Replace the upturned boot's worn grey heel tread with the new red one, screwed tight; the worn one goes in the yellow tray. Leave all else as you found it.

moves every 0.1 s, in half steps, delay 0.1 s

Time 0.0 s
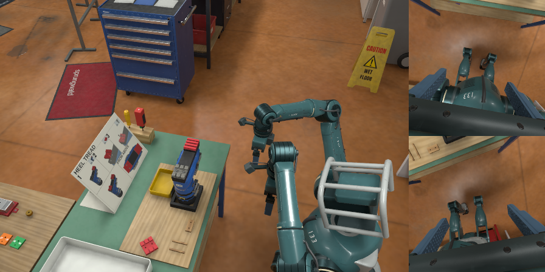C545 R551742462499600500535500594110e618708491 L554720398500600500535500594110e557702332

hold
R500496500 L500496500
R500486500e500486500 L500486500e500486500
R500474500e500472500 L500474500e500472500
R500460500e500460500 L500460500e500460500
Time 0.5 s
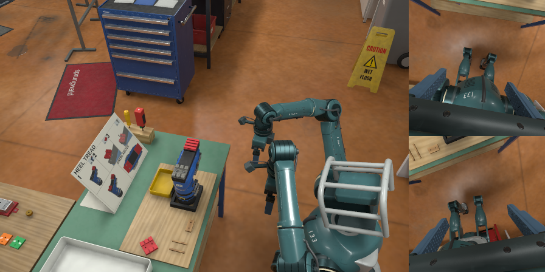C545 R551740462499600500535500594110e618708491 L554718398500600500535500594110e557701333

R500450500e499456498 L500450500e502456504
R500446500e499454498 L500448500e502454504
R500450500e499456498 L500450500e503454503
R500456500e500456500 L500454500e503456501
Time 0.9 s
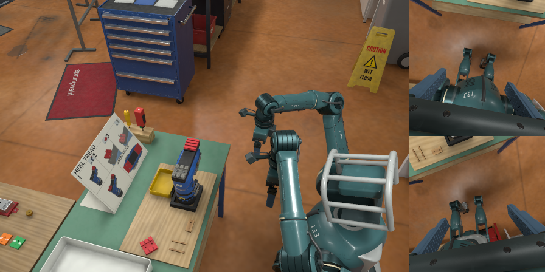C545 R551730462499600500535500594110e618699491 L554708398500600500535500594110e557692333

R500458500e500456500 L500458500e500456500
R500458500e500456500 L500458500e497458499
R500458500e500456500 L500458500e497458499
R500456500e500458500 L500456500e502456499
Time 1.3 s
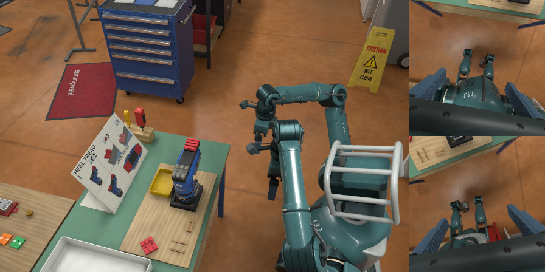C545 R551721462499600500535500594110e618689491 L554699398500600500535500594110e557683333

R500458500e500458500 L500458500e500458500
R500460500e500458500 L500458500e497458499
R500458500e500456500 L500458500e500456500
R500456500e500456500 L500458500e500456500
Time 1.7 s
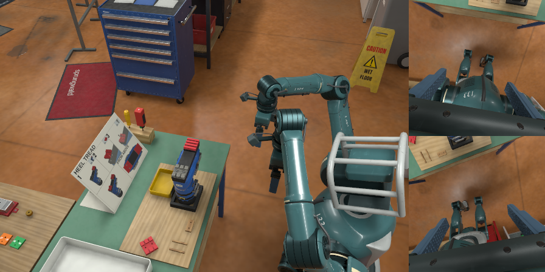C545 R551712462499600500535500594110e618680491 L554690398500600500535500594110e557674333

R500462500e501458502 L500464500e497458497
R500476500e502466504 L500476500e495466494
Le498482495
hold
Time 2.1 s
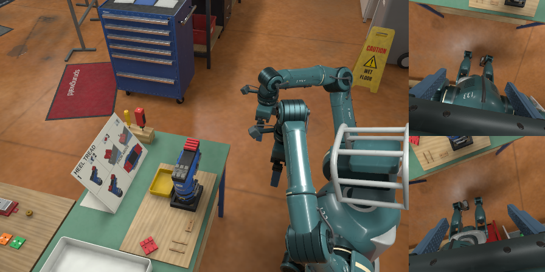C545 R551705462499600500535500594110e618672491 L554683398499600500535500594110e557665333

hold
hold
L500498500
hold
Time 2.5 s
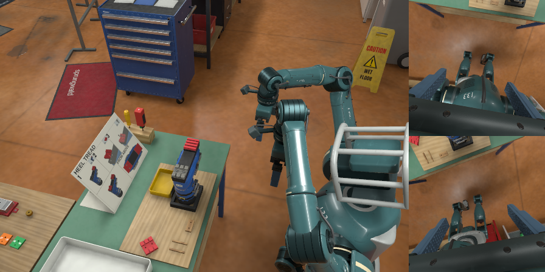C545 R551705462499600500535500594110e618671491 L554683398500600500535500594110e556665332

B500499501
B501497503
B501494505
B501491507
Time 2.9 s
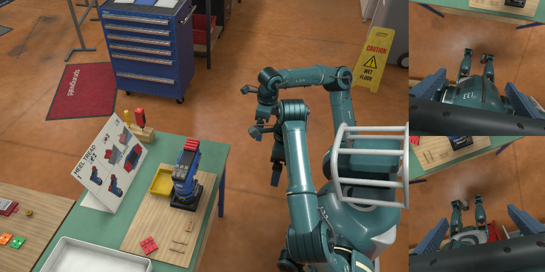C545 R551705463499600500535500594110e618671492 L554683398500600500534500594110e557665333

B502489509
B502487511
B503485513
B503482515
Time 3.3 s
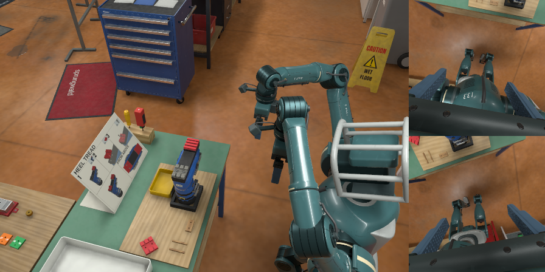C545 R550705465499600500532500595110e616671496 L554683401500600500532500595110e559665335

B504480517
B504478518
B504476520
B505473522
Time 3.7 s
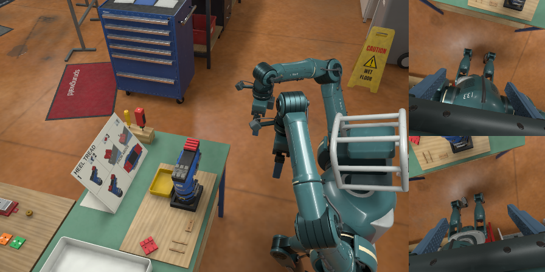C545 R547705470499600500527500596110e612671504 L555683406500600500527500596110e563665340

B505471524
B506470525
B506469526
B506467528
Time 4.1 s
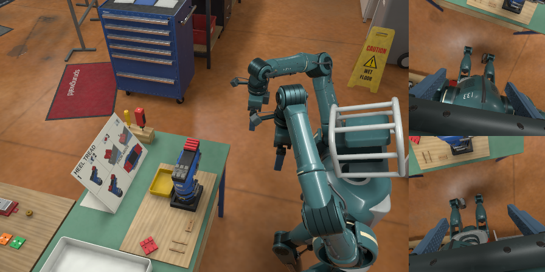C545 R544705477499600500521500598110e607671514 L556683414500600500520500598110e568665348

B506465529
B507464530
B507463531
B508462532
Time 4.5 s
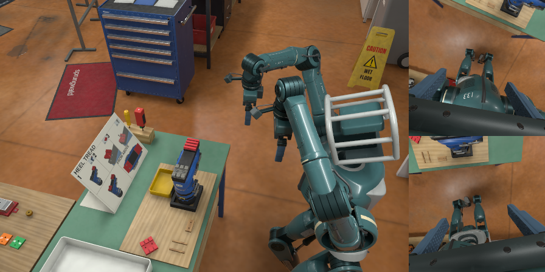C545 R539705485499600500512500599110e598671527 L557683423500600500511500599110e574665358

B508461533
B508460534
B508459534
B508459534
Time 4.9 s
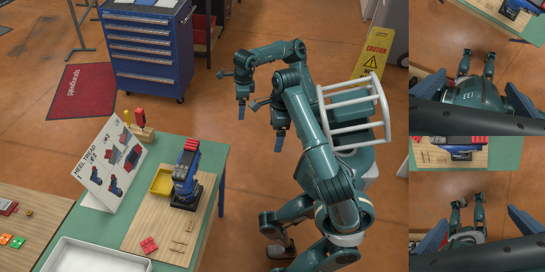C545 R532705492499600500502500600110e588671540 L556683432500600500502500600110e580665370

B508459535
B508458535
B508458535
B508458535
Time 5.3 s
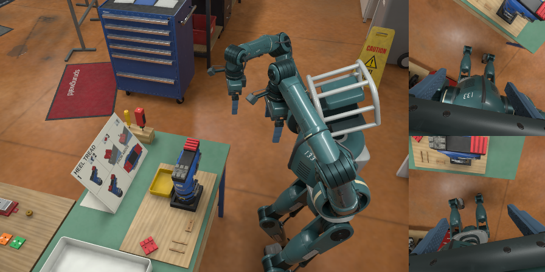C545 R525705500499600500492500600110e575671553 L555683443500600500492500600110e584665383

B508459535
B508459534
B508460534
B508460534
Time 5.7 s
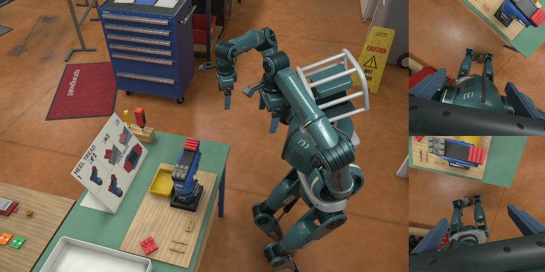C545 R517705507499600500482500598110e561671565 L552683453500600500482500598110e588665396

B508461533
B507461532
B507463531
B507464530
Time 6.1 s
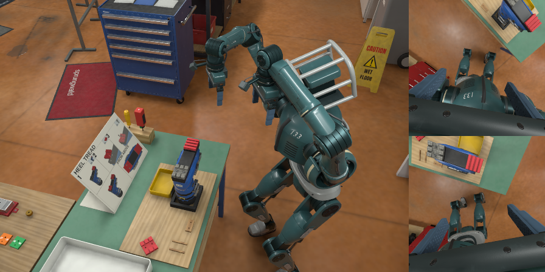C545 R508705512499600500473500596110e547671574 L549683462500600500472500596110e590665409

B507466529
B506467528
B506468527
B505470525
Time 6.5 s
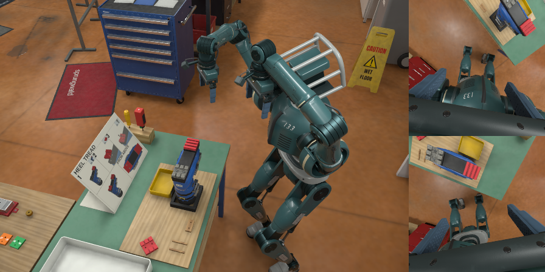C545 R501705517499600500465500594110e534671582 L545683470500600500464500593110e590665421

B505472523
B505474522
B505475520
B504478519
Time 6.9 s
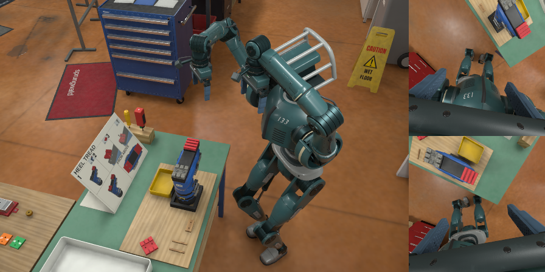C545 R494705520499600499459500591110e522671587 L542683476500600500458500591110e590665430

B503480517
B503482515
B503484513
B502487511
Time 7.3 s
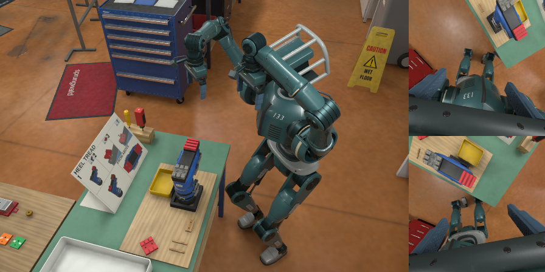C545 R490705522499600499454500589110e514671590 L539683480500600500454500589110e589665437

B502490509
B501492507
B501494505
hold
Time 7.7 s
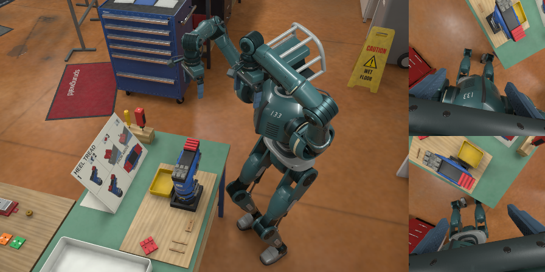C545 R487705522499600499452500588110e509671592 L538683482500600500452500587110e589665441

hold
hold
hold
hold
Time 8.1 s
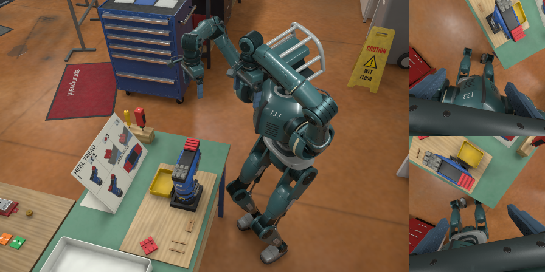C545 R487705522499600499452500588110e509671592 L537683482500600500451500587110e589665442

hold
hold
L500502504504500500500
L499504513513502499500
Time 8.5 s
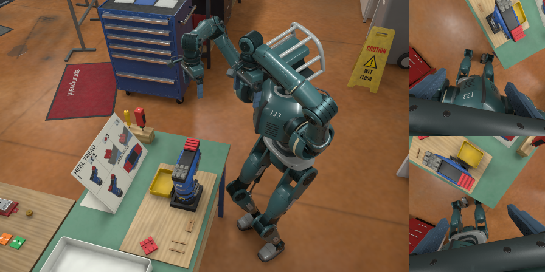C545 R487705522499600499452500588110e509671592 L537683482500600500451500587110e589665442

L498506521519502498500
L499508527526502499500e501508482
L500506535534502498500e505510478
L501500541540500497500e503514472
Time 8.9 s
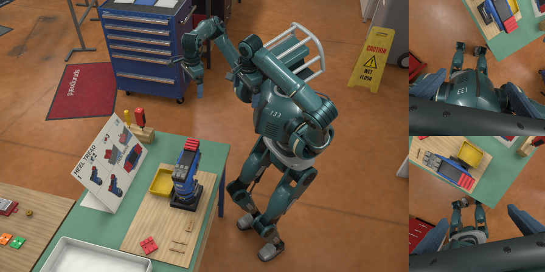C545 R487705522500600499452500588110e509671592 L537684487500599515453487587110e589666439

L501494548548498494500e501518467
L504486553556496493500e502522464
L507476556561494490500e504526459
L507460554566490486500e505530456
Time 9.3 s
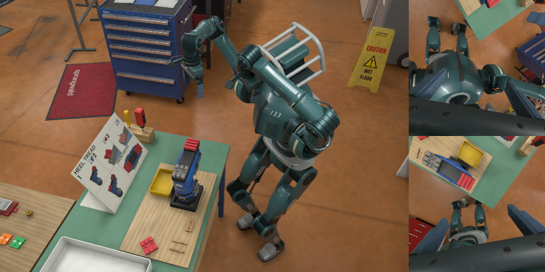C545 R487705522499600499452500588110e509671592 L537683498504587549450459576110e589670433

L506444548572486481500e506532454
L502428539578482474500e508538453
L494414525582480468500e509542452
L485402505584476463500e511544451
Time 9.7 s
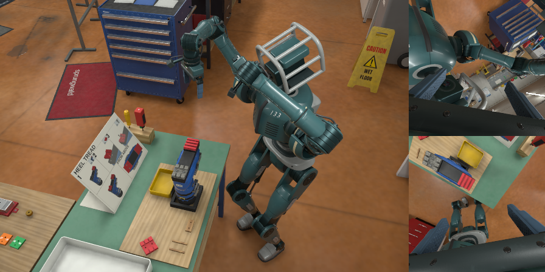C545 R487705522499600499452500588110e509671592 L538670507506550587436436542110e591676424

L471396480585472456500e515548450
L456398454586468447500e519552450
L440410428586468438500e521554453
L425428404585468431500e524556456
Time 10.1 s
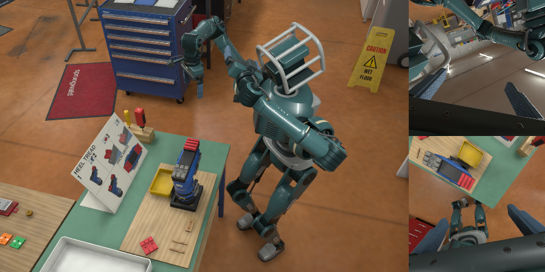C545 R487705522499600499452500588110e509671592 L531649501493490599413453489110e593686414

L412454381584468423500e528558459
L403488366581468416500e530560460
L401528356579472412500e532562464
L404568352578476409500e535562469
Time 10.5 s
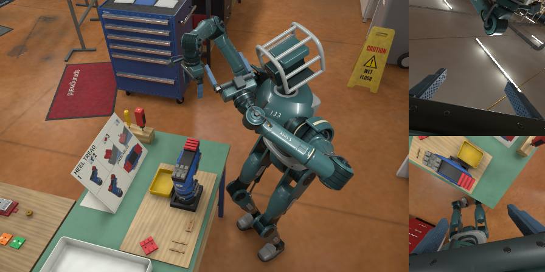C545 R487705522499600499452500588110e509671592 L513642476454451574411522459110e599697405

L413602359574480406500e537558475
L429628370571486405500e539556480
L451648386570490407500e538560481
L470662397573492408500
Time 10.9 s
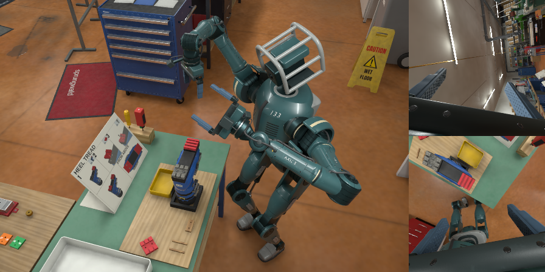C545 R487705522499600499452500588110e509671592 L497663448417464542453586481110e607709400

L489680417575500403500
L511672440570504412500
L528644465563506424500
L543630483561508429500
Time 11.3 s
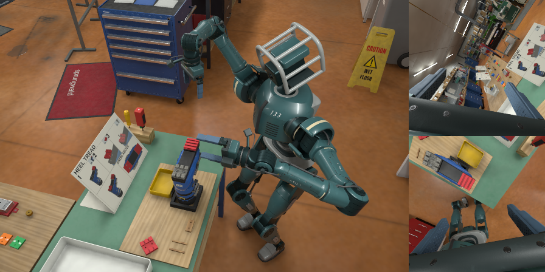C545 R487705522499600499452500588110e509671592 L496697432406503533513595530110e615721397

L553612496557512437500
L559594504554514443500
L562576512552514449500
L565558517547514453500
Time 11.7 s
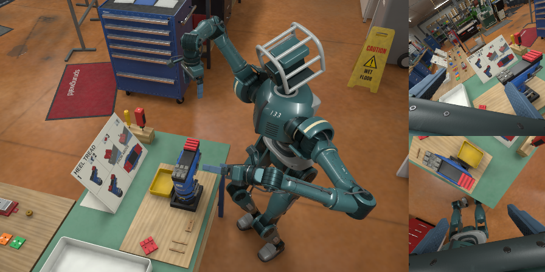C545 R487705522500600499452500588110e509671592 L507720432416526547552560560110e624727398

L563542518541516460500
L558530518537516466500
L553520516534514472500
L547512516529512476500
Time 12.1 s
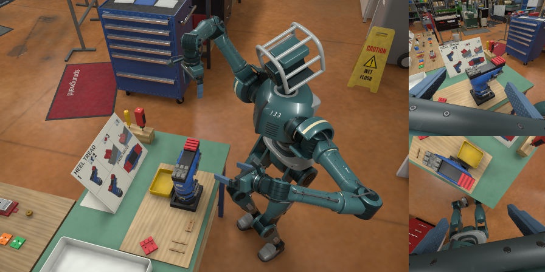C545 R487705522500600499452500588110e509671592 L519728436430530565571523566110e630730400

L539506513524510481500
L531502510520510487500
L523502507514508492500
L515502504508504494500
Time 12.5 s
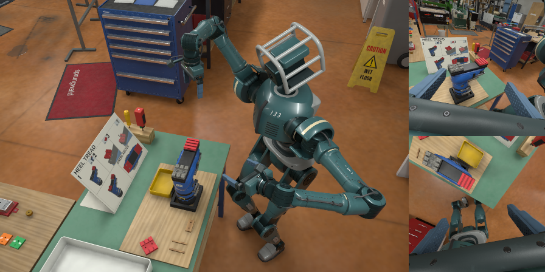C545 R487705522500600499452500588110e509671592 L527730438439526574578503563110e634731401

L508500503
hold
hold
hold
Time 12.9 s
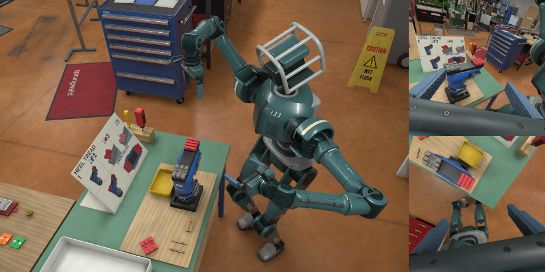C545 R487705522499600499452500588110e509671592 L529730439440526576578500562110e635731401

R497500499
R488502497497506499500
R467504495495518498500
R441508491489532496500e470522496
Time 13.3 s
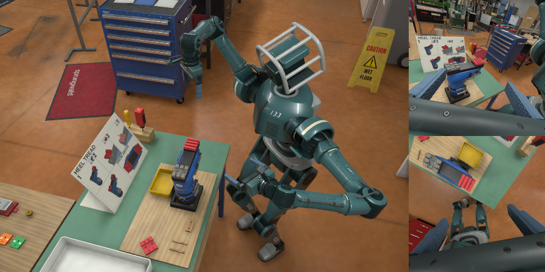C545 R485705522500600498455502589110e508671592 L529730439440526576578501562110e635731401

R417514491487546495500e456534494
R393526495486558493500e448542492
R373538504485570491500e446550491
R355554519486582489500e442560493
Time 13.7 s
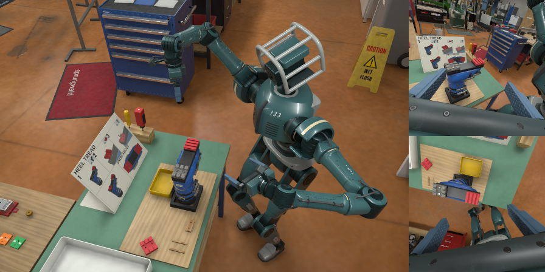C545 R466709520502599489489512599110e500677590 L529730439440526576578501562110e635731401

R343574537488594488500e443568495
R338594559492600486500e445576498
R342614583497606484500e448582501
R355628606503608483500e455584502
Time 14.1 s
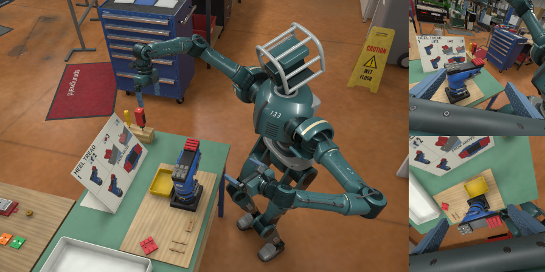C545 R434725529502598480555516582110e488691588 L529730439440526576578501562110e635732401

R374638626509606485500e464584507
R398638640512600488500e473580512
R423632646516594491500e478574514
R447618642518584492500e484566514
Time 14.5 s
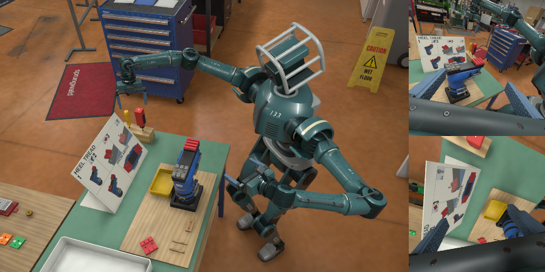C545 R409754555500599485597504523110e480709589 L529730439440526576578500562110e635731401

R467600628519570494500e490556511
R483578608518556496500
R492554580514540498500
R498530549508524499500
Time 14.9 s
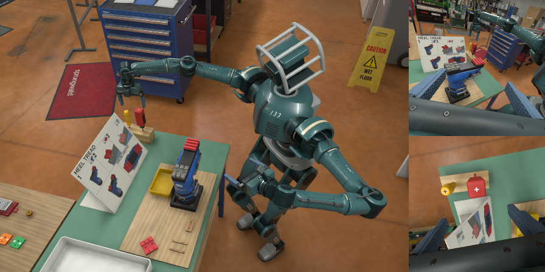C545 R403773580500600498597499476110e477721591 L528730439440526576578500562110e635731401

R500512520
hold
R499500498501500502500
hold
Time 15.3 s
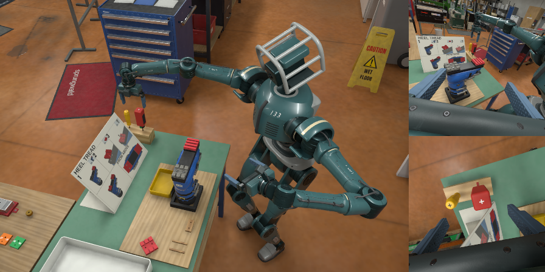C545 R402776585500600500595499469110e477723592 L529730439440526576578501562110e635731401

R500502500500500500460
R509518505500500500460
R518540505500500500460
R521560508500500500461
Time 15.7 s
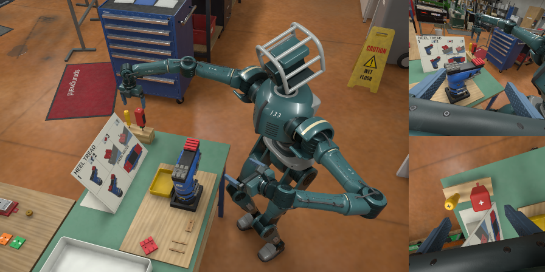C545 R403778585500600500595500469095e478723594 L529730438440526576578500562110e635731401

R515570504
R510574502
R504570500500500500500
R500558500
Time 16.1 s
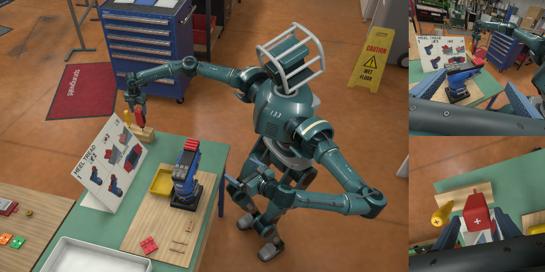C545 R406793586500600500595500469060e479727601 L529730439440526576578500562110e635731401

R497544499
R500524500
R500508500
hold
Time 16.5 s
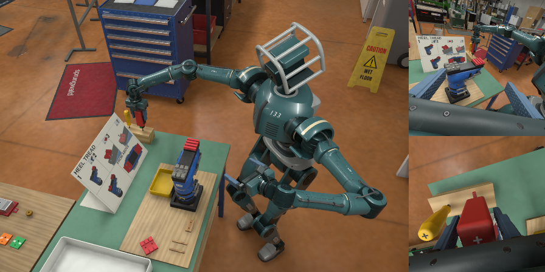C545 R406801586500600500595500469060e479732600 L528730439440526576578500562110e635731401

R500500500500500500472
hold
hold
hold
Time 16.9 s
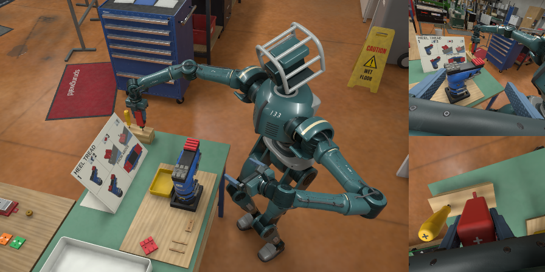C545 R406801586500600500595500469044e479732600 L529730439440526576578501562110e635731401

hold
hold
hold
hold
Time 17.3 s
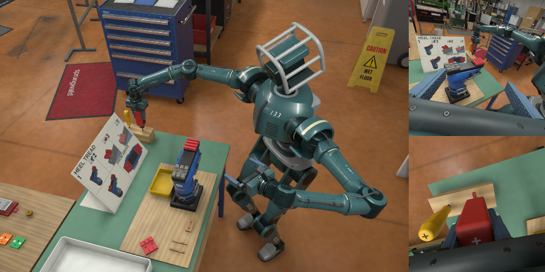C545 R406801586500600500595500469042e479732600 L529730439440526576578501562110e635731401

R500474500500494500500
R500446500500488500500
R499412498500480500500
R501392497500474500500
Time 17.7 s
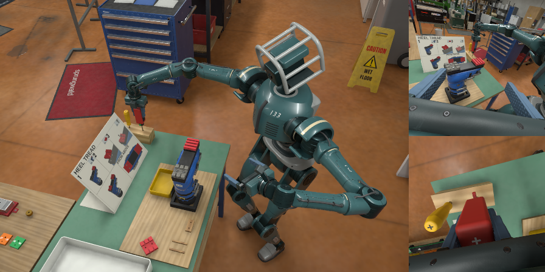C545 R406794586500600500597500474042e479729601 L528730439440526576578500562110e635731401

R501382497500472500500
R502382499500472500500
R503384497500470500500
R507384490500468500500
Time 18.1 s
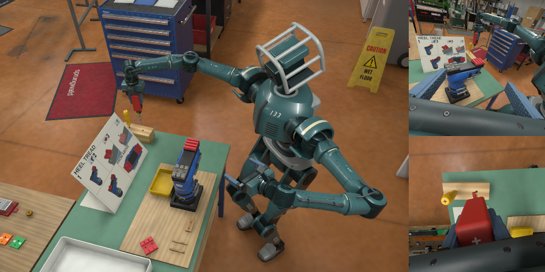C545 R406770586500600500600500495042e480720601 L528730439440526576578500562110e635731401

R513386481500466500500
R522390471500462500500
R531400462499460498500
R539412454499460498500
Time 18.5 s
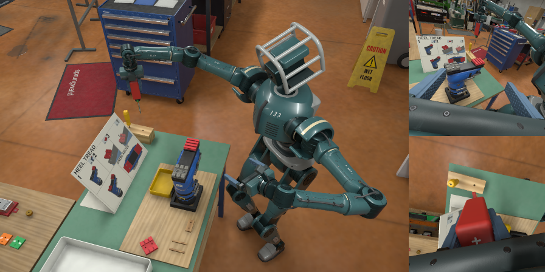C545 R409749582499600500599501517042e481711597 L528730439440526576578500562110e635731401

R544426447500462500500
R549438439500460500500e519466509
R557450431500460500500
R562458427499460498500
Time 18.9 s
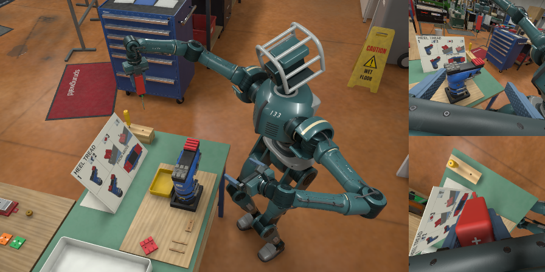C545 R420732570499600501588500548042e484704598 L528730439440526576578500562110e635731401

R566466422499460498500
R568474417499460498500e513480501
R571480414500460500500e513472494
R573482413500460500500e510474487
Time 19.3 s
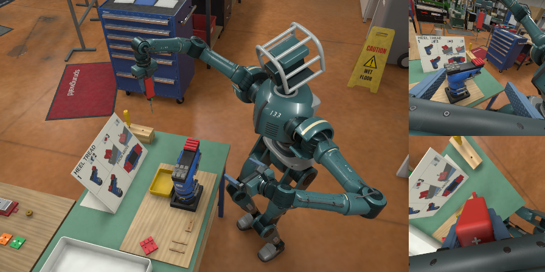C545 R434726553500600501570500571042e487699599 L528730439440526576578500562110e635731401

R572484411499460498500e504480481
R572486411499462498500e501482473
R574488410499462498500e501482467
R574488410497460499500e500482461
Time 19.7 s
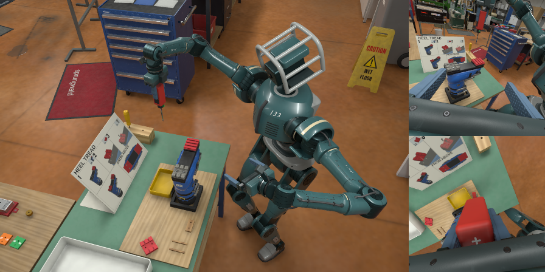C545 R449723535500600501547499588042e488694595 L528730439440526576578501562110e635731401

R574488410498460501500e499482454
R572490411500460500500e499482448
R572494411500460500500e501482443
R574494410499460498500e503482437
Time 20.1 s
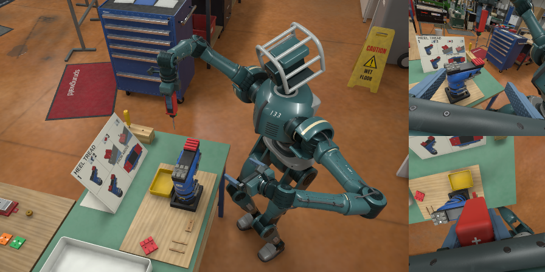C545 R465721517499600501520499598042e488691586 L529730439440526576578501562110e635731401

R574494410499460498500e505484432
R574496410500460500500e508486429
R572498411500460500500e511490425
R574498410499460498500e515490421
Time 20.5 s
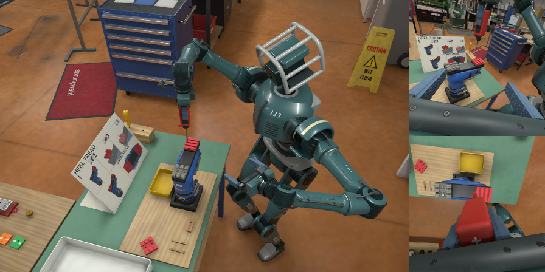C545 R481721498499600501491499600042e489687572 L528730439440526576578500562110e635731401

R572500411499462498500e519494419
R573500413498462501500e524496417
R573500413498460501500e531498416
R570500416500462500500e535500417
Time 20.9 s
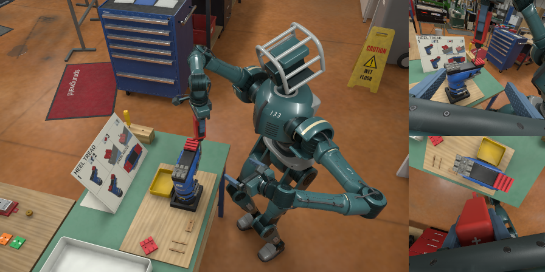C545 R496721480500600500463500593042e493686555 L528730439440526576578500562110e635731401

R563500424500466500500e536502423
R552500435500472500500e534504434 L502498499502502499480
R540500452498478501500e529504452 L505490502
R528500465498486501500 L511484504
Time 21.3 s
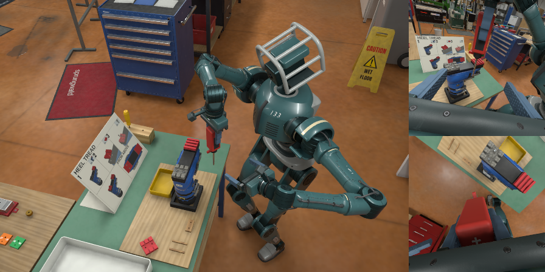C545 R509722465500600501442499582042e501686539 L529729438441525576579500561102e635731401

R514498483500492500500 L509486505
hold
R500498500
hold
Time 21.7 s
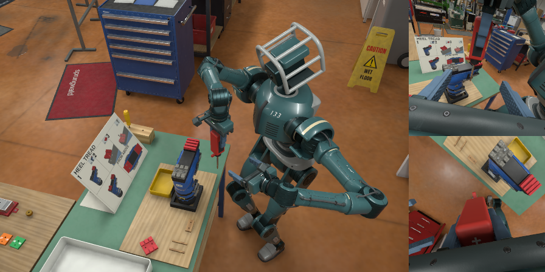C545 R512722462500600501438499579042e504687534 L530727439441525576579500561090e636731401

hold
R501498502
hold
hold
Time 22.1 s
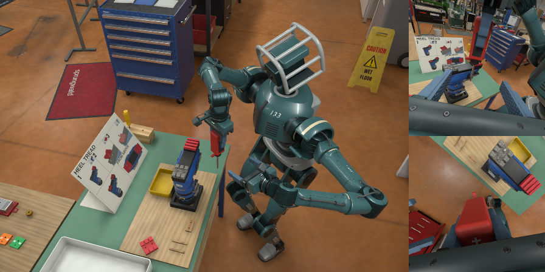C545 R512722462500600501438499579042e504687534 L530727439441525576579500561090e636731401

hold
B500501499
B501504494
B503508488
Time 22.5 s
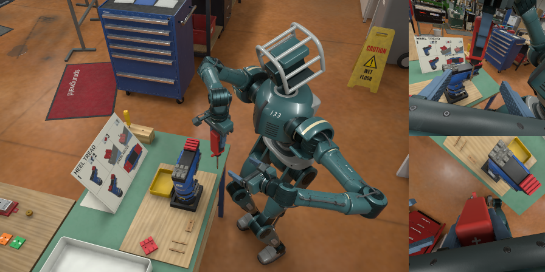C545 R512722462500600501438499579042e504687534 L530727439441525577579500561090e636731401

B504512481
B506515474
B507519468
B509523463
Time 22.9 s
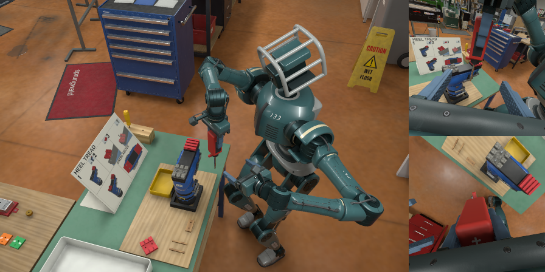C545 R509722461500600501443499582042e505687534 L525727437446525580583500556090e630731394

B510526458
B511529452
B512531448
B513533444
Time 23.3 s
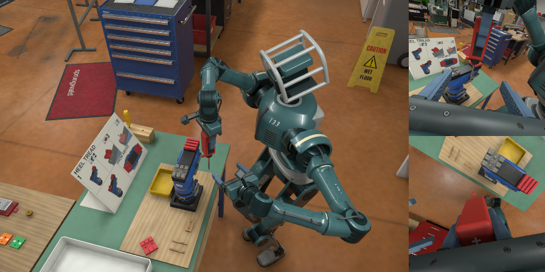C545 R502722460500600501454499589042e507687533 L515727435456525586589500545090e614731380

B514535441
L500500500 B515537438
B516538436
B516539435
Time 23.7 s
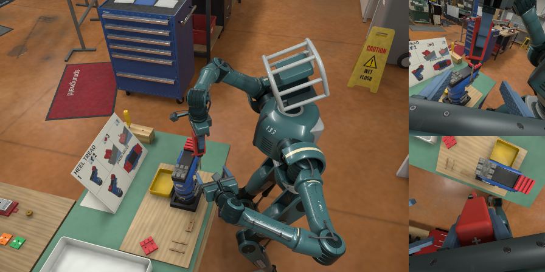C545 R493722461500600501471499596042e511687531 L502727433472525593596500529090e590731362

B516539435
B516539435
B516539435
B515538437
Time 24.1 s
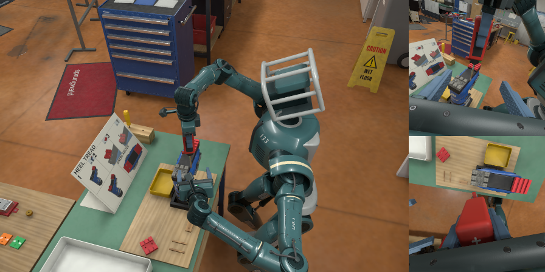C545 R483722463500600501489499599042e514687529 L486727434490525596599500510090e560731348

B514536439
B514534442
B513533446
B512531450
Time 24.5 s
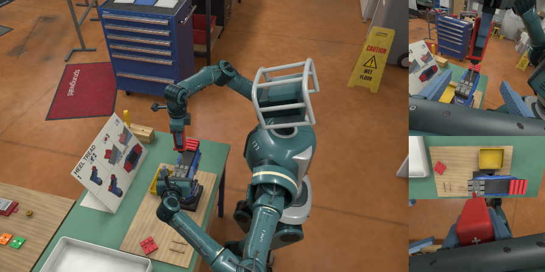C545 R474722467500600501507499600042e516687526 L473727438507525596600500493090e529731340

B511528454
B509524459
B508521465
B506517471
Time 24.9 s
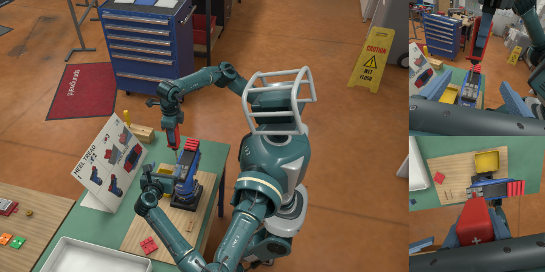C545 R468722470500600501520499598042e518687524 L463727442520525595598500480090e505731337

B505514477
B503510484
B502506490
hold
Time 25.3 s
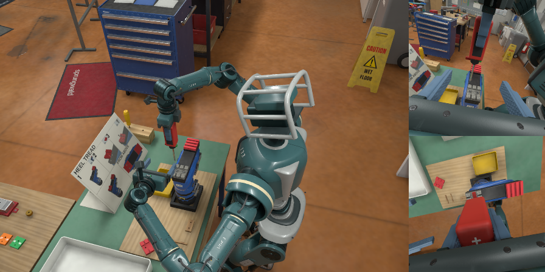C545 R466722472500600501526499597042e519687522 L459727444525525593597500474090e493731337

hold
hold
hold
hold
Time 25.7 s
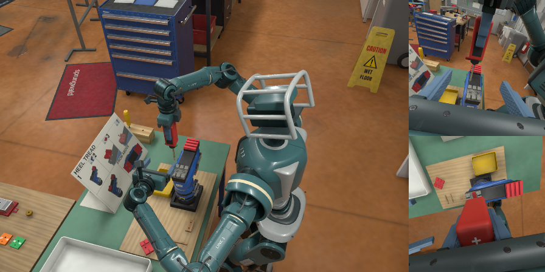C545 R466722473500600501526499597042e519687522 L459727445526525593596500474090e492731337

L505504517
L511510539
L518518564
L522520578
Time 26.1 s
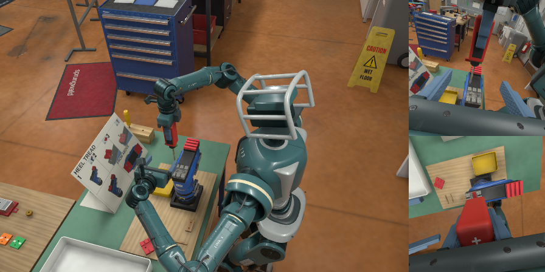C545 R466722472500600501526499597042e519687522 L460729450526525593596500474090e490731338

L525522585
L524522583
L520520574
L517516563e464490538
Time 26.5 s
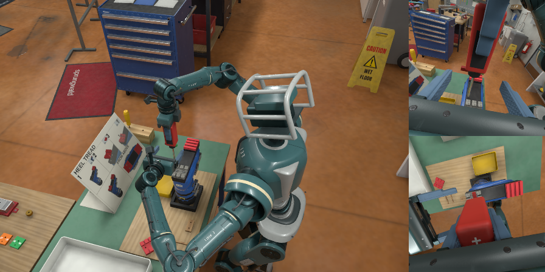C545 R466722473500600501526499597042e519687522 L464733467526526593596500473090e480731346

L521512543e476492526
L525506526e489492514
L526504510e499498498
L526500499
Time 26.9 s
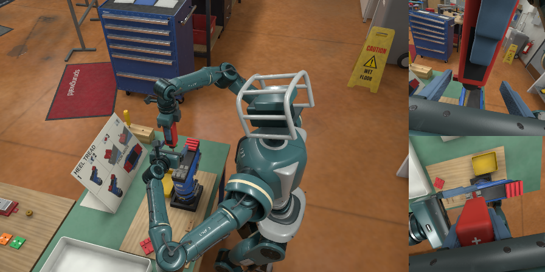C545 R466722473500600501526499597042e519687522 L469736476526526593596500474090e474730352

L517500495
L506500495
L491496484
L482490469
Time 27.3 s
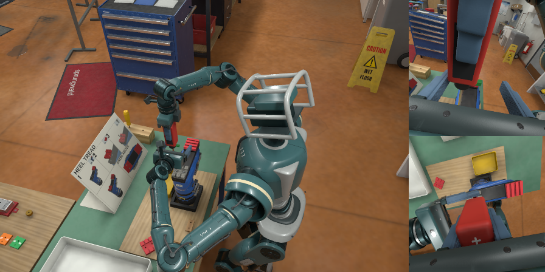C545 R466722473500600501526499597042e519687522 L471736475526526593596500474090e475730351

L477486449
R503500497 L479486437
R513508490 L478498440
R523518483 L476508451
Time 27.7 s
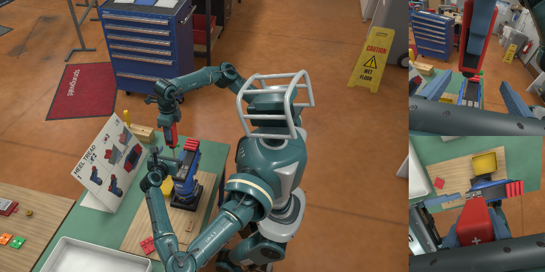C545 R466722472500600501526499597042e519687522 L467733464525526593597500474090e481731345

R531526477 L478516466
R533528476 L484516479
R528524479498500501500 L491510489
R520516487 L498504496
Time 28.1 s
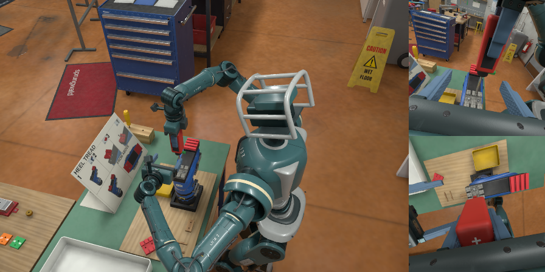C545 R473728468500600501526499597042e519687525 L463736457525525593596500474090e486732341

R512508492
hold
hold
hold
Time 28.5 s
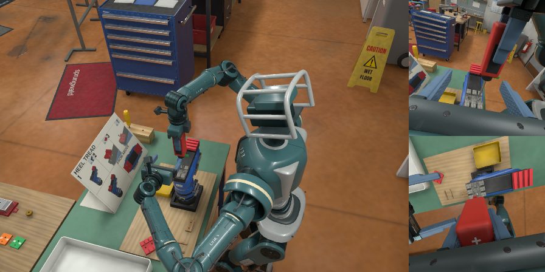C545 R475730466500600500526500597042e519687526 L463736457525526593596500474090e486732341

hold
R502506499
R504514498
R503518501
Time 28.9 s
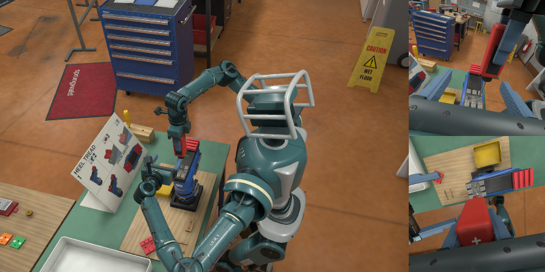C545 R475731466500600500526500597042e519687526 L463736457525526593596500474090e486732341

R501514502
R500514500
R499516498
hold
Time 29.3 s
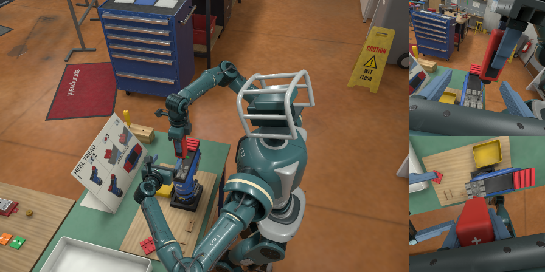C545 R475733466500600500526500597042e519688527 L463736457525526593596500474090e486732341

hold
hold
hold
hold
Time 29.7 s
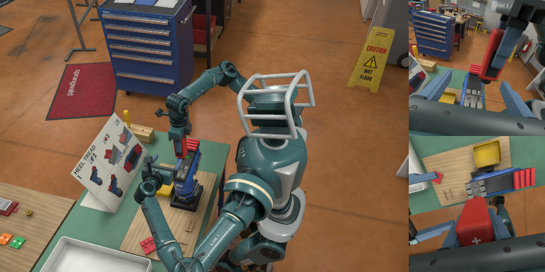C545 R475733466500600500526500596042e519688527 L463736457525526593596500474090e486732341

hold
hold
R497518499
hold
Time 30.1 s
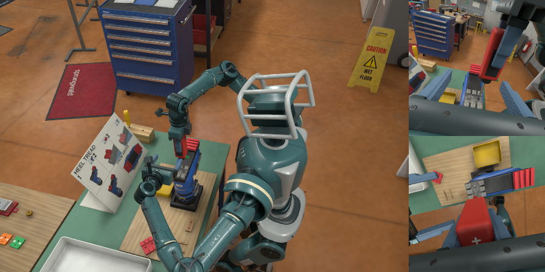C545 R475732466500600500526500596042e519688527 L463736457525526593596500474090e486732341

R498518501
hold
R497518499
hold
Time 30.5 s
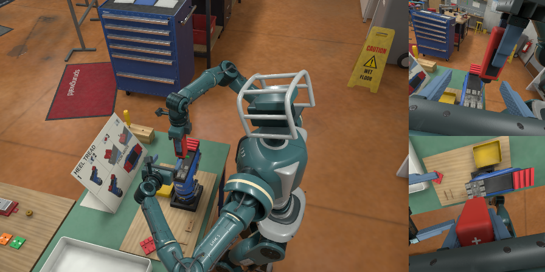C545 R475732466500600500526500596042e519688527 L463736457525526593596500474090e486732341

hold
R497518499
hold
hold
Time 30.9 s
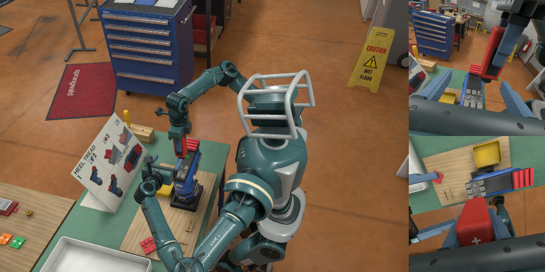C545 R475731466500600500526500596042e519688527 L463736457525526593596500474090e486732341

hold
R498520501
hold
R497520499
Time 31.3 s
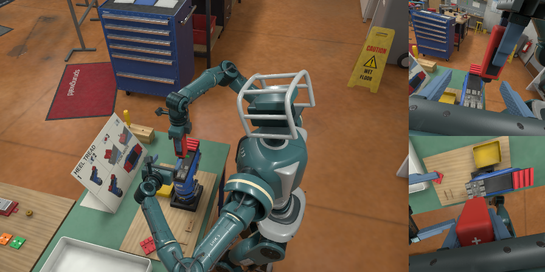C545 R475731466499600500526500596042e519688527 L463736457525526593596500474090e486732341

R497518499
hold
hold
hold
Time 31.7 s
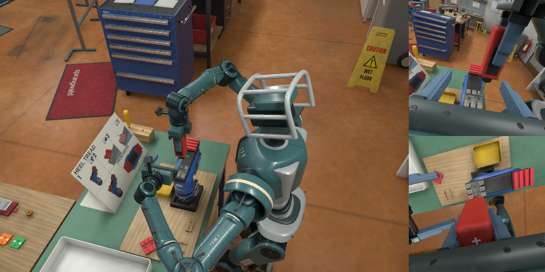C545 R475731466500600500526500597042e519688527 L463736457525526593596500474090e486732341

R499516498
hold
hold
R498514501
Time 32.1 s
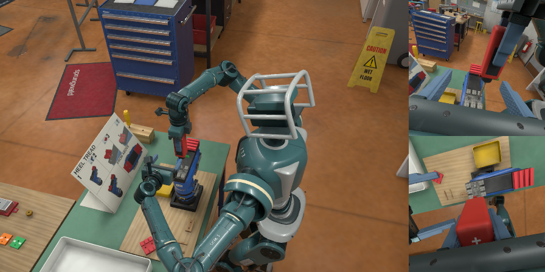C545 R475731466500600500526500596042e519688527 L463736457525526593596500474090e486732341

R498500501
R498488501
R494480501
R488480503
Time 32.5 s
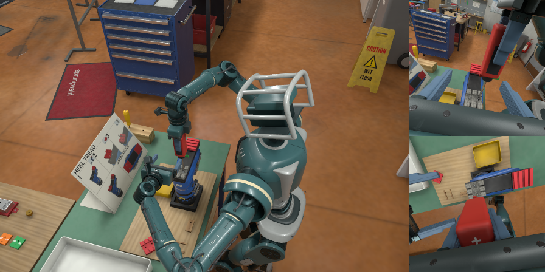C545 R475730466500600500526500597042e519688526 L463736457526526593596500474090e486732341

R473490508
R461500511
R467506510
R482506504
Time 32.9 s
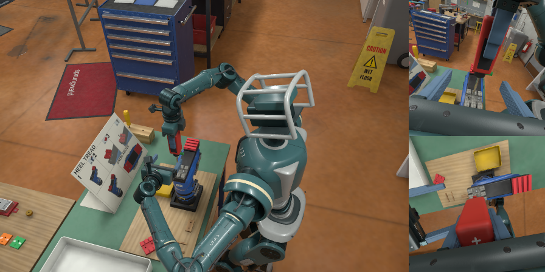C545 R469729468500600500526500597042e518689524 L463736457525526593596500474090e486732341

R495504502
R498502501
hold
hold
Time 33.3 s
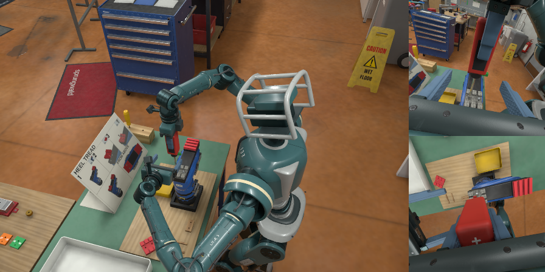C545 R467730468500600500526500597042e517690523 L463736457526526593596500474090e486732341

hold
R500506500e504498498
R500514500e502500499
R500518500e499504503
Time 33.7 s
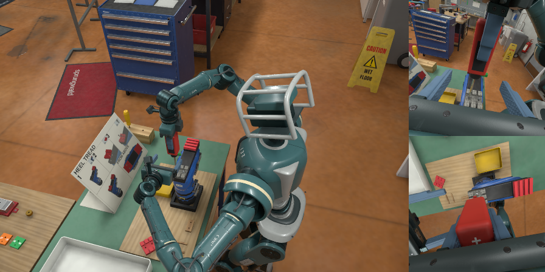C545 R467731468500600500526500597042e517689523 L463736457525526593596500474090e486732341

R502516499
R500514500
R500516500
hold
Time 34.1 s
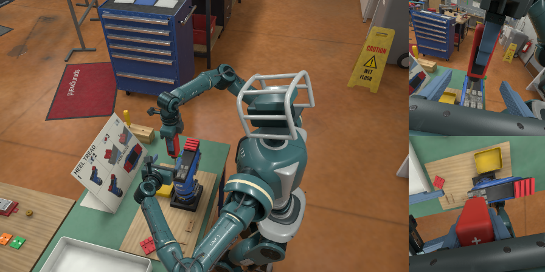C545 R467733468500600500526500597042e517690524 L463736457525526593596500474090e486733341

hold
hold
hold
R497516499
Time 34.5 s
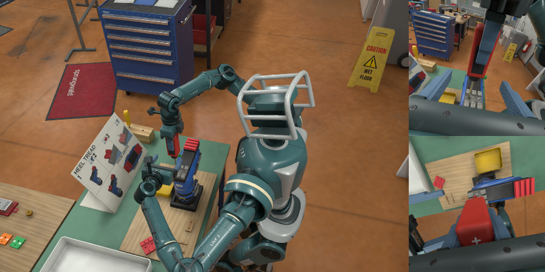C545 R468732468499600500526500597042e517690524 L463736457525526593596500474090e486733341

hold
hold
hold
R497516499
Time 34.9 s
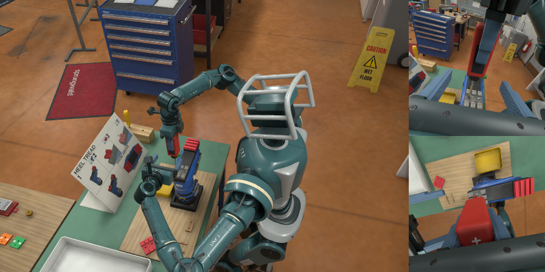C545 R467732468499600500526500596042e517690524 L463736457525526593596500474090e486733341

hold
hold
hold
R500518500
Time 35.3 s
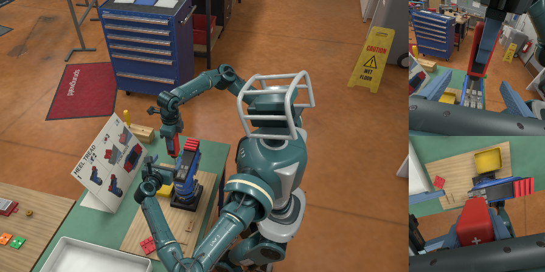C545 R467732468500600500526500596042e517690524 L463736457525526593596500474090e486733341

R497518499
R497518499
hold
hold
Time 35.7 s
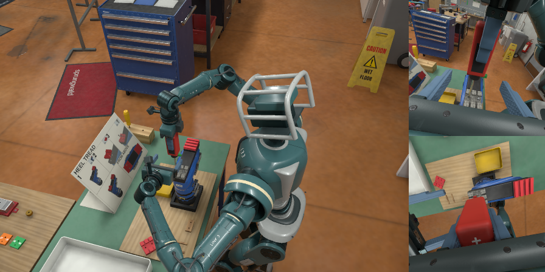C545 R467731468500600500526500596042e517690524 L463736457525526593596500474090e486733341

R498518501
hold
hold
R499516498
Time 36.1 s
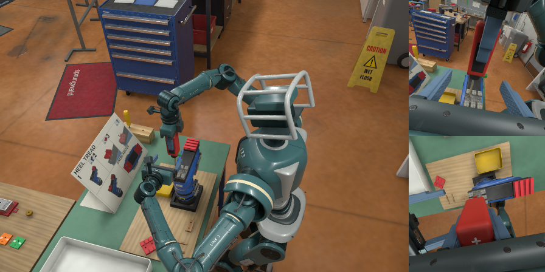C545 R467731468499600500526501597042e517690524 L463736457525526593596500474090e486733341

R499516498
hold
hold
hold
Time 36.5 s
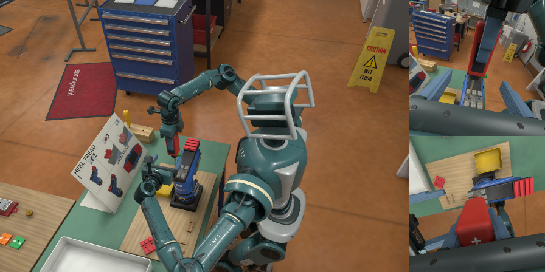C545 R467731468499600500526500597042e517690524 L463736457525526593596500474090e486733341

hold
R497500499
R497486499 L500502504
R500474500 L503506521
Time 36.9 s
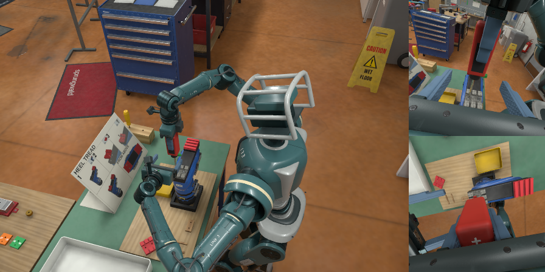C545 R467731468500600500526500597042e517690523 L463736457525526593596500474090e486733341

R502470499 L509510540e477494521
R502480499e503488497 L514514555e466492528
Re502496495 L513516560
L506516552
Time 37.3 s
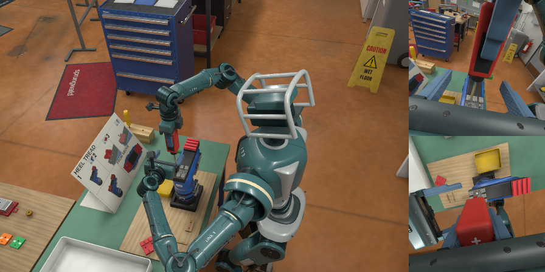C545 R467727468500600500526500597042e518688522 L465738466526526593596500474090e481732345

L494512540501498502500
L482506523
L477502512
L483500505
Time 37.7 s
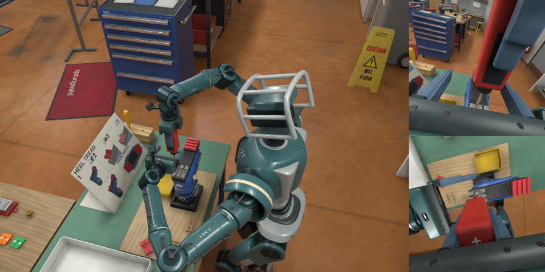C545 R467727468499600500526500597042e518688522 L463740473525526593597500474090e475733351

L491500500498500501500
L501504487492500501500
R502498504 L503508477485500505500
R506498519 L500518471475500507500
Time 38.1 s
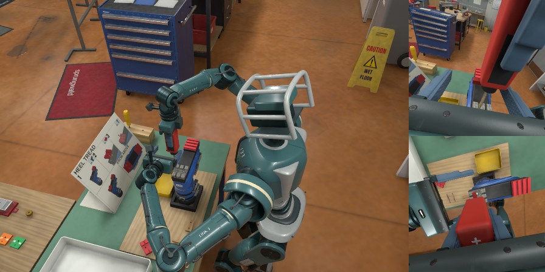C545 R467727468500600500526500597042e518688522 L461741472525529592597500474090e474732352

R512496541 L496524471467500510500
R516494565 L495528478463498510500
R521492581 L501528487461500511460
R522492589 L504528494461500511460
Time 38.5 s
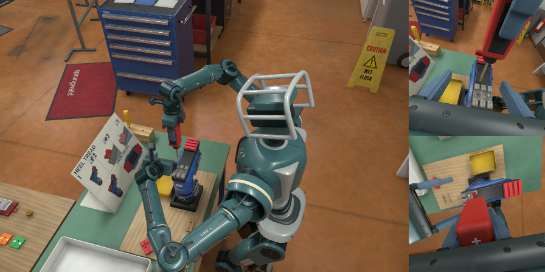C545 R470726478500600500526500597042e520688529 L461746467522551583597500475090e475729351

R523492586 L505526498463500510460
R521492576e533500555 L509526500463500510460
R517492563e529498542 L510526502461500511460
R512494547e522500530 L510526502462500513460
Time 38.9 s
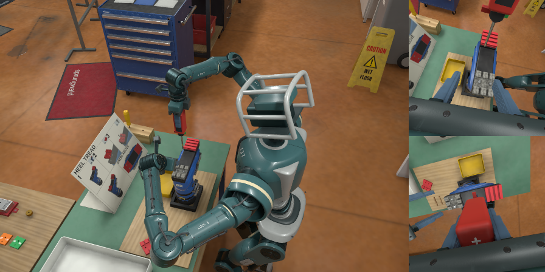C545 R474725495500600500526500597042e527689544 L463751467518573566597500474056e471723357

R508496534e515502519 L510524502464500512500
R504496518e509500509 L512522501463500510500
L510520502465500509500
L507518501469500509500
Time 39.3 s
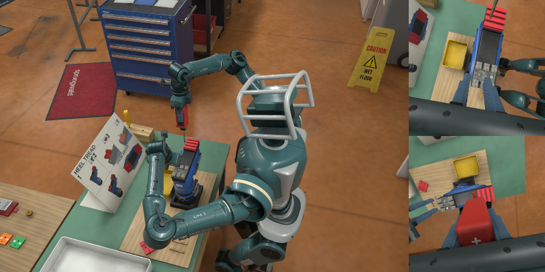C545 R475724501500600500526500597042e531689549 L465756467511589544597500474021e466716367

L507516501473500508500
L506510499478500505500
L504508500485500505500
hold
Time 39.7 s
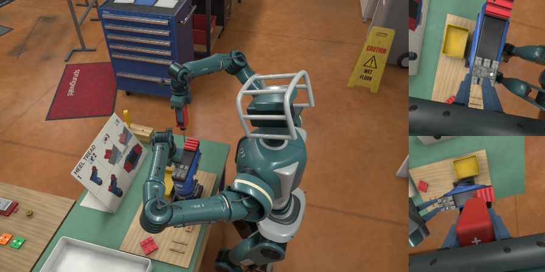C545 R475724501500600500526500597042e531689549 L466759468507596527597500475020e463711377

hold
hold
L506518508e497500508
L509532516500502500500e494502516
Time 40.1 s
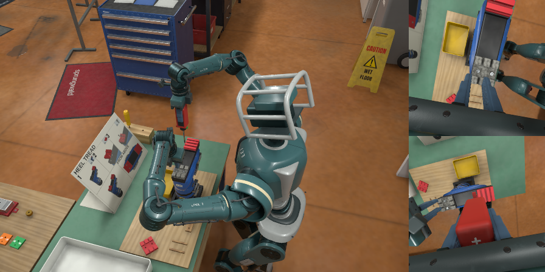C545 R475724501500600500526500597042e531689549 L466760468506597525597500475020e463710379

L509538516
L505534511
L502530505
L501526502
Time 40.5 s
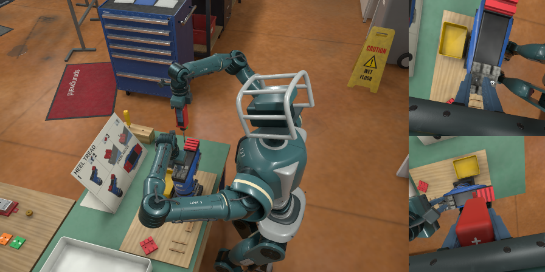C545 R475724501500600500526500597042e531689549 L468768471506597525596500474020e461711382

L502516499
hold
hold
L500498500500500500486
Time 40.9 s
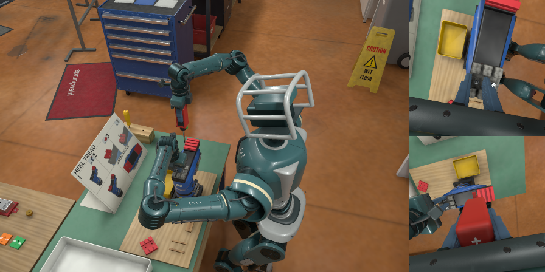C545 R475724501500600500526500597042e531689549 L468770471506597525597500474020e461713382

hold
hold
L500500500
hold
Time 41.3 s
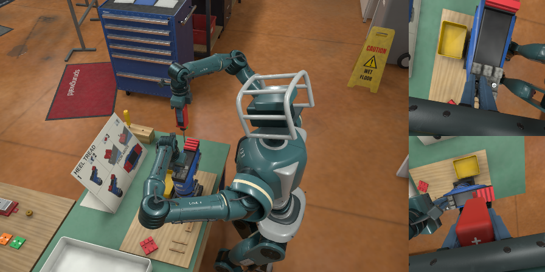C545 R475724501500600500526500597042e531689549 L468770471506597525597500474008e461713382

hold
L500482500500500500497
L498464495500498500500
L489462476500494500500
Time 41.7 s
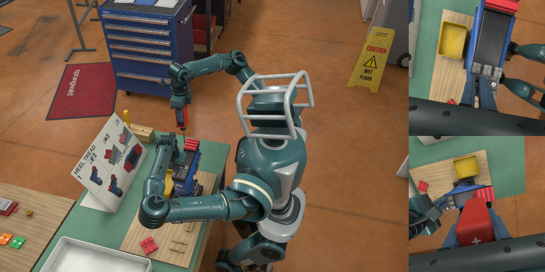C545 R475724501500600500526500597042e531689549 L468768471506597525597500474008e461712382

L482472454500488500500
L470482428500482500500e527502429
L465490411500478500500e536512414
L460502404500476500500e541526410
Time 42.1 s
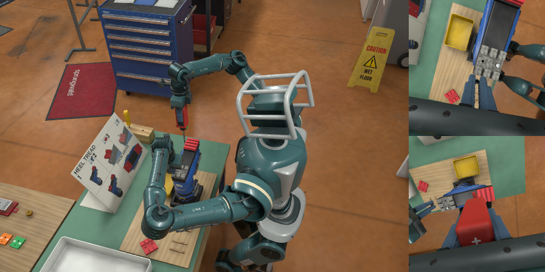C545 R475724501500600500526500597042e531689549 L463762459504597525599500484008e464711373

L458516405499474498500e544530417
L455536413497472499500
L457554423498470501500
L458574435498470501500
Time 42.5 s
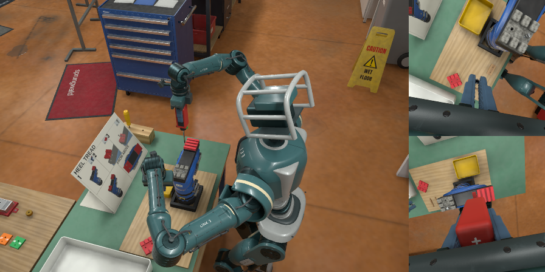C545 R475724501500600500526500597042e531689549 L454767440499597526600500503008e474718355

L461584447500472500500
L463590455500472500500
L464592459498472501500
L464592459498472501500
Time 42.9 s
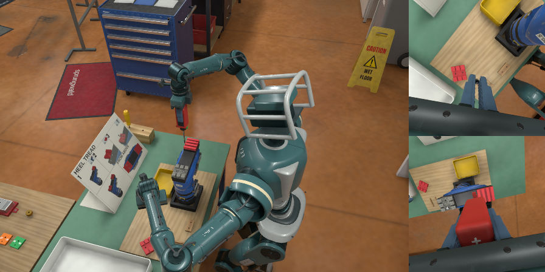C545 R475724501500600500526500597042e531689549 L446785429494597525597499524008e479726347

L464592459501472502500
L464592459501472502500e505516496
L464592459500474500500e498512501
L466590463498476501500
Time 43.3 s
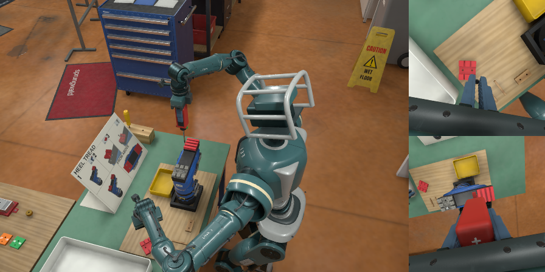C545 R475724501500600500526500597042e531689549 L438805421489597523590500543008e481731345

L469588465498478501500
L478580475501482502500
L488568483501488502500
L494552492
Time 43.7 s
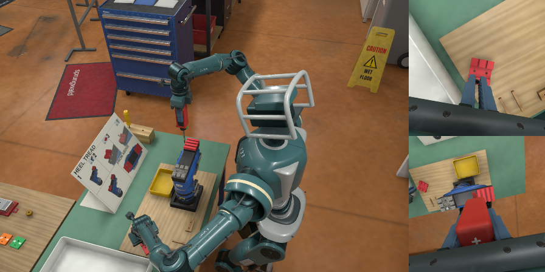C545 R475724501500600500526500597042e531689549 L432822414486597521583500555008e479734347

L498536496500498500500
L499520498
hold
hold
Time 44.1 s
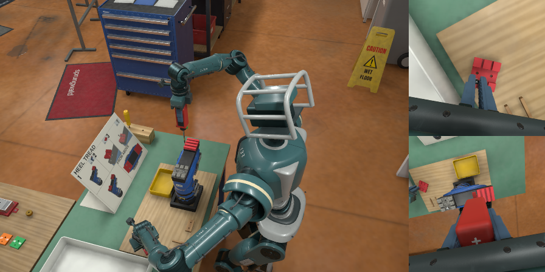C545 R475724501500600500526500597042e531689549 L432829414486597521582500557008e477737349

L500500500
hold
hold
L499506507
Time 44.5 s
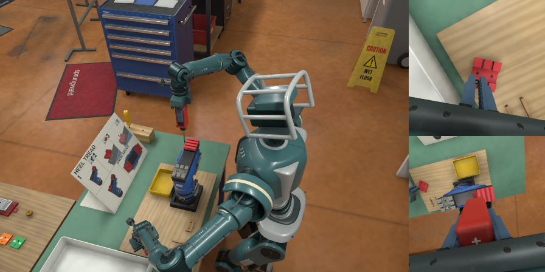C545 R475724501500600500526500597042e531689549 L432829414485597521582500557008e477737350

L497512512
L496516511
L498514505
L497512503
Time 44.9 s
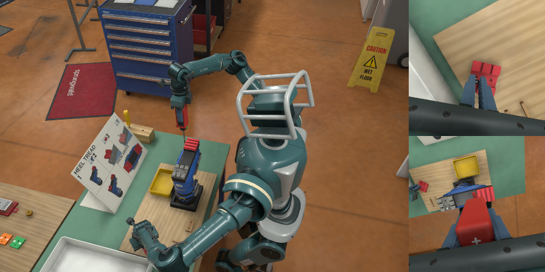C545 R475724501500600500526500597042e531689549 L431832416486597521582500557008e475738352

L495510504e490496511
L497510503
L498506501
L502504499
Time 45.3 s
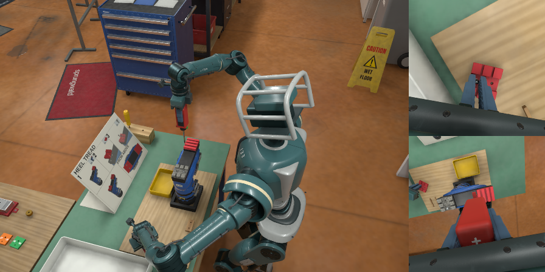C545 R475724501500600500526500597042e531689548 L430834416485597521582500557008e473738354

hold
hold
hold
L500500500500500500512
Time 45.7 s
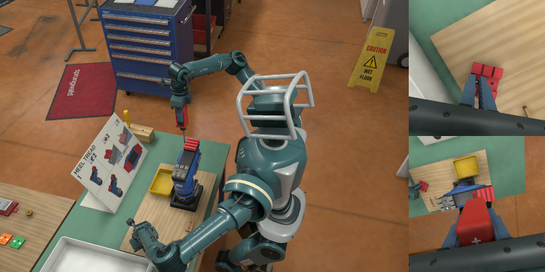C545 R475724501500600500526500597042e531689548 L430834416485597521582500557008e473738354

hold
hold
hold
L500486500
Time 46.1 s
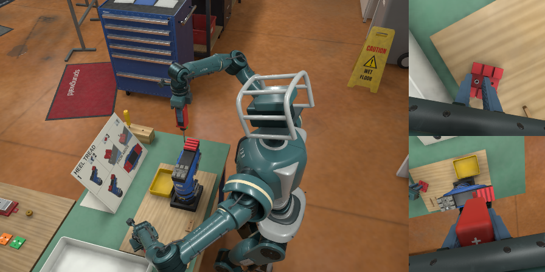C545 R475724501500600500526500597042e531689548 L430834416485597521582500557020e473738354

L502464499
L505436506500506500500
L515414515500514500500
L525402526500520500500
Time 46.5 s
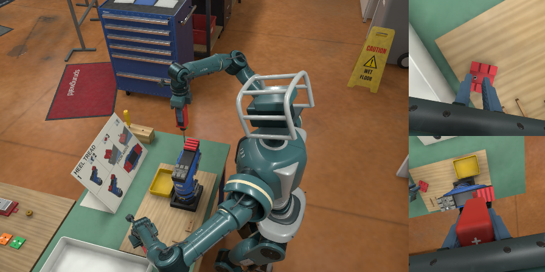C545 R475724501500600500526500597042e531689548 L431825417486597522584500554020e475736351

L532400534500526500500
L537400538500532500500
L539400538499532498500e504472498
L539402539499532498500
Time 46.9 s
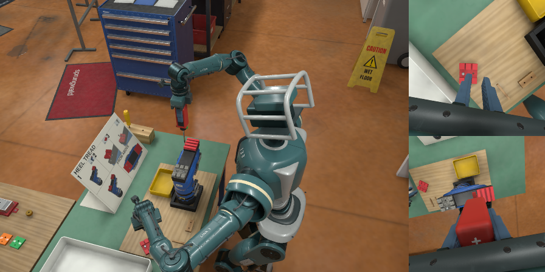C545 R475724501500600500526500597042e531689548 L438804424490597524593500537020e479732347

L538402540500532500500
L538402540500532500500
L538400540499532498500
L541406543499532498500
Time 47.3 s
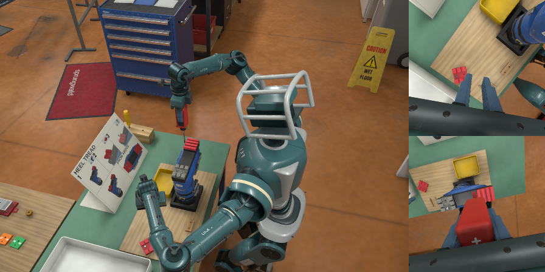C545 R475724501500600500526500597042e531689549 L446783432496597525599501515020e478726348

L546412550502532499500e481460530
L554428562502530499500e475456542
L561448573500528500500e466458557
L565472583499524498500e462462567
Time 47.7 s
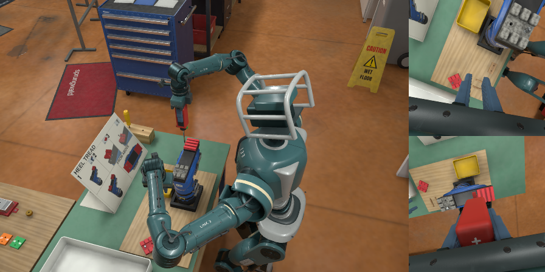C545 R475724501500600500526500597042e531689549 L457766443502597525600501492020e474718355

L565490587501520497500e462466576
L561502582502516499500
L553508570502512499500
L541508554502510499500
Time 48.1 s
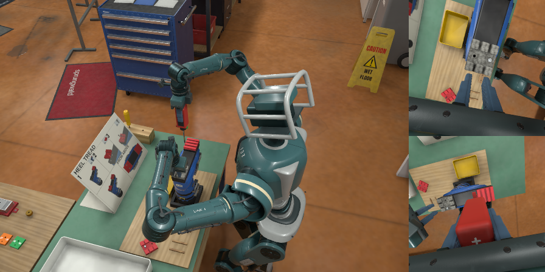C545 R475724501500600500526500597042e531689549 L470764461505597525598500478020e466711370

L529504540502506499500
L518502525500504500500
L508502514
hold
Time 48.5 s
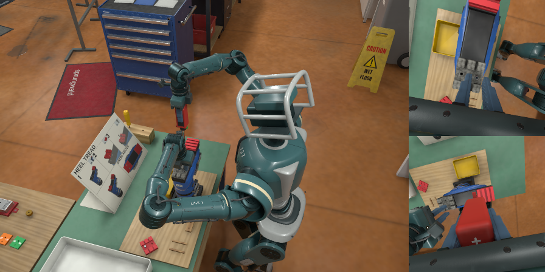C545 R475724501500600500526500597042e531689549 L475765468507597524597500474020e462709380

L500500500
hold
hold
hold
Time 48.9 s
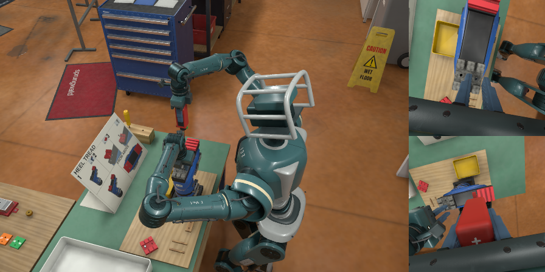C545 R475724501500600500526500597042e531689549 L475765469507597524597500474020e462709381

L502510499
L502520499
L501524497e499504498
L501520497
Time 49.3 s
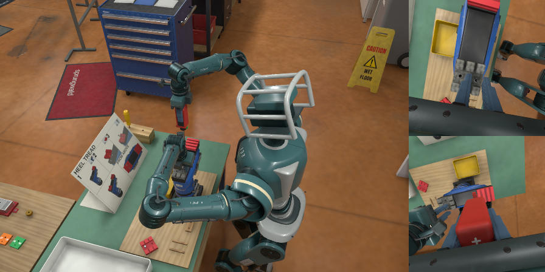C545 R475724501500600500526500597042e531689549 L476768469507597524597500474020e462710381

L500512500
hold
hold
L500498500501500502487
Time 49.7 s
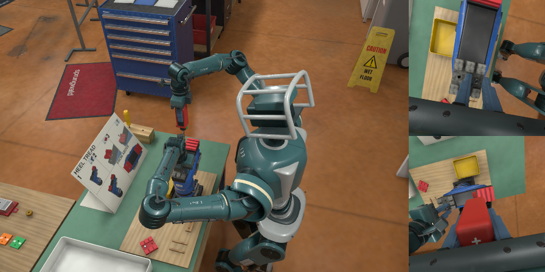C545 R475724501500600500526500597042e531689549 L476770469507597524597500474020e462711381

hold
hold
hold
hold
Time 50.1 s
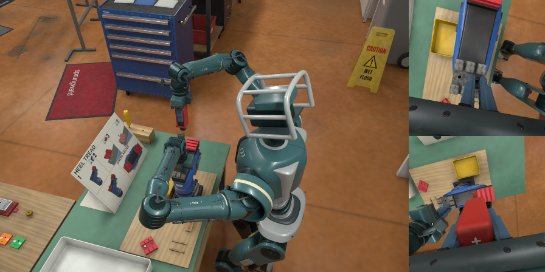C545 R475724501500600500526500597042e531689549 L476770469506597525597501474008e462710381

hold
L499480498500500500497
L495462494
L480462474500494500500
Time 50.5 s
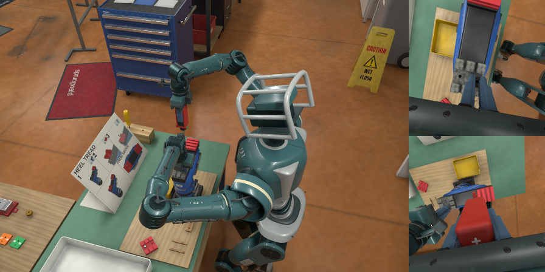C545 R475724501500600500526500597042e531689549 L475767468506597525597501474008e462710381

L463474451500486500500
L446486428500480500500e529514423
L438494414499476498500e536522414
L433508409499474498500e540530417
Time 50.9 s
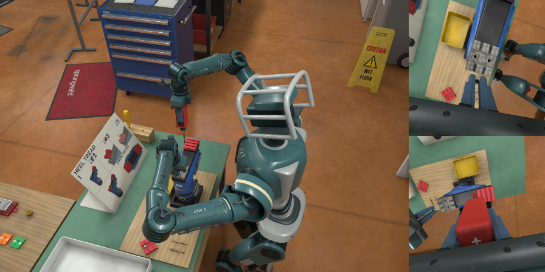C545 R475724501500600500526500597042e531689549 L467763457504597526599500485008e466711370

L433524414500470500500
L439550422498468501500
L448572433498468501500
L458590449498468501500
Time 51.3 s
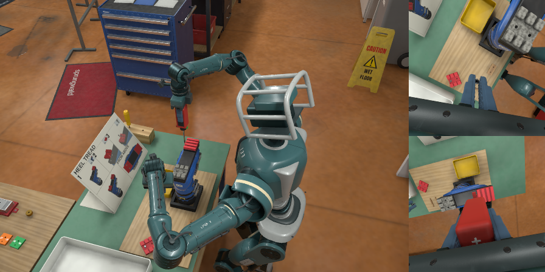C545 R475724501500600500526500597042e531689549 L454770439499597526600500506008e474718354

L464600459500468500500
L469606464500468500500e511530484
L471606465499468503500e507524490
L471604465499470503500e504522494
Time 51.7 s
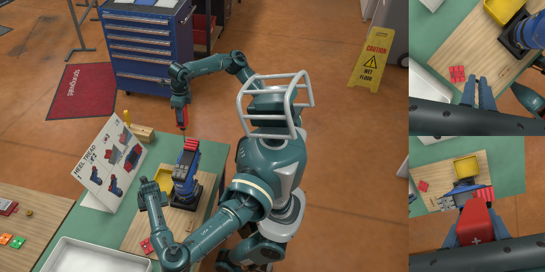C545 R475724501500600500526500597042e531689549 L446791431493597525596499529008e478726348

L471604465501470502500e501524497
L472604466500470500500
L474602470500474500500
L481592476500480500500
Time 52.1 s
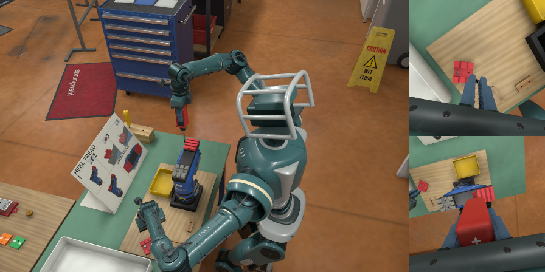C545 R475724501500600500526500597042e531689549 L440813424488597522587500549008e478731348

L488578483501486502500
L494558492501492502500
L497540497
L499522498
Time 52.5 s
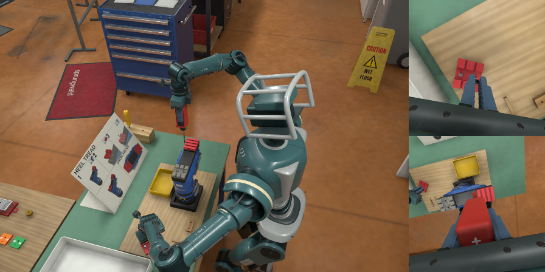C545 R475724501500600500526500597042e531689549 L437828421486597522583500556008e475736351

L500510500
hold
hold
hold
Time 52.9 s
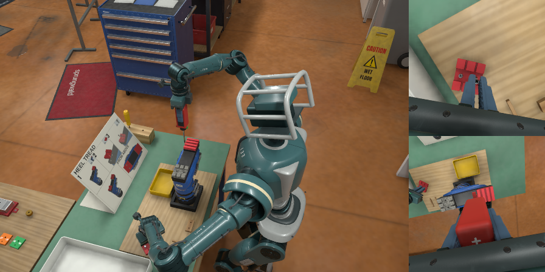C545 R475724501500600500526500597042e531689549 L437830421485597522583500556008e474737352

L502502499
L503506497
L505510496
L501512497
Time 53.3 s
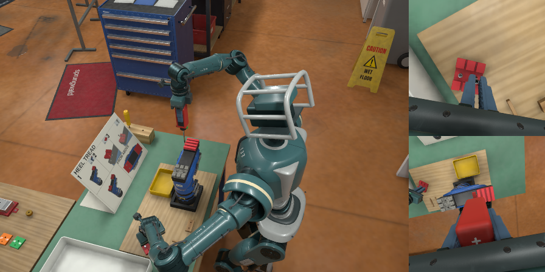C545 R475724501500600500526500597042e531689549 L437831420485597522583500556008e474737352

L499512503
L496512506
L497510503
L500508500
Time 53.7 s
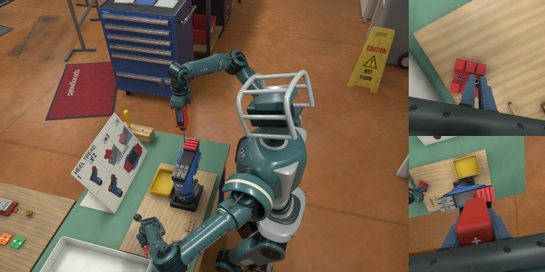C545 R475724501500600500526500597042e531689549 L437834421485597522583500556008e473738353

Le495492504
hold
hold
hold
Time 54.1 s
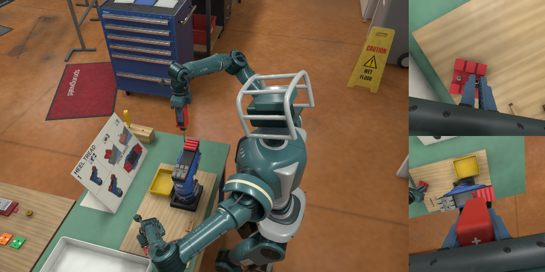C545 R475724501500600500526500597042e531689549 L437834421485597522583500556008e472737354

L500500500500498500512
hold
hold
hold
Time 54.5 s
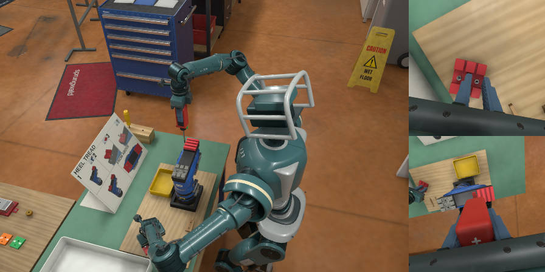C545 R475724501500600500526500597042e531689549 L437834421485597522582500557020e472737354

L500496500
L500474500
L501448502500502500540
L509420509500510500540
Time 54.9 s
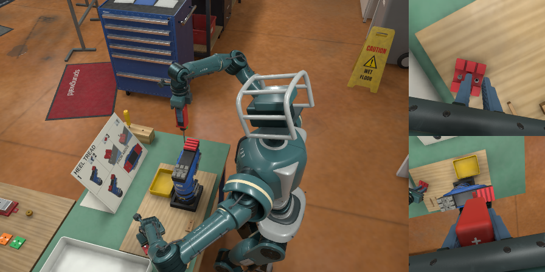C545 R475724501500600500526500597042e531689549 L437831421485597522582500557020e473737353

L515402519500520500540
L523394527503528501540
L527392532504532500533
L530392533504534498500
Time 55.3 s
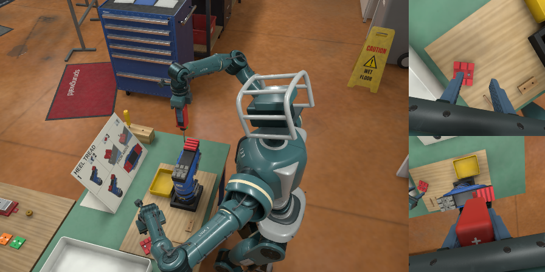C545 R475724501500600500526500597042e531689549 L441811425488596525590500544053e478732348

L531394535504534498500
L531394535504536498500e501468502
L529394535504536500500
L530394539503536501500
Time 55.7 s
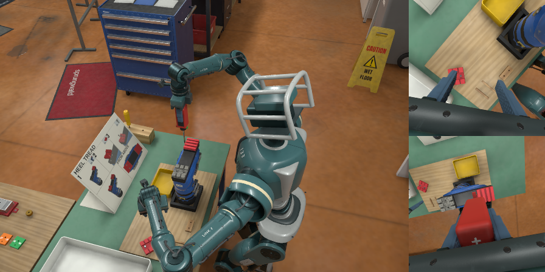C545 R475724501500600500526500597042e531689549 L447788432495595529598499520072e479728347

L534398542503534501500
L541412554504534498500
L551430569504534498500
L557458584504530500500
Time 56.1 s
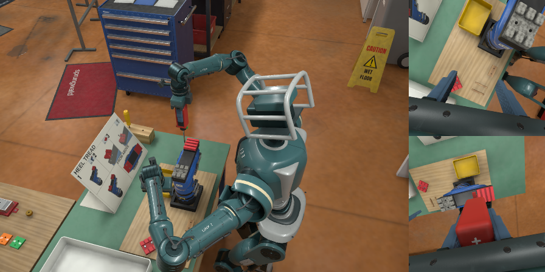C545 R475724501500600500526500597042e531689548 L455768442502595532600499495072e476721351

L558482590504524500500e458464569
L552500582504518498500e463470569
L544508570502514499500e469478564
L532510552502510499500
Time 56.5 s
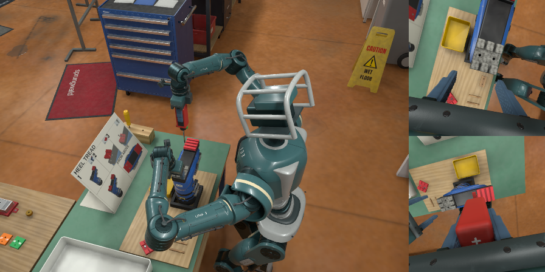C545 R475724501500600500526500597042e531689549 L467765460508594533598500478072e468713365

L523506536502508499500
L511502519
L506500508
L501500502
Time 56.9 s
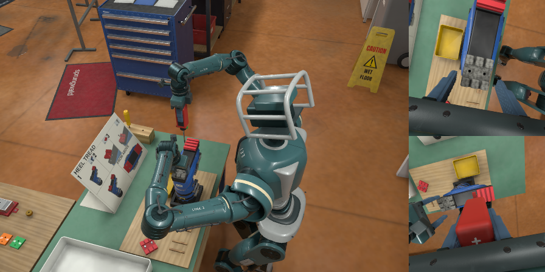C545 R475724501500600500526500597042e531689549 L471766466509594533596500474072e464712373

hold
hold
L499510498
L499522498501498502500
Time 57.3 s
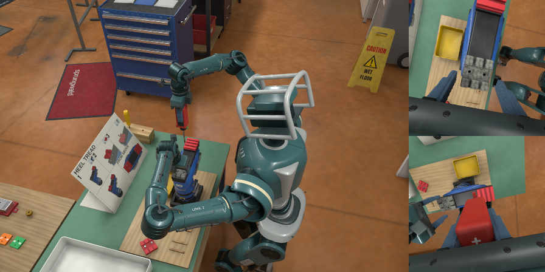C545 R475724501500600500526500597042e531689549 L471766467509594533597500474072e464712373

L501526497
L502522499
L500514500
L500506500
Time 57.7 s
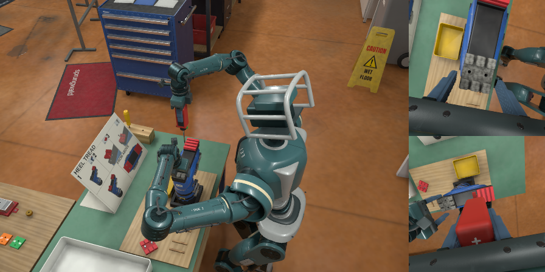C545 R475724501500600500526500597042e531689549 L471771466508594533597500475072e464714373

hold
L500500500500500500479
L500500500
hold
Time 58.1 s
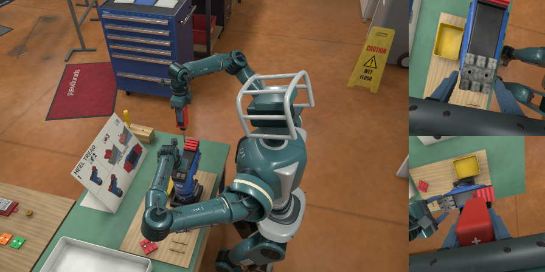C545 R475724501500600500526500597042e531689549 L471771466508594533597500475063e464714373

hold
hold
L500500500500500500492
hold
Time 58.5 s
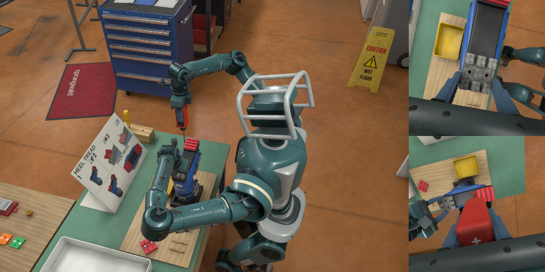C545 R475724501500600500526500597042e531689549 L471771466508594533597500475057e464714373

hold
L500490500
L500482500
L500484500
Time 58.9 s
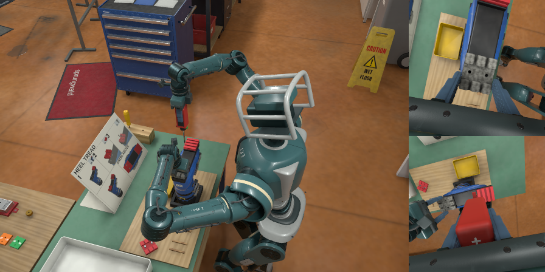C545 R475724501500600500526500597042e531689549 L471770466508594533597500475057e464714373

hold
hold
hold
L493482503500502500500
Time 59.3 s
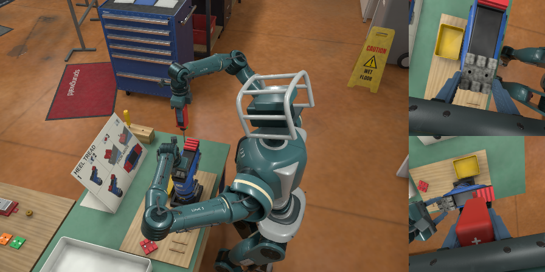C545 R475724501500600500526500597042e531689549 L471769466508594533597500475057e464713373

L479468512498508501500
L450474526496518502500e489486540
L426490540495526502500e480494559
L410500549493532503500e476504574
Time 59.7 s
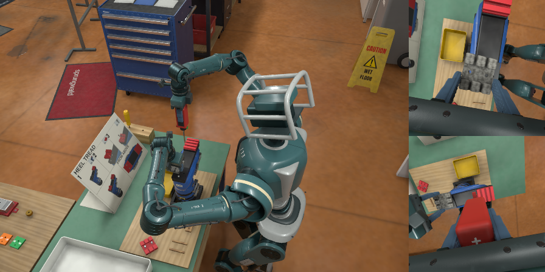C545 R475724501500600500526500597042e531689549 L464764470511595531594501466057e463712376

R500500500 L406504550494534505500e477510582
L409514551494534505500e481514590
L420530551494534505500e484522592
L443558549495530504500e487532584
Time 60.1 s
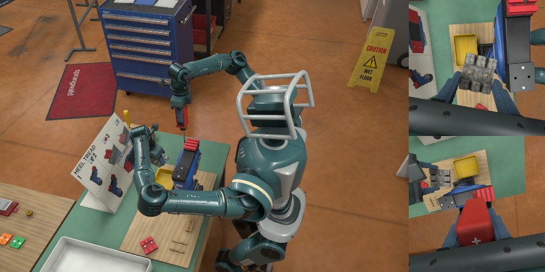C545 R475724501500600500526500597042e531689549 L444766480515596523583500444057e458713393

L469584544495524504500e491540569
L495600537497518503500e493546553
L509604531497514503500e495550544
L514606527499512503500e497550538
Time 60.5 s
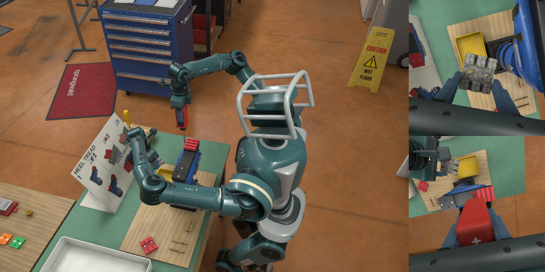C545 R475724501500600500526500597042e531689549 L439783489516597517573500431057e456721408

L514606527499512503500
L512602523499510503500
L513600518499508503500
L508588514501506502500
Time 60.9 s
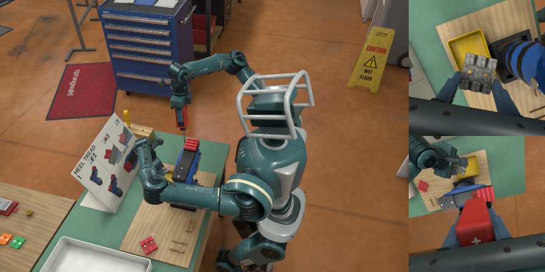C545 R475724501500600500526500597042e531689549 L441805494516598514567500426057e456733416

L506574508500504500500e507538525
L503556503
L502540499
L500522500
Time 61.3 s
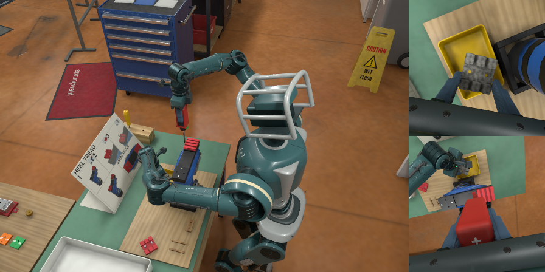C545 R475724501500600500526500597042e531689549 L442819496516598514565500424057e457741421

hold
hold
L502498499
hold
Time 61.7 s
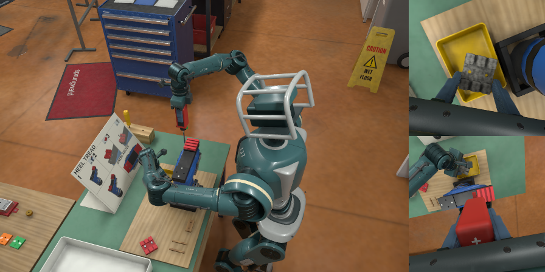C545 R475724501500600500526500597042e531689549 L442821496516598514565500424057e458743422

L500502500
L499516498
L501534497
L501544497
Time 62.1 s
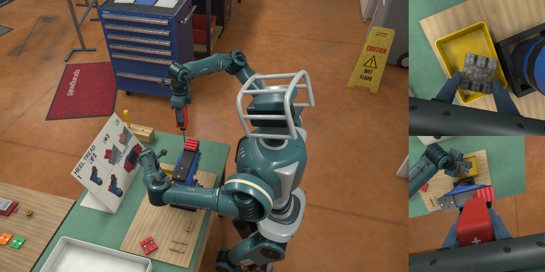C545 R475724501500600500526500597042e531689549 L442823496516598514565500424057e458744422

L500544500
L500540500
L500532500500500500510
L500518500500500500506
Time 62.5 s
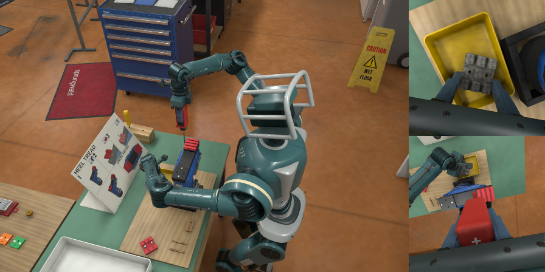C545 R475724501500600500526500597042e531689549 L442832496516598514565500424057e459749423

hold
hold
hold
hold
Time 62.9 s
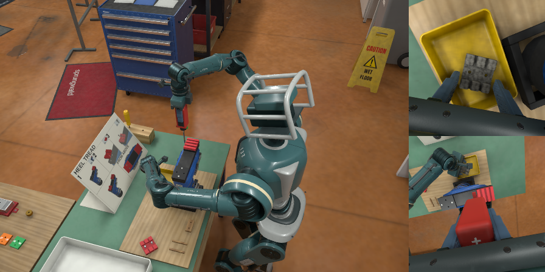C545 R475724501500600500526500597042e531689549 L442833496516598514565500424063e460751424

L500476500e494478496
L498452496
L494432481501494502500
L487430462500488500509
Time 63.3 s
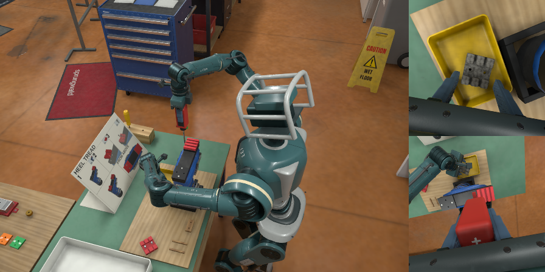C545 R475724501500600500526500597042e531689549 L442827495516598514565500424063e459747423

L476450432502480499500
L471478410502476499500e487472403
R500498500 L467494396502472499500e494480398
L468496398502470499500e501484403
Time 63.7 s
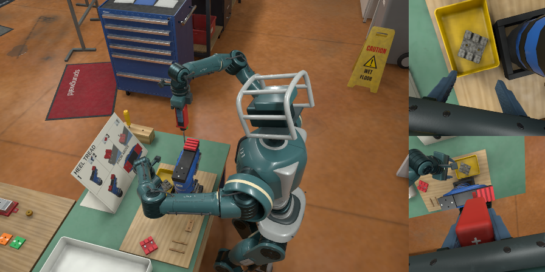C545 R475725501500600500526500597042e531689549 L437819480513598517576501435072e455740407

L473500400504466498500e507490403
L478502407504464500500e515490406
L488502418504464498500
L494504428502464499500
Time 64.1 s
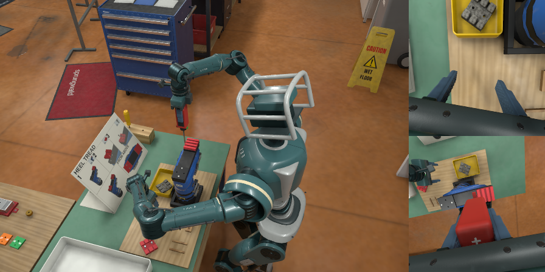C545 R475724501500600500526500597042e531689549 L432818460509597523590503456072e457737386

L500510436502462499500
L502508445504462500500
L505508447504462500500
L506508449502462499500
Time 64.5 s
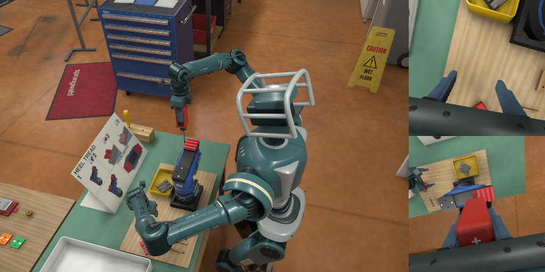C545 R475725501500600500526500597042e531688549 L432820447502596527598503482072e461736372

L506508449502464499500
L506508449504464500500e525492454
L506508449504462500500
L505506452504462500500
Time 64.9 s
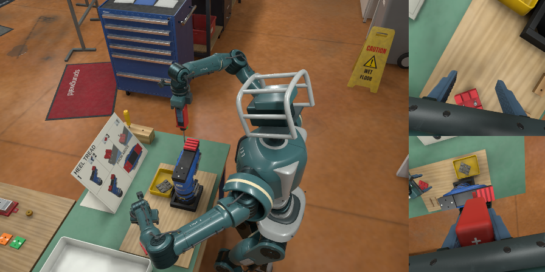C545 R475725501500600500526500597042e531688549 L433822436495595530600503509072e467736362

L506508449502462499500
L507510447502462499500
L506510449504464500500
L504510450504466500500
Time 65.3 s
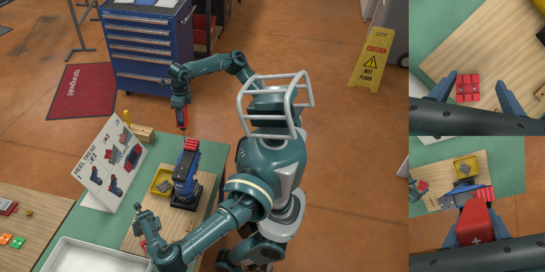C545 R475724501500600500526500597042e531689549 L435823425487595530593502536072e474736353

L504512455502468499500
L505518463502474499500
L503526477502482499500
L501528487
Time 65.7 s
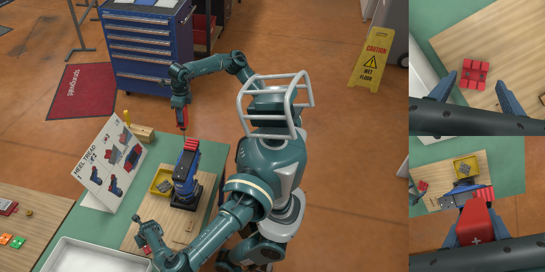C545 R475724501500600500526500597042e531689549 L436827417481594529584500555072e480737346

L501520493500496500500
hold
hold
L500500500
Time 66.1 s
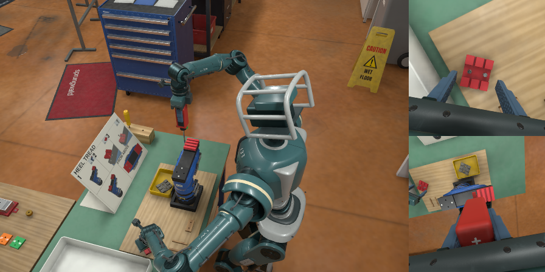C545 R475724501500600500526500597042e531689549 L436830416480594528582500557072e480738346

hold
hold
L500512500
L500524500500502500500
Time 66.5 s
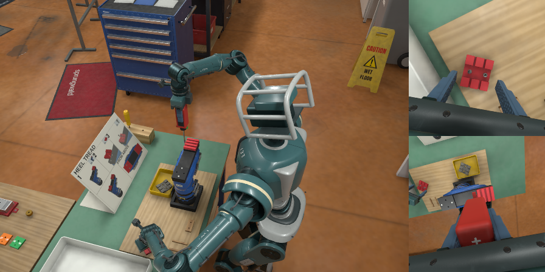C545 R475724501500600500526500597042e531689549 L436830416480594528582500557072e480738346

L500530500
L500526500
L502516499
hold
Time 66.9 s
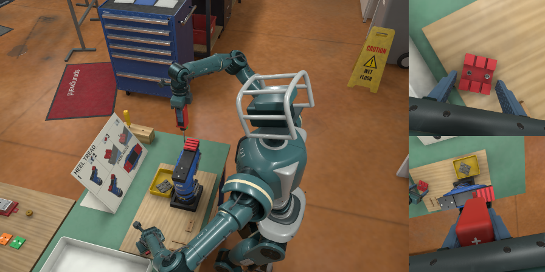C545 R475724501500600500526500597042e531689549 L436836416481594528583500556072e478740348

hold
L500500500500500500479
hold
hold
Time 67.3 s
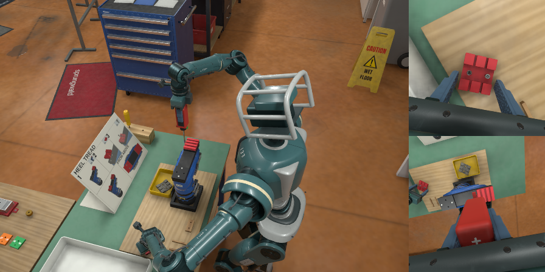C545 R475724501500600500526500597042e531689549 L436836416481594528583500556063e478740348

hold
hold
L500500500500500500492
hold
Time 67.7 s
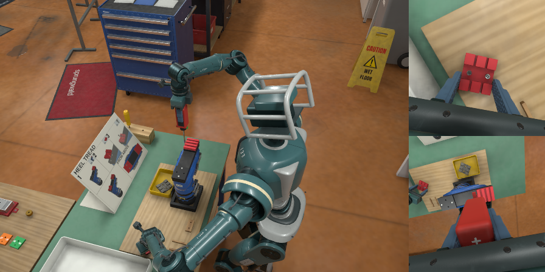C545 R475724501500600500526500597042e531689549 L436836416481594528583500556057e478740349

hold
L500478500
L500454500
L501438502500502500500
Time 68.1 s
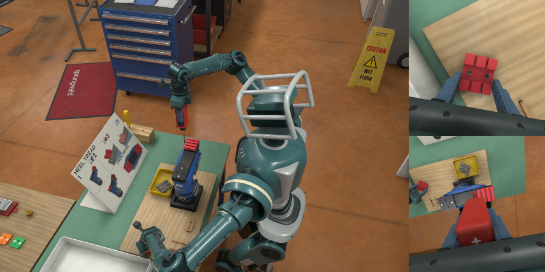C545 R475724501500600500526500597042e531689549 L436833416481594528583500556057e478739348

L505432506500508500500e518478481
L513420514500516500500e518476481
L521410522500522500500
L526404528500528500500
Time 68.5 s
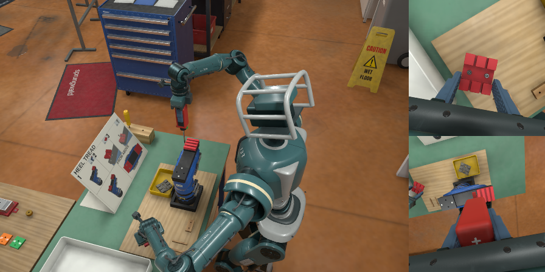C545 R475725501500600500526500597042e531689549 L438818418483594530587500550057e483735344

L526400530500530500500
L526398530500532500500
L526398530499532498500
L526398530499532498500
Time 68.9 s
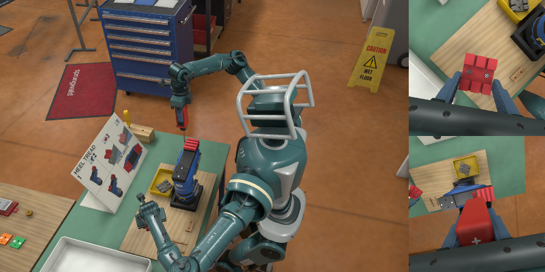C545 R475724501500600500526500597042e531689549 L443797424489594533595501530057e486732341

L526398530502532499500
L527400532502532499500
L531404536500532500500e477466523
L538414551499530498500
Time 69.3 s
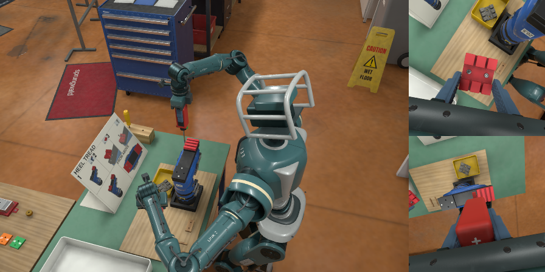C545 R475724501500600500526500597042e531689549 L449776430497594534600500507057e484729343

L544430566500528500500
L548454579500526500500
L552474588502522499500
L552492593502518499500e453464571
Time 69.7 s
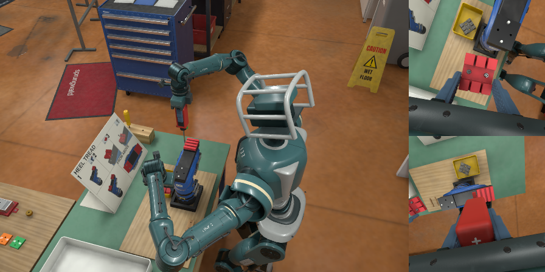C545 R475724501500600500526500597042e531689549 L459763444504594533599501487057e476720352

L551502589502514499500e457468576
L544504579502512499500e464474573
L536506565502510499500
L521514543
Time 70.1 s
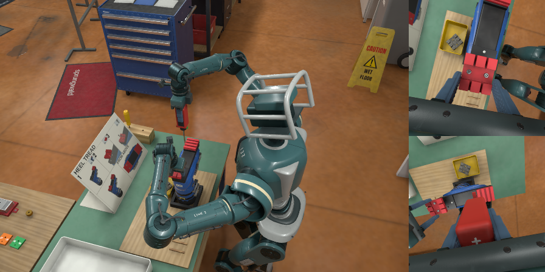C545 R475725501500600500526500597042e531689549 L469763462508594533597500477057e467714367

L512520523500502500500
L506516508
hold
L500502500
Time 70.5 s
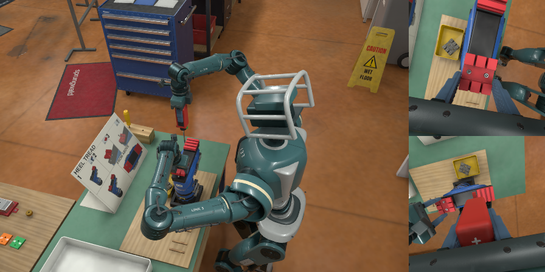C545 R475724501500600500526500597042e531689549 L471766467509594533597500475057e464713373

hold
hold
hold
L499506498
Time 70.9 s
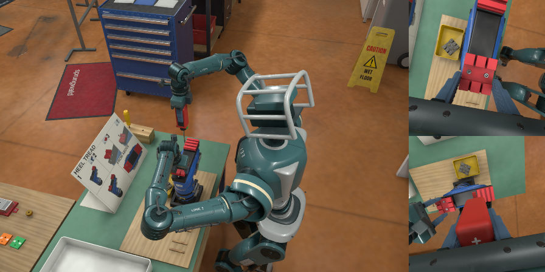C545 R475724501500600500526500597042e531689549 L471766467508594533597500475057e463714373

L499514498498502501500
L499518498
L500516500
L500512500
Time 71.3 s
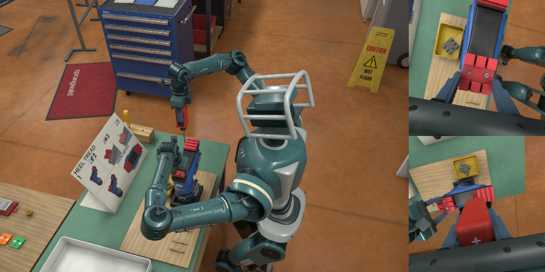C545 R475724501500600500526500597042e531689549 L471769467509594532597500474057e463715374

L500510500
L502508499
L502508499
L500504500
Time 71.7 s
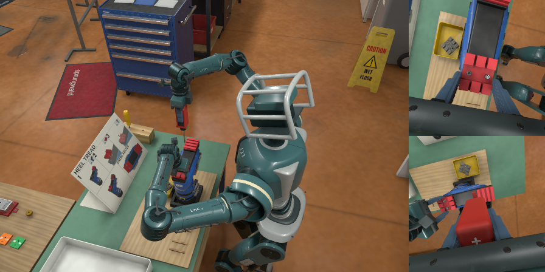C545 R475724501500600500526500597042e531689549 L471771466508594532597500474057e463716374

hold
hold
L500502500498500501510
L500502500498500501509
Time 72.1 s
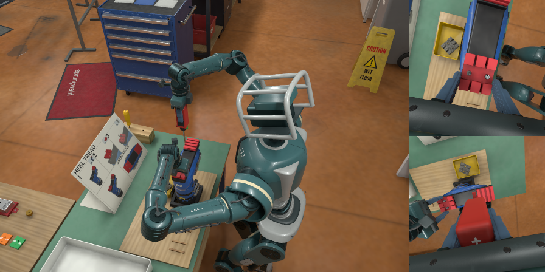C545 R475724501500600500526500597042e531689549 L471771466508594532597500474057e463716374

hold
hold
R500498496 L500500500502500499504
R496498480 L501502502507500497500
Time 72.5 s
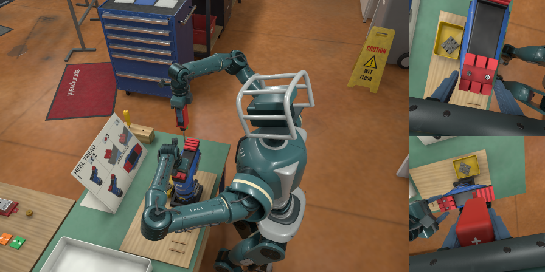C545 R475724501500600500526500597042e531689549 L471771467508595532597500474067e463716374

R490500458 L501502502515500495500
R483500433 L501502502525500493500
R478500416 L501504502534500492500
R476502408 L503504501537500490500
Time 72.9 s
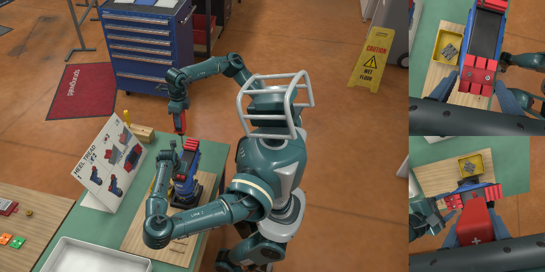C545 R473725491500600500526500597042e527688543 L471772467511589544597500474070e464719369

R478502411 L503502501536500488500e529536441
R481504423 L503502503536500488500
R485508437 L502502504535500491500
R489514457e487502462 L501500502532500492500
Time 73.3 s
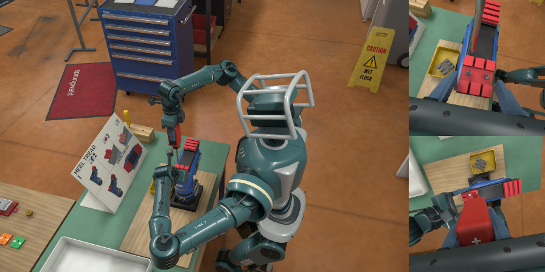C545 R469726473500600500526500597042e520688528 L471773467518573566597500474070e470727358

R492516473e492502477 L500500500525500493500
R497510488500500500500e498500490 L503500501519500494500
R500504496 L503500501515500495500
L500500500
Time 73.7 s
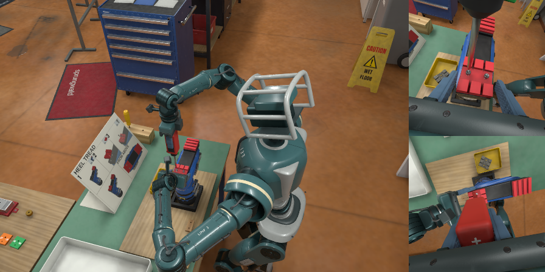C545 R467729468500600500526500597042e518689523 L471773468520560577597500474070e474733352

hold
hold
L502500499500500500482
hold
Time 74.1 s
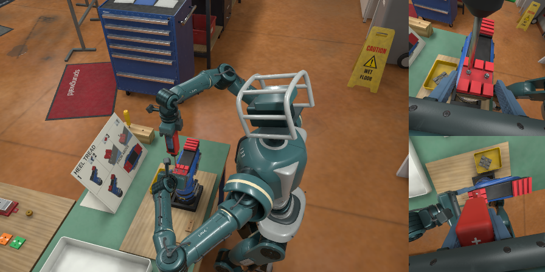C545 R467729468500600500526500597042e518689523 L471773468521558579597500475070e475734351

hold
hold
hold
hold
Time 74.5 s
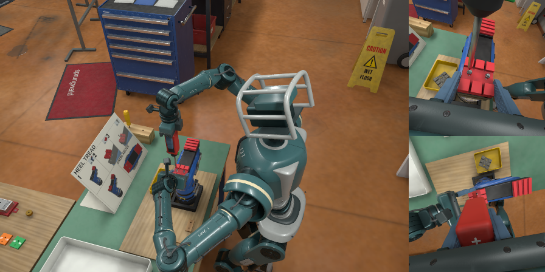C545 R467729468500600500526500597042e518689523 L471772467520558579597500475059e475733351

R502502499 L503500501500500500490
R503508501
R503514501
R501514502
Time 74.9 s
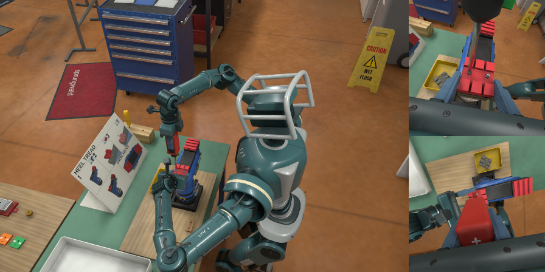C545 R468730468500600500526500597042e517689523 L471772467520558579597500475059e475733351

R500514500
R500516500
R500518500
R498520501
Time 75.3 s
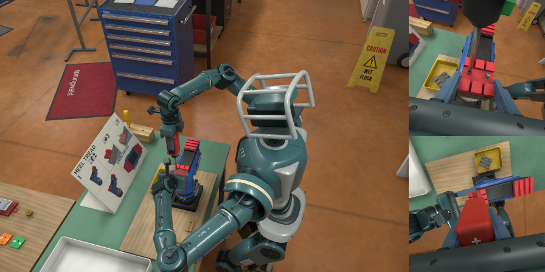C545 R468731468500600500526500597042e517689524 L471773467520558579597500475059e475733351

hold
R498518501
hold
hold
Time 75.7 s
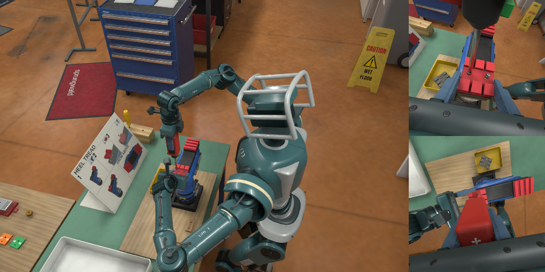C545 R468731468500600500526500597042e517690524 L471773467520558579597500475059e475733351

R498520501
hold
hold
R498520501
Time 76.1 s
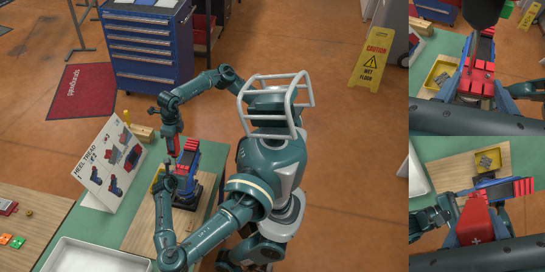C545 R468732468500600500526500597042e517690524 L471773467520558579597500475059e475733351

hold
R498520501
R498520501
hold
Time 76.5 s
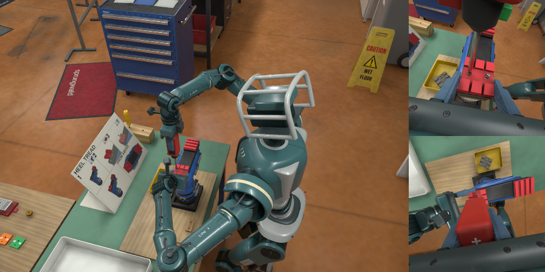C545 R468732468500600500526500597042e517690524 L471773467520558579597500475059e475733351

R498520501
hold
R498520501
hold
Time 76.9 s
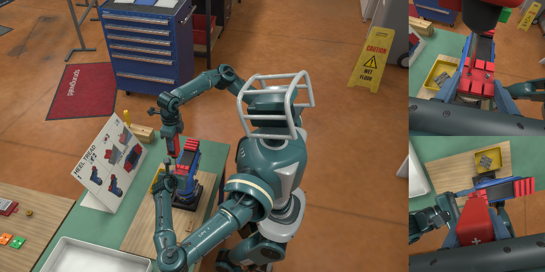C545 R468732468500600500526500597042e517690524 L471773467520558579597500475059e475733351

hold
hold
R498518501
hold
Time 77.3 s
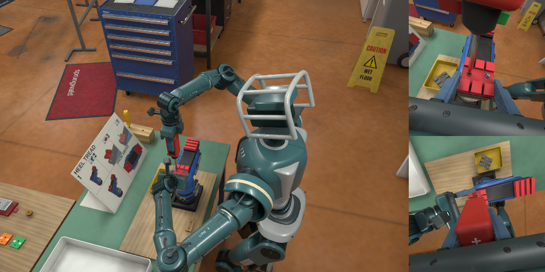C545 R468733468500600500526500597042e517690524 L471773467520558579597500475059e475733351

hold
hold
hold
hold
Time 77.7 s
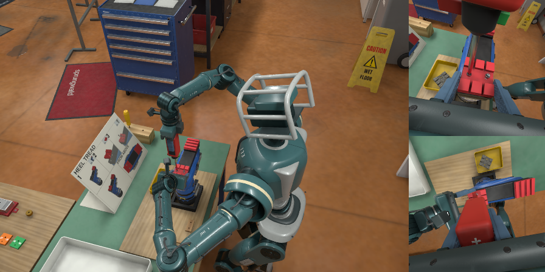C545 R468733468500600500525500597042e517690524 L471773467520558579597500475059e475733351

hold
R498518501
hold
hold
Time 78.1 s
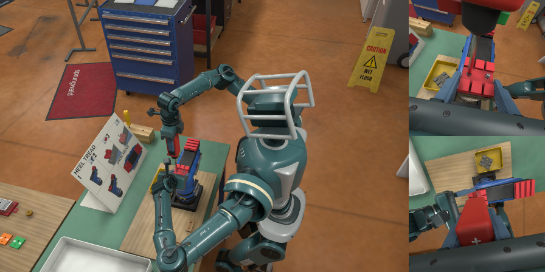C545 R468733468500600500524500597042e517690524 L471773467521558579597500474059e475734351

R498512501500496500500
R498506501500488500500
R499496498500488500500
R499486498
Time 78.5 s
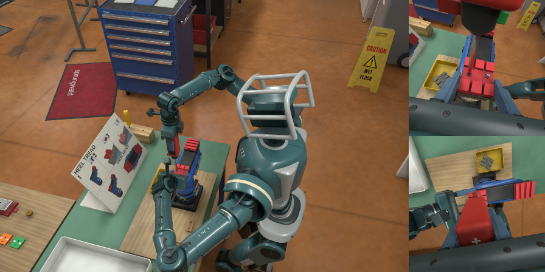C545 R468733468500600499519500598042e517691525 L471773467520558579597500475059e475734351

R505474498501508502500
R516470497501518502500
R530482493500514500500
R539494489
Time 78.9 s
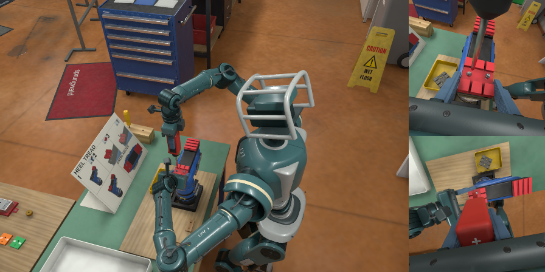C545 R470729468500600500525500597042e518689524 L471773467520558579597500475059e475733351

R531498491
R518500496
R508506499 L500500500
R504512498
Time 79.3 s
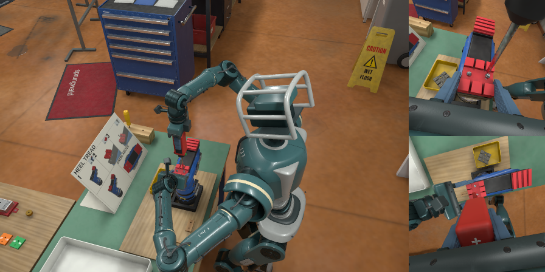C545 R475729466500600500526500597042e520687526 L471773467520558579597500475059e475733351

R500514500
R500516500
R500514500
R500516500
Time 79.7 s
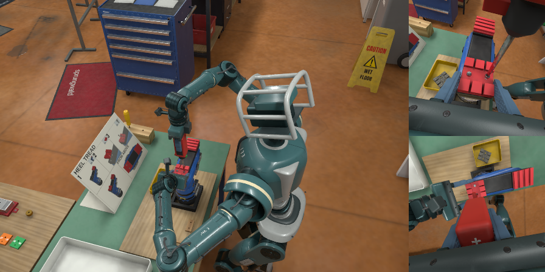C545 R475731466501600500526500597042e519688527 L471773467520558579597500475059e475733351

R497518499
hold
R497518499
R498520501
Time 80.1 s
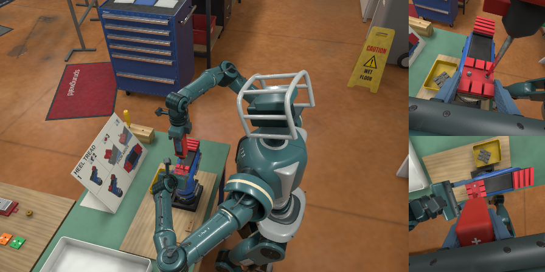C545 R476731466501600500526500597042e519688527 L471773467520558579597500475059e475733351

hold
hold
R497520499e500500500
hold
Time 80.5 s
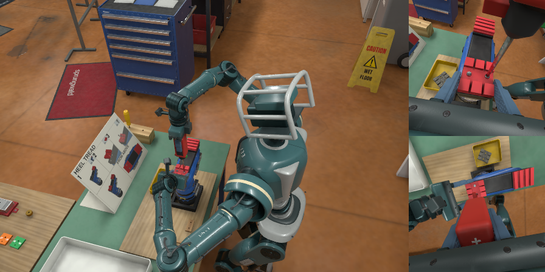C545 R476732466500600499526500597042e519688527 L471773467520558579597500475059e475733351

R497520499
hold
hold
R497520499
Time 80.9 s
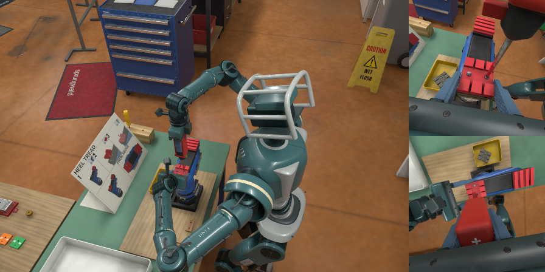C545 R476732466500600500526500597042e519688527 L471773467520558579597500475059e475733351

hold
R498520501
hold
hold
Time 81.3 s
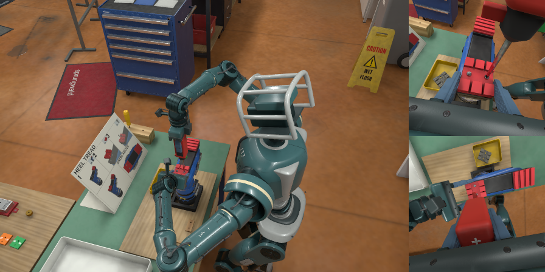C545 R476733466500600500526500597042e519688527 L471773467520558579597500475059e475733351

R497518499
hold
hold
hold
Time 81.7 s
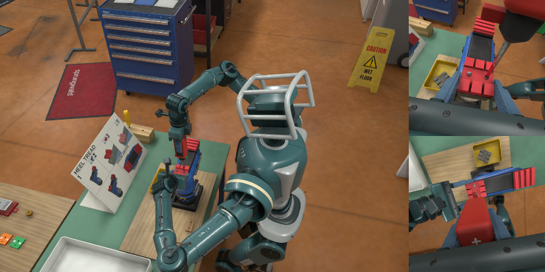C545 R475733466501600500526500597042e519688527 L471773467520558579597500475059e475733351

hold
hold
R498516501
R498516501
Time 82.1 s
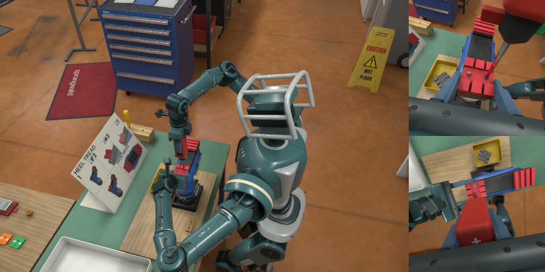C545 R475733466501600500526500597042e519688527 L471773467520558579597500475059e475733351

hold
hold
hold
hold
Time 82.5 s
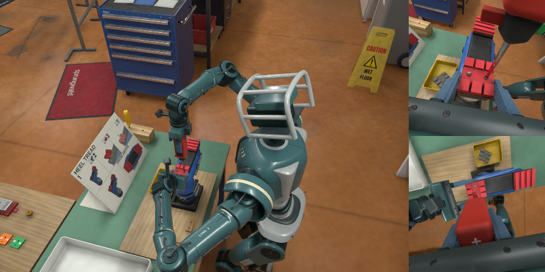C545 R476733466501600499525500597042e519688527 L471773467521558579597501474059e475734351

hold
hold
hold
hold
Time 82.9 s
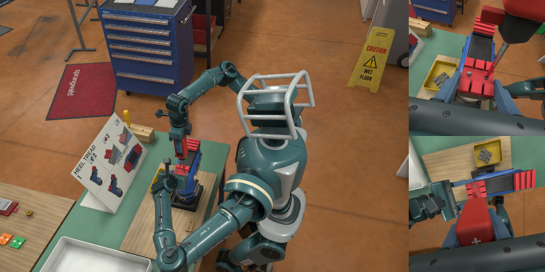C545 R476733466500600499524500597042e519688527 L471773467521558579596501474059e475734351

hold
hold
R497512499501496502500
R497504499501488502500 L500500500499498498521
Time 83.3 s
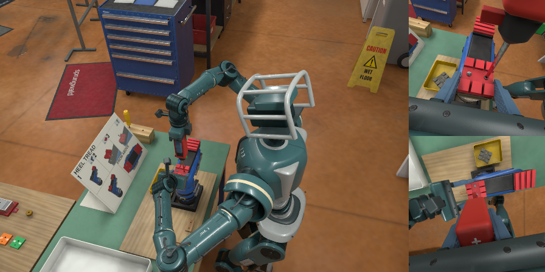C545 R476733466501600499524500597042e519688527 L471773467521558579596501474059e475734351

R498496501501488502500
R498484501500492500500
R496466502
R494452501 L499498498501498502510
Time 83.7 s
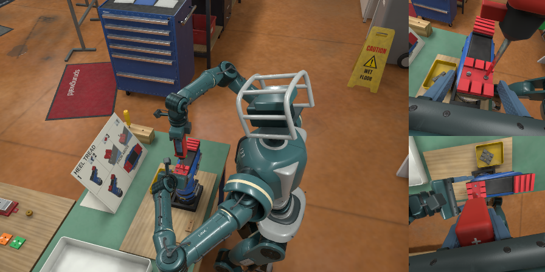C545 R475731466501600500517500598042e519689527 L471772467521558579597500474080e475734351

R482450504501500502500 L495482485
R468456508 L490464467500500500500
R465466509 L487452456
R473476508 L486448454
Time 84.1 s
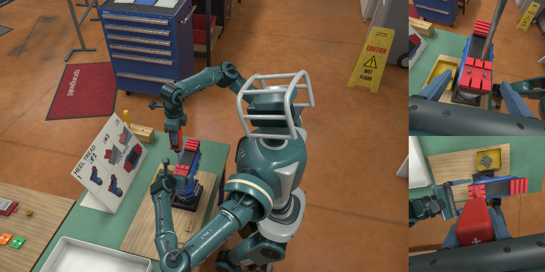C545 R470722467500600500517500599042e519686523 L470767463520558579597500475090e478733348

R485488505 L489456461
L492466473
L496482486
hold
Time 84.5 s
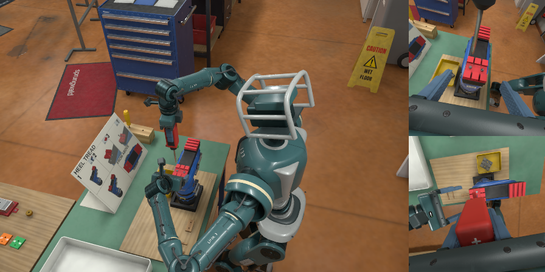C545 R468720468500600500517500599042e518687519 L468759456520558579597500475090e484732343

hold
hold
hold
hold
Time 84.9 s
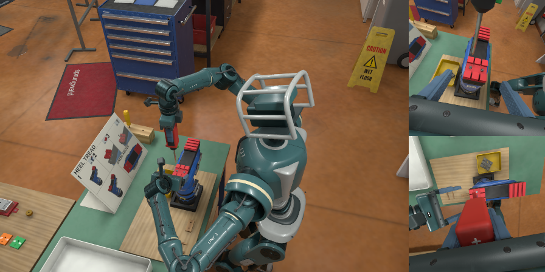C545 R468720468500600500517500599042e518687520 L468759456520558579597500475090e484732342

B499498503
B498494509
L502500499 B497490517
B496486524
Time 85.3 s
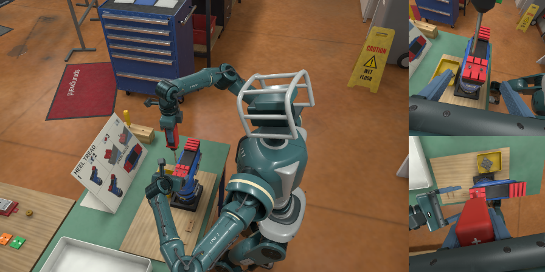C545 R468720467500600500516500599042e518687520 L469759455519558579597500476090e486732342

B494482530
B493478536
B492475542
B492472547
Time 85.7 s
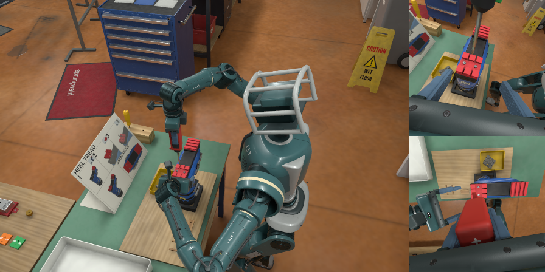C545 R473720464500600500506500600042e518687521 L474759452512558581599500485090e501732341

B491469552
B490466556
B490464560
B489462563
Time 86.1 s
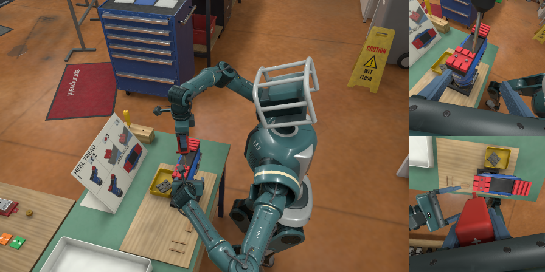C545 R480720460500600500491500600042e516687523 L484759448499558581600500501090e526732343

B489461566
B489460567
B489459568
B489459568
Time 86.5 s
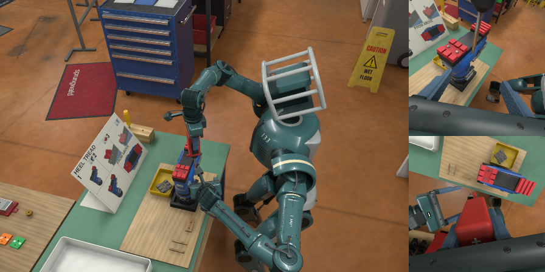C545 R491720457500600500472500596042e514687525 L496759446483558580598500520090e557732350

B489460567
B489461565
R500498500 B489462564
B489463561
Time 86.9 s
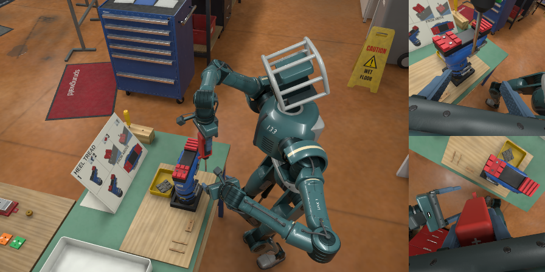C545 R501720456500600500454500589042e511687527 L509759446468558575592500539090e588732364

B490465558
B491468553
B492471549
B492474543
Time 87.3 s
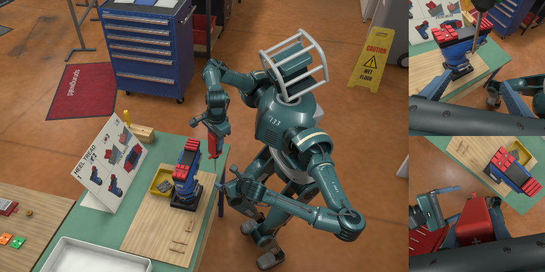C545 R510720457500600500440500580042e508687529 L520759448456558569585500553090e611732381

B493478538
B494481532
B495485526
B496489518
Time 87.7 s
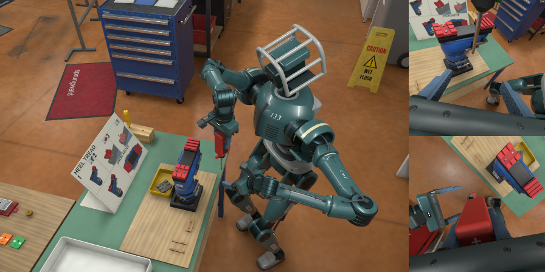C545 R516720458500600500432500573042e506687529 L526759450449558564579500562090e626732394

B498494511
B499497505
hold
hold
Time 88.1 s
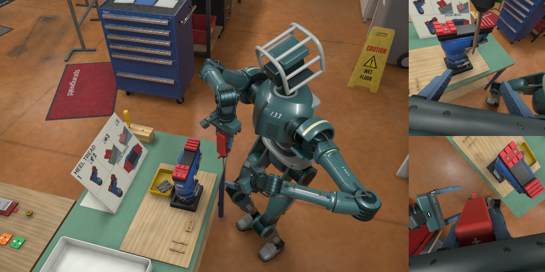C545 R518720458500600500430500571042e505687529 L528759451448558562577500564090e630732399

hold
R486498517500508500500 L498492490497496497500
R470498535500518500500 L495482478493490494500
R452498559500528500500 L489470465491482489500
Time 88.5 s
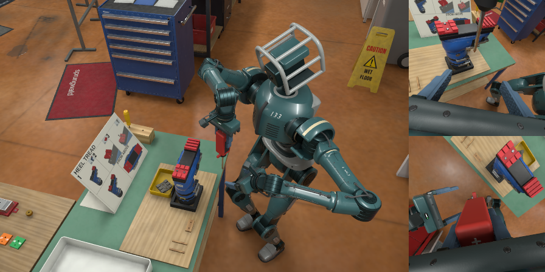C545 R516720460500600500433500574042e504686531 L528758450447560561576500566090e630731399

R442498572500534500500 L488464457487478486500
R436496577500536500500 L486462454487478486500
R436496577500538500500e467496578 L487462456487478486500
R437496576500538500500e473496578 L488466459488482488500
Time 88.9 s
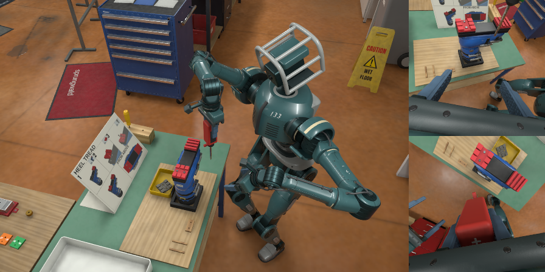C545 R503720475500600500452500588042e495686545 L526750441445569548565499576090e628729398

R437498576500538500500e477500576 L492472466489484490500
R436498577502538499500e480504572 L495480474492488492500
R437498576502538499500e483506571 L496486482495492494500
R437498574500538500500e487508569 L498492490497496497500
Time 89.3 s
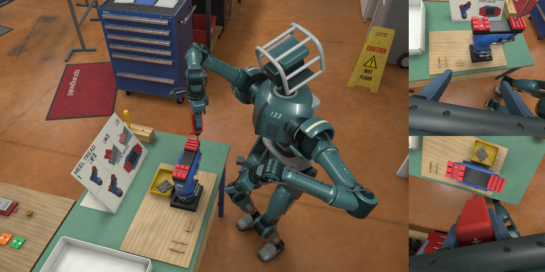C545 R490720490500600500478500598042e490686561 L524745435446576537557500582090e624726398

R437500574501538502500e489510568
R436502577501538502500e492512565
R437502576500538500500e497510563 L500500500
R436502577500538500500e508500562
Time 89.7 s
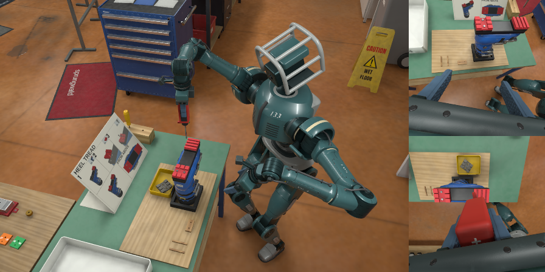C545 R476720506500600500506500600042e487688575 L524744434446577536556500583090e624725398

R436502577500538500500e510498557
R437504576500538500500e506508552
R436506577502538499500e501516546
R436506577502538499500e501516541
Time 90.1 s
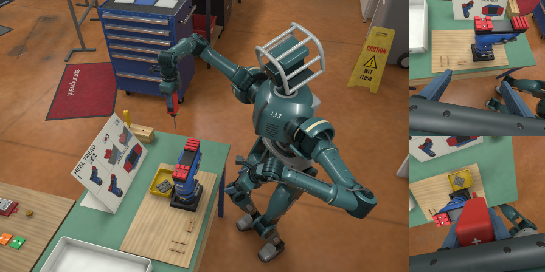C545 R462721522500600500533500594042e488690588 L524744434446576536556500583090e624725398

R436506577501538502500e502516539
R437508576501538502500e502518534
R437510574500538500500e501518528
R437512574500538500500e500516524
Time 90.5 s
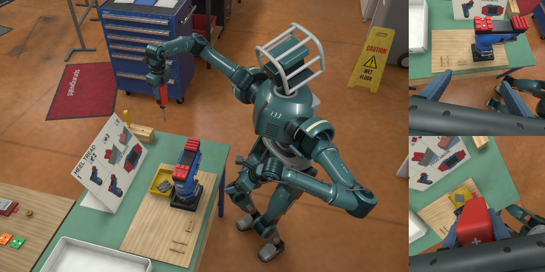C545 R448723538500600500558500581042e488693596 L524744434446576536556500583090e624725398

R438512573500538500500e500514520
R438512573501538502500e498512514
R438514573501538502500e498512510
R439516571500538500500
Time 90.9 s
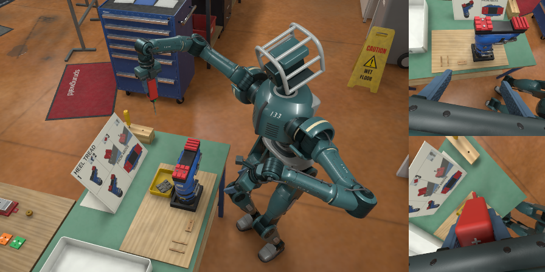C545 R435726553500600500578500562042e488697600 L524744434446576536556500583090e624725398

R439516571500538500500
R442520567502538499500
R446528566503538501500
R450538560501538502500
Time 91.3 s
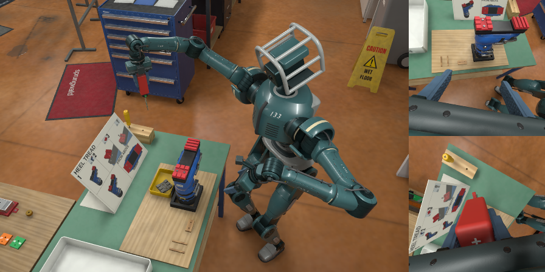C545 R422731568501600500592499538042e486700600 L524744434446576536556500583090e624725398

R453544556501538502500
R457554550500538500500
R460564544500538500500
R467578539501538502500
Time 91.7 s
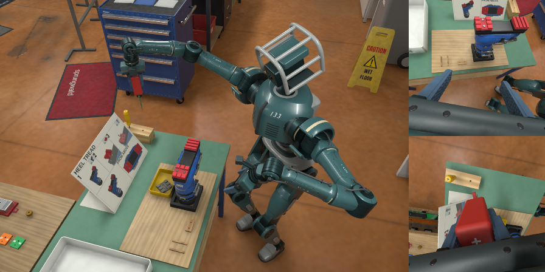C545 R412741579501600499599500511042e483705598 L524744434446576536556500583090e624725398

R473588534503538501500
R482596523502536499500
R489596514500532500500
R494588507501526502500
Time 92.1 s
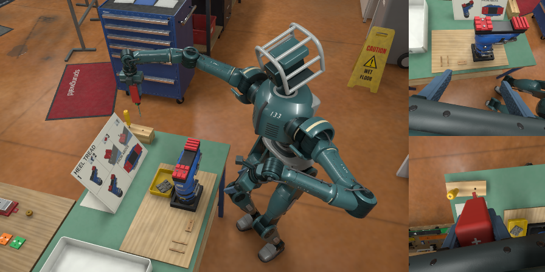C545 R407761585501600500599499484042e480713599 L524744434446577536556500583090e624725398

R499574503501522502500
R500556500500516500500
R501538497500510500500
R501518497500506500500
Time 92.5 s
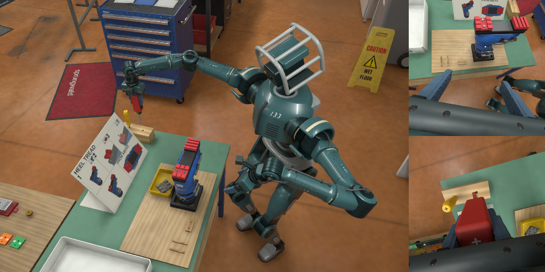C545 R406776586500600500595500470042e480719602 L524744434446577536556500583090e624725398

hold
hold
hold
R500498500
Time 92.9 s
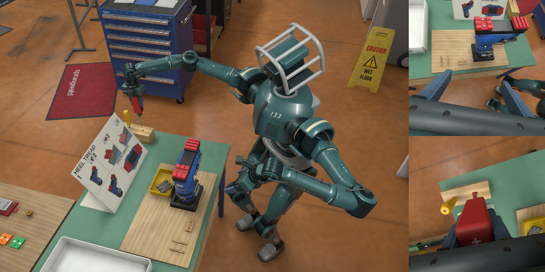C545 R406777586500600500595500469042e480720602 L524744434446577536556500583090e624725398

R500500500
R501516502
R499530503
R499538503
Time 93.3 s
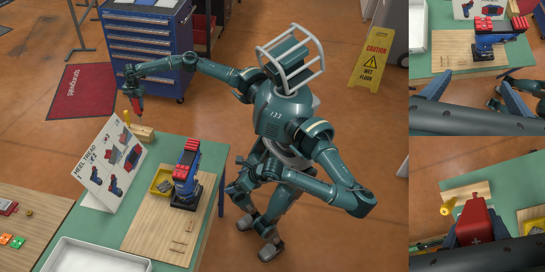C545 R406780586500600500595500469042e480721602 L524744434446576536556500583090e623725398

R498534501
R500534500
R500538500
R502548499
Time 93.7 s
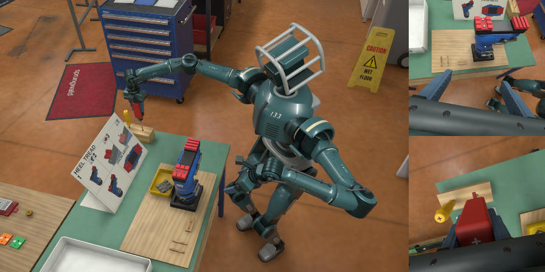C545 R406788586500600500595500469042e479724602 L524744434446577536556500583090e623725398

R502556499
R500550500
R500538500
R500520500
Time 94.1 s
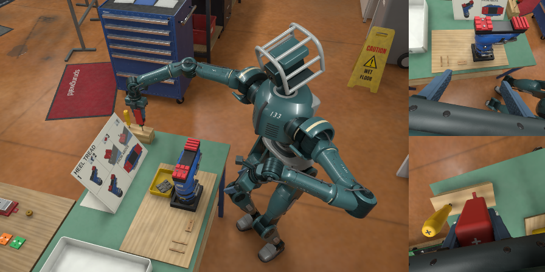C545 R406799586500600500595500469042e479729602 L524744434446577536556500583090e624725398

hold
hold
hold
hold
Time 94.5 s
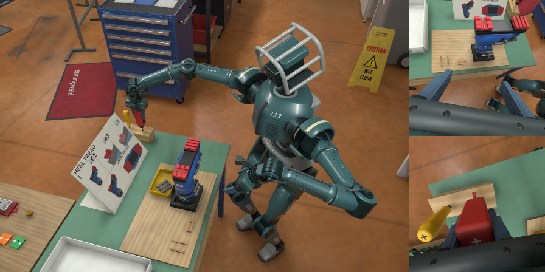C545 R406801586500600500595500469042e478730601 L524744434446577536556500583090e624725398

R500498500500500500520
hold
hold
hold
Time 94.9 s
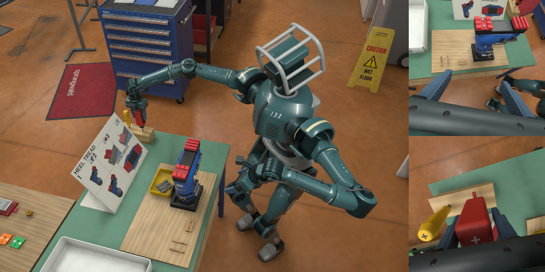C545 R406800586500600500595500469059e478730601 L524744434446576536556500583090e623725398

R501498502500500500513
R501478502
R500454500e507474506
R499426498e506462504
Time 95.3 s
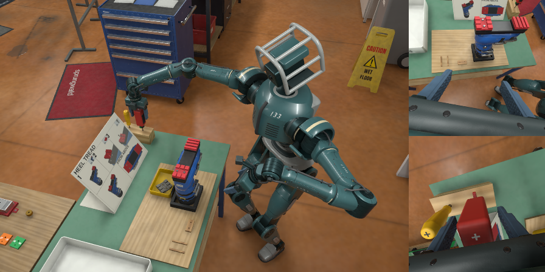C545 R406797586500600500595500469075e478730601 L524744434446577536556500583090e624725398

R504408498
R519404498
R538414496500500500515
R552438494
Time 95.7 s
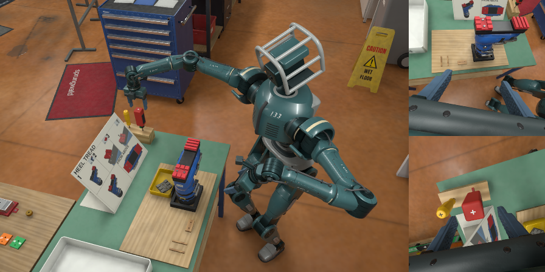C545 R408779586500600500595500469075e481721604 L524744434446576536556500583090e624725398

R558462494
R550480495
R538486496
R521492497
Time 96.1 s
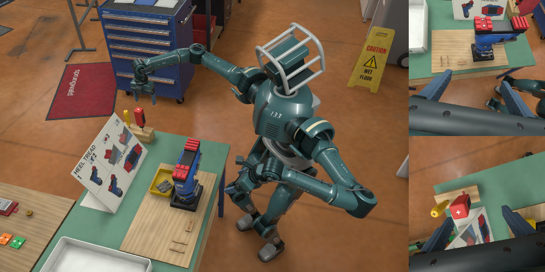C545 R419771585499600500595501469090e488718616 L524744434446576536556500583090e624725398

hold
hold
hold
hold
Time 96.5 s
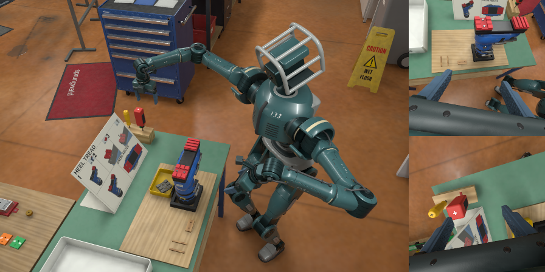C545 R421770585500600500595500469090e489718618 L524744434446576536556500583090e624725398

hold
hold
hold
hold
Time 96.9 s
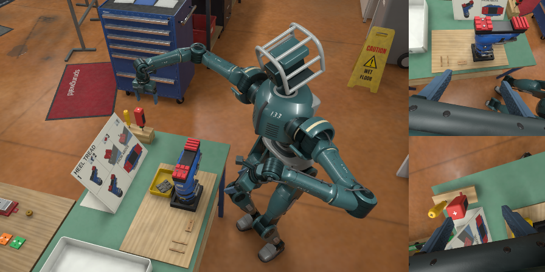C545 R421770585500600500595500469090e489718618 L524744434446576536556500583090e624725398

hold
hold
hold
hold
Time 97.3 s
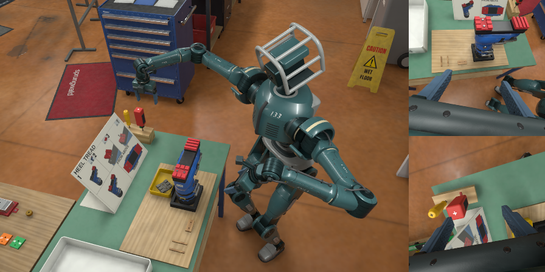C545 R421770585500600500595500469090e489718618 L524744434446576536556500583090e624725398

hold
hold
hold
hold
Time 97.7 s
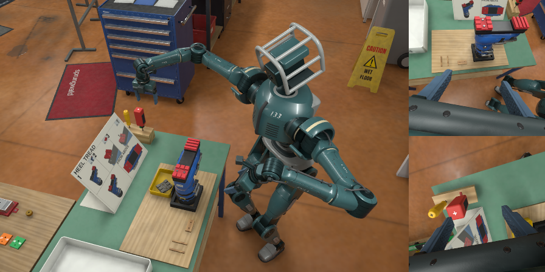C545 R421770585500600500595500469090e489718618 L524744434446576536556500583090e624725398

done
